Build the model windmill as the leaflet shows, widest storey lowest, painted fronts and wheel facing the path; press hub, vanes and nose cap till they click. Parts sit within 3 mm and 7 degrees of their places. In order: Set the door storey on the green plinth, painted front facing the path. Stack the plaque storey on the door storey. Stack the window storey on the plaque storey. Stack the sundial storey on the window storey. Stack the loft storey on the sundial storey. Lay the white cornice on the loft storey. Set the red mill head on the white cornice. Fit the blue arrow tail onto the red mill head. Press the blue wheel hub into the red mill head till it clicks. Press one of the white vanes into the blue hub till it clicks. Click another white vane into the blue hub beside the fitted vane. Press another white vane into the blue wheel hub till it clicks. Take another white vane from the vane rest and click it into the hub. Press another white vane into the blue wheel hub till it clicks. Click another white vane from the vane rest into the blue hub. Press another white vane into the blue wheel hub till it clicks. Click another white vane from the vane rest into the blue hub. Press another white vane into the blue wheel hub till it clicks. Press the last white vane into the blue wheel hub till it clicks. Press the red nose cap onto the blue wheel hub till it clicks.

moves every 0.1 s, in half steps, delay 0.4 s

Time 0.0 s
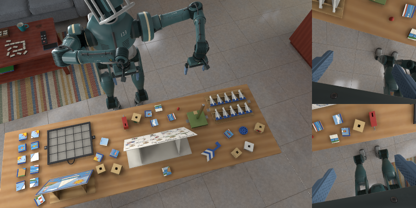C563 R463755413500600500404500472110e389711419 L565782449500600499403500474110e565729525

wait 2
Le494482500
Le490470498
R493502501 L498498507500504500500e491478508
R473512501 L494500528497516500500e500514534
R458518502 L488500545493528501500e505548557
R452520502 L485500548493532501500e502550559
R458518502 L487500544493532501500e491518554
R460518499 L488500542496528501500e480480551
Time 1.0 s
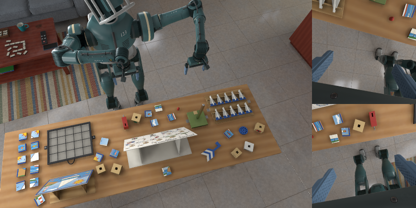C563 R463756413500600500404500472110e388711419 L565782450500600499403500475110e563725525

R459518501 L490498544496526501500e468456550
R459518501 L488500545496526501500e463450550
R449522502 L482500548493536501500e458458555
R419534503 L467498552487556501500e452472569
R392546504 L449498539483572500500
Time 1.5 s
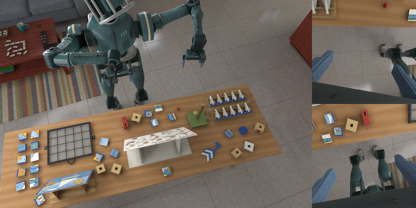C563 R452760413500600500404500472110e377713417 L562782461499600493400499500110e562730540

R380550505 L428498498482578498500
R383552506 L416500451480582494500
R384552504 L408500417477582491500
R390548504e396546551 L408500408478576488500
R405540503e416538551 L418500415480564488500
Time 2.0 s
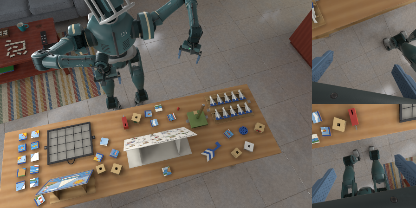C563 R437767414500600500404500472110e359718418 L557782472495599487406499534110e551722555

R422534503 L430500426480556488500
R432530502 L432500424479554487500e529644360
R439526503 L415498413475564483500e505624339
R452520502 L400496400472574480500e485590333
R475512500 L394498397471578478500
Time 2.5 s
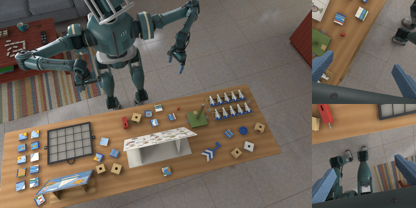C563 R405780415500600500404500472110e331730429 L532782455489596474456518588110e564741539

L398504398471578478500
L401518401468584476500
L408542408462590470500
L425576428458592466500
L447606448455588463500
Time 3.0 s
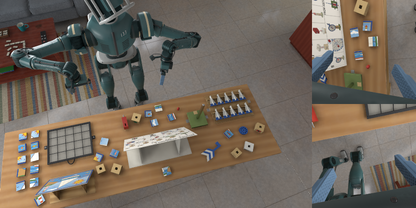C563 R391786415500600500404500472110e320738438 L511781432484591461516541590110e565769499

L472626471457580461500
L489634489458574463500
L496632499462566467500
L499622501466556471500
L500592503473542478500
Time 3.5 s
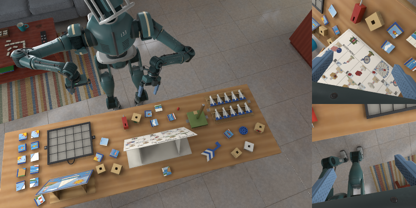C563 R392786415499600500404500472110e320738438 L490795410474582449582547534110e555781484

L503560503483528486500
L503530503
L501510501499504499500
L501502501500500500500
hold
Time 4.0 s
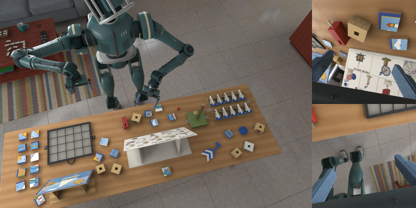C563 R392786415500600500404500473110e320738438 L487825408466573440594521473110e557788496

hold
L496500499517478514472
L492502500535454530500
L487504501549434544500
L486506503557424550500
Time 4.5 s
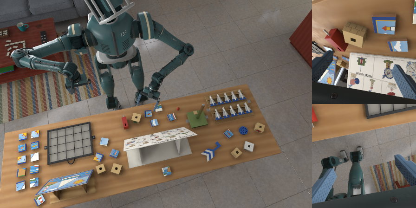C563 R392786415500600500404500473110e320738438 L488829409465572440593517466110e557788498

L484506501559418552500
L484504501560416550500
L484504501560416547500
L487504501563414545500
L489506500562414540500
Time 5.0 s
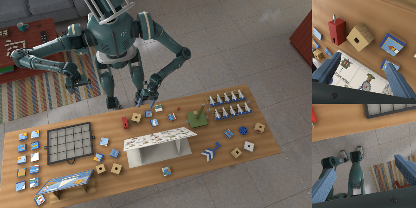C563 R392786415499600500404500473110e320738438 L486830409467580450587546515083e552793494

L487506498563412539500
L489506497563410536500
L492506497563410531500
L492506497566410528500
L492506497568410526500
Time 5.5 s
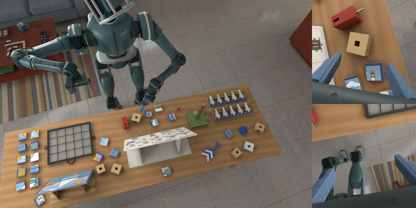C563 R392786415499600500404500473110e320738438 L482831409461587471515537591082e544800487

L492508494569410522500
L492510491569412519500
L492512489572414517500
L493514487573414515500
L495516483575414511500
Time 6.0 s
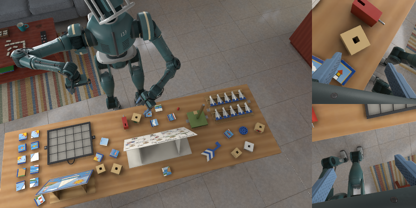C563 R392786415499600500404500473110e320738438 L479833408453588488438477575082e535805481

L495518480576416507500
L496520479579418504500
L495522477582420501500
L496522473582420501500
L495522474579424501500
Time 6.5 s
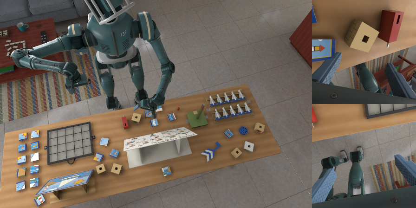C563 R392786415499600500404500473110e320738438 L477836405443582505418444486082e525808475

L497520477568436501500
L497514483552452502500
L499508490528472500500
hold
hold
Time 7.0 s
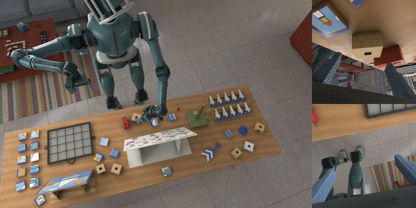C563 R392786415499600500404500473110e320738438 L476842399432571518459483410082e516805465

L501500501500500500500
hold
L500504500
L496518501
L489532503
L476538507
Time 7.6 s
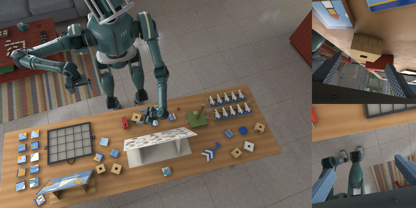C563 R392786415500600500404500473110e320738438 L476843397428567519475500403082e513803462

L469536508499500499500
L469530508
L477520505
L489510503
hold
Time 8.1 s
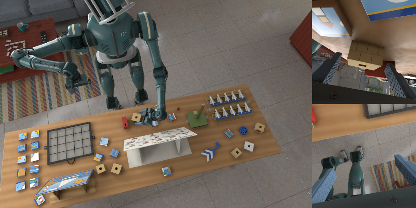C563 R392786415499600500404500473110e320738438 L473850398428567519475500403082e511804462

hold
L500500500500500500462
hold
hold
hold
hold
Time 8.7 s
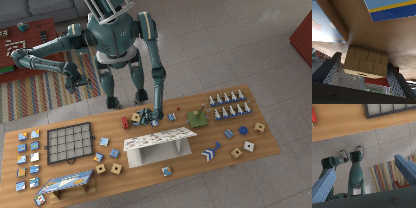C563 R392786415499600500404500473110e320738438 L469853399428567518475500403082e509806463

hold
hold
hold
L500474500
L501446501499504499500
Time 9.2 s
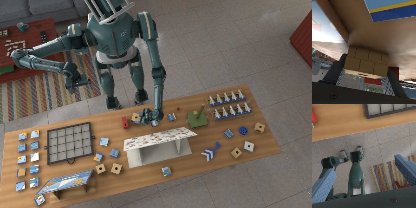C563 R392786415499600500404500473110e320738438 L469853399428567518475500403058e509806463

L511414503490518496500
L521392505480536491500e533468482
L532380505469554485500e556440468
L544382508463570483500e570414460
L558388508466580483500e568390456
L573398507472584483500e559376457
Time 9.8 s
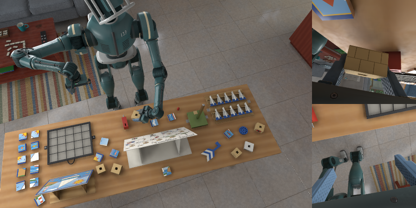C563 R392786415500600500404500473110e320738438 L470841399432570521467496406058e511805463

L590416504482586484500e542374462
L600436503493586484500e526372469
L605456501503580486500e510378473
L608468499509572486500e497384480
L612476497513572485500e485398481
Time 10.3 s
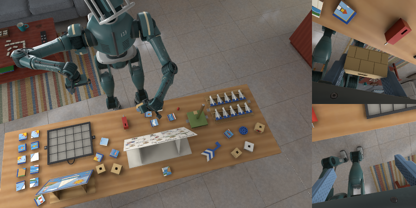C563 R392786415500600500404500473110e320738438 L484813401463587534415483449058e526783454

L620474495514578483500e475416488
L626472495514582480500e482432493
L629474492514582480500e497450503
L627474490516582482500e515462513
L629474489516584482500e534466523
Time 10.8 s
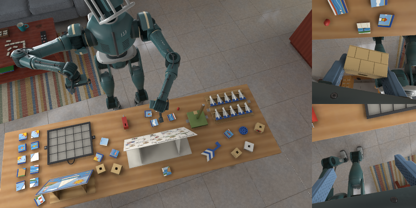C563 R392786415499600500404500472110e320738438 L512803402504586550401496515058e528753447

L623476486516582482500e543466533
L613478485514578483500e549470536
L592480486513566485500e549480539
L568486490509550489500
L538492493504530493500
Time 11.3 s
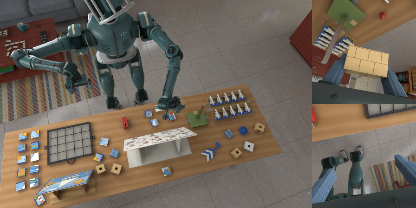C563 R392786415499600500404500472110e320738438 L545796400552576540437503577058e529740449

L516496496
hold
L499500499500500500500
hold
L513500502
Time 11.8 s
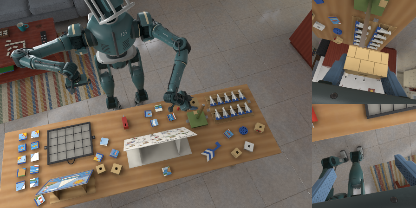C563 R392786415499600500404500473110e320738438 L563792397572567518476500597058e540734457

L537504506
L561506511
L576508512
L569510511
L549512508
L525516503
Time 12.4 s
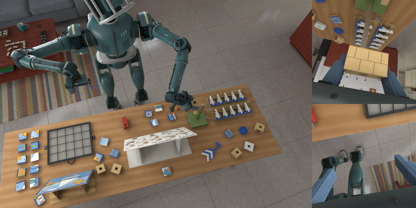C563 R392786415500600500404500473110e320738438 L567792397572567517477500597058e541735459

L508522500
L500538500
L500560500
L500584500
L499600499
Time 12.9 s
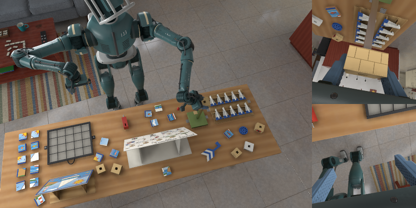C563 R392786415499600500404500473110e320738438 L581796400572567517477500597058e546738462

L497606500
L497608500
L499610499
L499610499
L497598500
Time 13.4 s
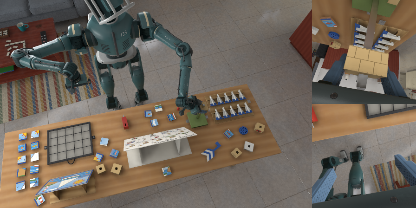C563 R392786415499600500404500473110e320738438 L582813400572567517477500597058e545748459

L497578500
L499556499
L497534497
L497516500
hold
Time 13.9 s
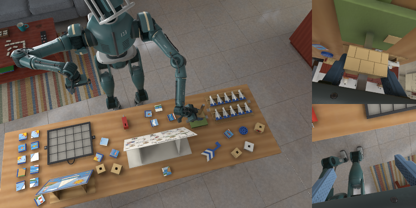C563 R392786415499600500404500473110e320738438 L582841400573567518476500597058e537766455

L497502500
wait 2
L497504500501500501518
hold
L497502500500500500500
L501500501
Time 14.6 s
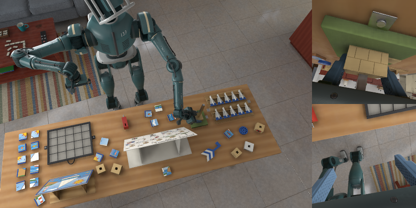C563 R392786415500600500404500473110e320738438 L582849400573567517477500597058e533774454

hold
hold
hold
hold
L482482496
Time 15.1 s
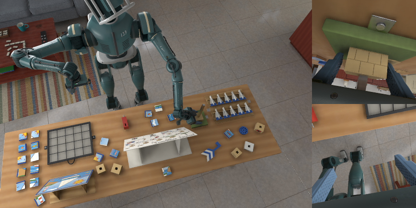C563 R392786415500600500404500473110e320738438 L581850400572567517477500597076e532774454

L463460491
L455428488499500504500e525430500
L459404490498500507500
L475384494497498511500
L487376498497498514500
L497368500497498517500
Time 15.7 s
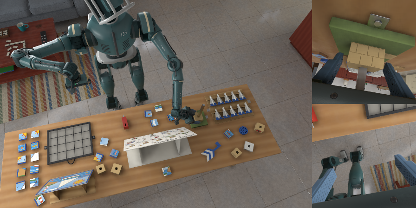C563 R392786415499600500404500473110e320738438 L577844399572567517477500597076e534771454

L497366500497498517500e529424530
L496368499496498515500e518426524
L494372497496498515500
L494384497497498514500
L496400496498498513500
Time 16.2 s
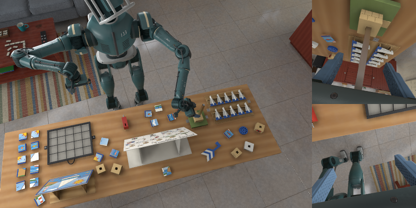C563 R392786415499600500404500472110e320738438 L572813397564576515476501597076e544750459

L485434487498498510500
L478464480498498507500
L482488484
hold
L500500500500500500500
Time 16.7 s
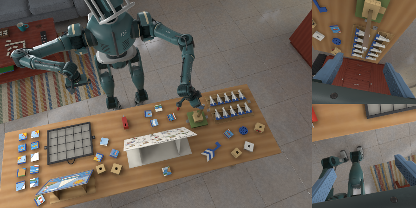C563 R392786415499600500404500473110e320738438 L570784396553584513475501597076e546734464

hold
hold
B502497493
B507491482
B512484468
B516477456
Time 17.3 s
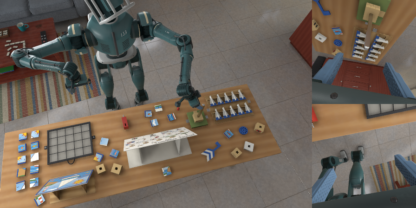C563 R392786415499600500404500472110e320738438 L567781394551585513474500597076e544733461

B519471444
B521467436
B523464430
B524463427
B525462426
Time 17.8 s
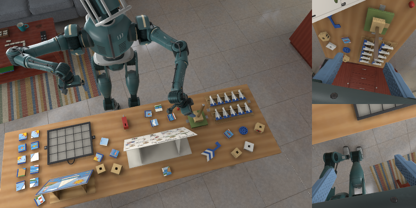C563 R380786413499600500402499480110e310738442 L553781378552585509482501598076e535733447

L500500500 B524463428
B523465431
B520468438
B517473447
B514479458
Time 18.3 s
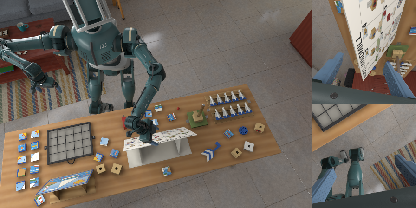C563 R341786414500600500400500505110e281738459 L500781337553585496507500600076e500733408

B510486470
B506492484
hold
hold
hold
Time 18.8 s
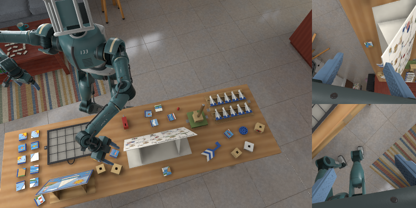C563 R309786422500600500404500526110e260738479 L448781313551585485528500596076e463733383

hold
hold
hold
hold
L500502500
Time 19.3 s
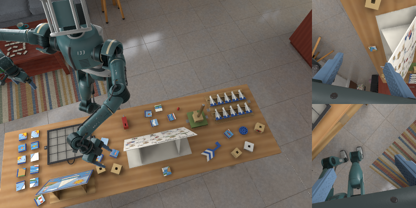C563 R306786424500600500404500529110e258738482 L442781311550585483531500595076e458733380

R500510500e500510500 L500510500e500510500
R500528500e500528500 L500526500e500526500
R500542500e500542500 L500542500e500542500
R500546500e500546500 L500548500e500546500
R500540500e500542500 L500542500e500542500
R500528500e500530500 L500526500e500530500
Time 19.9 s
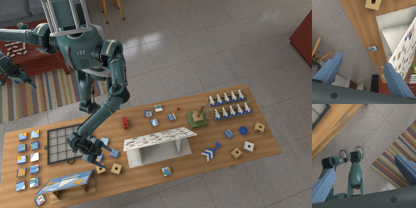C563 R305787424500600500404500529110e258738481 L441781311550585483531501595076e458733380

L500510500
hold
hold
hold
L498528500499500496503
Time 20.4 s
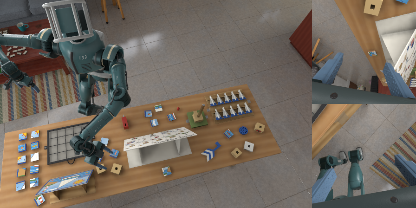C563 R305797424500600501404500529110e258749482 L441792311550585483531500595076e458744380

L496556501498500491500
L491592502497500487500
L489614502495498485500
L489628504494498482500e462560487
L489628504494498482500e451564489
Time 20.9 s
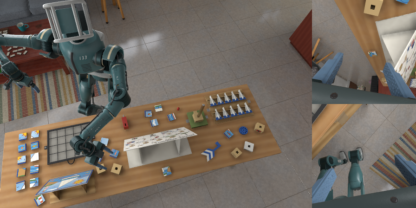C563 R305797424500600500404500529110e258749481 L441793311551584483531501595079e458745380

L489626504494500482500
L489620504494500482500
L491596502495500487500
L493566503496500491500
L496532501497500495500
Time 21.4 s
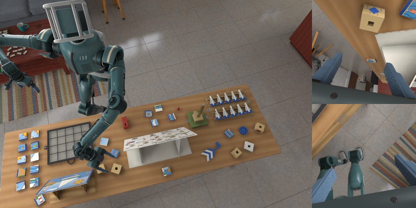C563 R305797424500600500404500529110e258749481 L439819311561577481529500596079e450759377

hold
L500500498
hold
hold
L508514500
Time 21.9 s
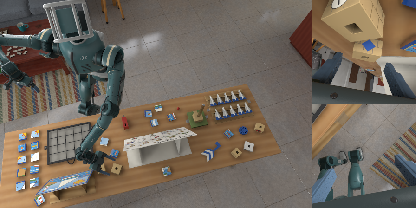C563 R305797424500600500404500529110e258749481 L437844312571567479529500596079e439774378

L518530500500498500500
L531540497
L535538492
L531530491
L522522493
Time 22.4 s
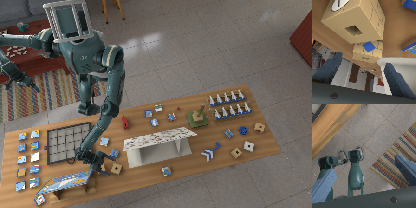C563 R305797424500600500404500529110e258749481 L437845312571567478529500596079e439775378

L513512497
hold
hold
L500500500500500500462
hold
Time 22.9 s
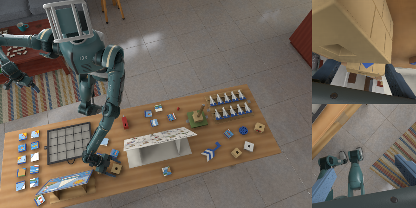C563 R305797424500600500404500529110e258749481 L445853310571567479528500596079e440781379

hold
hold
hold
hold
hold
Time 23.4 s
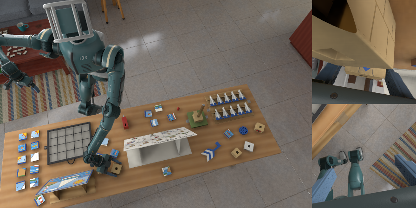C563 R305797424500600500404500529110e258749481 L446854310571567479528500596072e440782379

hold
L498472500
L498440502496496501500e529446490
L498404508479484510500
L496384519463468520500
L492372525444454530500
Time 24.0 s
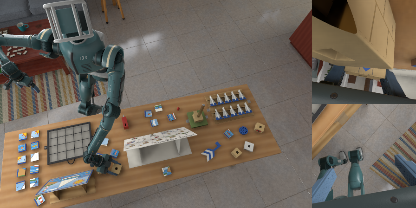C563 R305797424500600500404500529110e258749481 L446854310571567479528500596055e440782379

L491370531432446538500e587414514
L490370533427442541500
L490366533427438541500
L494368534427436543500
L506372538424434544500
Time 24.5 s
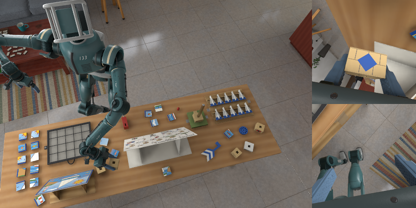C563 R305797424500600500404500529110e258749481 L444827314566571474502533595055e455763377

L530388548423430550500e580470543
L556408558426428555500e598484557
L584442564436430557500e609508570
L602470566444434557500e618532587
L614490567450440556500e617544605
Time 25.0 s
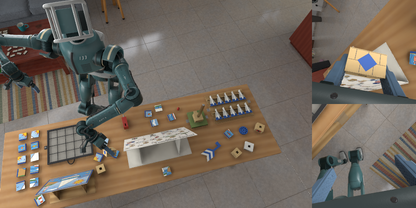C563 R305797424500600501404500529110e258749481 L443794324556572459440569541055e474748384

L616500568456444556500
L614504565459448554500
L615506563459448554500
L617504564457448552500
L616502566459448552500e535574652
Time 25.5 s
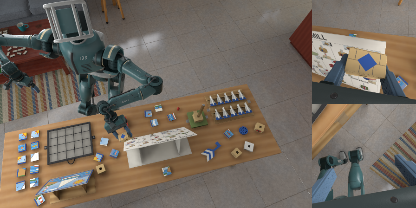C563 R305797424500600500404500529110e258749482 L467783341546574450412531465055e502751404

L614504565459446554500e515582649
L614506567460444557500e493586636
L613506569461440561500e478582624
L613508571464434568500e467582601
L612512573465428574500e460580577
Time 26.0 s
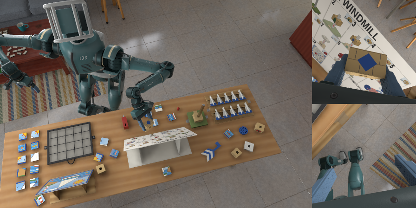C563 R305797424500600500404500529110e258749482 L497784358535573441437471428055e520768442

L608514574468426579500e459574554
L605516578469424583500e461564536
L601514577471424584500e467552519
L602516575470422585500e474542506
L602516575470422585500e480532497
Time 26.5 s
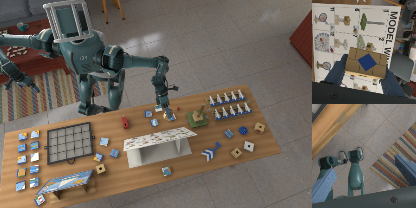C563 R305797424500600500404500529110e258749481 L526787376528570435514430430055e514789472

L596514571471426582500e487522493
L588510563473434572500e496512489
L567508548481448555500
L546504531487464538500
L523500516494482519500
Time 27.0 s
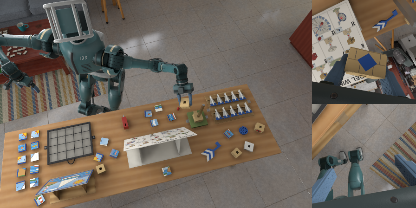C563 R305797424500600500404500529110e258749481 L552791396519570431592462487055e506803476

hold
hold
hold
L522500486500500500500
L545502473
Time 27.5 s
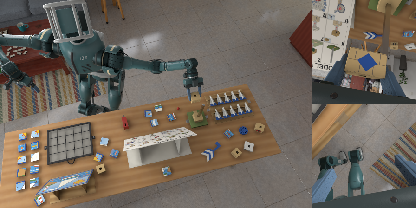C563 R305797424500600500404500529110e258749482 L565793406517567427597500523055e505804474

L560506462
L562506463
L546510471
L526514483
L512524494
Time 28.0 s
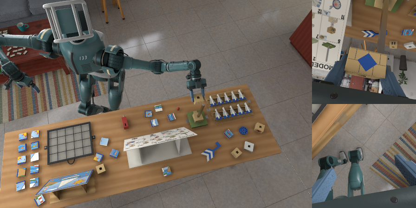C563 R305797424500600500404500529110e258749481 L571794402517567427597501523055e508802472

L504534499
L500558500
L500582500
L500602500
L500608500e470546497
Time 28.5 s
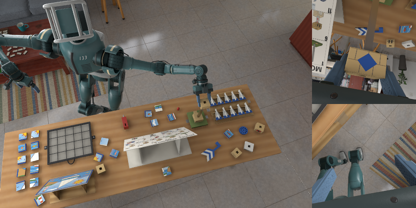C563 R305797424500600500404500529110e258749481 L580798397517567428597500523055e512797466

L498608500
L500606500
L500590500
L500570500
L500544500
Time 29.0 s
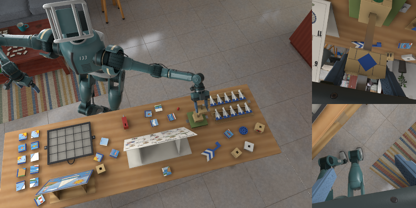C563 R305797424500600500404500529110e258749481 L580822397517567427597500523055e506806467

L500526500
L500512500
hold
hold
L500500500500500500518
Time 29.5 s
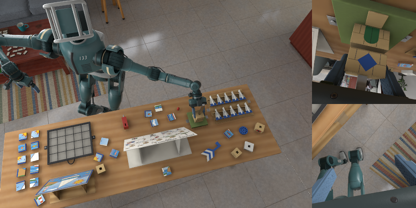C563 R305797424500600500404500529110e258749481 L580841397517567428597500523055e501812465

hold
hold
hold
hold
hold
hold
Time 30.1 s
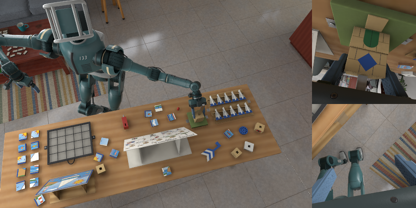C563 R305797424500600500404500529110e258749481 L579842397517567427597500523064e501813465

hold
L496484519
L491466539
L488456553
L487456557
L486454562e483518504
L484448580e476536460
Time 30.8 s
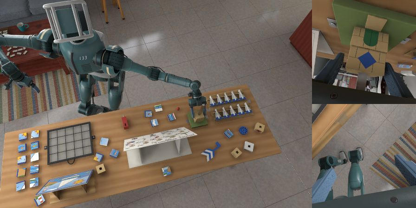C563 R306797424500600500404500529110e258749481 L579840399517567428597500523073e501813466

L478444596e480532452
L476444603e492512480
L477444599e501496506
L483446572e509488516
L491452537e513484513
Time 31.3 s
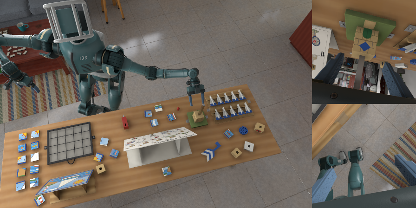C563 R305797424500600500404500529110e258749481 L575827417518566427597500523073e497816469

L502464490
L510474455
L514488440e515490481
L513494443e511492486
L508500467
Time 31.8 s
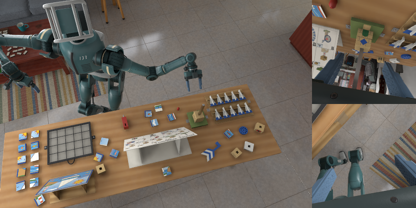C563 R305797424500600500404500529110e258749481 L571813435517567427597500523073e497816469

L503498486
L500500498
hold
hold
B499502500
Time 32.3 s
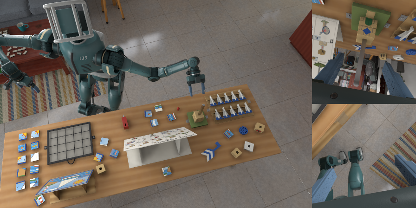C563 R305797424500600500404500529110e258749481 L573811423517567428597500523073e500814466

B497504500
B495508500
B493512500
B491515500
B490518500
B488521500
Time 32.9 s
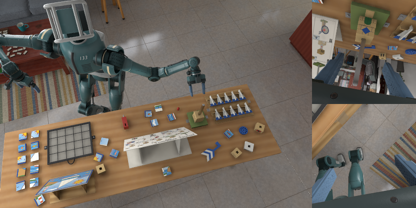C563 R306797424500600500404500529110e258749482 L574811423517567428597500523073e501814466

B486524500
B484527500
B482530500
B481532500
B480534500
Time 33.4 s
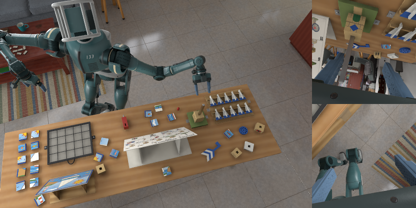C563 R317797426500600500404500529110e268749484 L585811426517567428597500523073e510814468

B479536500
B478538500
B477539500
B476539500
B476540500
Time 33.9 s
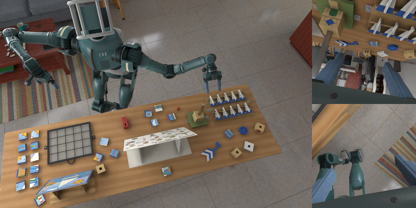C563 R335797431500600500404500529110e285749488 L603811430517567428597500523073e528814472

B476541500
B476541500
B476541500
B476540500
B476540500
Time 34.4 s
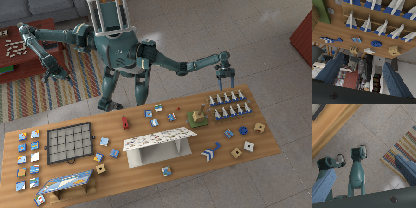C563 R358797436500600500404500529110e308749494 L626811436517567427597500523073e551814477

B477538500
B478537500
B479535500
B481534500
B482531500
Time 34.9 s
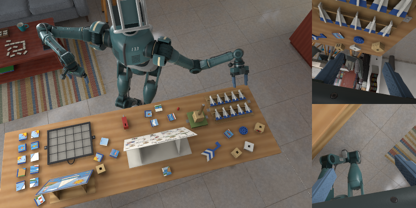C563 R382797442500600500404500529110e332749499 L650811441517567428597500523073e575814483

B483529500
B484526500
B486524500
B488520500
B490517500
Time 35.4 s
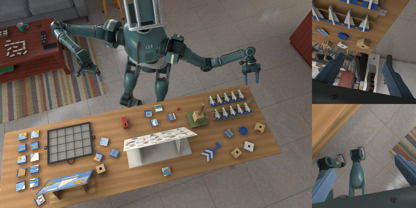C563 R402797446500600500404499529110e353749504 L670811446517567428597500523073e595814488

B492514500
B494511500
L500500500 B496507500
hold
hold
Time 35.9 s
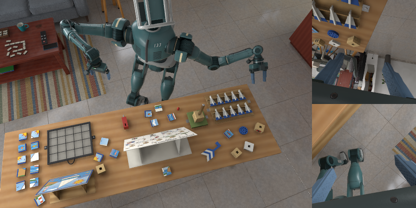C563 R414797450500600500404500529110e366749507 L682811449517567427597500523073e609814491

hold
hold
hold
L516488504512506484500
L533476508525514465500
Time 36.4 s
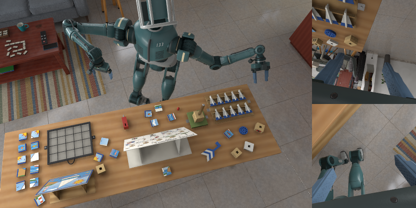C563 R417797450500600500404500529110e369749508 L685811450517567427597500523073e612814492

L553460512540522443500
L564452517549528431500
L570442516554532424500
L571440514556532425500
L568440509560534426500
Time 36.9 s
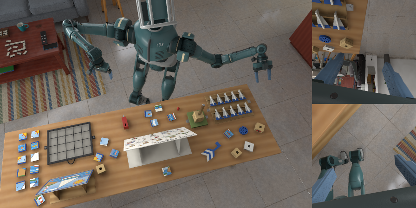C563 R417797450500600500404500529110e369749508 L689808451524571434597482516073e614811494

L562440508562538428500
L555440502568540429500
L551440500569542430500
L545442494573542433500
L537444490574542435500
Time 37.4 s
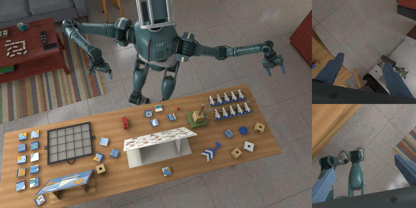C563 R417797450500600500404500529110e369749508 L707793454557572460563430466073e620798501

L529448482578542436500
L524454477580542438500
L517458469582544439500
L508464465582544439500
L501472461584544439500
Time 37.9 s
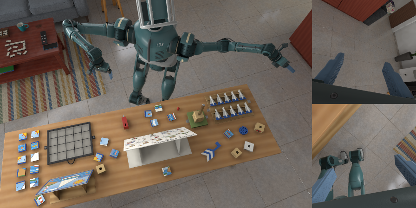C563 R417797450500600500404500529110e369749508 L719777453583549474500453412073e623787509

L494478455586542440500
L488488452586542440500
L480500452583544441500
L474512453581546441500
L466522453581546441500
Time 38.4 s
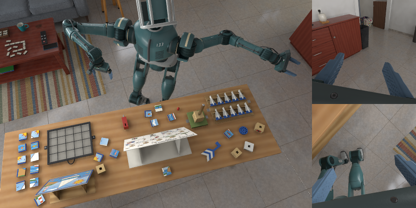C563 R417797450500600500404500529110e369749508 L722768444591522466460537416073e623775516

L459536454581546441500
L455546457579546442500
L451558464577548444500
L447570471575552443500
L444582483572556445500
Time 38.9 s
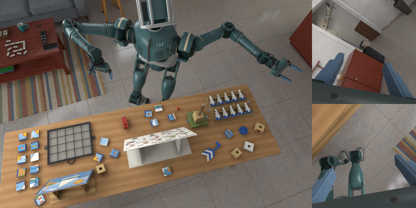C563 R417797450500600500404500529110e369749508 L715770432581509441478596485073e622762520

L440592494568556446500
L436604504565560447500
L434610511565560449500
L439612517562558453500
L443604518557554458500e500498498
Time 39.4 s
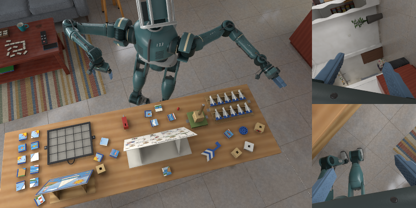C563 R417797450500600500404500529110e369749508 L702787424555523420536581547073e621760521

L456580514542544469500e506492491
L469554511530530478500e508488494
L484528507515514489500
hold
L500500500502500500500
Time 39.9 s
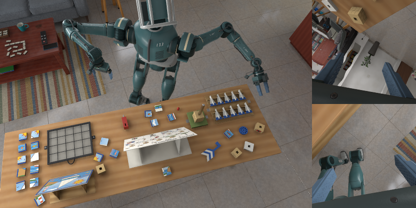C563 R417797450500600500404500529110e369749508 L686815428528550418585527546073e620764523

hold
L502500498500500500500
hold
L500500500
L498496498498500500500
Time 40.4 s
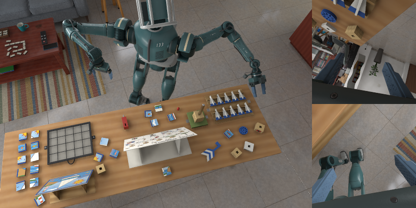C563 R417797450500600500404500529110e369749508 L683820429524557421590516539073e621763522

L503480480493494496500
L506460458487486493500
L506440428482476488500
L507432405479468485500
L503456398485464486500e533410401
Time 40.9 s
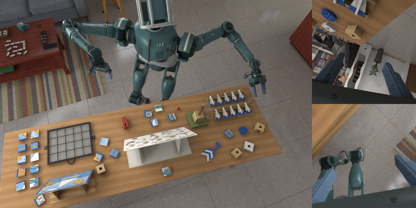C563 R417797450500600500404500529110e369749508 L683819428525556421590516540073e621763522

L500486403494460490500e532412370
L495512413506458493500e524440360
L488534417517458498500e516472358
L481552420524460501500e510500359
L470574423534460506500e507536364
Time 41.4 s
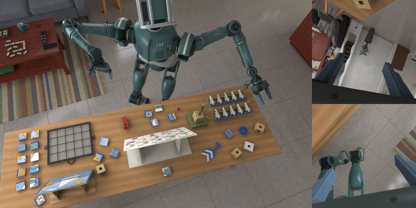C563 R417797450500600500404500529110e369749508 L685807407549541423580514559073e626749510

L460590425541462509500
L452600432544470512500
L451602437544476514500
L458584451536482512500
L467560464526488510500
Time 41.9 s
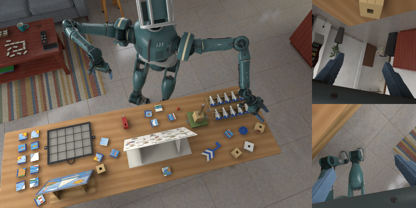C563 R417797450500600500404500529110e369749508 L680819385571553455554499584073e630744473

L482532479514494503500
L492512492506498501500
hold
hold
L513502513493506496503
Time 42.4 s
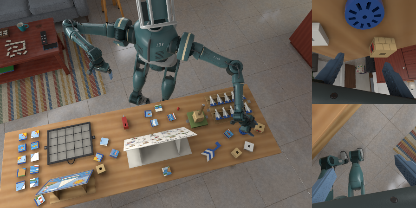C563 R417797450500600500404500529110e369749508 L670840372570571487540476589073e625770449

L530504530487508493500
L547508546476508497500
L550512550469506503500
L543514547471502510500
L529514533478500514500
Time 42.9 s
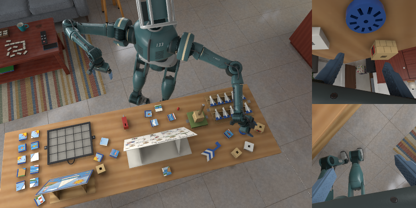C563 R417797450500600500404500529110e369749508 L671841373571569485541477588076e625772448

L515508516488498509500
hold
hold
L507516495
L514530491
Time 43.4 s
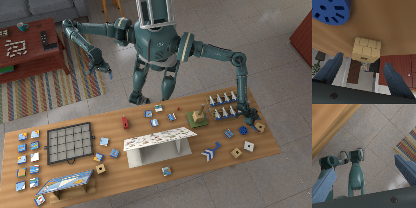C563 R417797450500600500404500529110e369749508 L681844384567567468544499590076e629760457

L524538487
L528534484
L526526485
L519518490
L510508494
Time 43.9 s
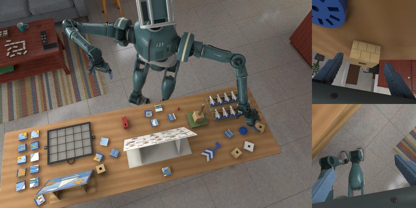C563 R417797450500600500404500529110e369749508 L683848383566567468544500590076e628762456

hold
L500500500
L500500500498500500462
hold
hold
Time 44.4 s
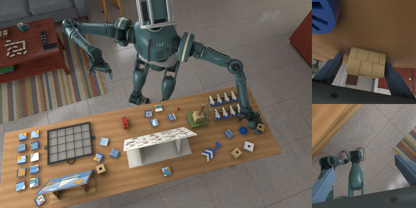C563 R417797450500600500404500529110e369749508 L689853380567567468544500590076e627771452

hold
hold
hold
hold
hold
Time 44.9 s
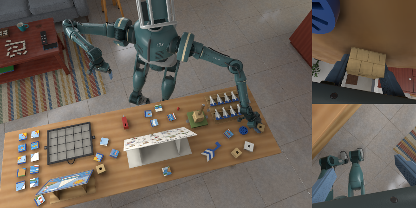C563 R417797450500600500404500529110e369749508 L689853380567567467544501590052e627771452

L500474500
L498444498499496504500
L495412495490476516500
L484400488480456534500
L476400480470438549500
L471406475467428556500
L467410474466422560500
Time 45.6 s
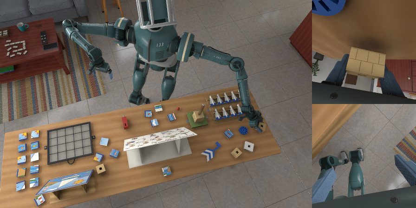C563 R417797450500600500404500529110e369749508 L688846380566568468541502591052e627767454

L464412477466420560500
L457418484471416557500
L448424494475414556500
L437432508482410553500
L429440523488406551500
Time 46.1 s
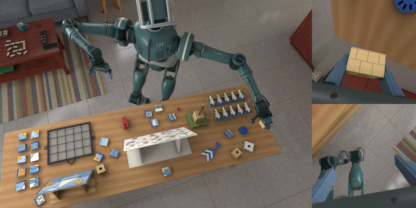C563 R417797450500600500404500529110e369749508 L681821374544588481475533591052e628762454

L417450538497404549500
L409460549501404548500
L401468555507404549500e523464561
L396472558513404550500e519466562
L391478555519406550500e515472561
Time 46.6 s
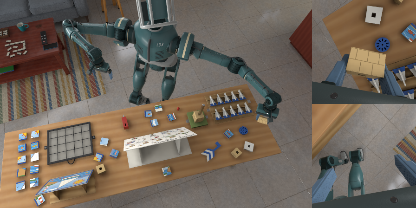C563 R417797450500600500404500529110e369749508 L666803376511598485407516534052e626764449

L387482552526410549500
L384488547532412550500
L381494543537414552500
L380498538541416553500
L379498534543420553500
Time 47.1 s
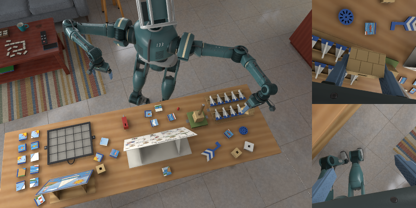C563 R417797450500600500404500529110e369749508 L639795389478597490416476452052e630755463

L382500530544426551500
L391500526542432549500
L415502520534446539500
L442502513525462526500
L470502507513480513500
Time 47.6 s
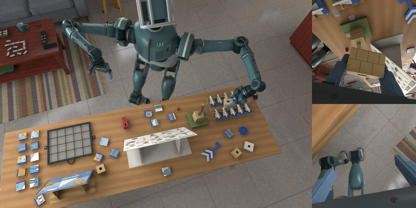C563 R417797450500600500404500529110e369749508 L609793398442581490485478404052e631750476

hold
L500502502500498502500
hold
hold
L472502496
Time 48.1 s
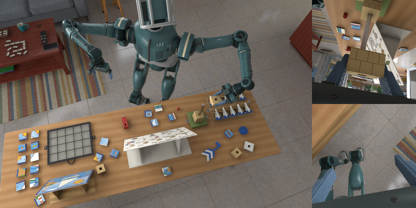C563 R417797450500600500404500529110e369749508 L593792401428568484523500403052e631746484

L447502490
L429504488
L429506488
L446510492
L472518496500500500500
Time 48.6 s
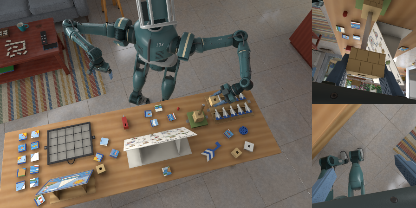C563 R417797450500600500404500529110e369749508 L590793401428567483523500403052e631746485

L492528498
L498540500
L502568500
L500592500
L500606500
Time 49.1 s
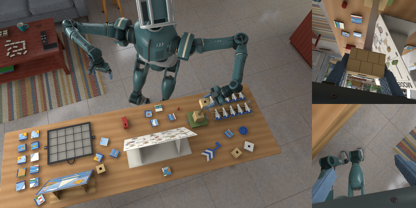C563 R417797450500600500404500529110e369749508 L577796398428567483523500403052e631747480

L500608502
L502594502
L502574502
L502550502
L500530502
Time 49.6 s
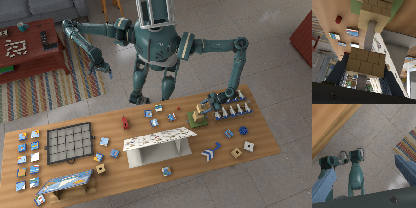C563 R417797450500600500404500529110e369749508 L577817398428567483523500403052e631750475

L500512500
hold
hold
hold
L500502502500500500518
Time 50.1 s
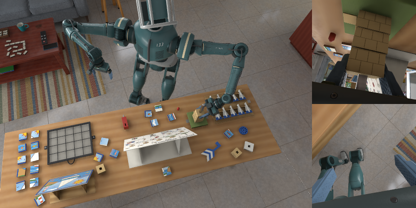C563 R417797450500600500404500529110e369749508 L577832398428567483523500403052e631754469

hold
hold
hold
hold
hold
hold
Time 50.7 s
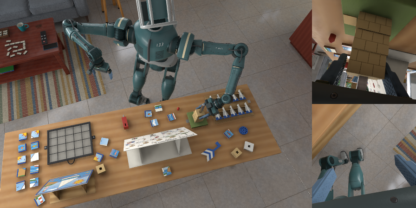C563 R417797450500600500404500529110e369749508 L577833398428567483523500403067e631754469

hold
L520482503
L537462507
L545434508500496500500
L539412507502492500500e500472553
L520394503500488498500e497470557
L496392499500486498500
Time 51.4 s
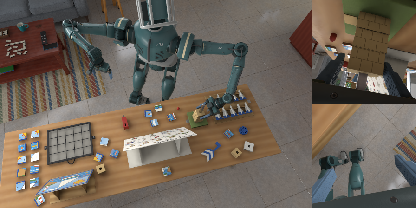C563 R417797450500600500404500529110e369749508 L579830399428567483523500403070e631754469

L464412494500484498500
L439440490500482500500
L421472480500482500500
L417490467500484500500
L441500443500484502500
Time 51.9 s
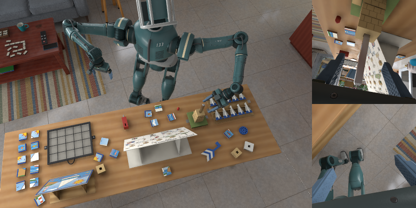C563 R417797450500600500404500529110e369749508 L584806400431568476532500405070e631746482

L475500422500484502500
L501500422500486502500
L510500441500490500500
L508500467
hold
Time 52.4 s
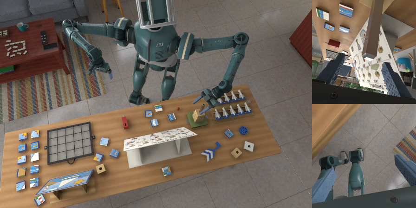C563 R417797450500600500404500529110e369749508 L567800390435568466546500411070e630744478

hold
hold
B501498499
B504494498
B508488495
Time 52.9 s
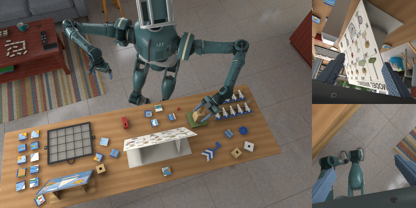C563 R417797450500600500404500529110e369749508 L568800380437568463551500414070e630748468

B513482492
B516476490
B520470488
B522467486
B524464485
B524463485
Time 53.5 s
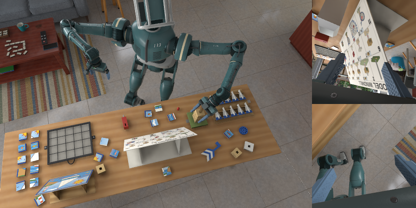C563 R412797450500600500405499530110e364749508 L562800378436568464550500413070e625748465

B524463485
B523464485
B522466485
B520470487
B517475489
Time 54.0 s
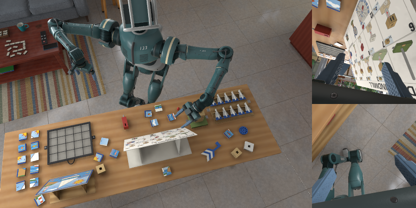C563 R391797449500600500406500534110e344749509 L538800370435568466546500411070e602748454

B514480492
B510486494
B505492497
B503496498
B505494497
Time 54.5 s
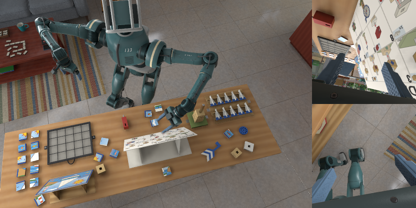C563 R366797449500600500408500539110e325749512 L509800363433568470541500409070e580748444

B510488494
B516481492
B522475489
B526470487
B529466485
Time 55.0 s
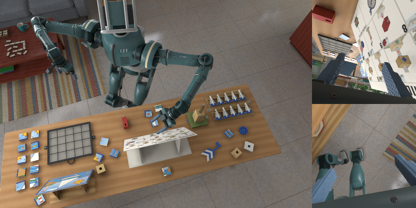C563 R360797450500600500409499541110e320749513 L502800361433568471540500408070e574748441

B530464484
B531463483
B531463483
B530465484
B527468486
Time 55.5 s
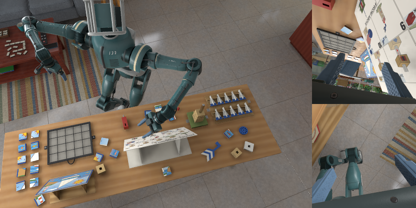C563 R342797449500600500410499544110e304749514 L479801354432568474536500407070e555748431

B523473488
B518478490
B514484493
B508491496
hold
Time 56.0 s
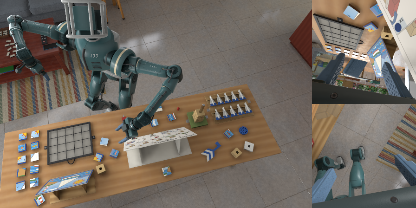C563 R315797449500600500413500550110e282749516 L447800347430568478530500405070e527748419

hold
hold
hold
hold
hold
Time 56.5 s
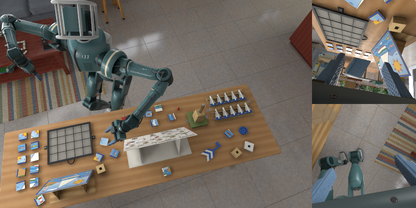C563 R305798449500600501414500552110e273749517 L434800344430568479528500404070e516748415

L490516490504500492503
L477534476508502480500
L465558457511502468500
L463574443513498460500
L465588433515492456500
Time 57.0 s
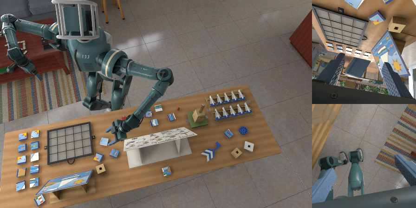C563 R305797450500600500414500552110e273749517 L435800344430568479528500404070e516748415

L466592427513490454500
L466594425513490452500e374590411
L470592425513492452500
L472586429513492454500
L475580437511492458500
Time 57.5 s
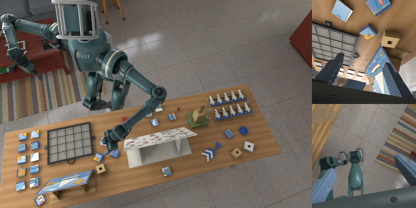C563 R305797450500600500414500552110e273749517 L427816333451586487529503404073e505771395

L481560450507494468500
L489540464504496478500
L496520480502498488500
hold
hold
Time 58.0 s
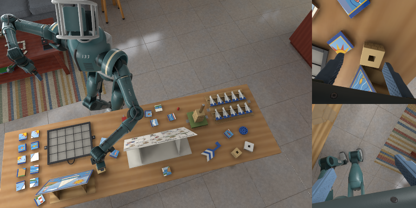C563 R305797449500600501414500552110e273749517 L419839315489599498538502408073e470787376

hold
L504510502
L508524506
L508536504
L504540502
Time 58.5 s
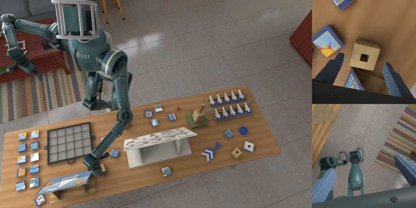C563 R305797450500600500414500552110e273749517 L418845310500600501540501408073e458787373

L500536500
L498526500500502500500
L500512500
hold
L500510500500500498462
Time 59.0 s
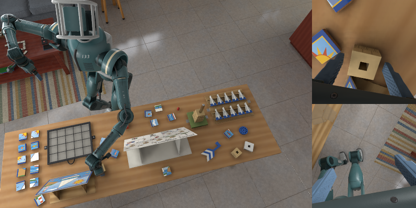C563 R305797450500600500414500552110e273749517 L419850311500600500540500408073e459790374

hold
L502508500
L504506500498500500500
hold
hold
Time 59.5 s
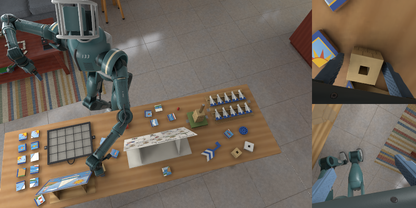C563 R305797450500600500414500552110e273749517 L419854311500600501539501408070e458791374

L500500500
hold
hold
L500472500
L504440504500502500500
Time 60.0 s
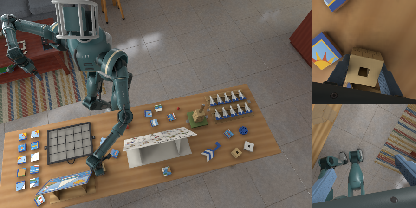C563 R305797450500600500414500552110e273749517 L419855311500600500539500408049e458791374

L516408522500510498500e552466499
L531396545500520496500e578460506
L545392563500528496500
L554396573502534496500
L558398577502536494500
L560400579502536492500
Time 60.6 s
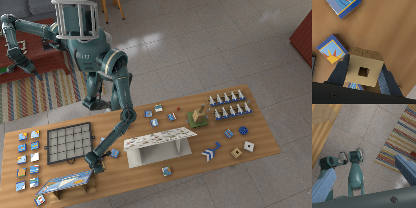C563 R305797449500600501414500552110e273749517 L421841314501600500535499406049e463787374

L566400575502538494500
L576404570502538494500
L589414564502536494500
L601424556502534492500
L615438544502532492500
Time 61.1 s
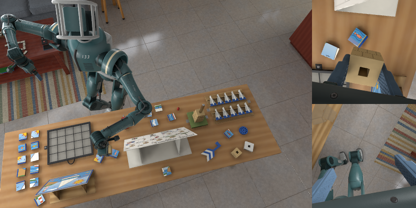C563 R305797449500600501414500552110e273749517 L433817331505600498509498400049e486777380

L625448533502530492500
L633460527502530494500
L635470523502528494500
L635478525502528496500e546452603
L633482529502530498500e536462601
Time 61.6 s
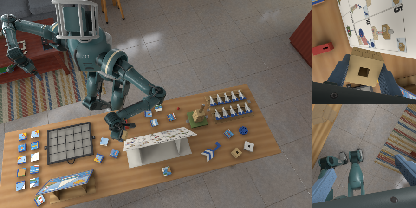C563 R305797449500600501414500552110e273749517 L460795347511599496474499403049e506765395

L631488535502532500500e528470601
L629494541504534500500e520476596
L627500547504534502500e514488590
L627504549504536502500
L627506553506536504500
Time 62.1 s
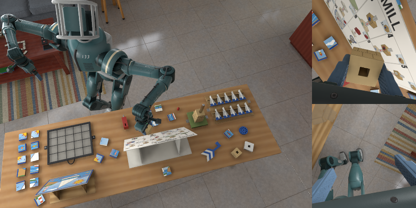C563 R305797449500600500414500552110e273749517 L495789355513599494450501413049e519751421

L625508553506536504500
L623508553506536504500
L623508553506538504500
L623508553506538504500
L625508553506536504500
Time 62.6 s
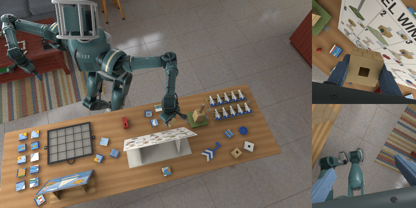C563 R305797450500600500414500552110e273749517 L528790368508599494426502433049e523748443

L623506551506536502500
L615506548506534502500
L593506538506528502500
L565504525504520502500
L532500511502512500500
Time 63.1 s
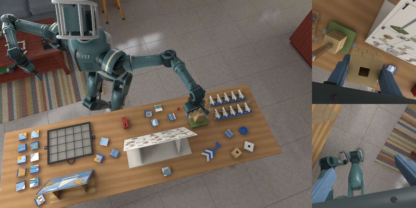C563 R305797450500600500414500552110e273749517 L560792382502600497408501460049e523749449

L510498502
hold
hold
hold
hold
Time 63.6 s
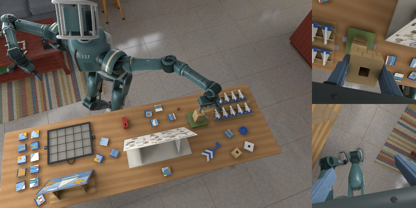C563 R305797449500600500414500552110e273749517 L578793390500600499403500477049e523750440

L503504526500500500508
L505510550498500500500
L505514554
L503518536498500500500
L500526516
L500532506498500498500
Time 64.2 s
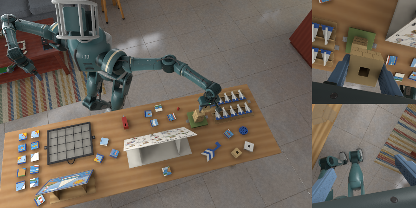C563 R305797449500600501414500552110e273749517 L578794391501600500403500478049e523750441

L500542500492500498500
L500550498482500496500
L500546496462500493500
L500532494444500487500
L500518496452500489500
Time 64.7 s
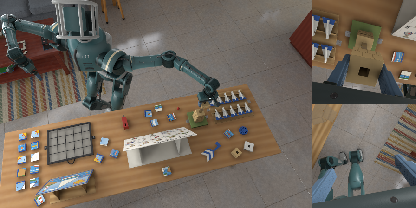C563 R305797449500600501414500552110e273749517 L579800399501600498403501477049e523753451

L500510498470500495500
L500506498480500496500
L500504498482500496500e488540520
L498502492482504494500e488578500
L500502492484504494500e481622470
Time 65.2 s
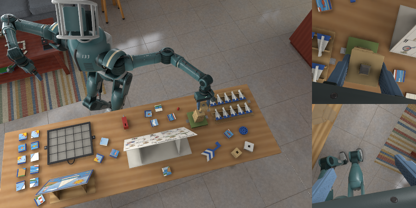C563 R305797450500600500414500552110e273749517 L579809399509593466403501477049e520766468

L500504496482500496500e477624456
L500506498482498498500e475592465
L500506498478500496500e473578465
L502510496470500493500e461594445
L502516496464500491500e450600427
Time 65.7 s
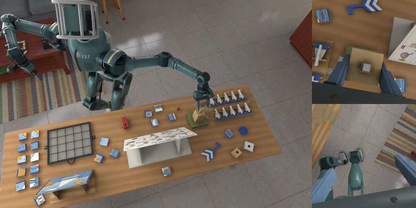C563 R305797450500600500414500552110e273749517 L579810398512586451402501478049e517783470

L502528498466500493500e452584427
L500548498478500496500e461558439
L500556500e471538455
L500544500e481520472
L500524500e492510484
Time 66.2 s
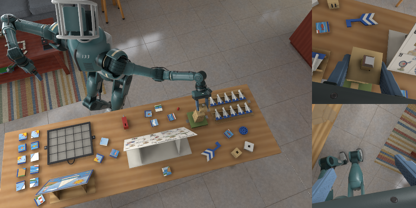C563 R305797450500600500414500552110e273749517 L579813397516572433403500477049e508808457

L500508500
hold
hold
hold
hold
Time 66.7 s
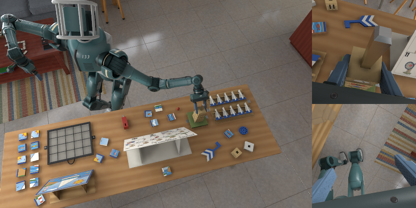C563 R305797450500600500414500552110e273749517 L579824397517565426403500477049e501817447

hold
L502498500
hold
hold
L500498500500500498518
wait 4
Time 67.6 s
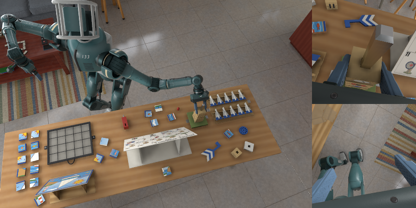C563 R305797450500600500414500552110e273749517 L580824397517566426403500477049e502817446

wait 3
L500502500
hold
L500502500
hold
hold
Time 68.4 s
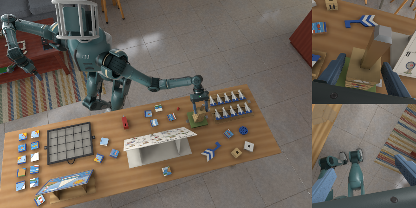C563 R305797450500600500414500552110e273749517 L580824397518565426403501477067e501817446

L496484520
L491464538e504496508
L489438546504506496500e514484512
L491418540508514490500
L493396526516522480500
L492388506521530474500
L484398480525536471500
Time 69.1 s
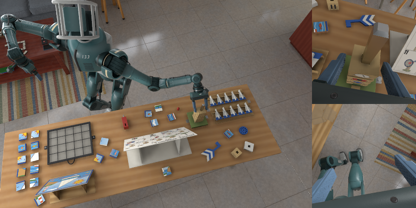C563 R305797450500600500414500552110e273749517 L579821401518565426403501477067e502817448

L473420459525538471500
L457450433523540471500
L444476413523540473500
L438494403521538476500e510482486
L440500407520534478500e514474500
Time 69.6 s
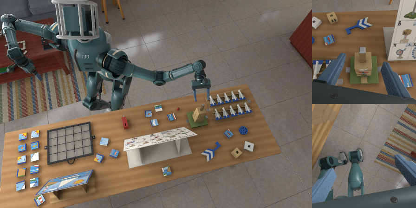C563 R305797450500600500414500552110e273749517 L576796405515573433402520500067e511804452

L452504429516526484500e514472508
L467502451510518490500e510478500
L483500474504510496500
hold
L500502500500500500500
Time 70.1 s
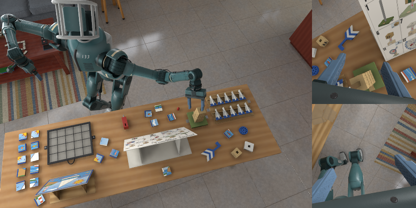C563 R305797449500600501414500552110e273749517 L563789384513583445415538538067e516797449

hold
hold
B498502499
B494505498
B490508497
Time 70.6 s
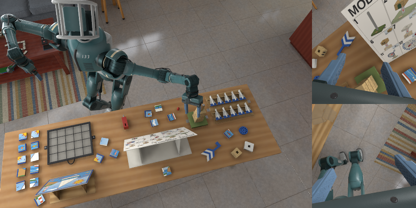C563 R305797450500600500414500552110e273749517 L558789377512585448421540547067e517794449

B486511496
B482515495
B478518493
B474521492
B470524491
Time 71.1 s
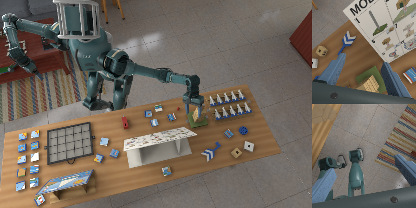C563 R308797451500600501415500552110e276749519 L560789377512585448421540547067e520794449

B467526490
B465529489
B462531488
B459534488
B456536487
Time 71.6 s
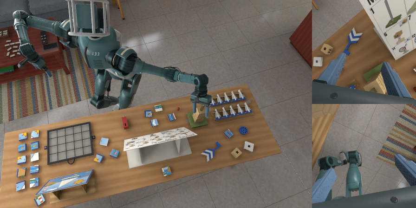C563 R321797458500600501416500554110e291749527 L572789379511585448422540549067e533794451

B454538486
B453539485
B452540485
B450541485
B449541484
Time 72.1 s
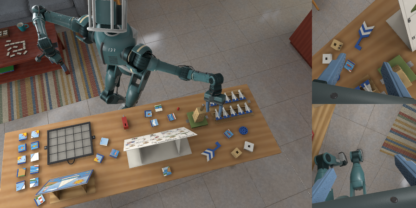C563 R345797470500600500418500558110e318749540 L592789380508585448425540552067e556794454

B449542484
B449542484
B449542484
B450541484
B451541485
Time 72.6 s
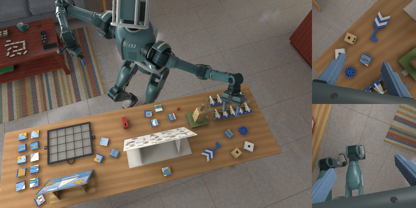C563 R375797484500600500422500562110e352749555 L617789380505585447428540556067e586794456

B452540486
B453538486
B455537486
B457535486
B460533487
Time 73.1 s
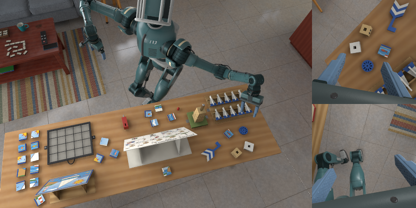C563 R405797495500600500425500566110e388749569 L640789379503585447431540560067e616794456

B463530489
B466528490
B469525491
B472523491
B476520492
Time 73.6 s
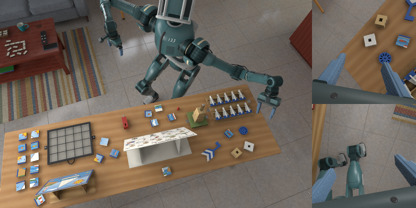C563 R437797506500600500429499570110e421749579 L666790376500585447434540564067e642794455

B479516494
B483513495
B487510496
B492507497
hold
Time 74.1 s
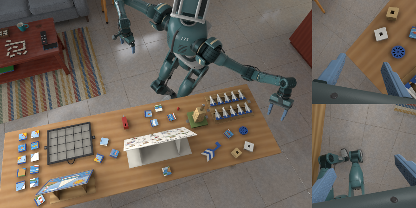C563 R456797511500600500431500572110e443749585 L681789374498585447436540566067e660794454

hold
hold
hold
hold
L492508482504490501503e505486496
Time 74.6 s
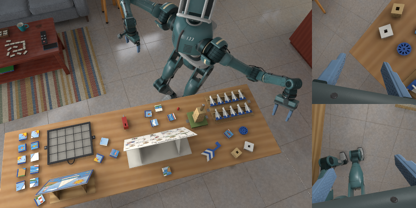C563 R464797513500600501432499573110e451749587 L687790373497585447437540567067e667794453

L479516458513480500500e508472485
L465528434520468502500e505458455
L456536413525456505500e493454425
L451540402528450504500e479446400
L448538399530448503500e463440388
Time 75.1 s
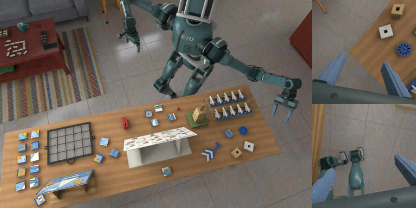C563 R463797513500600500432500573110e451749587 L686790372498585448435539566070e667793453

L447536405528450504500
L447536410526452504500
L445540419521456506500
L441544426515456508500
L438550436509456510500
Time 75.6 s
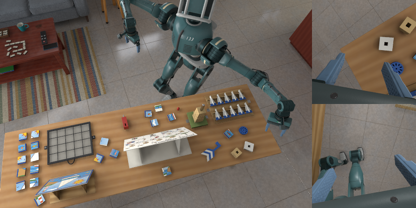C563 R463797513500600500432500573110e451749587 L675799350511595471413523544070e664780433

L426562444500450513500
L418580459494444514500
L424598490496438514500
L438604522500436515500
L452602546502438514500
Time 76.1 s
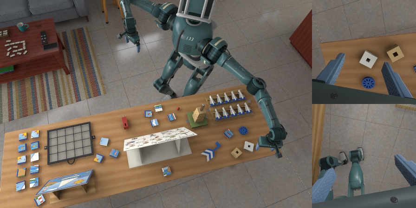C563 R463797513500600500432500573110e451749587 L662809332512599492402513513070e645760408

L461592556504444511500
L471570547505456509500
L480546531504470507500
L490522516
L498506507501496502500
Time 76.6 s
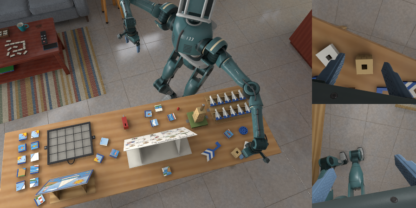C563 R463797513500600501432500573110e451749587 L643834329504600497410502456070e640763404

hold
hold
hold
hold
L497500499
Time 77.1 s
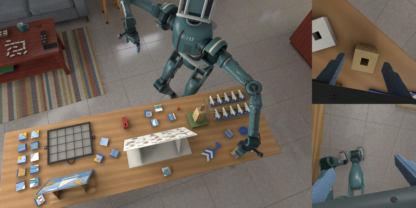C563 R463797513500600501432500573110e451749587 L639845337500600500423500437070e643764407

hold
L497500499
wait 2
L498522501
L496544501
L496550501
L498540501
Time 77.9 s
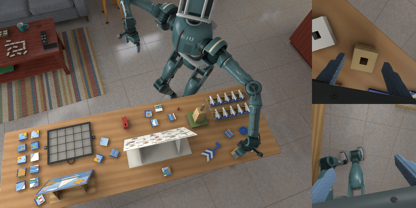C563 R463797513500600501432500573110e451749587 L638845336500600500422500437070e643764407

L501522502
L500508500
hold
L500500500500500500462
hold
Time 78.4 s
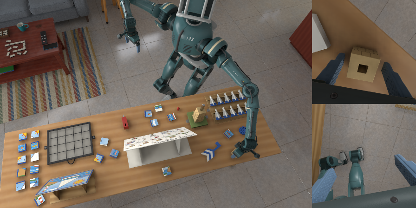C563 R463797513500600501432500573110e451749587 L638853336500600500422500437070e639766404

hold
hold
hold
hold
hold
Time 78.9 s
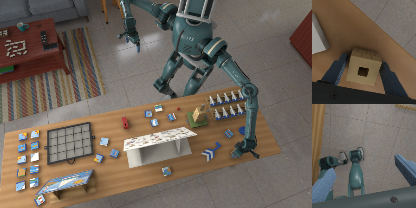C563 R463797513500600501432500573110e451749587 L638854337500600500422500437056e639766404

hold
L500472500
L497444503498500501500
L481418519490502509500
L461406535483504518500
L447402550476506524500
L436406562473506527500
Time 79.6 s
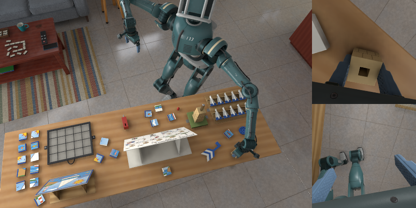C563 R463797513500600501432500573110e451749587 L638853337500600500422500437046e640766405

L427408569470508530500
L426410571472508530500
L425414574478510524500
L421420577486514515500
L418428580496520501500
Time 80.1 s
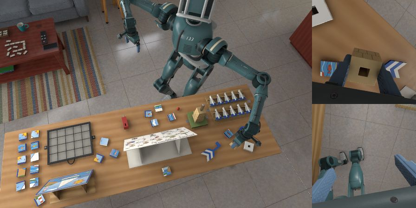C563 R463797513500600501432500573110e451749587 L628830346485597484422478441046e661766425

L417436583506522492500e496492487
L414446586514526479500e477486446
L414454588521528468500e459478414
L415460585527530460500
L424466578529528459500
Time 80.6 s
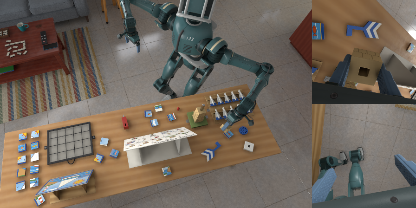C563 R463797513500600501432500573110e451749587 L608808365468590469422457456046e670768442

L442474562525522467500
L461484544519516475500
L478492524
hold
hold
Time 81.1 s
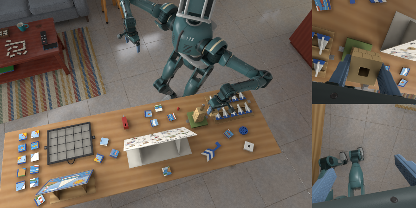C563 R463797513500600501432500573110e451749587 L588795386489599491405487471046e658763421

hold
hold
hold
L498502501
hold
hold
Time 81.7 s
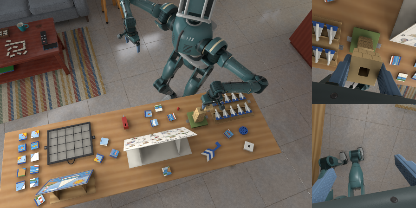C563 R463797513500600501432500573110e451749587 L582793392500600500403500477046e651761413

hold
L491504519
L482508537499500498500
L482512537497500499500
L487516525
L495524510
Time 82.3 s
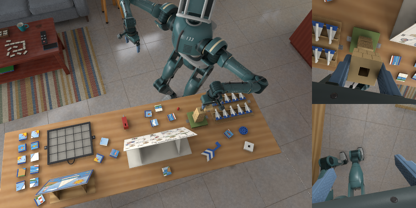C563 R463797513500600501432500573110e451749587 L582794392500600500403500477046e650761413

L499532503
L500552500
L498570501
L499572503
L499562503
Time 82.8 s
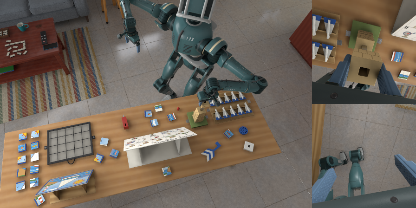C563 R463797513500600501432500573110e451749587 L578797399500600499403500477046e650761412

L499544503
L499526503
L499512503
hold
hold
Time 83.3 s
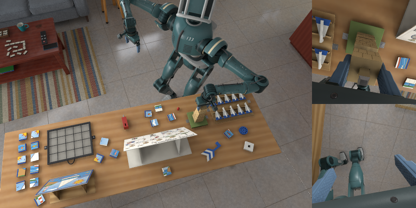C563 R464797513500600501432500573110e451749587 L579812399500600498403500477046e652762414

L499504503500502500518
hold
hold
hold
hold
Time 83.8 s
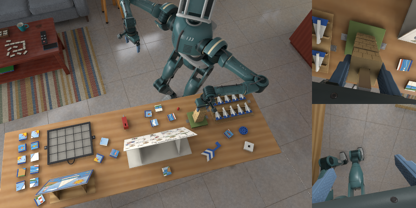C563 R463797513500600501432500573110e451749587 L579816399500600499403500477047e652762414

hold
hold
hold
L500498500
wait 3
L501470497
L503442495
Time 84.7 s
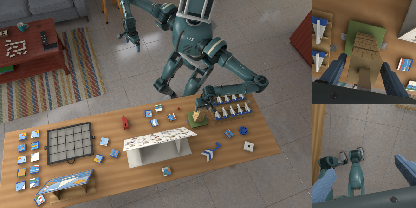C563 R463797513500600501432500573110e451749587 L578817399500600499403500477064e652762414

L509438481497510499500
L517456461497524499500
L532480427493542498500
L546500398491558497516
Re499500498 L562518384490570495500e518506517
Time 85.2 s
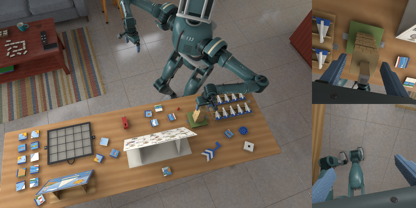C563 R463797513500600501432500573110e451749587 L579809398500600498402500478064e652762414

L576532386489576493500
L593548408490580488500
L607564433494580481500
L615574454497578478500
L618578463501574477500e525498532
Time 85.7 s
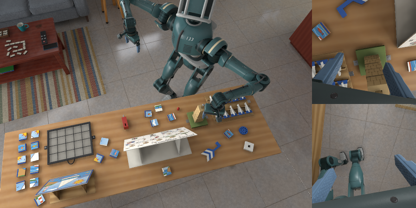C563 R463797513500600501432500573110e451749587 L590807376500600492403502524079e654762416

L620578467507576475500e517500520
L620574467513578473500
L621570464516580472500
L621570464518580471500
L616568464518578471500
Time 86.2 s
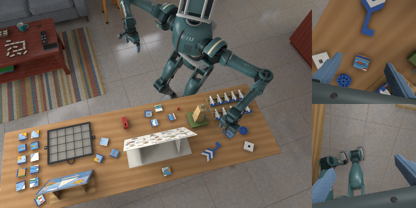C563 R463797513500600500432500573110e451749587 L618824361509599487442516580080e661761425

L609564466519572473500
L586548473514558479500
L561532481510542484500
L530516489504522492500
L509506495
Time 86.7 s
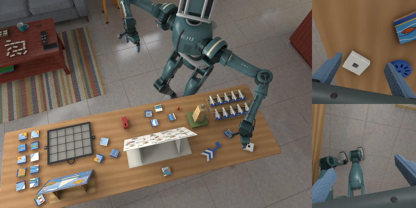C563 R463797513500600501432500573110e451749587 L649843352526596489510508599080e660760423

hold
L498500501499500498500
hold
hold
hold
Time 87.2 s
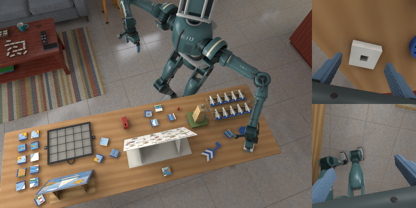C563 R463797513500600500432500573110e451749587 L660848349531594488535500594080e657761420

hold
L498502501
hold
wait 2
L504516499
L509530495
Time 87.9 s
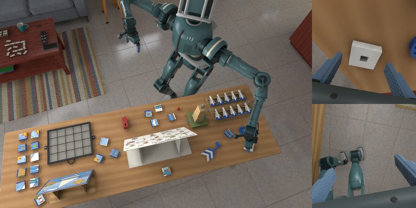C563 R463797513500600501432500573110e451749587 L660849349532594488535500594080e657761420

L509532495
L507524496
hold
L502504499
L500500500
L500500500500502500462
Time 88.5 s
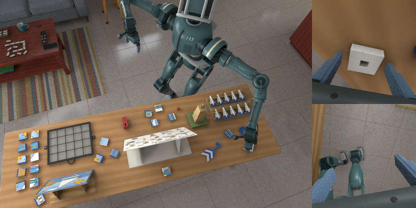C563 R463797513500600501432500573110e451749587 L661853348532594488535500594080e655762417

hold
hold
hold
hold
hold
hold
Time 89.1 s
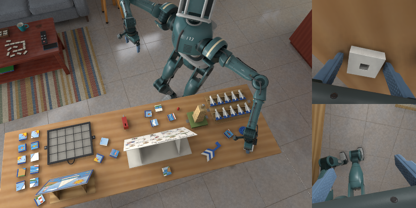C563 R463797513500600501432500573110e451749587 L662855348532594488536500593071e654762417

hold
L498472501501498502500
L495440504499492503500e527494527
L480412517498470507500
L459398530498444515500
L440394542498418521500
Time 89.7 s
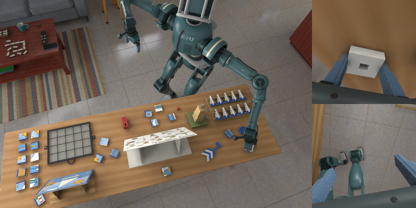C563 R463797513500600501432500573110e451749587 L662855348532594488536500593055e654762417

L426394550500402525500
L410398553497392524500e514506517
L401406552496390522500
L393420546496388520500
L388432543497392518500
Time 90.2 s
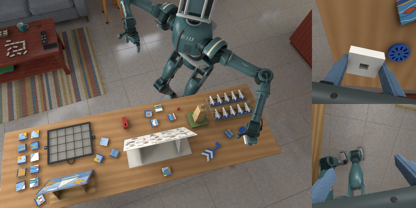C563 R463797513500600501432500573110e451749587 L652831355523597498491504600055e661760424

L380442544500396513500
L373448548504402507500
L373454556511414503500
L377458563521430500500
L384462570529446497500
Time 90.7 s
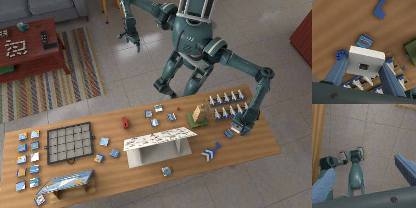C563 R463797513500600501432500573110e451749587 L626809367501600506413498550055e663761428

L390466572535460498500
L410472562533474498500
L436480545525486499500
L466490525515494500500
L487496510
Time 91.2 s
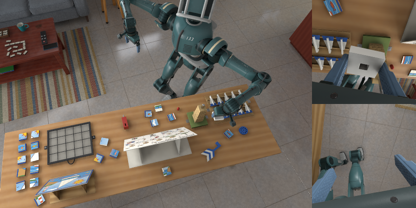C563 R463797513500600501432500573110e451749587 L595798382494598520401496487055e656761419

hold
L500500500500500500500
L499500503
L488504521
L476506543
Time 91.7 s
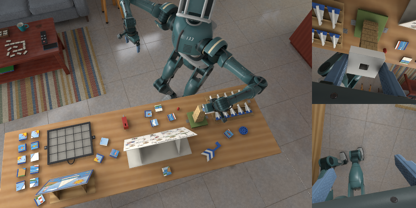C563 R463797513500600501432500573110e451749587 L584794390492594534403500477055e649761411

L475510548
L479514540
L488520523
L496528508
L501542502
L500554500
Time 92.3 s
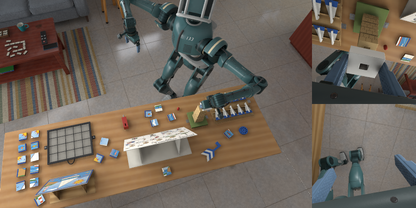C563 R463797513500600501432500573110e451749587 L580795397492594533403500477055e649761412

L500546500
L500530500
L500514500
L500506500
hold
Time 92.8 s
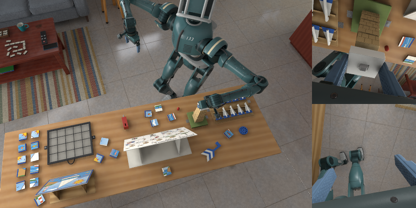C563 R463797513500600501432500573110e451749587 L578805399492594534403500477055e650761412

hold
L500504500500500500519
hold
L500500500
hold
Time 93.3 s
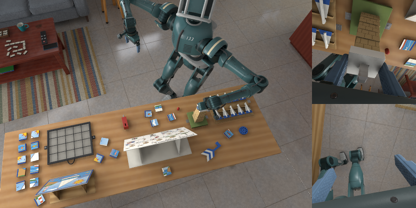C563 R463797513500600500432500573110e451749587 L578808399492594533403500477055e651761413

hold
hold
L501478491
L502454485499498498500
L492436482499492496500
L477430488500484494500
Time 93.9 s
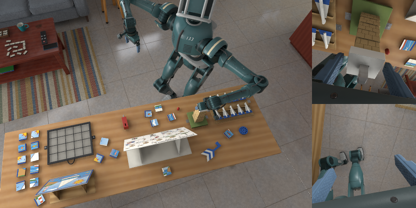C563 R463797513500600501432500573110e451749587 L578809399492594533403500477074e651761413

L450432501498468488500
L426444512497454482500
Re501500502 L416470520496446480500e432490456
L418500519497442482500
L424540519497438482500
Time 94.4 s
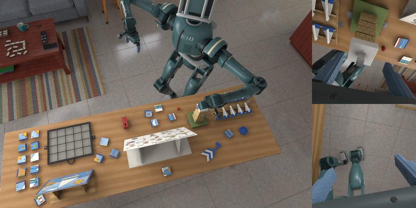C563 R463797513500600501432500573110e451749587 L577797396492594533404502472074e647761410

L430574518497438482500
L436590516497440482500
L443588513497446484500
L457570511496458489500
L471548507498470492500
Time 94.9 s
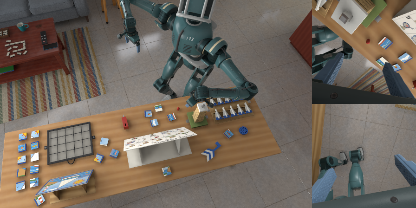C563 R463797513500600501432500573110e451749587 L557793400493596527429514431074e631760400

L485522505
L494508502500494500500
hold
hold
hold
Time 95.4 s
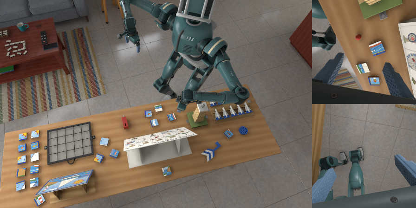C563 R463797513500600501432500573110e451749587 L544812404496597522466519408074e621764396

hold
hold
L502498499
hold
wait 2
B499497500
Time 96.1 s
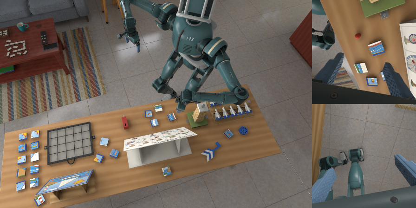C563 R463797513500600501432500573110e451749587 L543813404495597522468519407074e620764396

B495491500
B491484500
B489480500
B491482500
B495490501
B504495505
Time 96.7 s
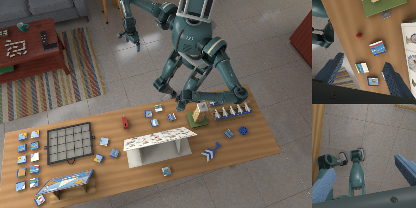C563 R463797515500600501432499573110e451749588 L543813406495597522468520407074e620764397

B516492513
B529485523
B539478532
B548473539
B554469544
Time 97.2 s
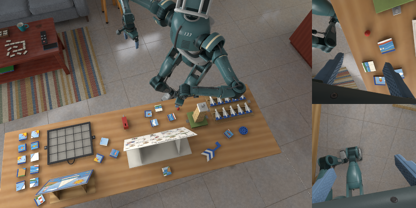C563 R460797521500600500431500573110e448749595 L541812412495597522469519407074e618764405

B556468546
B555469545
B551471543
B545474537
L500500500 B535479530
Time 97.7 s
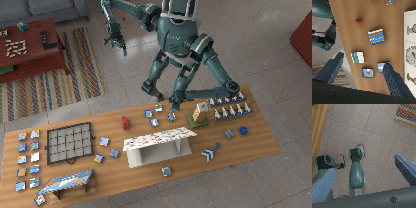C563 R440797503500600500424499564110e418749575 L532813404492597521480519404074e610764406

B524486520
B512493510
hold
hold
hold
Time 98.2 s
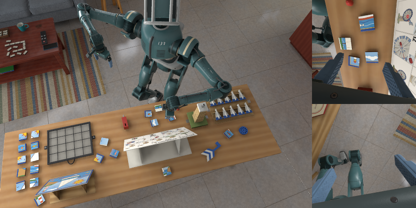C563 R415798476500600501415500552110e385749546 L521813392489597520494520402074e599764406

hold
hold
L476508498496508498482
L450516499494518496500
L418528498490528494500
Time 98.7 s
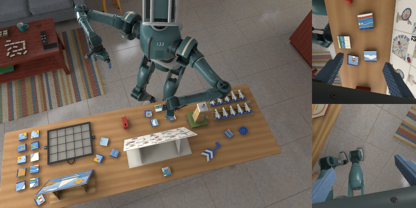C563 R414797474500600501414500551110e382749542 L521813392489597520495519402074e598764406

L398536494486534494500
L382540494484538492500
L378540494484542492500
L376542494484546494500e358506481
L376544494486552496500
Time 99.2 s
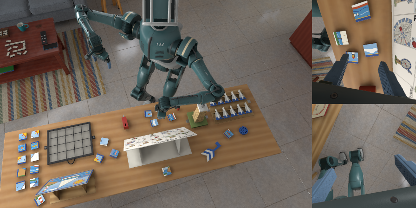C563 R414797474500600500414500551110e382749542 L509817391495599516482515403056e588765400

L378548494488560498500
L380554496492568500500
L388556498496576504500
L400554500500580508500
L424546499502568508500
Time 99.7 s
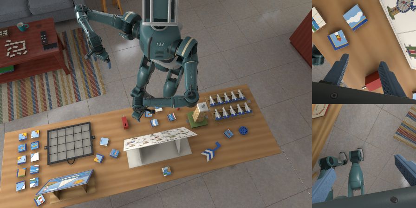C563 R414797474500600500414499551110e382749542 L478828390505600503444505417056e553768393

L450534499502550506500
L474516498502528504500
L492506498
hold
hold
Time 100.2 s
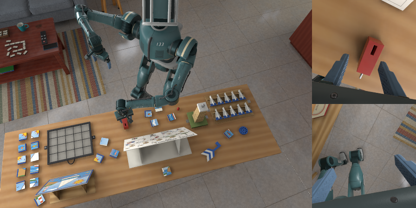C563 R414797474500600501414500551110e382749542 L453841389502600500406501465056e527775399

hold
hold
L502522498e498504502
L504544496500502500500e496514504
L504552498
L500542500
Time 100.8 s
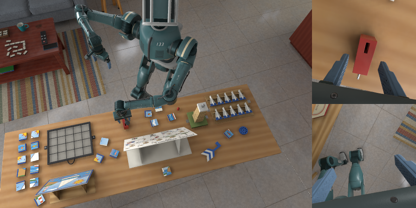C563 R414797474500600500414500551110e382749542 L451842389500600500404500473056e524777401

L500524500
L500508500
hold
L500500500500500500462
hold
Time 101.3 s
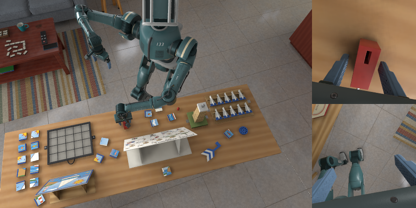C563 R414797474500600500414500551110e382749542 L451852389500600500404500474056e523780402

hold
hold
hold
hold
hold
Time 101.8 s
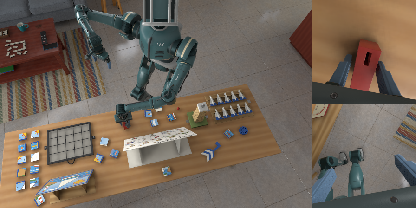C563 R414797474500600500414500551110e382749542 L451852389500600500404500474040e523781402

hold
hold
hold
L502500502
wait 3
L502472500
L506444500500500504500
L526430500502504516500
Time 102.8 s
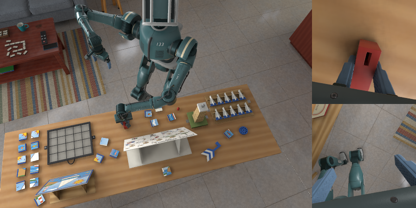C563 R414797474500600500414500551110e382749542 L452852389500600500404500474032e523781402

L552434501505506530500
L580442500505510548500e675492463
L596448504507512560500e708500484
L608450508509514566500e724506516
L614448510509514568500e717506548
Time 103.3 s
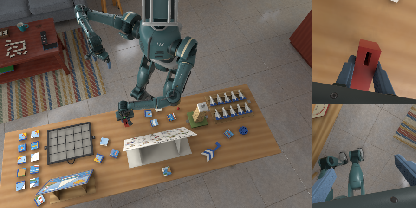C563 R414797474500600500414500551110e382749542 L455842389493600501403493475032e529777399

L618444508509514566500e701494574
L618442508507514560500
L622442504505510544500
L624444504503506528500
L628444504500502506500
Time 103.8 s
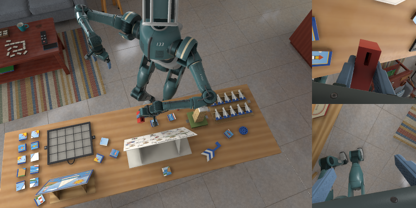C563 R414797474500600501414500551110e382749542 L481828390443582509418445484032e581777399

L628446504498498486500
L632448503495494462500
L636450505493492444500
L640448503491490432500
L642448503491488428500
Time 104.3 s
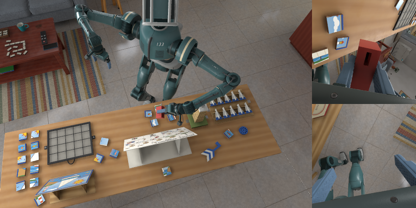C563 R414797474500600500414500551110e382749542 L513813392425565514434426487032e615767421

L636448501493486430500
L628448502493486434500
L602458500493490446500e500500500
L572470501495494462500e498504496
L538484499498496480500
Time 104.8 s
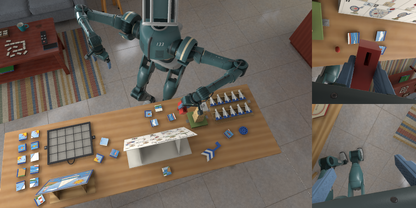C563 R414797474500600501414500551110e382749542 L548800394467594504407468484032e625755437

L514494500500498492500
hold
hold
hold
hold
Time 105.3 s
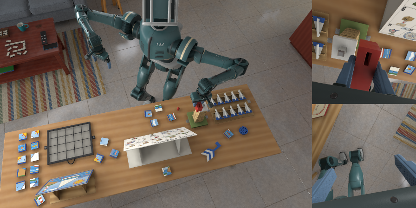C563 R414797474500600500414500551110e382749542 L567792395500600498403500478032e626755439

L524504508
L546508515
L556508521
L548510517
L530516509
L512522504
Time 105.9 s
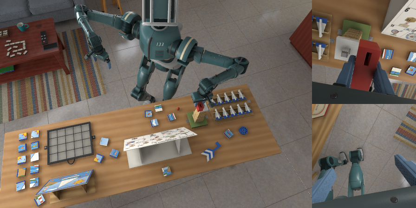C563 R414797474500600501414500551110e382749542 L571792395501600499403500478032e626754441

L502530502
L500534502
L500530500
L500522500
L500512500
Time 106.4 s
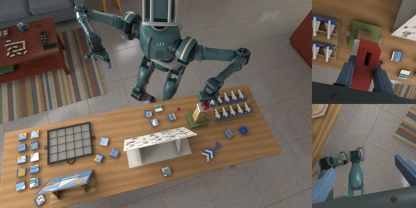C563 R414797474500600500414500551110e382749542 L579796399500600499403500478032e630749453

hold
hold
L500506502500500500518
hold
hold
hold
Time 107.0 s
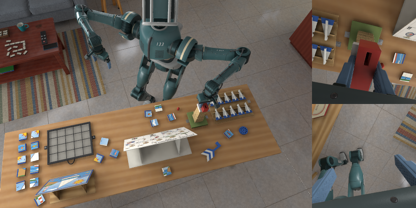C563 R414797474500600500414500551110e382749542 L579802398500600499403500478032e630749454

hold
hold
L500470498
L502446496e500510492
L504444484502502502500
L507464466504506504500
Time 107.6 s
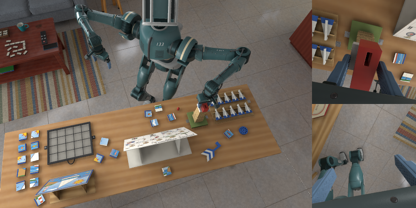C563 R414797474500600500414500551110e382749542 L579802399500600499403500478050e630749454

L515494436506512510500
L522524408506516514536
L526542389508518516500
L530548381508520516500
L530548375508520518500
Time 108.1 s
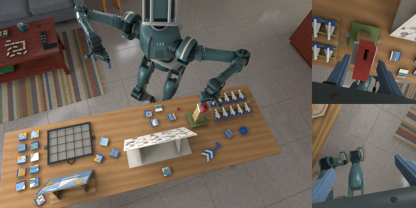C563 R414797474500600500414500551110e382749542 L580793395499600500402499479050e629751451

L530548375506522518500
L528552387500524516500
L526554397496524516500
L526570405484532516500
L524592414466544519500
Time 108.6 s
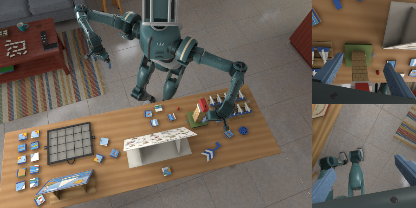C563 R414797474500600500414500551110e382749542 L587801368485598509401485495081e622758432

L523610436446554519500
L517614464434556517500
L512606486430552515500
L506594500432546515500
L504580506438540513500
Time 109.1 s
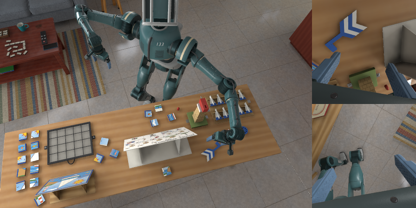C563 R414797474500600500414500551110e382749542 L593818342471596506407471524086e607770413

L504564506450532511500
L504546504464524507500
L502524502480512502500
L500508502492504500500
hold
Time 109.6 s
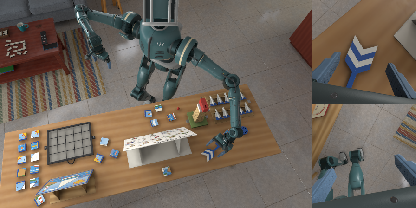C563 R414797474500600500414500551110e382749542 L596844338454584471433488573086e616771423

hold
L492508492498500500500
L482516484
L482520484e486520488
L488516490e488512486
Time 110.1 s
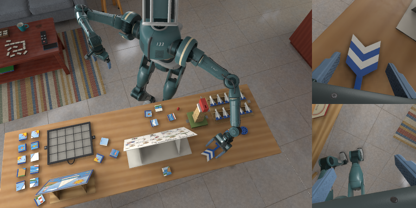C563 R414797474500600500414500551110e382749542 L596850338448577462441500581086e617772425

L494508494
hold
hold
L500500500500502500464
hold
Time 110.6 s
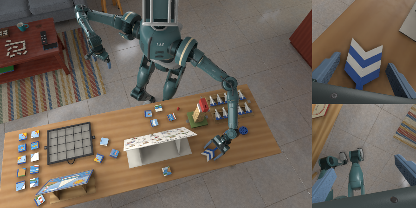C563 R414797474500600501414500551110e382749542 L593853335448576461441501581086e615776422

hold
hold
hold
hold
hold
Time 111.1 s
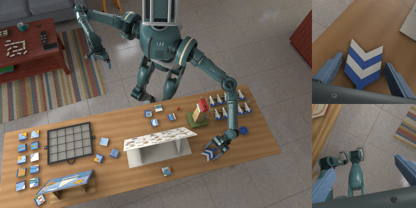C563 R414797474500600501414500551110e382749542 L593854335448576462442501581073e614777422

hold
L500478502
L500452502
L502424500
L500412498
L500422498
L500442500
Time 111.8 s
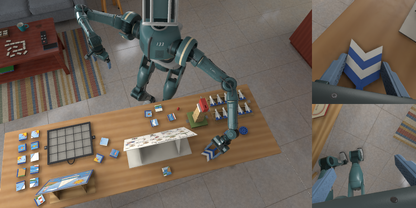C563 R414797474500600501414500551110e382749542 L593852335447576462442501581063e614776422

L500470500
hold
hold
hold
hold
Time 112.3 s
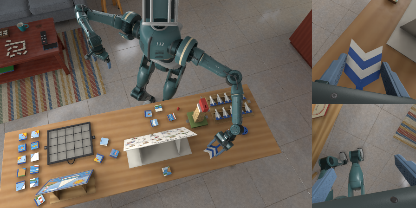C563 R414797474500600500414500551110e382749542 L593834335448576462442501581063e619765426

B499500506
B497499516
B495498528
B494498539
B493497550
B491496559
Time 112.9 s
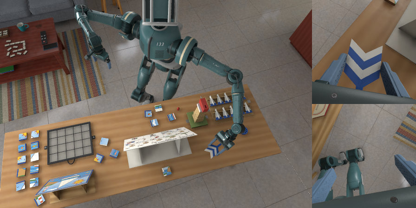C563 R414797473500600501414500550110e382749541 L595832336448576461441501581063e619764427

B490495567
B489495574
B489495578
B488494581
B488494582
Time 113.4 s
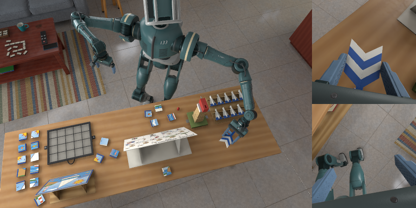C563 R423797461500600501406500535110e379749525 L624833357455576453428501570063e631764447

B488494581
B489495579
B489495575
B490495569
B491496562
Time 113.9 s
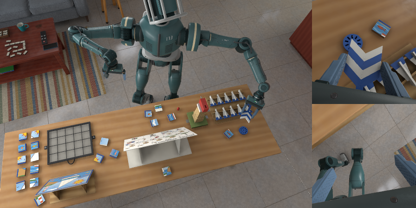C563 R441797445500600500400500507110e381749494 L663832401470576442412501547063e644764489

B492497553
B494497542
B495498531
B497499520
B499500509
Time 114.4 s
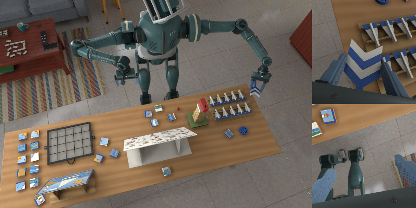C563 R460797435499600500402500482110e390749466 L686832448486576437403501523063e646764530

hold
hold
hold
hold
hold
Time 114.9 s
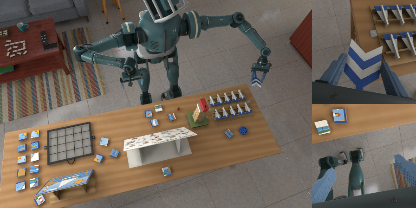C563 R467797432499600500403499474110e396749456 L691833465491576436401501515063e643764546

L484488490501496490500
L466476480501494479500
L450466476503492472500
L448464473501490470500
L449462472500488469500
L455466475501490473500
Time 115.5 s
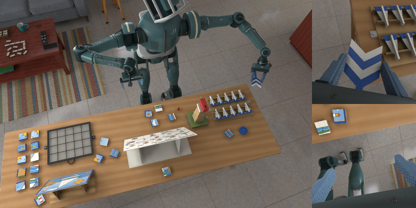C563 R467797432499600500403500474110e395749456 L690832463493576436401503514063e643763547

L460470477501494479500
L465476482501496482500
L465480482500494483500
L467478482500494483500
L467474479500494480500e506534514
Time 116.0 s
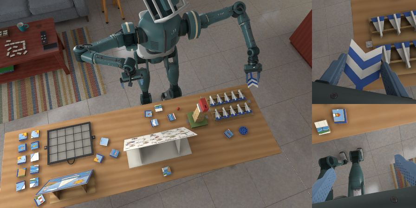C563 R467797432499600500403500474110e396749456 L678823457519576438404528506063e641746552

L450462470501490470500e511558511
L432448461501486459500
L422438454500486452500
L425436456500486452500
L429440461501484456500
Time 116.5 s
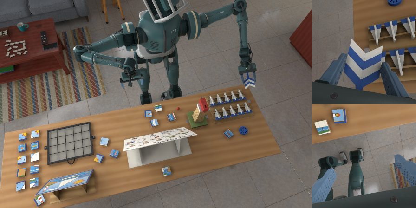C563 R467797432499600500403500474110e395749456 L668817452533573440410544502063e640743551

L424438461503484455500
L415436458503484452500
L421442461501486456500
L438454469503488466500
L446460472503492472500e453540411
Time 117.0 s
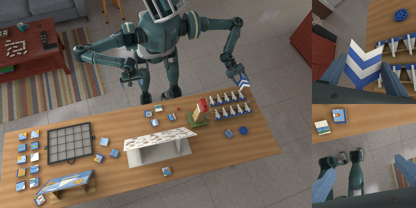C563 R467797432499600500403500474110e395749456 L649802441565554446433574493063e643776539

L450462473503494472500e425576425
L449448466503494469500e411576422
L445422453506494463500e418538410
L448396436508500463500e426506404
L457392429510510470500e426500415
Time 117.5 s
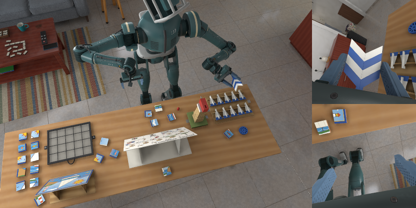C563 R467797432499600500403499474110e396749456 L631788432585529456462592488063e633798508

L449408429507516482500e409510427
L422432431499518490500e384518432
L397468431494514494500e373520444
L385502431496510496500e388510456
L392538432500504497500
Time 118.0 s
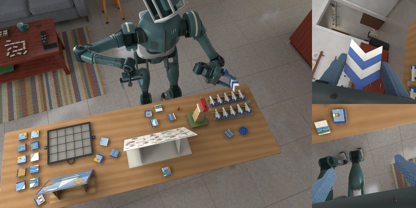C563 R467798432499600500403500474110e395749456 L618768419590507458489599494063e612807486

L406568438504498496500
L416586442506494494500
L422590445507492493500
L433576453507494496500
L450558465506496497500
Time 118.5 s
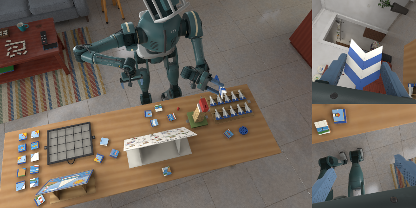C563 R467797432499600500403500474110e395749456 L594762401586502449494600494063e584810472

L472534480504498499500
L489516492
hold
L501500499500500500500
hold
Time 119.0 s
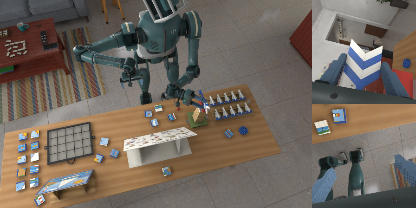C563 R467797432499600500403500474110e395749456 L576782388589500454499600499063e568809469

hold
hold
hold
hold
hold
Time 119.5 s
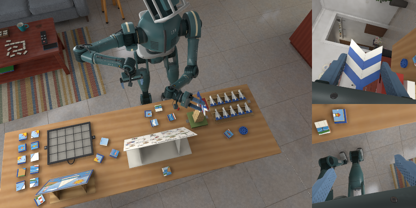C563 R467797432500600500403500474110e395749456 L574784387589500455500600500063e566809469

hold
L516498479496498507500
L532498459489498514500
L544496445486498520500
L545494440486500520500
L542494443486500520500
L535496453489500517500
L521502473493500510500
L507508490
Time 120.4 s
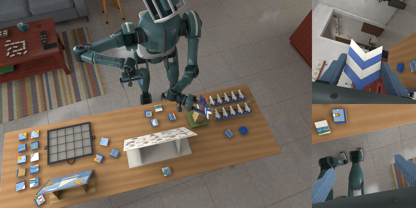C563 R467797432499600500403500474110e395749456 L580783380590505456492599494063e566804466

L500512500
L500510503
L503506506
L507504507
L504506504501500499500
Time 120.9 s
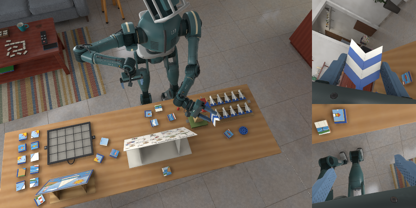C563 R467797432499600500403500474110e395749456 L587783370589512456480597485063e565797462

L500510500503500497500
L493516496508500489500
L490522493514502480500
L487528493517502475500
L489528494515500476500
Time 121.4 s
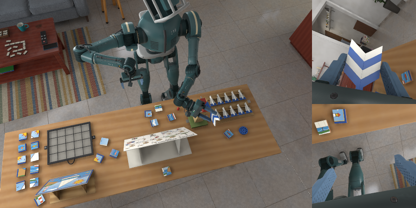C563 R467797432500600500403500474110e395749456 L588785371589511456481597486063e566799463

L493522499510498484500
hold
hold
hold
L500502500499500501500
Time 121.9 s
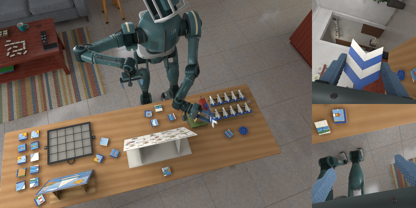C563 R467797432499600500403500474110e395749456 L586789370589503455497600500063e565799463

L500504500494502503500
L500508500
L500510500497500500500
hold
hold
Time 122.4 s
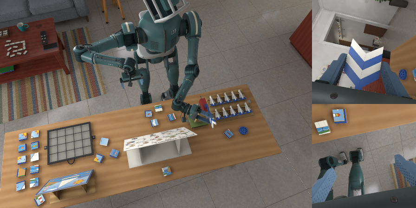C563 R467797432500600500403500474110e395749456 L586790370589501455499600500063e565799463

hold
L500502500500500500515
hold
hold
hold
hold
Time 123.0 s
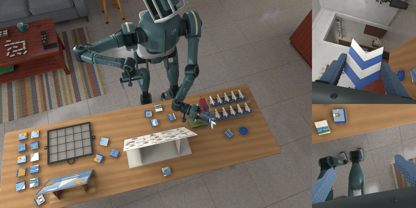C563 R467797432500600500403500474110e395749456 L586792370589500455499600498063e565800463

hold
L487500507
L472498514
L460492520503500500500
L460484520507500501500
L475458514516502507500
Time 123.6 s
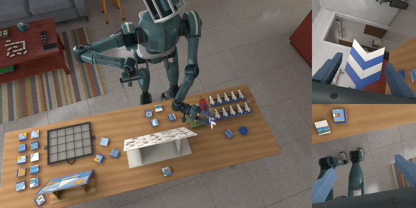C563 R467797432500600500403500474110e395749456 L585792370589500455499600498078e565800463

L492432506527504513500
L503408503537504517500
L508404506544506518500e501432467
L523430514548508520500
L541470524548512520500
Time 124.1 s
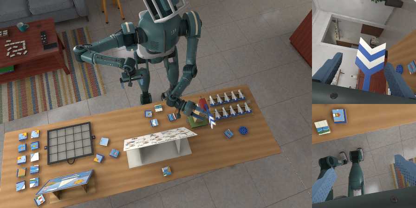C563 R467797432500600500403500474110e395749456 L577786374589506454496600506078e562801464

L564522535547514521500
L579558545545516520500
L588580551544518521500
L588586554541520521500
L586586552540520523500
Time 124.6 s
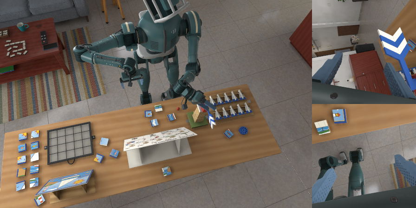C563 R467797432500600500403500474110e395749456 L583770377581540457481587545078e564789458

L586586552538522521500
L586586552535524524500
L586586552533528524500
L586584552531530525500
L585584554530530527500
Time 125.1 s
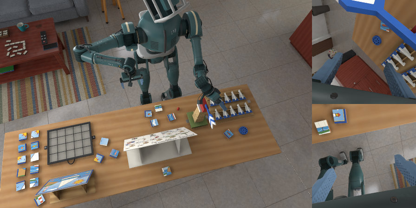C563 R467797432500600500403500474110e395749456 L606790391563569465477560577078e579801465

L585584554530530527500
L585584554530530527500
L584582555530530527500
L584580555527530527500
L582576554527530527500
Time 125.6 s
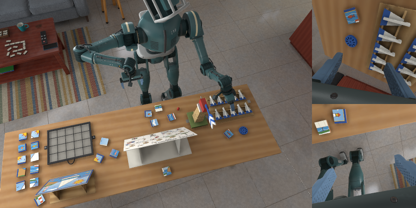C563 R467797432500600500403500474110e395749456 L628813405536589474490532594078e595809476

L576570551526528525500
L559552539518522518500
L540536528514514511500
L520518514507508504500
hold
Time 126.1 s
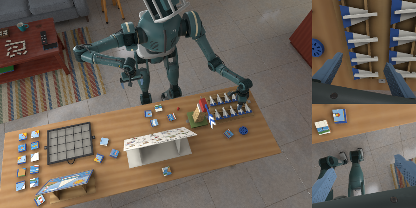C563 R467797432500600500403500474110e395749456 L649833419508599492512507599078e610808484

L501502501500500500500
hold
hold
hold
B501504496
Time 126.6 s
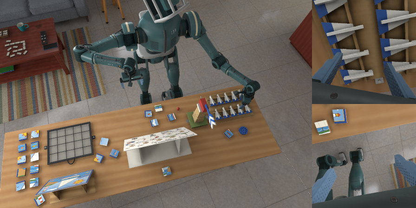C563 R467797432500600500403500474110e395749456 L657840424500600500521500598078e616802485

B504510489
B507517480
B510523473
B512528467
B514532463
B515534460
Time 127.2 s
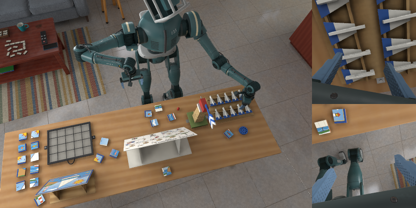C563 R467797433500600500403500475110e396749457 L657840422500600500522500598078e617802483

B515535459
B514535460
B513533462
B512529466
B511524472
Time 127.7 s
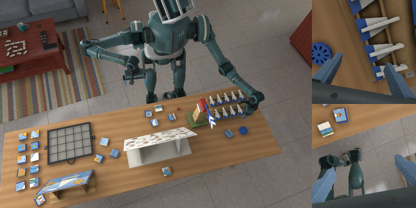C563 R472797435500600500401500487110e404749468 L659840402500600500533500594078e626802468

B508518479
B505511487
hold
hold
hold
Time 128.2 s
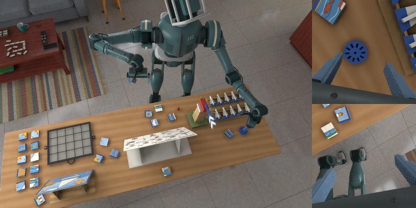C563 R477797438500600500400500500110e415749479 L659840381500600500545500589078e635802450

hold
hold
L500522500
L499542502
L497552501
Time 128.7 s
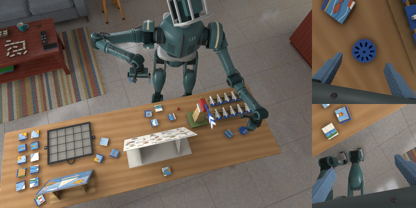C563 R478797438500600500400500502110e416749481 L658840377500600500547500588078e636802447

L500544500
L500528500
hold
hold
hold
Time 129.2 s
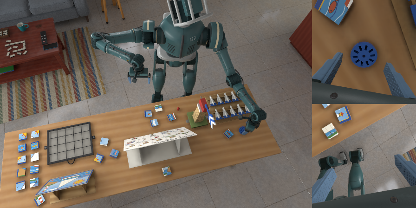C563 R478797438500600500400500502110e416749481 L658847377500600500547500588078e635804448

L500514500
L500528500
L499530502500502500500
L500520500
L500510500
hold
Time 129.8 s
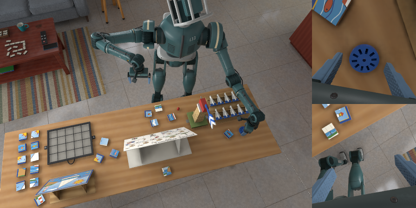C563 R478797438500600500400500502110e416749481 L658851377500600500547500588078e635805448

L500500500500500500503
L500500500500500500466
hold
hold
hold
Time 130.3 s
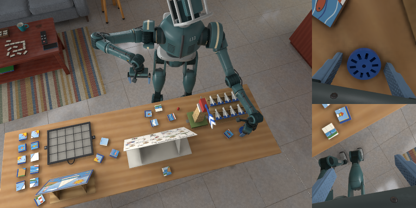C563 R478797438500600500400500502110e416749481 L658856377500600500548500588078e634805449

hold
hold
hold
hold
L500478500
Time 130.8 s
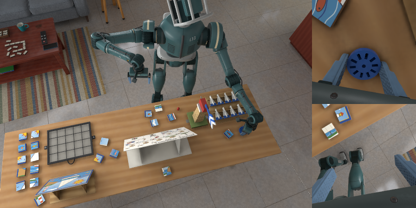C563 R478797438500600500400500502110e416749481 L658856377500600500548500588057e634805449

L497454501498500499500
L483436498490504497500
L465436497481512494500
L442446498468520487500
L426454498458524484500e479570559
L417460498453526481500
L420462497455524482500
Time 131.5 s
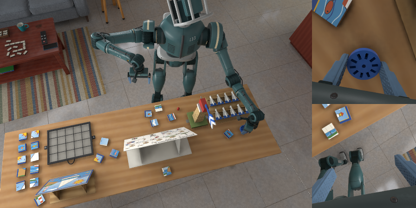C563 R478797438500600500400500502110e416749481 L657848377501600497549502587057e635806450

L433468498464520487500
L453476499473516492500
L474486497484510496500
L489496499
hold
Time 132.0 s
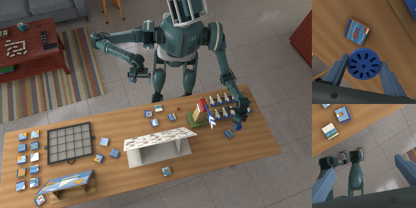C563 R478797438500600500400500502110e416749481 L639836376511592461567522571057e631821464

hold
hold
hold
B498499500
B488498500
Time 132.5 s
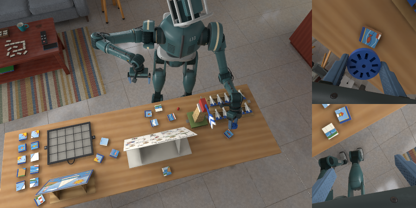C563 R478797438500600500400500502110e416749481 L632832376512585449573527563057e630825468

B473496500
B458495500
B448493500
B442492500
B441492500
B446493500
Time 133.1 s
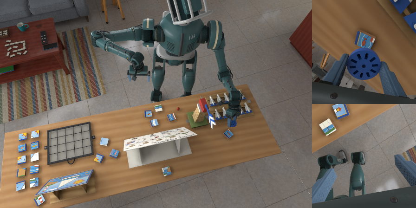C563 R477798445500600501400500502110e416749486 L631833383512585449573527563057e630825473

B456494499
B470496499
B485498500
hold
hold
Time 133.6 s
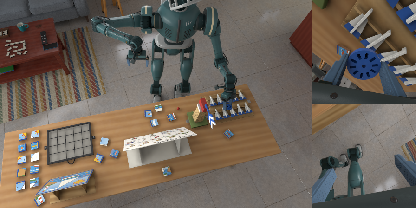C563 R474797472500600500400500502110e413749515 L629832410512585449573528563057e627825502

hold
hold
hold
hold
L483492502493504492500
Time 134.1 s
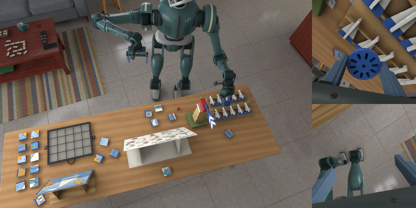C563 R474797480500600500400500502110e412749523 L628833418512585449573527563057e626825510

L462482507483510482500
L437470511471518470500
L417460514461524463500e494524545
L402452517455528457500e493524546
L392446519452530454500e493520542
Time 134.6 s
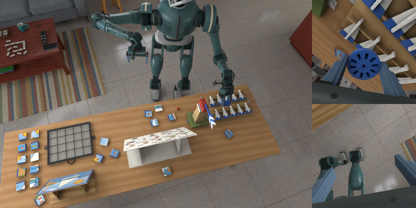C563 R474797480500600500400500502110e412749523 L626831418514583446575526560057e626825510

L389444515451528453500e492514532
L391442509447524455500e484512521
L401442494446516466500
L416444482447508476500
L439456478456502485500
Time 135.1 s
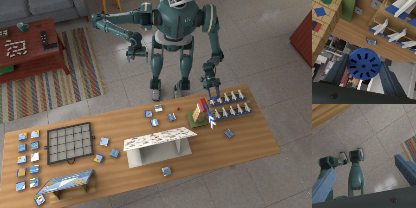C563 R474797480500600500400500502110e412749523 L602820422523550417593512533057e624831521

L459470483468500492500
L481484490483498498500
hold
L503498499
hold
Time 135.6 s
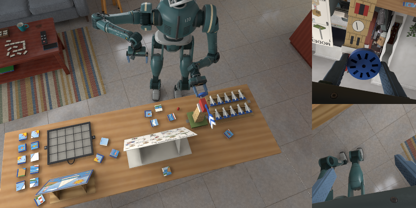C563 R473797480500600500400500502110e412749523 L580807419523505403597499523057e617833522

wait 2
L500500500
L498498499
L492486493
L485472490500502500500
L483466489499502497500
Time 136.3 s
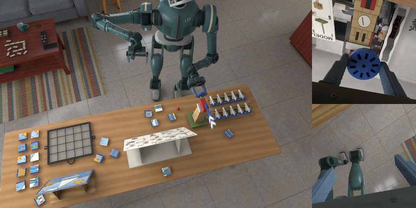C563 R474797480500600500400500502110e412749523 L579806418523501403597500523057e615833521

L483468489
L491480488
L499492490
L502500492
L502500492
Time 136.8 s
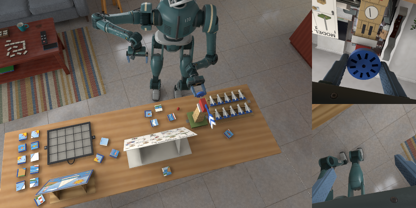C563 R473797480500600500400500502110e412749523 L576800416523500403597499523057e613833517

L503500490
L503500490
L503500490
L501500489
hold
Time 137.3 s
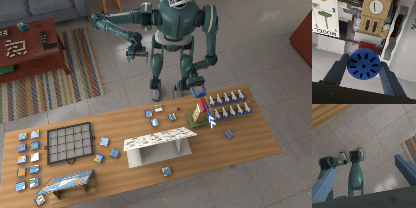C563 R474797480500600500400500502110e412749523 L576798414523500403597499523057e612832514

hold
L500500500
hold
L501500498
L502500492
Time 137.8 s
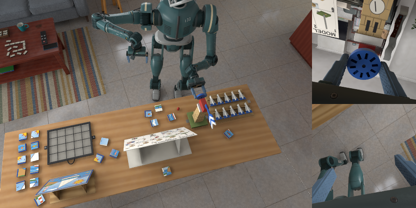C563 R474797480500600500400500502110e412749523 L576798412523500403597499523057e612831513

L505500482
L505498473502500501500
L507500470
L504500475
L504500475
L505502473
L505502478
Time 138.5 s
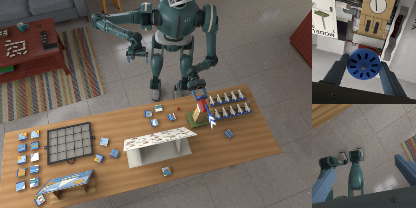C563 R474797480500600500400500502110e412749523 L577798408523501403597499523057e611830511

hold
hold
L501502489
L500502496
L500502500
L498502504
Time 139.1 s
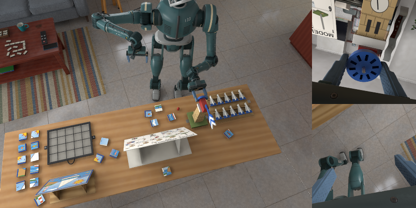C563 R474797480500600500400500502110e412749523 L578798406523501403597499523057e611829509

L498502504
L498502504
hold
hold
L499500502500500500515
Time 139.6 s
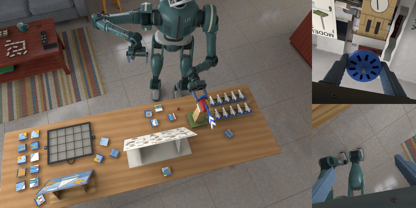C563 R474797480500600500400500502110e412749523 L577798406523500403597499523057e611829510

hold
hold
hold
hold
hold
L496500516
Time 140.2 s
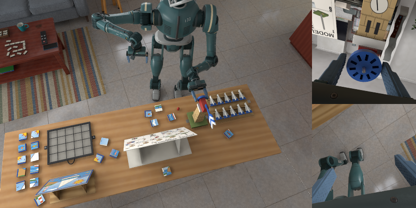C563 R474797480500600500400500502110e412749523 L577798407523500403597499523070e611829510

L493498530
L488494543495506493500
L482488550489512483500
L476476544480524466500
L468466537470536450460
L464464533466542441460
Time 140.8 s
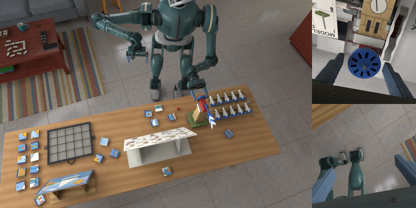C563 R474797480500600500400500502110e412749523 L576798410523500403597499523072e611830512

L457470533466544441460
L450480534467546439461
L444490536470546438500
L439500537472546439500
L437508536474546438500
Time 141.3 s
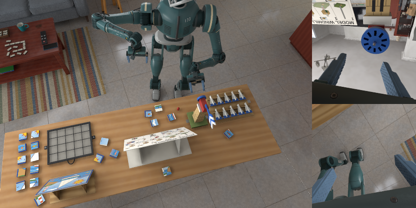C563 R474797480500600500400500502110e412749523 L570792420495478403595468502061e629827517

L444520531482546438500
L455530524488546439500
L472542514497544439500
L487552507505542441500
L509560500511538442500
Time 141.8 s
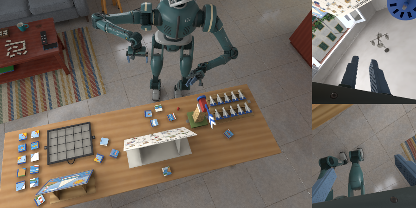C563 R474797480500600500400500502110e412749523 L555790430443472422560422484022e647814515

L523566499515538440500
L547568501514538437500
L567570507512536436500
L588572514512536436500
L602572517510536435500
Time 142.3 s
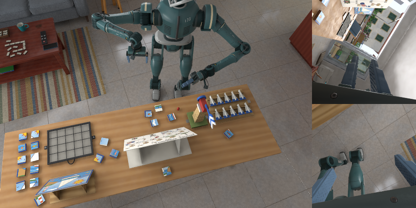C563 R474797480500600500400500502110e412749523 L549801433413510452504404472022e657788503

L612576515511534433500
L613576514509528432500
L611576510509520430500
L608576506507512429500e485472478
L604574502506506430500
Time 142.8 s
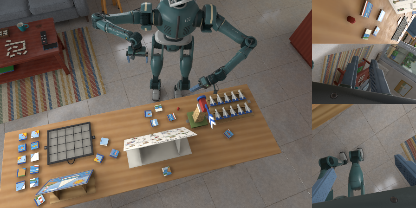C563 R474797480500600500400500502110e412749523 L567819436424562483444423471022e659772499

L594566499503502436500
L573552499501500448500
L551536498499500463500
L528520499500500479500
hold
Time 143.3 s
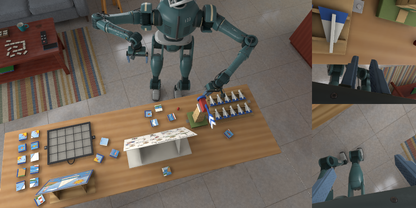C563 R473797480500600500400500502110e412749523 L596839438472596499407473477022e656766495

hold
hold
hold
hold
hold
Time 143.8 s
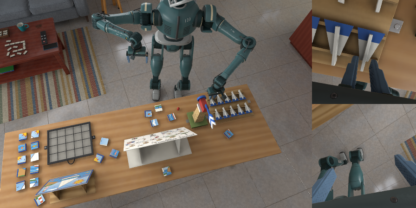C563 R474797480500600500400500502110e412749523 L609847438501600500403501477022e653766492

L498502499
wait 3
L500510500
L501520498
L501524498
L501518498
hold
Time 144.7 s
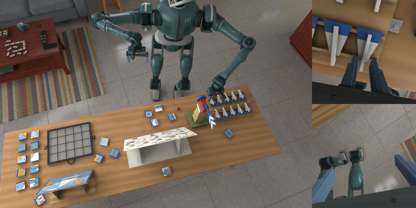C563 R474797480500600500400500502110e412749523 L608847438500600500403500477022e653766491

hold
hold
L500504500502500501478
hold
hold
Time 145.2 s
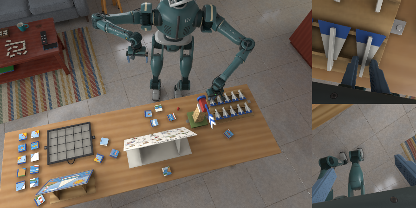C563 R473797480500600500400500502110e412749523 L608851437500600499403500477022e652768491

hold
hold
hold
hold
hold
L499476502501496503500
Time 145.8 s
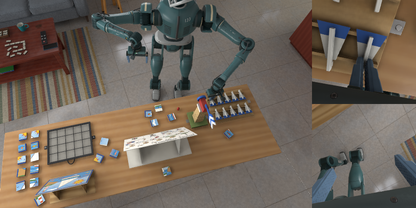C563 R473797480500600500400500502110e412749523 L608851437500600500403500477005e652768491

L491446504502490508500
L470416504506472526500
L448404508511454542500
L435398510516442554500e530480532
L429396509518438560500
L428394507524436561500
L431396506530438562500
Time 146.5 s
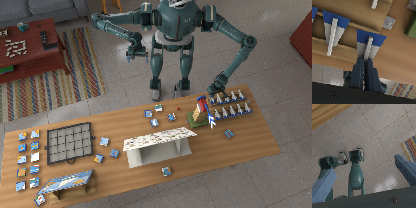C563 R473797480500600500400500502110e412749523 L604839438487599502407489464005e655765493

L431394506536438560500
L432394504540440560500
L433392502544440561500
L436394500549442561500e515498522
L437394498553442561500e511494517
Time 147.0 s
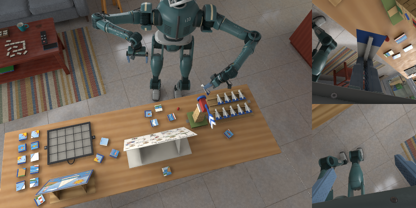C563 R474797480500600500400500502110e412749523 L586812440438579499455464418005e661762501

L436398497553444561500e512494516
L432402495555444562500
L429410493558446561500
L426414489561448563500
L427420488560450565500
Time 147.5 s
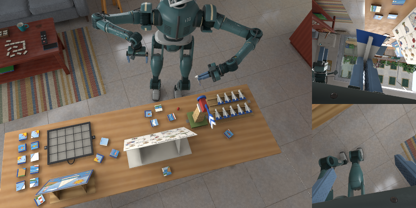C563 R474797480500600500400500502110e412749523 L569784440410540483518498402005e665762507

L442432482561452567500
L459444475561456572500
L482458465559460575500
L502470458556464581500
L523482453552466585500
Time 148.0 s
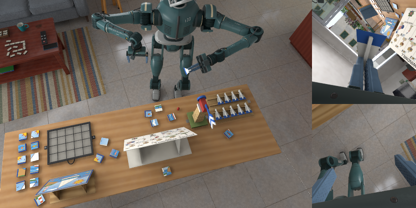C563 R474797480500600500400500502110e412749523 L550762438413505451541562433005e663756504

L538494450548468588500
L548508453544470587500e474574481
L552520458540468590500e467574482
L551538469537466591500e459582483
L549556477534466589500e455588487
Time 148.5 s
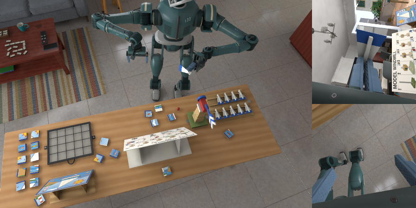C563 R474797480500600500400500502110e412749523 L550753428439484423493599485005e655763494

L549578486527464588500e448596495
L549592494523462588500e442598503
L545602504522460585500e440596510
L542600507520462577500e444584515
L533582506515470560500e456562517
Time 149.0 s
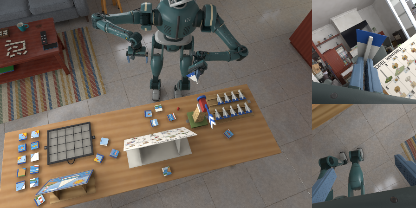C563 R473797480500600500400500502110e412749523 L563763419480480404424565502005e647783489

L523558503511478542500e470540513
L514530496505488523500
L507510488
L504500484
L502498488
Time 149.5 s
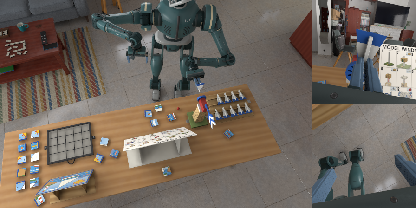C563 R473797480500600500400500502110e412749523 L573786420520496402402507480005e633806492

L499500493
L500500496
hold
L501500498
hold
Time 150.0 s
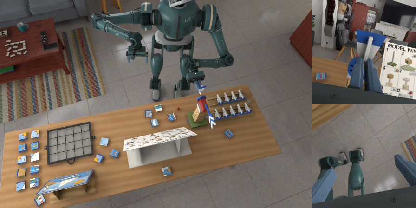C563 R474797480500600500400500502110e412749523 L575789417524499403403500476005e631808493

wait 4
L502498501
hold
hold
hold
L501498498502500501500
L501496494504500500500
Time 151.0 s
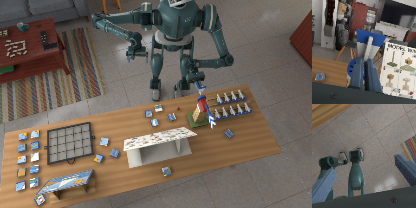C563 R474797480500600500400500502110e412749523 L575789417523499403403501477005e631808493

L503496490
L502498488502500501500
L503500486
L502500488
L502500488
L503500486
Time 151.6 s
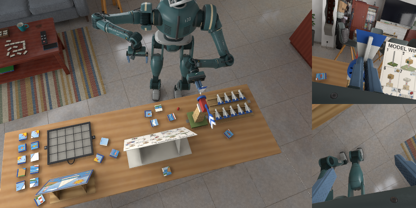C563 R474797480500600500400500502110e412749523 L575788416523501403403501477005e631807492

hold
hold
L500500500
hold
L501500498
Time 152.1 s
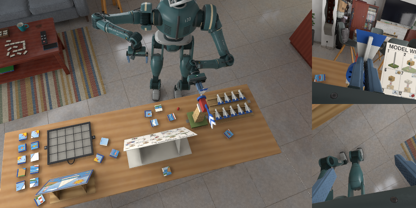C563 R474797480500600500400500502110e412749523 L576788412523501403403501477005e631806492

L503500490
L505500482498502499500
L507500479
L508502473
L508502473
L508504477e503490495
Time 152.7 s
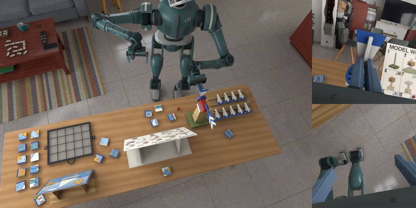C563 R474797480500600500400500502110e412749523 L576788411523501403403501477005e631806492

L505504487
L504504497
L501504503
L500504504
L500504504
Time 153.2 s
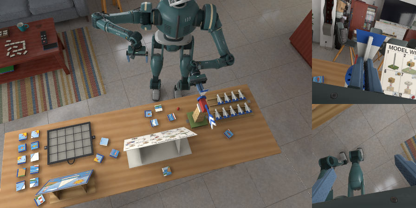C563 R473797481500600500400500502110e412748523 L576787411522501403403501478005e631805491

hold
hold
L499502502
L499502502502500501510
L499502502502500501506
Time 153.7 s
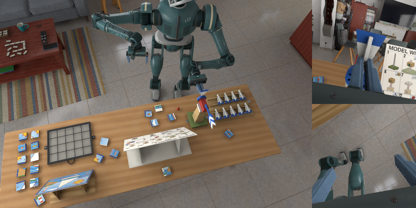C563 R474797480500600500400500502110e412748523 L577788411522500403403501478005e632806492

hold
hold
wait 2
L497498514
L495500529
L500508541507500499500
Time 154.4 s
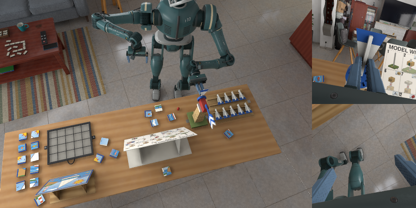C563 R474797480500600500400500502110e412748523 L576788411522500403403501478011e632806492

L514516546514500499500
L537532554530498500500e536498522
L561550556543496501511e551490528
L572570539557498504500
L574586519567498507500
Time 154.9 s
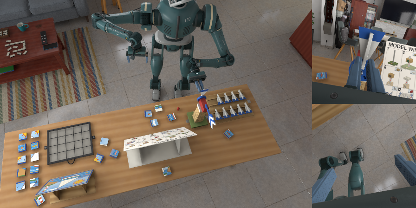C563 R473797480500600500400500502110e412748523 L576789418522503403403501478011e632807493

L567594491570496513500
L557598470570496518500
L551598460569496519500
L550598459568496521500e494486481
L550596459568496521500
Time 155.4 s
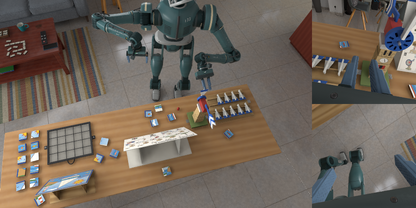C563 R474797480500600500400500502110e412749523 L592805427523547415403508478022e644805501

L551590461566496520500
L543582467560498519500
L539572471553498515500
L533558477543498512500
L526544482535498510500
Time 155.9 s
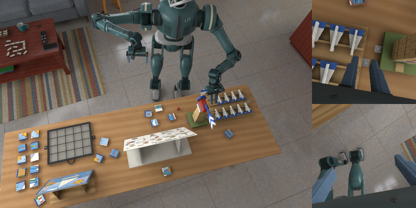C563 R474797480500600500400500502110e412749523 L606830417512590459402503478022e644802498

L517528489522498505500
hold
hold
hold
L502502501
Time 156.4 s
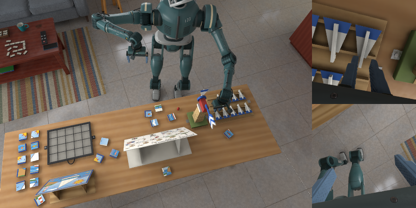C563 R474797480500600500400500502110e412749523 L614846411499600499403499477022e631797485

L503512499
L504522497
L501524498
L501518498
hold
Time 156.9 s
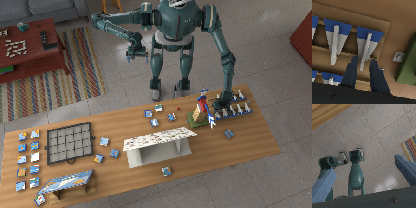C563 R474797480500600500400500502110e412749523 L615847410500600500403500477022e629796484

L500502500
hold
L500500500500500500478
hold
hold
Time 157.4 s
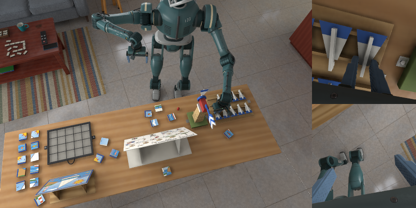C563 R474797480500600500400500502110e412749523 L615851410500600500403500477022e628797484

hold
hold
hold
hold
hold
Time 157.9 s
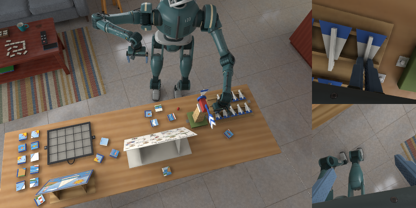C563 R474797480500600500400500502110e412749523 L615851410500600500403500477005e628797484

L499474502497498501500
L496446503491496500500
L493424505476490498500
L488414509462484498500
L482404516451480498500
L479394518440478497500
L476388519433476498500e550508550
L473382520430474499500e539504542
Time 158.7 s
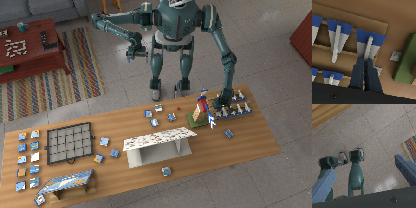C563 R473797480500600500400500502110e412749523 L614842410501600492403499474005e633797487

L466390520429476500500
L458400518428478502500
L446416516427480504500
L430428516426484506500
L419444515428488507500e455546498
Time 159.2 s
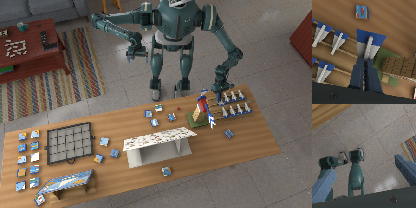C563 R474797480500600500400500502110e412748523 L609814415510582443410483459005e646800499

L411460513432492508500e446550498
L416474512441496509500e445546500
L436486509456498506500e455534503
L464494499473500504500
L488498484
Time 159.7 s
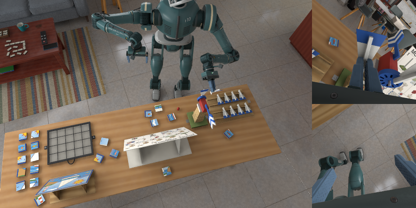C563 R473797480500600500400500502110e412749523 L594793420521533408418454465005e642809502

L501500478
L506500481
L503500486
L503500490
L501500494
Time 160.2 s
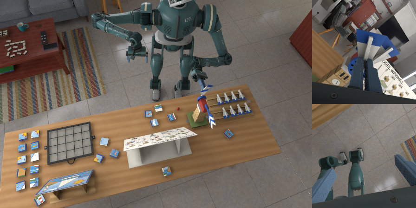C563 R474797480500600500400500502110e412749523 L580790420522501402421441481005e632816502

hold
hold
hold
L501500494498498499500
L504502488
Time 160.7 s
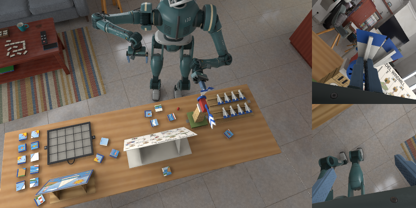C563 R474797480500600500400500502110e412749523 L581790416522502402421441481005e632815501

L504502484
L504500484
hold
hold
hold
L503502490498500499500
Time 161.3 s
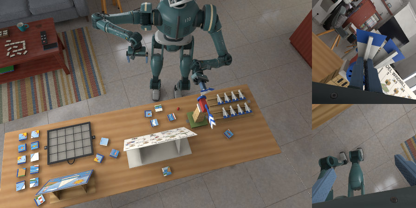C563 R473797480500600500400500502110e412749523 L582790415523501403421442481005e632815501

L505502482
L505500478
L506502472
L508502473
L506504476e502492492
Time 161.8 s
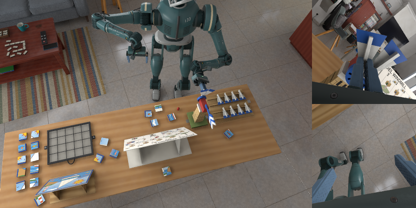C563 R474797480500600500400500502110e412749523 L582790413523500403421442482005e632815500

L505504487
L502504496
L501504503
L500504504
L498504504
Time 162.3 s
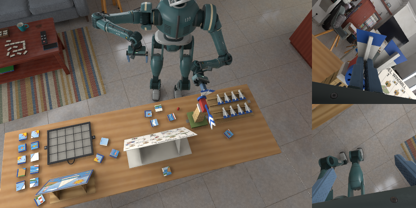C563 R474797481500600500400500502110e412749523 L582789412522500403421442482005e632814500

hold
hold
L499502502502500501510
L499502502502500501506
hold
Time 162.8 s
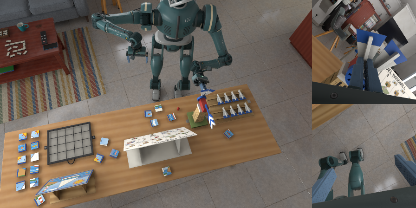C563 R474797480500600500400500502110e412749523 L582790412523499403421442482005e632815500

hold
hold
hold
L497498514
L495500529501500498500
L498510538508502498500
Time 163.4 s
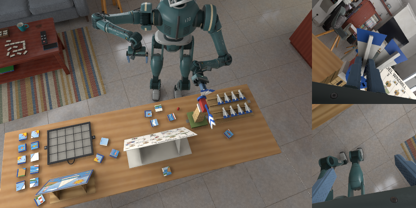C563 R474797480500600500400500502110e412749523 L582790413523500403421441481011e632815500

L505522537517506498500e524498515
L518546535534512496500e545486522
L528568531549518493511e561476526
L538580534562522490500
L541588538567524491500
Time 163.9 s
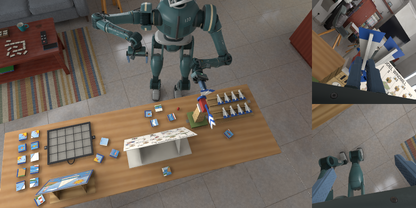C563 R473797480500600500400500502110e412749523 L581791419522503402420443480011e632816502

L544590540569526490500
L549590540571524491500e558450523
L557588538573522492500e549450515
L562588536572520493500e537458511
L570588534572520493500
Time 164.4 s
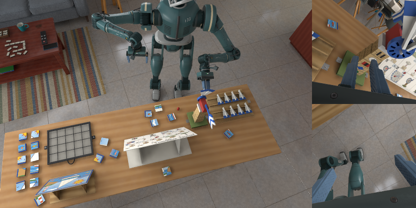C563 R474797480500600500400500502110e412749523 L590810428507548413413461471022e647810509

L576584532569518494500
L579578527566514495500
L577570521562512495500
L561552513548510496500
L544534508531506497500
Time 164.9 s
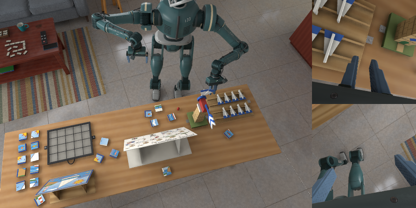C563 R474797480500600500400500502110e412749523 L606832437499590457405486472022e658799513

L522518505517502498500
L508506502
hold
hold
L501512498
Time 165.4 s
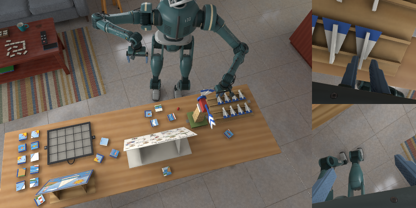C563 R474797480500600500400500502110e412749523 L622846441500600498403499477022e656797509

L502522496
L500522496
L501516498
hold
hold
L501500498
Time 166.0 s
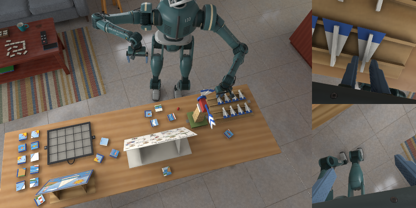C563 R474797480500600500400500502110e412749523 L623849441500600500403500477022e656798508

L501500498501500498478
hold
hold
hold
hold
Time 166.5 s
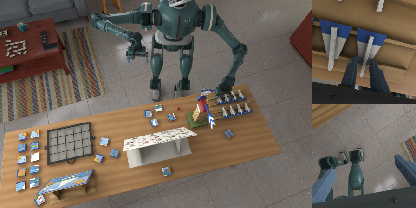C563 R474797480500600500400500502110e412749523 L623851441500600499403500477022e655798508

hold
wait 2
L496472500496498503500
L492440498491492504500
L482408495475478509500
L471394491458462514500
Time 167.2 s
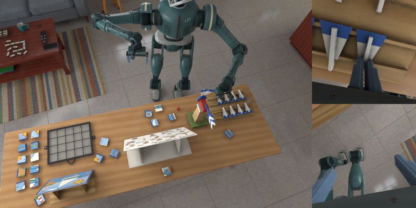C563 R474797480500600500400500502110e412749523 L623851441501600500403501477005e655798508

L463382489446452521500
L458378486440448522500
L453386481437448523500
L448400474436450522500
L438428464433456523500
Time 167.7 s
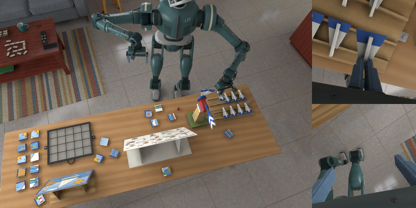C563 R474797480500600500400500502110e412749523 L619834439496598482408490463005e660795512

L429448455429462521500e452562479
L426462453429466521500e435578476
L425464457429466523500e418586478
L432464466429468523500e409588487
L441460475430470524500e408578493
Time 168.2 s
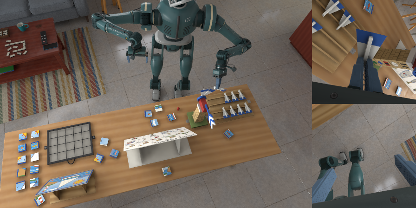C563 R474797480500600500400500502110e412749523 L608809435498576435432451445005e661796516

L452464483441476520500e420560497
L465472488457482516500e438538496
L485484485476490507500
L500496479
L507500479
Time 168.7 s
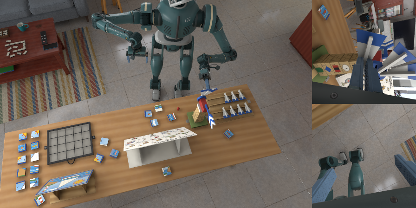C563 R474797480500600500400500502110e412749523 L588798424514520403462411476005e640817511

L505500482
L502498488
L502500492
L503500495
L501500498
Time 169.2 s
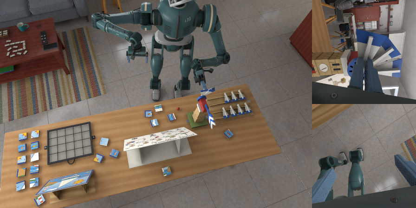C563 R474797480500600500400500502110e412749523 L584795419522501402470405492005e632822510

hold
hold
L500502500
L499504497
L501504494
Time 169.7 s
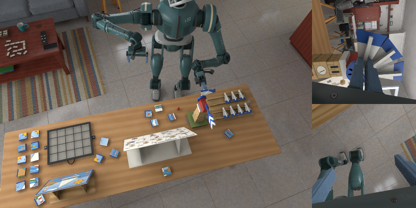C563 R474797480500600500400500502110e412749523 L585794417522501402469405492005e632821509

L501502489
L503500486
L503500486
L503500490
hold
hold
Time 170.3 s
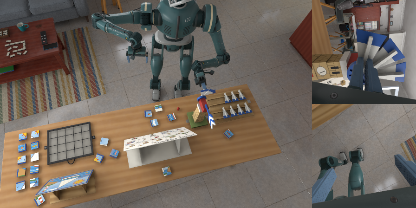C563 R474797480500600500400500502110e412749523 L585795416522501402469405492005e631821509

L500500500
L499500497
L500500491498498499500
L502500483
L504500480500498500500
L505502473500498500500e499492486
L505502473
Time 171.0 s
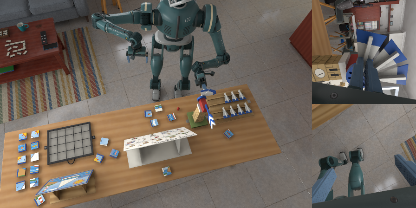C563 R474797480500600500400500502110e412749523 L586795414522501402469405492005e631821508

hold
L500504487
L499504497
L497504501
L495504504
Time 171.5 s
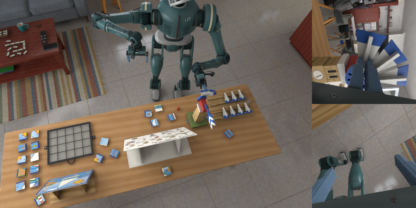C563 R474797481500600500400500502110e412749523 L586795413523500403469405492005e631820507

hold
L496502503
hold
hold
L499502502502502501510
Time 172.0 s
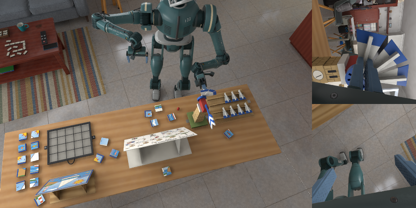C563 R474797480500600500400500502110e412749523 L586795413524500403469405493005e630821507

L499502502502502501506
hold
L500498500
hold
hold
hold
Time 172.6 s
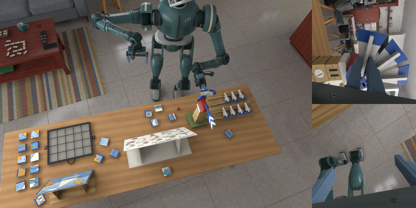C563 R473797480500600500400500502110e412749523 L585795414523500403470405492011e630821507

L497500514
L495500529501500498500
L500500538505500496500e514500512
L511498538512500491500
L536494538529502480500
L561494538544502469511
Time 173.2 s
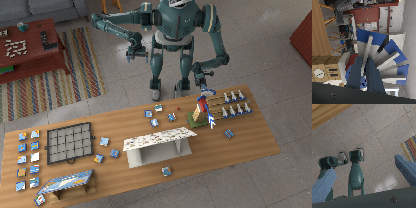C563 R474797480500600500400500502110e412749523 L585795414523501403470405492011e630821508

L580494541558504461500e571440491
L589502541567508457500
L586522531570514459500
L581548514572518464500
L569578494572524473500
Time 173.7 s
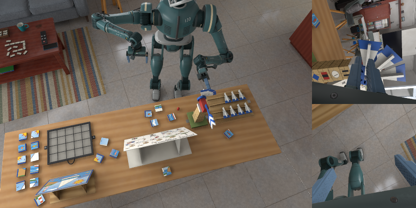C563 R473797480500600500400500502110e412749523 L592794425523516404457413475014e638818510

L560598478571528482500
L552612467570532488500
L547614464570534493500
L540614460569538499500
L534608459564538503500
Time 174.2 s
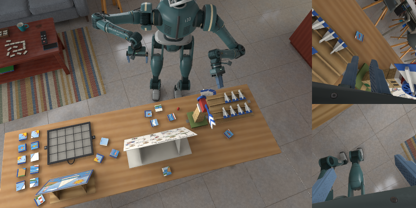C563 R474797480500600500400500502110e412749523 L613803430524561425428459443022e654802511

L528596461558538506500
L524582465551534507500
L518564471539528508500
L510548478528522506500
L505526487516514504500
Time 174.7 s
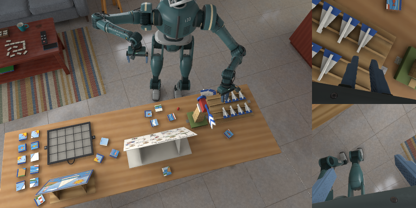C563 R474797480500600500400500502110e412749523 L625831421511594469410495456022e651799503

L503510495
hold
hold
L501512498
L502522496
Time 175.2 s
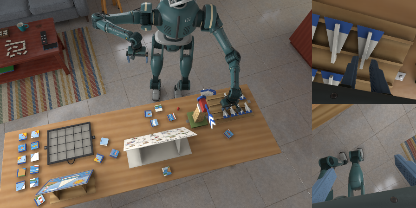C563 R474797480500600500400500502110e412749523 L629847414500600500403500477022e638796489

L501524498
L501516498
L500508500
hold
L500500500
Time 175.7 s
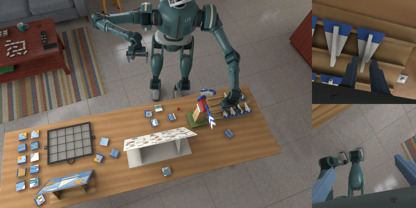C563 R474797480500600500400500502110e412749523 L629849414500600500403500477022e637796488

L500500500500500500478
hold
hold
hold
hold
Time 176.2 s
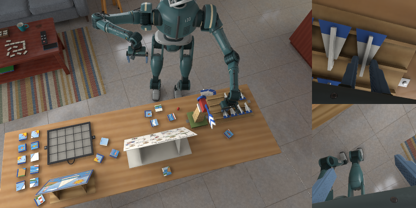C563 R474797480500600500400500502110e412749523 L629851414500600500403500477022e637797488

hold
L501474503498496499500
L502446505493490501500
L502422513478474504500e556496539
L501416523464460508500
L502406533453446511500
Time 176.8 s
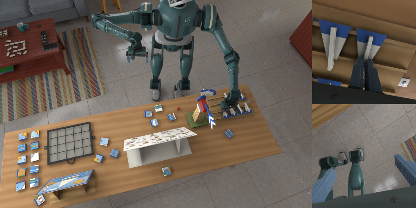C563 R474797480500600500400500502110e412749523 L629851414500600500403500477005e637797488

L502398538448438513500
L496400537443434517500
L485406533438436521500
L466420525437440527500
L448432515438444535500
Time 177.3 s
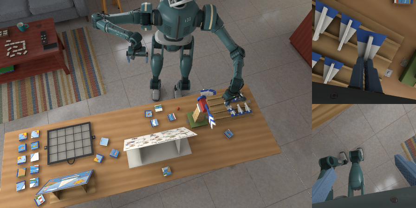C563 R474797480500600500400500502110e412749523 L629832418500597476412488453005e650797501

L426450506436450543500
L409464496433458548500
L396476491433464552500
L390482488433468552500e385610519
L390484488433470552500e366604525
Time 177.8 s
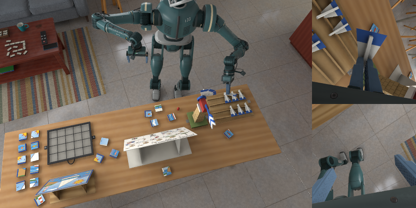C563 R474797480500600500400500502110e412749523 L623809426509572431454442433005e659801518

L397486489435472549500e353588532
L415488493447478539500e358568535
L438490496462484527500e376546535
L467494494478492515500e416524525
L489498487490496506500e454510509
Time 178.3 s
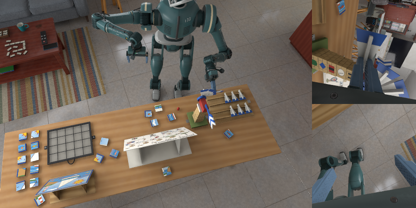C563 R474797480500600500400500502110e412749523 L597803423513526404507404474005e635826523

L501500485e477504501
L505500487e482502499
L503500490e488500501
L501502494
hold
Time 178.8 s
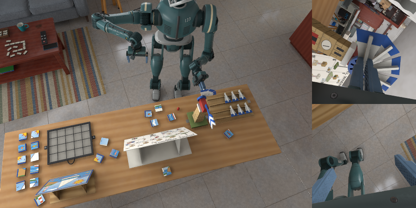C563 R473797480500600500400500502110e412749523 L584801421522501402530405506005e608837529

hold
L503500490
L504502484e487500495
L503502481e479502497
L500502487e478502499
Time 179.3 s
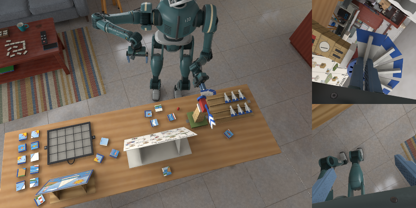C563 R474797480500600500400500502110e412748523 L584801419522501403530405506005e605837529

L503500486
L503498486
L503498490
hold
hold
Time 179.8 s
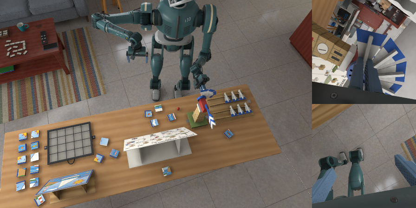C563 R473797480500600500400500502110e412749523 L585801416522501403530405506005e602837528

L502500492
L502500483498498499500
L503500477
L505500473500498500500
L506500472
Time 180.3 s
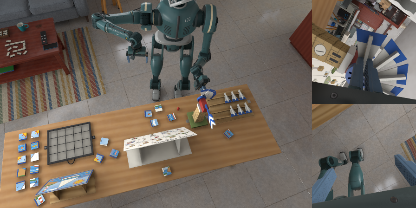C563 R474797480500600500400500502110e412749523 L585801414522501403530405506005e601837527

L504502475
L501502485
L498502495
L497502501
L496502503
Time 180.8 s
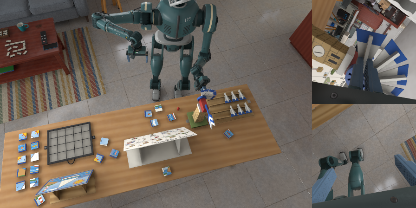C563 R474797481500600500400500502110e412749523 L586801413523500403529405506005e601837526

hold
hold
L497500501500502500510
L497500501500502500506
hold
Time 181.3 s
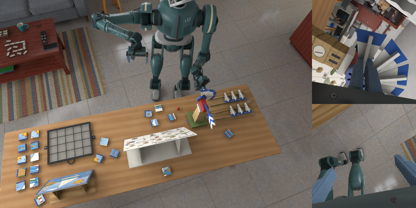C563 R474797480500600500400500502110e412749523 L586801413524500403529405507005e600837527

hold
hold
hold
L497500514
L495500529501500498500e505504521
L500502538507504495500e520504522
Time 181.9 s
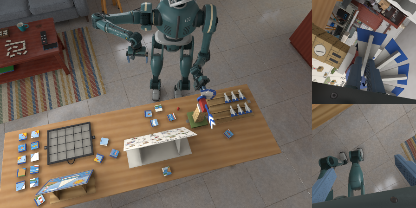C563 R474797480500600500400500502110e412749523 L585801413523500403529405507011e600837527

L509508539517508489500e542500514
L522514535536518476500e582490496
L537522532551528464511e614474475
L548524533560536457500e630458461
L552526535561538458500e623444458
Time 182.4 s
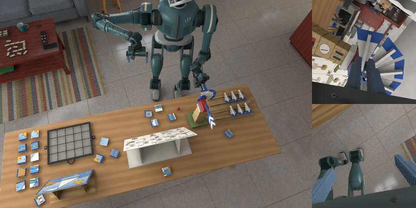C563 R473797480500600500400500502110e412749523 L585802419521503402527404503011e602838530

L562526536564538457500
L574530536564538457500
L591532533564540457500
L603536533563542459500
L604546531561548463500
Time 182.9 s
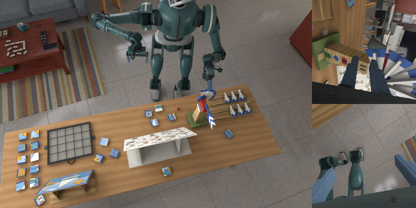C563 R474797480500600500400500502110e412749523 L596807428503544410490411456022e629830525

L596564529559554466500
L578586529558564472500
L560602528555568478500
L547606526551568482500
L540598522546564486500
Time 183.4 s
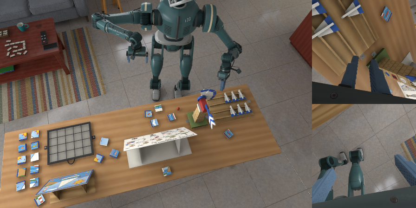C563 R474797480500600500400500502110e412749523 L620817437500585447442457431022e652811520

L530576516537550491500
L521554511524536493500
L510526507512518495500
L503508504504506497500
L500500500
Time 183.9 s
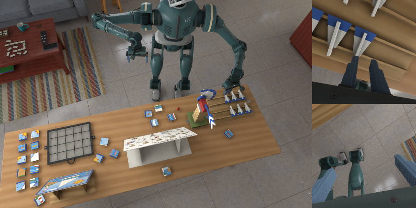C563 R474797480500600500400500502110e412749523 L635842443498600492406495466022e658803519

hold
L500502500
L501512498
L502520496
L502522496
L501516498
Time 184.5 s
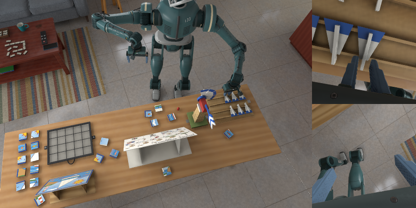C563 R474797480500600500400500502110e412749523 L637847445500600500403500477022e657803516

L498510499
hold
hold
L500500500500500500478
hold
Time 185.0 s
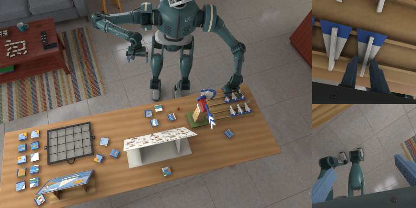C563 R474797480500600500400500502110e412749523 L637851444500600500403500477022e656804516

hold
hold
hold
hold
hold
hold
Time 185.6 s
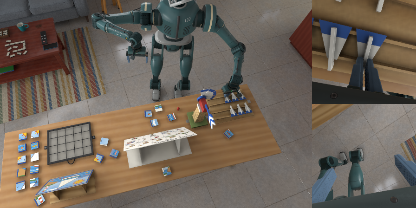C563 R473797480500600500400500502110e412749523 L637851444500600500403500477005e656804516

L500474500500504500500
L503442499497514496500
L510406494490538490500
L517386493482566483500
L519374490477586476500
L516374488473596470500
L501390485476598464500
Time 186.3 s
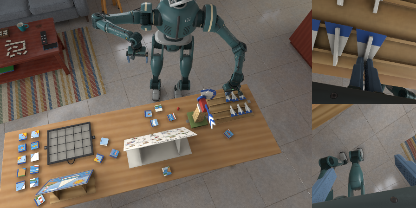C563 R474797480500600500400500502110e412749523 L637843444502600498401502484005e657802516

L484412482478596456500
L465438481480592448500
L450458480481586442500
L435478476480582437500
L425494475480578432500
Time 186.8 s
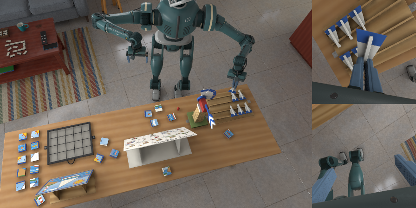C563 R474797480500600500400500502110e412749523 L640813441515594470422530555005e666788519

L416500475481574430500
L413502476481572430500
L409502478480572428500
L404502484479570425500
L395502496481560417500
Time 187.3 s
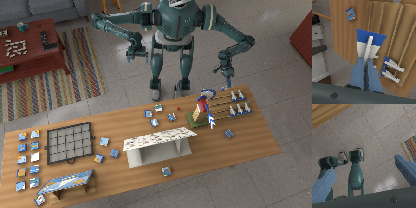C563 R474797480500600500400500502110e412749523 L624805435529573438505564577005e665786515

L392504505483550409500
L402502501484540403500
L419500490485532398500
L440498472485526394500
L458498457487520398500
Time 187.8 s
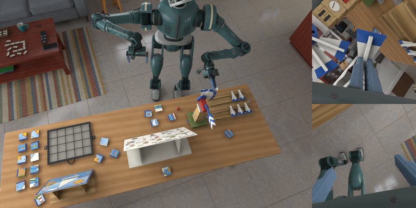C563 R474797480499600500400499502110e412749523 L599806431524541412582540541005e658792507

L473498453489514415500
L482500463493510437500e485476474
L492500473497506464500
L500498479
L504500484
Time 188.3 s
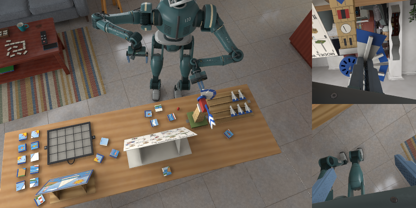C563 R474797480500600500400500502110e412749523 L582806425524508403589459519005e643794492

L504500488
L502500492
L503500495
hold
hold
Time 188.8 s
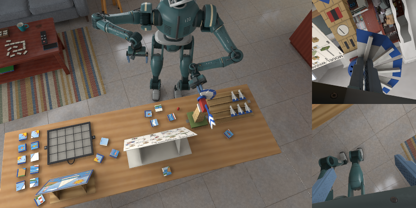C563 R474797480500600500400500502110e412749523 L581806419521500402579440517005e641791488

hold
L499500493
L500498484
L501498482
L500500487
L502500488
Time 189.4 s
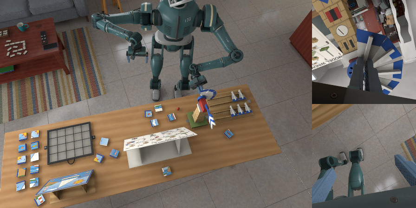C563 R474797480500600500400500502110e412749523 L581806418521501402579441517005e641791488

L503500486
L503500490
hold
hold
L500500491500498500500
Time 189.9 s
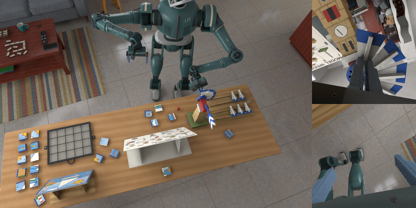C563 R474797480500600500400500502110e412749523 L582806414521501402579441517005e640790488

L503500481500496500500
L503498477
L506498472
L506500472
L505500473
L502500483
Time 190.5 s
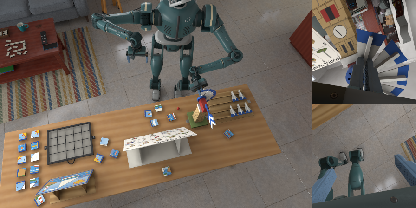C563 R474797480500600500400500502110e412749523 L582806412522500403579441518005e640790487

L500500496
L498500499
L499500502
hold
L497500501
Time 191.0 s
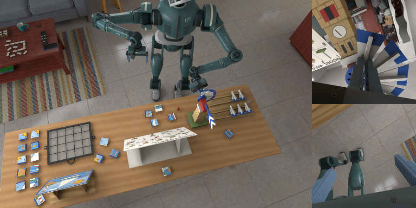C563 R474797480500600500400500502110e412749523 L582806412523500403579441518005e639790487

hold
hold
L499500502500500500510
L499500502500500500506
hold
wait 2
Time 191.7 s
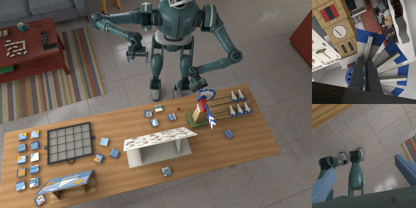C563 R474797480500600500400500502110e412749523 L582806412523501403578441518005e639791487

hold
L496500516
L494500533501500503500
L495504547503498520500
L504510552505492541500
L515520556507484572500
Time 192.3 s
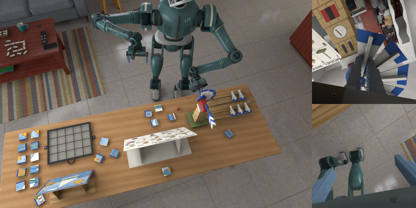C563 R474797480500600500400500502110e412749523 L582806413523501403578441519011e639791487

L533530557510478594511e522536539
L563544548509470605500e544528558
L589554537506462606500
L599560527505454603500
L596558516506450599500
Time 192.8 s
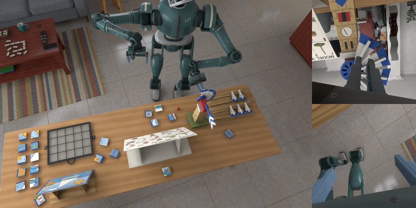C563 R473797480500600500400500502110e412749523 L583809426528514405594473523011e641796491

L588554502506444594500
L582550492507436592500
L572548485510432587500
L566546479512428584500e507502513
L561542476513424577500
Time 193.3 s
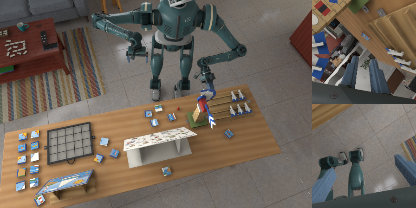C563 R474797480500600500400500502110e412749523 L605823433532548418565551556022e654800509

L559538475513420573500
L555538475515416565500
L555536473518410560500
L549532472520408552500
L547528473524406545500
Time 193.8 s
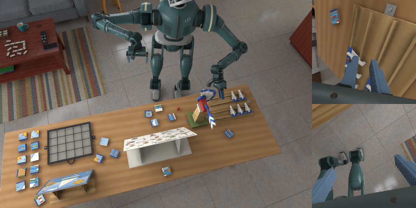C563 R474797480500600500400500502110e412749523 L623834429529578444473562573022e657801515

L542526473526406539500
L540524472527408538500
L533520477524424531500
L525514484517442523500
L514508492508468511500
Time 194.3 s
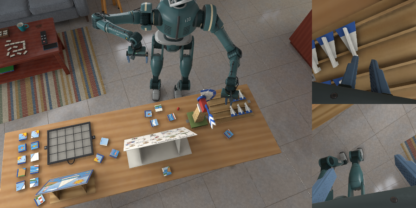C563 R474797480500600500400500502110e412749523 L637843422517596480406522526022e648806506

hold
L503500499501500498500
hold
hold
L501512498
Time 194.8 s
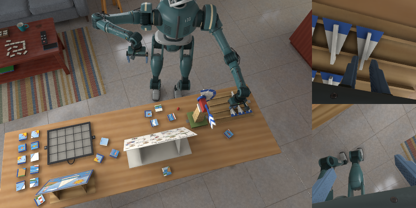C563 R474797480500600500400500502110e412749523 L643847417500600500403499477022e638801492

L504522497
L501524498
L500516500
L500508500
hold
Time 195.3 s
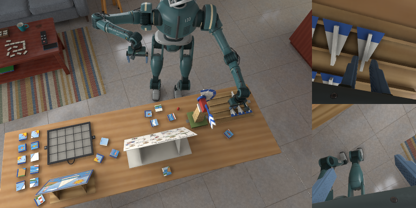C563 R474797480500600500400500502110e412749523 L643848417500600500403500477022e637801492

hold
L498502499500500500478
hold
hold
hold
hold
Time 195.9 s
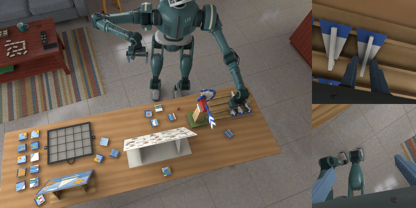C563 R474797480500600500400500502110e412749523 L643851417500600500403500477022e636801492

hold
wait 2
L502474501498504499500
L501442498496510495500
L502404492484532487500
L500382487476556478500
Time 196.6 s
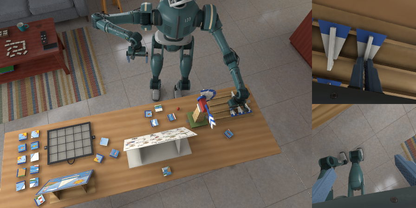C563 R473797480500600500400500502110e412749523 L643851417500600500403500477005e636801491

L500368484468576471500
L496362482465584468500
L493370487469588460500
L488384493477588451500
L481408501488586439500
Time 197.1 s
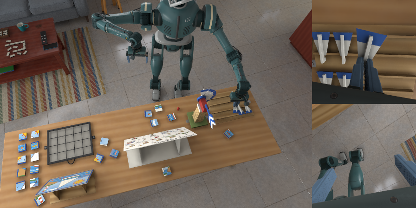C563 R474797480500600500400500502110e412749523 L643830415510598486401511505005e642799494

L478434511498580428500
L474460518504572421500
L472474521507564415500
L462486525508558413500
L452492526507556413500
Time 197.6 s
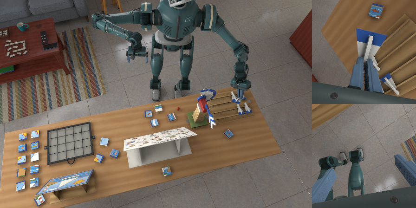C563 R474797480500600500400500502110e412749523 L640801414526584453445553564005e653791499

L439498528506556414500
L425504530503556415500
L403512532501554414500
L387520536497552417500
L375524537496552420500
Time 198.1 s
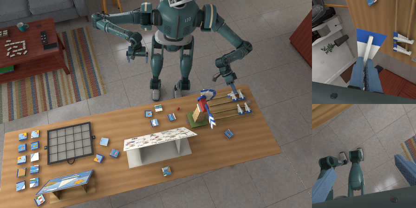C563 R473797480500600500400500502110e412749523 L630796420551556435533557575005e657786502

L375524537493552428500
L384518528489548453500e471512478
L399514514486540483500
L413518480484524500500
L423530449485510503500
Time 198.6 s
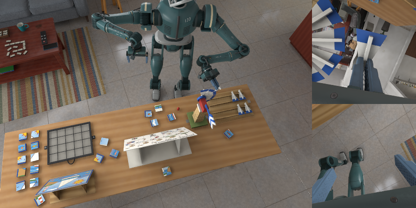C563 R474797480500600500400500502110e412749523 L603800428542519411589507544005e653789498

L438530442487502502500
L455524453492500502500
L481512464495500502500
L497504471
L505500478
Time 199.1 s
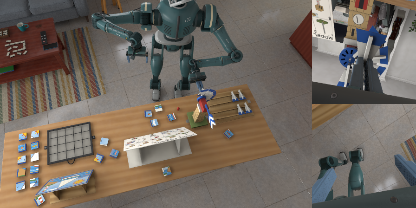C563 R474797480500600500400500502110e412749523 L579806425522502402598499522005e642795491

L504500484
L504500488
L503500490
hold
hold
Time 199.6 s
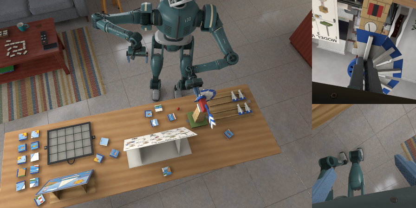C563 R474797480500600500400500502110e412749523 L575808417522499402598500522005e635797488

hold
L501498494503500499500
L502498488
L502498483
L501500485
L501500489
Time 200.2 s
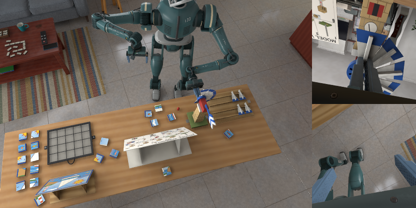C563 R474797480500600500400500502110e412749523 L576808415522499402598500522005e635797487

hold
hold
hold
L502500492
L505500482502498501500
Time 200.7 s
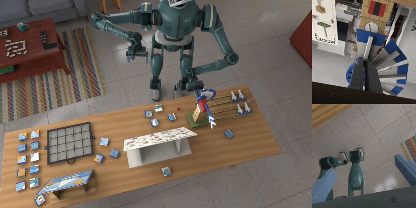C563 R474797480500600500400500502110e412749523 L576808412522500402598499522005e635796487

L506500476
L507500470
hold
L507498474
L504498484e503488495
L503498495
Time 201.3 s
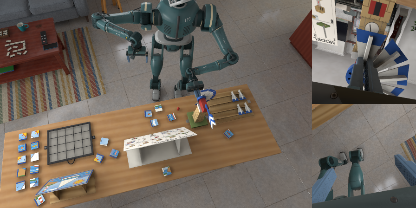C563 R473797480500600500400500502110e412749523 L576808411523500403597500523005e634796487

L501498498
L499498502
L499498502
hold
hold
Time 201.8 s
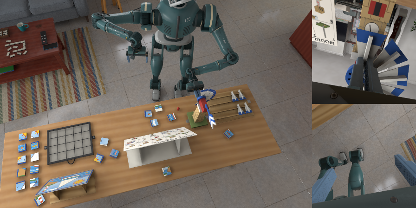C563 R474797480500600500400500502110e412749523 L576808411523501403597500523005e634795486

hold
L500500500498500499510
L500500500498500499506
hold
hold
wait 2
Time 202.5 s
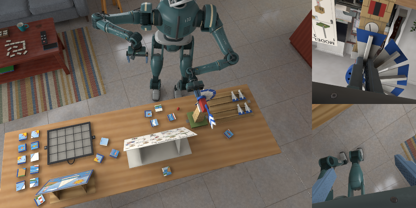C563 R474797480500600500400500502110e412749523 L576808411523501403597500523011e634795486

L497500514
L494500531502500501500
L498504549506500510500
L507510558510500524500
L526516564517496548500
L544522565524490570511
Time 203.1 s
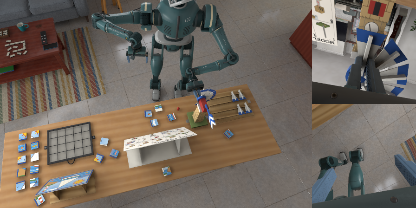C563 R474797480500600500400500502110e412749523 L576808412523500403597500523011e634795486

L565522549526478582500e555508550
L581520528524464586500e549500547
L590520515522452585500e546498545
L594520515521448582500
L600522520520442577500
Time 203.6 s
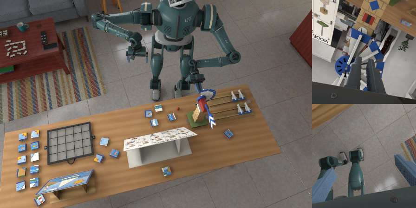C563 R473797480500600500400500502110e412749523 L580811427522519404592527527015e642799494

L607522526520436572500
L610524532519432570500
L612524536519430565500
L611524538520430563500
L607524538520428563500
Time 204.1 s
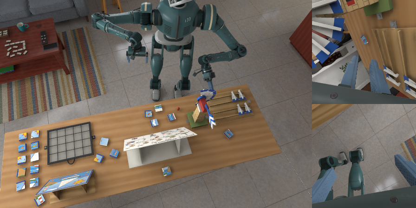C563 R474797480500600500400500502110e412749523 L603816433529556422534570563022e654798507

L597530535521424562500
L587538529521422557500e525466538
L572552523522416551500
L557562517524412545500
L537576511526410537500
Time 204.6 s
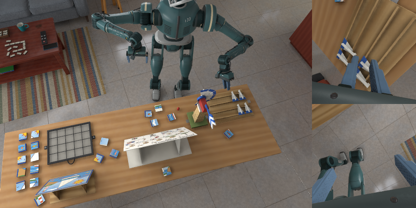C563 R474797480500600500400500502110e412749523 L632822442526584453450553569022e666790523

L523578503526414528500
L509566500524432518500
L503548499518452510500
L500526500509476505500
hold
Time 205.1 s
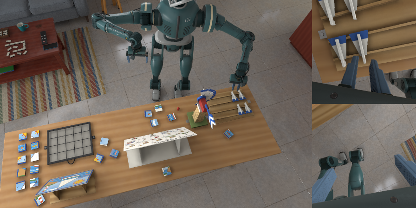C563 R474797480500600500400500502110e412749523 L649836448507599485401510514022e668790527

L500500500500500500500
hold
L501500498
L502510496
L502520496
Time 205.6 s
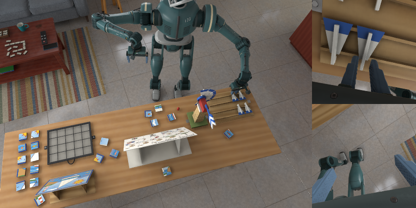C563 R474797480500600500400500502110e412749523 L650847448500600499403500477022e663798522

L499522497
L498516499
L500508500
hold
hold
L500500500500500500478
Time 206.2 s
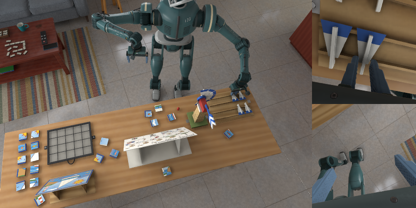C563 R474797480500600500400500502110e412749523 L651850447500600499403500477022e662799522

hold
hold
hold
hold
hold
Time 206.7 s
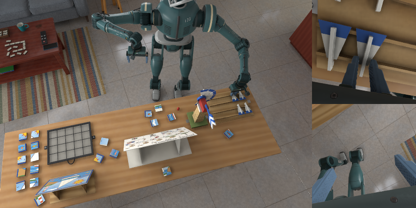C563 R474797480500600500400500502110e412749523 L651851447500600499403500477020e662799522

L500474500498502499500
L497444501495508497500
L494410506481524494500
L489392512469540490500
L483388514462550486500
L479394514459554483500
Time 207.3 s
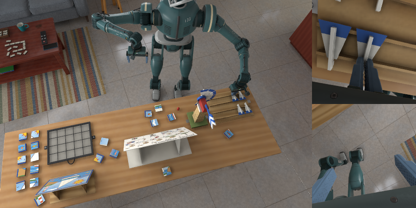C563 R474797480500600500400500502110e412749523 L651850447500600499403500478005e662799522

L462408502460558474500
L441424486458558464500
L430458469462550457500
L425490457467540452500
L416508450471534448500
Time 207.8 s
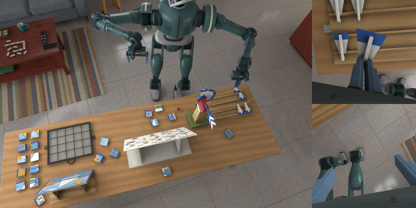C563 R474797480500600500400500502110e412749523 L648823450506596471401510511005e672781534

L403512448471534441500
L388512451471536432500
L377506463472542426500
L370496480477548421500
L369486497482552420500
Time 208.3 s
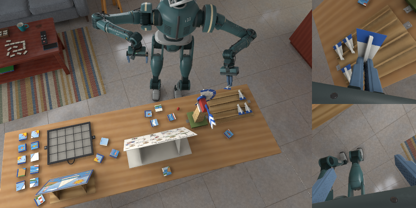C563 R474797480499600500400499502110e412749523 L630814442522576439426554540005e669789529

L366480507487554415500
L373474499488550414500
L382472482487542411500
L406472451483528414500
L430472428482516424500e446470436
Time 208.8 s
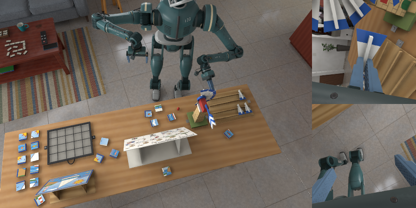C563 R474797480499600500400499502110e412749523 L598815435532541414494591541005e649807509

L459478428484508446500
L481484442487502466500
L499494461493500483500
L505498471
L505500478
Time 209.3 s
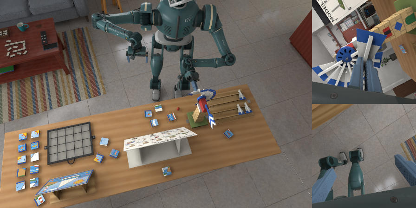C563 R473797480500600500400499502110e412749523 L571808426522509403569569522005e633805492

L505500482
L504500488
L504502493
hold
L501500498
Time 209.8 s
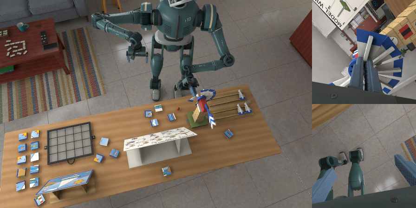C563 R474797480500600500400500502110e412748523 L569806416522500402580558518005e629802488

hold
hold
L500500491
L501500485500498500500
L502500483
L501500485
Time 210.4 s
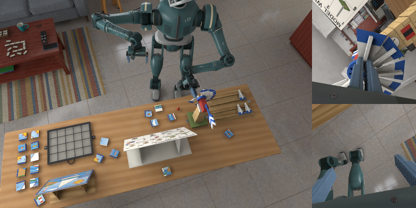C563 R474797480500600500400500502110e412748523 L570806414522500402579558518005e630802488

L503500490
hold
hold
hold
L503500490
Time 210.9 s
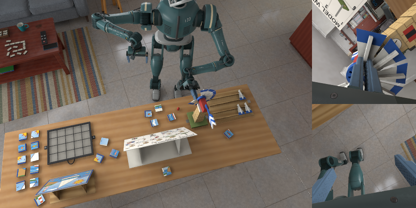C563 R474797480500600500400500502110e412748523 L570806411523500403579558519005e629801487

L503500481502500501500
L506498476
L506500472
L509500471
L510500473
L509500484
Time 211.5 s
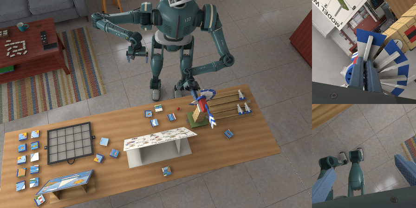C563 R473797480500600500400500502110e412748523 L571806410523500403579558519005e629801487

L505500496
L504500500
L504498502
L502498501
hold
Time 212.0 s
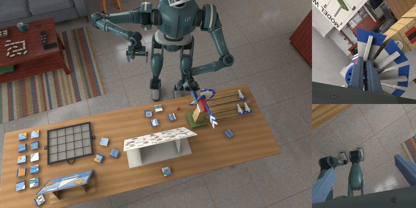C563 R473797480500600500400500502110e412748523 L570806409524501403579558520005e628801487

hold
L500500500498500499510
L499500502498500499506
hold
L500500500
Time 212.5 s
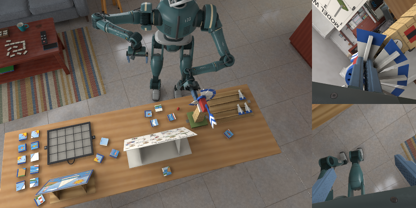C563 R474797480500600500400500502110e412748523 L571806410523501403579558519005e629801487

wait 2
L497500514e503498499
L494500531501500503500e504500502
L502504542502498508500
L515512544506492519500
L540524547513484539500
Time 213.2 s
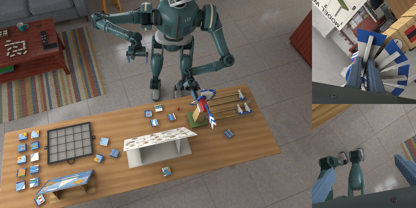C563 R474797480500600500400500502110e412748523 L571806410523500403579558519011e629801487

L564534553518476560511
L582544558522470573500
L591548563524466581500e555524562
L595550556526462582500e558514565
L597550544525456580500e555508566
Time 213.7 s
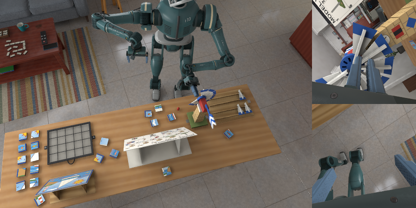C563 R473797480500600500400500502110e412748523 L574808420527509404568568526011e631804490

L602552526523446574500
L608552511524438570500
L611552492523432563500
L610550478524430556500
L608548468526428553500
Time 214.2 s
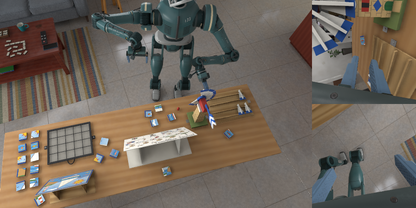C563 R474797480500600500400500502110e412748523 L597820434535550421498585553022e645809507

L609546463528426549500
L607544462526426548500
L602544462525428546500
L590538465523434542500
L580532466522440539500
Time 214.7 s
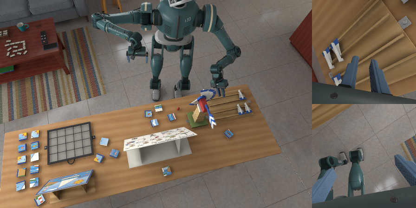C563 R474797480500600500400500502110e412749523 L625833432534583457426552543022e649811513

L564524474517452532500
L547518480511466522500
L528510486506480510500
hold
hold
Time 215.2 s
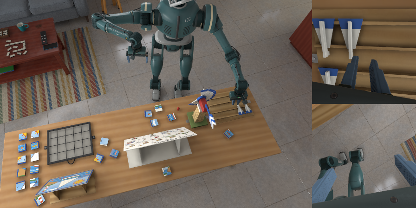C563 R474797480500600500400500502110e412749523 L650844423510599493401510493022e642806500

L502500501
L502500501500500500500
L503508499
L502518496
L502524496
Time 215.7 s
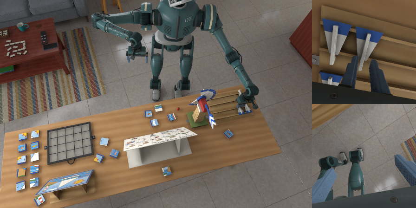C563 R473797480500600500400500502110e412749523 L657847420500600500403500477022e640800493

L501518498
L500510500
hold
hold
L500500500500500500478
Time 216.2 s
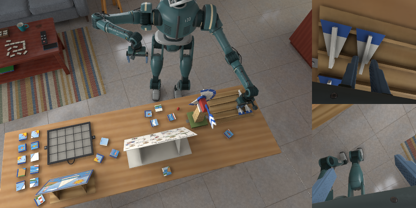C563 R474797480500600500400500502110e412749523 L657850420500600500403500477022e639800493

hold
hold
hold
hold
hold
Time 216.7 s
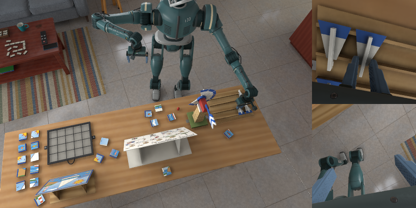C563 R474797480500600500400500502110e412748523 L657851420500600500403500477016e639801493

L501474498498502499500
L501446494495506497500
L502412483483520489500
L504392472472534480500
L504380463463544475500
L504378459459548471500
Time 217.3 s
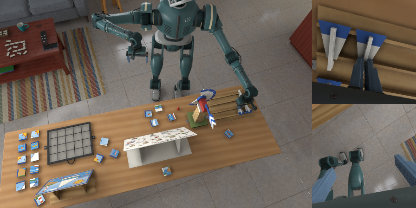C563 R474797480500600500400500502110e412749523 L657850420500600499403500477005e639801493

L494392465458552468500
L478416477457552465500
L458450498457554463500
L439478517456554456500
L421492537459552446500
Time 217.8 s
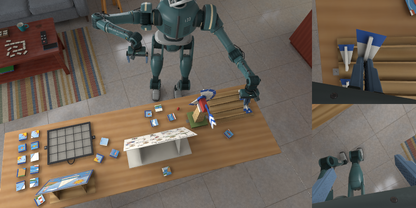C563 R474797480500600500400500502110e412748523 L658822413514595472401516505005e646798497

L410494549461546438500
L402492558464536433500
L399488564464530428500
L397486565464528428500
L394486565464528428500
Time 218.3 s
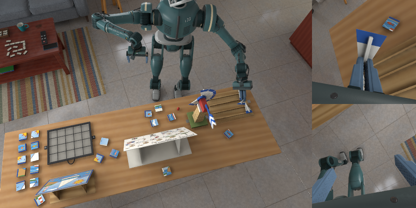C563 R474797480500600500400500502110e412749523 L646810414523569431427559534005e656804515

L387486557466526432500
L380490544473522440500
L375496516485516456500
L373500490497510469500
L374498468502504480500
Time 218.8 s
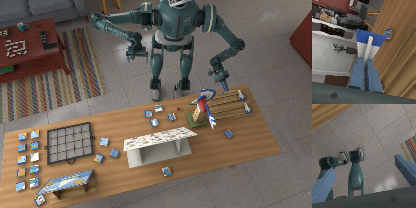C563 R474797480500600500400500502110e412748523 L620807430530525408488597522005e658809530

L379496455504502488500e386538420
L388488442499500493500e391520420
L402478438493498496500e400504428
L428476447490498497500
L454478459492500498500
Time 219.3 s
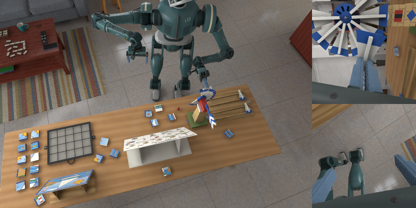C563 R474797480499600500400499502110e412748523 L588807432523505403526596511005e638823521

L482488470496500500500
L498496478497500501500
L504500484
L504500488
L504500493
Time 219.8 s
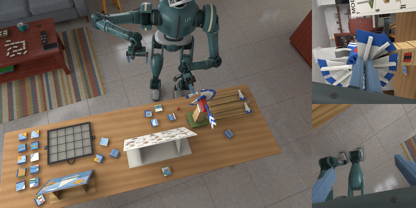C563 R473797480500600500400500502110e412748523 L566802419525500403530595508005e615825504

L503500495
hold
hold
hold
L501502494503502499500
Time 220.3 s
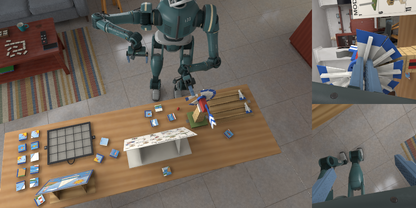C563 R474797480500600500400500502110e412749523 L565801414525498403530595506005e614824503

L505502487
L506500485
L505500487
L503500486
L503500486
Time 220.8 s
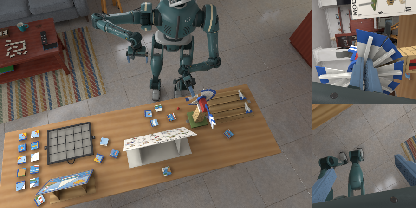C563 R473797480500600500400500502110e412749523 L566801413524499403531595507005e615824502

hold
L500500496
L501500498502500501500
hold
hold
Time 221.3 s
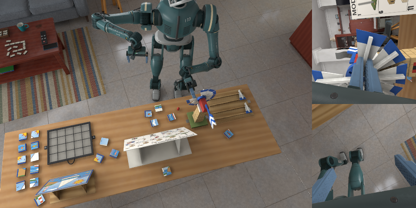C563 R473797480500600500400500502110e412749523 L567801410524499403531595507005e615823501

L502500492500502500500
L505500482500504500500
L507500479
L509500475
L510500473
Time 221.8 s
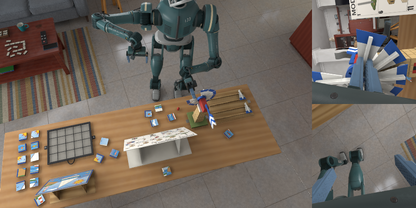C563 R474797480500600500400500502110e412749523 L567801409524500403530595507005e615823501

L510500478
L508502489
L507502499
L507500504
L503500506
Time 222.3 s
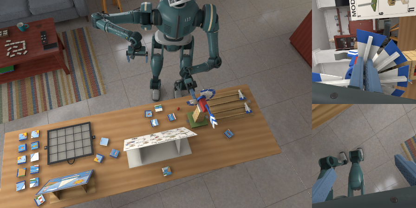C563 R473797481500600500400500502110e412749523 L567801408523500403530595507005e615822500

hold
hold
hold
L501500503500498500510
L501500503500498500506
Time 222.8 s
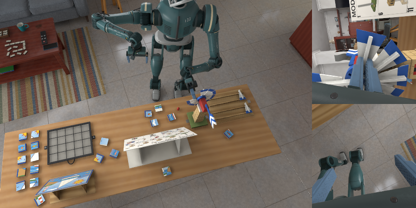C563 R474797480500600500400500502110e412749523 L567801409522500402530595507005e616822501

hold
hold
hold
hold
L499500515
L495502529
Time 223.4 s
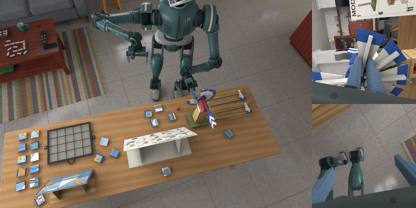C563 R474797480500600500400500502110e412749523 L567801409522500403530595507011e616823501

L500508541503500504500
L513518543505498512500
L536540547509498525500
L556560551512496536511e549520561
L579572556518496546500
L595570556521496553500
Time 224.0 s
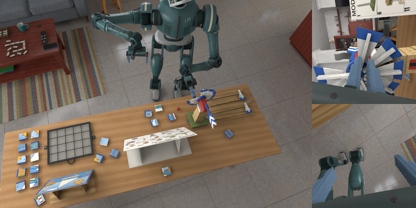C563 R473797480500600500400500502110e412749523 L567802414522501403529595508011e616824504

L607560551524498556500
L615546544526498557500
L620538538527498555500
L621534536529494555500
L623534533534484555500e603404563
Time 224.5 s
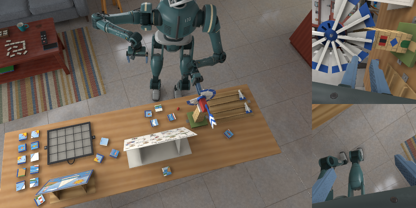C563 R473797480500600500400500502110e412749523 L583816428521521405496598521022e630828521

L624536531538472555500e581406548
L621540529543458551500
L617544527548448546500
L606544523551440539500
L593542521552438535500
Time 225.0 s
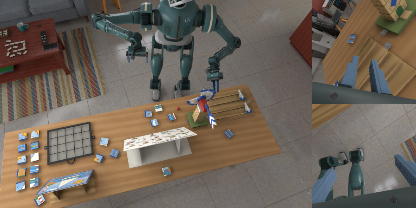C563 R474797480500600500400500502110e412749523 L613827439507551414449576541022e658811542

L587540520554436531500
L584538521554438531500
L580536521552440530500
L574534522549442527500
L559526516539454521500
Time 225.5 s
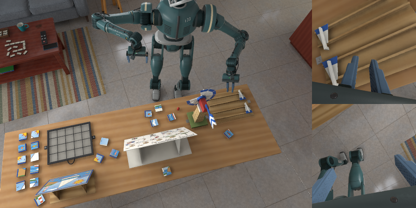C563 R474797480500600500400500502110e412749523 L642837445512584447409531528022e665801542

L542518511528468515500
L522508505514484508500
L508502502506494501500
hold
hold
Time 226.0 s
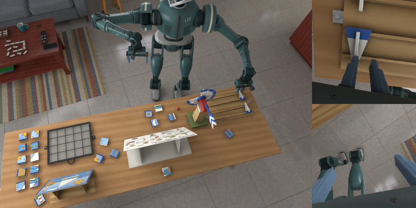C563 R474797480500600500400500502110e412749523 L662846450503600493401502484022e662802529

L501512498
L502522496
L501522498
L501514498
L500508500
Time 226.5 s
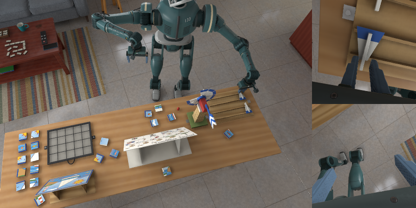C563 R474797480500600500400500502110e412749523 L665847451500600500403500477022e661802525

hold
hold
L500500500500500500478
hold
hold
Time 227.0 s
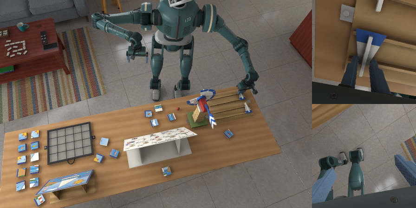C563 R474797480500600500400500502110e412749523 L665851451500600500403500477022e660803525

hold
hold
hold
hold
hold
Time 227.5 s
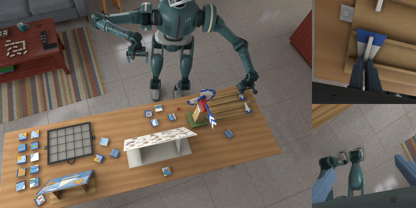C563 R474797480500600500400500502110e412749523 L665851451500600500403500477005e660803525

L501474498496502500500
L504444493488506496500
L510416482472514489500
L510404473452524483500
L505402466442534477500
L491412463440544472500e516492568
L465438460443556467500
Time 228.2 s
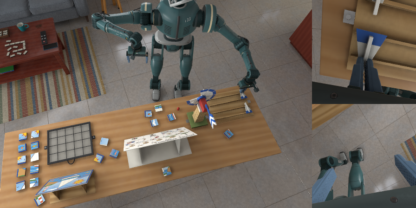C563 R474797480500600500400500502110e412749523 L665844450502600494402501480005e662802526

L435462460448566462500
L403478461452566458500
L379486466453558456500
L367488473455540457500e464556508
L364484478455526462500e446578495
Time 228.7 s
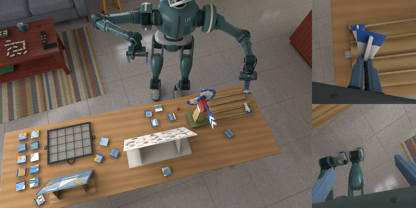C563 R473797480500600500400500502110e412749523 L662822441512582444404523514005e667798541

L362478482454516468500
L363478485454514468500
L364476486454512468500
L364476486454512468500
L362476486454512468500
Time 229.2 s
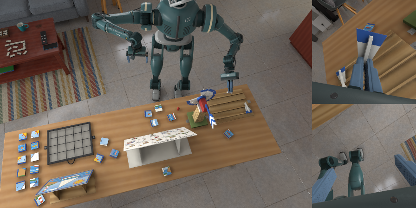C563 R474797480500600500400500502110e412748523 L630818433510549413430566529005e659810546

L361476488455512466500
L365468484462508470500
L374458477471500473500
L396442464487486482500
L422432455503474490500
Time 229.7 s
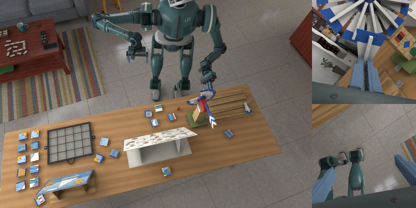C563 R474797480499600500400499502110e412749523 L594813429507508401455589504005e633831543

L452440458512472499500
L476458469512478502500
L495478477508488502500
L503492481504496502500
L506500485
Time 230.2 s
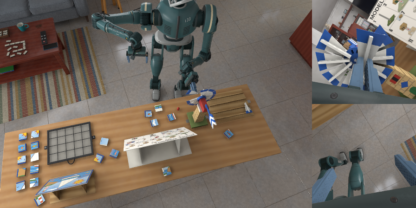C563 R473797480499600500400499502110e412749523 L566799421517493402471595488005e602838529

L504500488
L502500492
hold
L501500498
hold
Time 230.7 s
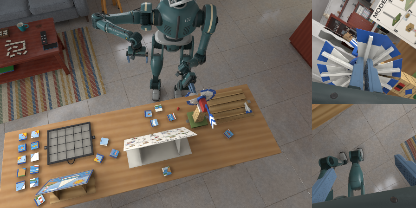C563 R474797480500600500400500502110e412749523 L565795416525498403471595491005e591835520

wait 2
L502500492503498499500
L504498484504498497500
L505498482
L506500485
L503500486
L503500486
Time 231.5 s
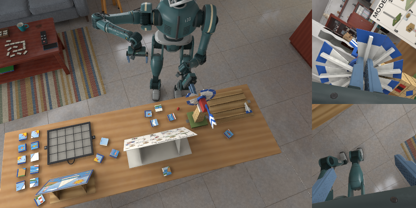C563 R474797480500600500400500502110e412749523 L566796414525499403471595491005e591834519

hold
L502500496
hold
hold
L503500490500502500500
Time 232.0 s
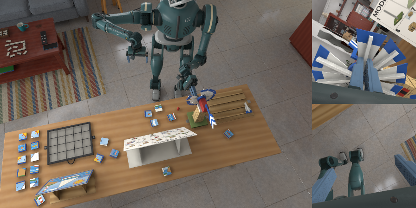C563 R474797480500600500400500502110e412749523 L567795410525500403472596492005e591833516

L507500483502504501500
L508500477502504501500
L510502473
L510502473
L510502478
L508504489
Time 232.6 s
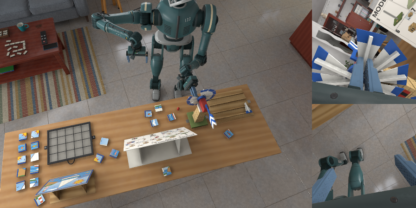C563 R473797480500600500400500502110e412749523 L567795409524501403471595494005e591833515

L507504499
L507504504
L505502507
L504502505
hold
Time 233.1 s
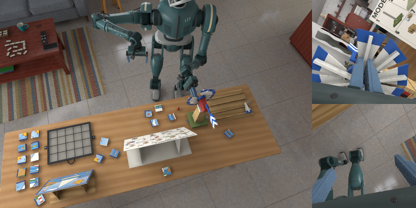C563 R473797480500600500400500502110e412749523 L567795408523500403471595493005e591832514

hold
L504502502500498500510
L504502502500498500506
hold
hold
hold
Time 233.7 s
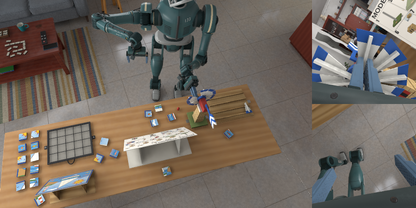C563 R473797480500600500400500502110e412749523 L567795409522500402471595493005e592833515

hold
L496500516
L494500531e504508518
L500504541501504507500e514512528
L517514541502508517500
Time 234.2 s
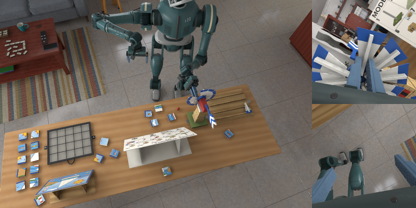C563 R474797480500600500400500502110e412749523 L568795409523500403471595493011e592833516

L545532543506518535500
L568546546509528550511
L590556549514530562500
L602560546519526565500
L613562534528512561500
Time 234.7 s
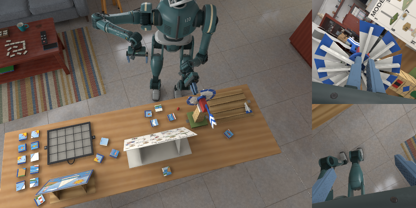C563 R473797480500600500400500502110e412749523 L569797418519503402463593496011e595836521

L619562519538496552500
L627564501551478541500
L631566489561468531500
L633566486565462526500
L630564486565460522500
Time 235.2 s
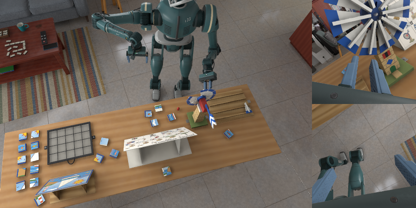C563 R474797480500600500400500502110e412749523 L595812429494523403422559519022e622836542

L632562487565460522500
L629560488565462522500
L626556491565462522500
L616552492562464520500
L602544496554468518500
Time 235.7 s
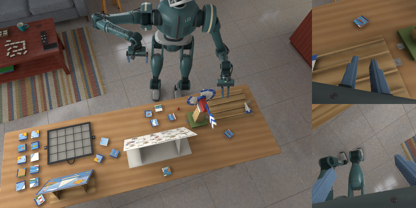C563 R474797480500600500400500502110e412749523 L629828426508569428404526514022e635829532

L586538497546472516500
L577530496541476513500
L564526496534480509500
L551522498528484506500
L530514500517492502500
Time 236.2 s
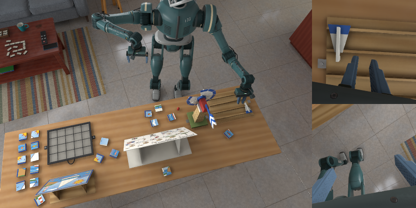C563 R474797480500600500400500502110e412749523 L659842424506597476401504491022e640815509

hold
hold
hold
hold
hold
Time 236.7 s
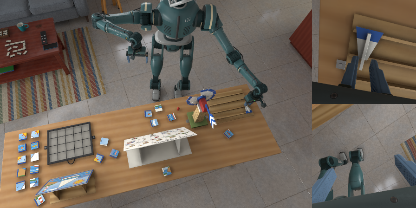C563 R474797480500600500400500502110e412749523 L671847424500600501403500477022e641798492

L500502500
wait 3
L501512498
L502522496
L501524498
L500516500
L500508500
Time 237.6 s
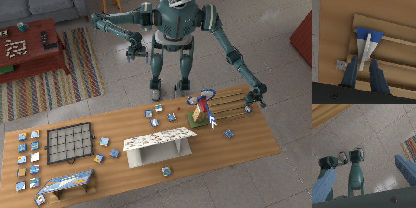C563 R474797480500600500400500502110e412749523 L671847424500600500403500478022e641798492

hold
hold
L500502500500498500478
hold
L500502500500500500500
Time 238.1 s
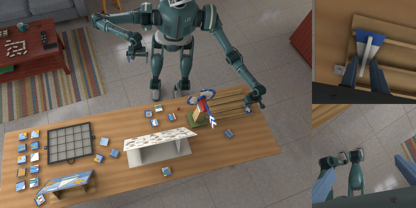C563 R473797480500600500400500502110e412749523 L671851424500600500403500478022e640798492

hold
hold
hold
hold
hold
L500476500498500499500
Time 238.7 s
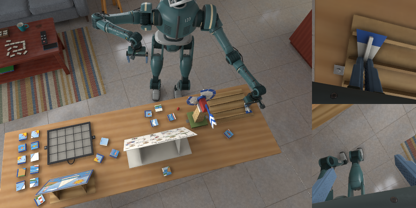C563 R473797480500600500400500502110e412749523 L671851423500600500403500477005e640798492

L499446497494504499500
L499410490481512497500
L496388486472518494500
L493372483462524491500
L491368479457526491500
L482368479453528490500
L468370483451526489500
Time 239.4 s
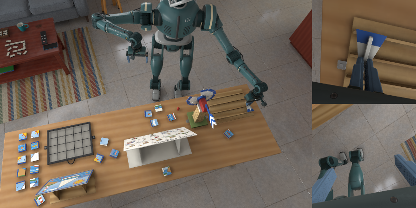C563 R474797480500600500400500502110e412749523 L671841423501600494402500481005e642799494

L443380487450524487500
L421396494451518485500
L401420503453512486500
L386438509458508486500
L379456514461504488500
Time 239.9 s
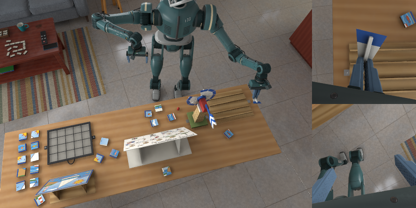C563 R474797480500600500400500502110e412749523 L667807418505590456400507502005e647802501

L373468515463500489500
L371474519465498490500
L373474520467498489500
L373472520467498489500e445534497
L374472518465498488500
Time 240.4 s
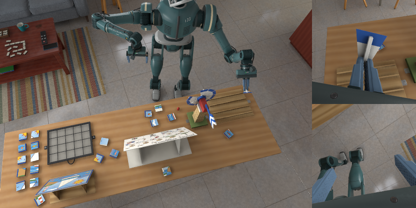C563 R474797480500600500400500502110e412749523 L642787419510564424403523506005e642812506

L371472519465498488500
L374478518466498486500
L376492510468498483500
L378512498469498477500
L391536479478498470500
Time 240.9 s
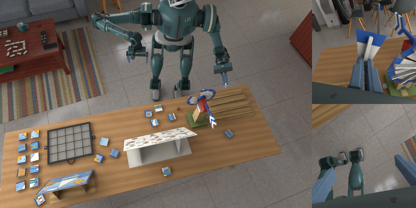C563 R474797480500600500400499502110e412748523 L612781423517540410405532497005e628821506

L413554467486496467500
L441556466492496473500
L465546472495498479500
L487526477
L502510480e506492489
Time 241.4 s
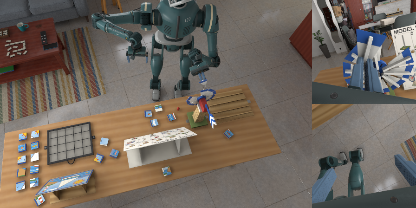C563 R473797480500600500400500502110e412749523 L577781424523508403414547483005e613826505

L506500485
L504500488
L502500492
hold
L501500498
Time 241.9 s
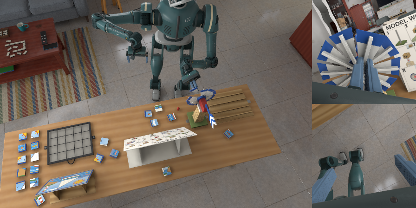C563 R474797480500600500400500502110e412749523 L568790417526500403422559479005e610826504

hold
hold
L504498493
L506496485499500497500
L507498483
L505500487
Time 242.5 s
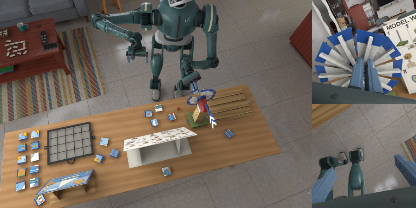C563 R474797480500600500400500502110e412749523 L569790415526501403422559479005e610825503

L503500486
L503500486
hold
L502500496
hold
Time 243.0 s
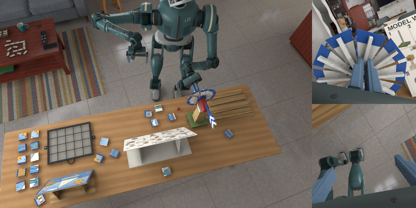C563 R474797480500600500400500502110e412749523 L570790412526500403423560479005e611825502

L500500500
L500500500
L502500492500502500500
L507500483500506500500
L510500478
L511502472
L510502473
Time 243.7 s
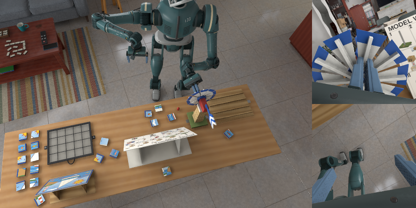C563 R474797480500600500400500502110e412749523 L571790410526500403423560479005e611824501

hold
L508504486
L505504498
L504504502
L503504504
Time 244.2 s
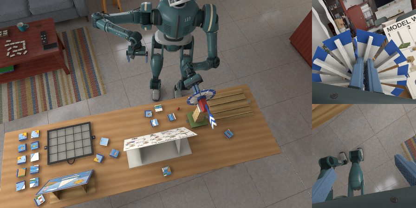C563 R473797481500600500400500502110e412749523 L571790409524501403422560481005e612823501

L503504504
hold
hold
hold
L502502501502498501510
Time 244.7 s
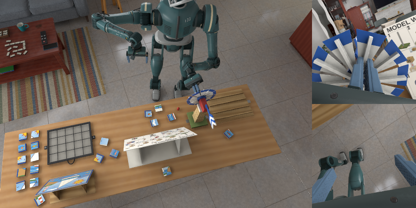C563 R474797480500600500400500502110e412749523 L571790409523500403422560481005e613824502

L502502501502498501506
hold
hold
hold
hold
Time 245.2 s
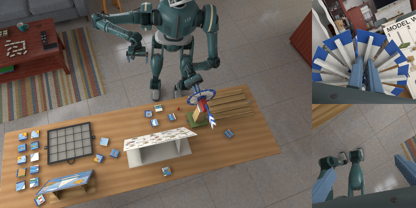C563 R474797480500600500400500502110e412749523 L571790410523500403422560481011e613824502

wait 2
L496498516
L489500533502502501500
L473502545508506498500e498506508
L456504547519512494500
L428510552535524490500
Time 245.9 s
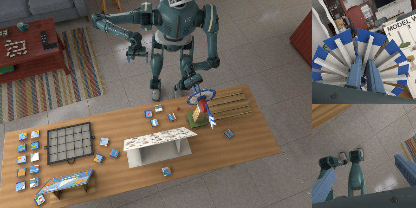C563 R474797480500600500400500502110e412749523 L571790410524500403422560481011e612824502

L409520555551532486530
L412538548561534476500
L430560537566532466500
L457590525568532459500
L474610518567536457500
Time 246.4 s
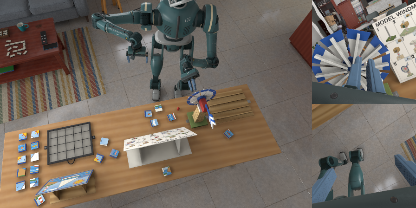C563 R474797480500600500400500502110e412749523 L562791421515513402423564497011e609825503

L485626508565542460500
L482632499564548466500
L473620490563548473500
L468600483564542478500
L487574470560532485500
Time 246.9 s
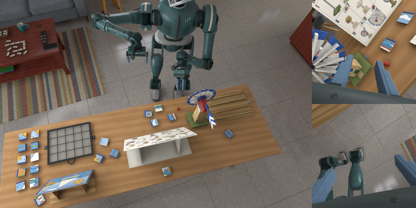C563 R473797480500600500400500502110e412749523 L546809429500564423451567556041e598822497

L514560458558524490500
L529544454548516492500
L527534462538510493500
L520520476522506496500
hold
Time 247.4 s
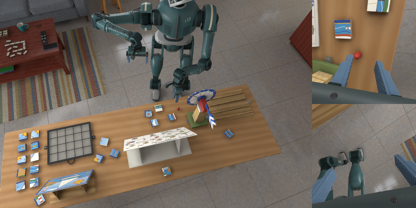C563 R473797480500600500400500502110e412749523 L540838426498596471493529595041e592814489

L504502497
L500502500500500500500
hold
hold
L500502500
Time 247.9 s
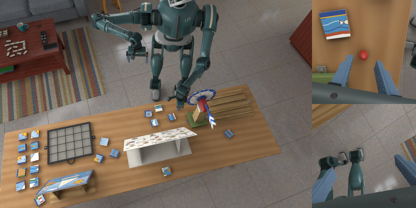C563 R473797480500600500400500502110e412749523 L546845418500600500503500600041e586802481

L501518498
L502536496
L501538498
L500528500
L500516500
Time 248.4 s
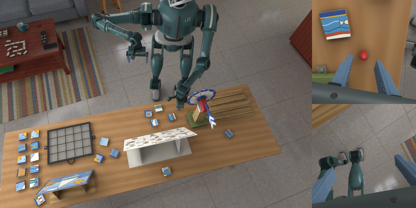C563 R474797480500600500400500502110e412749523 L546846418500600500503500600041e586802481

hold
hold
L500498500500500500467
hold
L500500500
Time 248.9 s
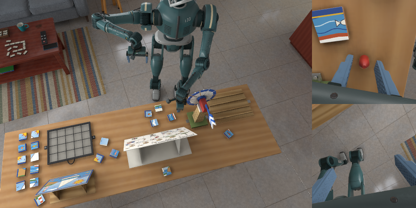C563 R474797480500600500400500502110e412749523 L546853418500600500503500600041e586803482

hold
hold
hold
hold
hold
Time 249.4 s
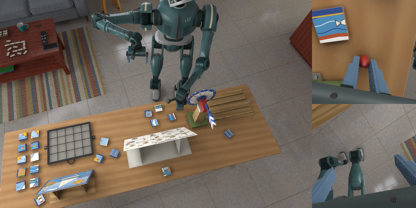C563 R474797480500600500400500502110e412749523 L546853418500600500503500600018e586803482

L500472500498500499500
L496440498494502499500
L487410491476506494500
L476398482457512488500
L467398477442516482500
L461402475433518482500
L457404474428518481500
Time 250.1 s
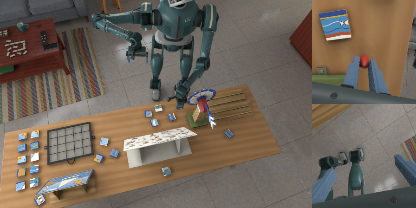C563 R474797480500600500400500502110e412749523 L545845418501600496504504600018e587803481

L456402476428520481500
L457400479429520480500
L457398479429520480500
L456398481428518481500
L453398486428520481500
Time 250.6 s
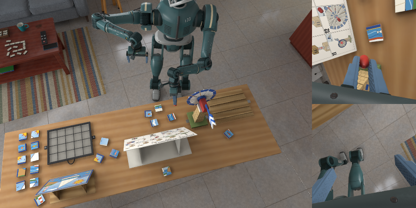C563 R474797480500600500400500502110e412749523 L536819412511581443522554581018e589802480

L452398501429520480500
L452402522430520478500
L451416557434520480500
L451434594441522479500e511486492
L461458622453518481500e506494497
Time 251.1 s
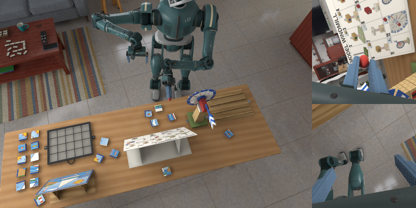C563 R474797480500600500400500502110e412749523 L524792407508528404546584529018e590797477

L476480628467512485500e502504501
L502492617477510488500e512508502
L531494594483508489500
L570490547490506493500
L600488504496504495500
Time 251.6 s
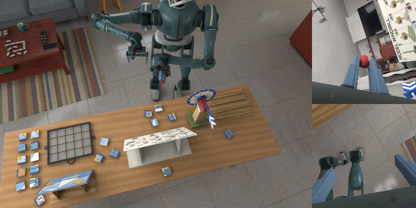C563 R474797480500600500400500502110e412749523 L513775428491478403561576477018e592793475

L621488470501502498500e635474507
L628490453504500505500e642468520
L629498443508496514500e631476535
L628516440513492526500e611492547
L622546443519484544500e574520547
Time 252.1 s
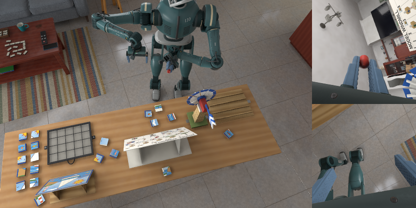C563 R473797480500600500400500502110e412749523 L527773443482469407565568465018e606793475

L613570447524474561500e537542541
L591590458527468572500e499558531
L567596468526468573500e479560523
L542584482521472562500
L526560487516480543500
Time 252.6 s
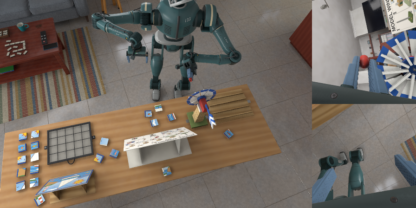C563 R474797480500600500400500502110e412749523 L560777429495477403548585477018e636790485

L514532487508490523500
L507512483
L504500484
L502498488
L503498490
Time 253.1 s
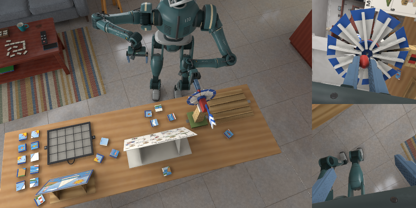C563 R473797480500600500400500502110e412749523 L574797423524500403502600500018e634803491

L502500492
hold
hold
hold
hold
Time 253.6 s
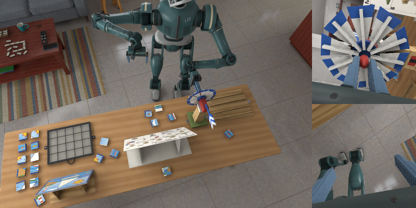C563 R474797480500600500400500502110e412749523 L575798419525500403500600500018e634803491

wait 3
L499500497
L498502495
L499502493
L501500494
L501500494
L501500494
L502500492
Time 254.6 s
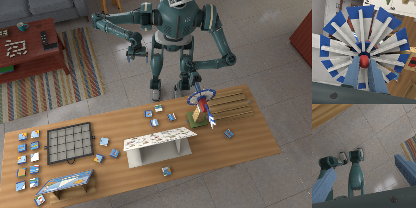C563 R474797480500600500400500502110e412749523 L574798418525500403500600500018e633803490

L503500490
L504500488
L502500488
hold
hold
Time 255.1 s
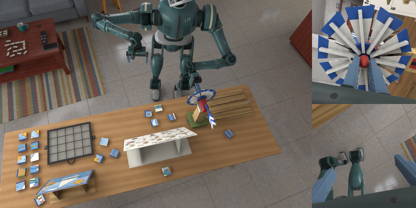C563 R474797480500600500400500502110e412749523 L575798417525500403500600500018e633803490

hold
L502500492500502500500
L507500483500504500500
L508500477
L507500474
L508500473
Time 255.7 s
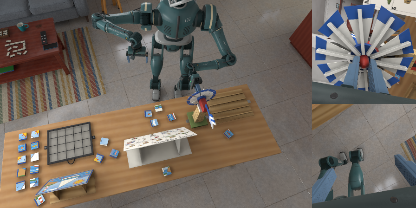C563 R474797480500600500400500502110e412749523 L575798415525500403500600500018e633802490

hold
hold
hold
hold
L508500486
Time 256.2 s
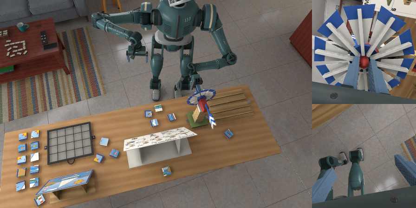C563 R473797481500600500400500502110e412749523 L575798414523501403500600501018e634802490

L505500496
L504500502
L502500505e503496499
Le499496497
L500500504
hold
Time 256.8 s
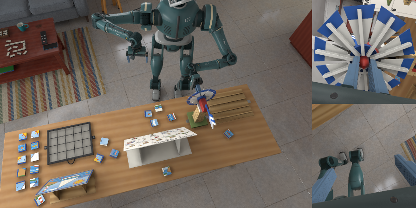C563 R473797480500600500400500502110e412749523 L575798414522500403500600501018e634802490

hold
L500500504500500500515
hold
hold
hold
hold
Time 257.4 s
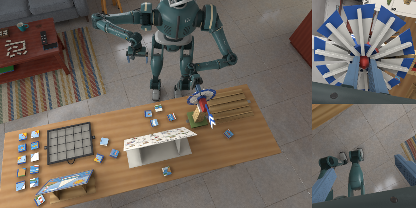C563 R474797480500600500400500502110e412749523 L576798414523500403500600500018e634801490

hold
L496500516
L492500536
L484500567
L481498590e493518510
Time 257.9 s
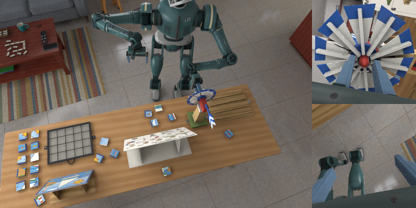C563 R474797480500600500400500502110e412749523 L576798415523500403500600500033e635802490

L473498613e482532516
L471500621500500500527e469562536
L477500606e464576549
L486500576e469566549
L493498537e479538530
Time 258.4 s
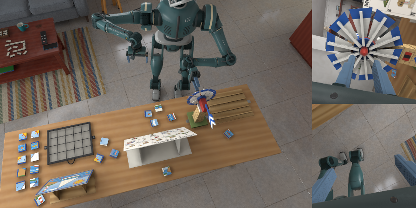C563 R474797480500600500400500502110e412749523 L572798430523500403501600501033e634804492

L498500512e491514513
hold
L500500500
hold
hold
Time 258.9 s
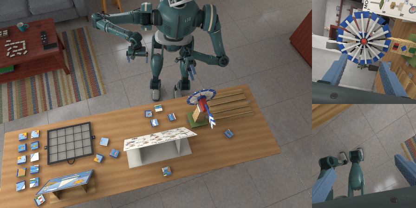C563 R474797480500600500400500502110e412749523 L568798450522501403501600501060e627819502

hold
hold
hold
hold
hold
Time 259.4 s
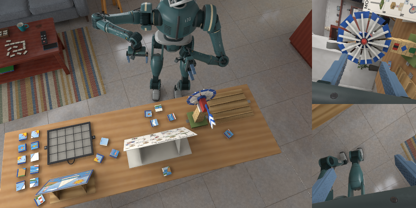C563 R474797480500600500400500502110e412749523 L567798450523500403501600501060e627819502

hold
hold
hold
hold
hold
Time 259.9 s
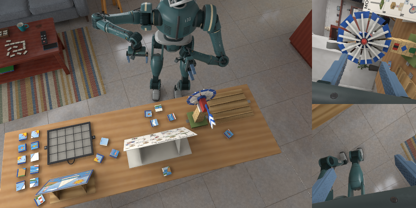C563 R474797480500600500400500502110e412749523 L568798450523500403501600500060e627819502

done
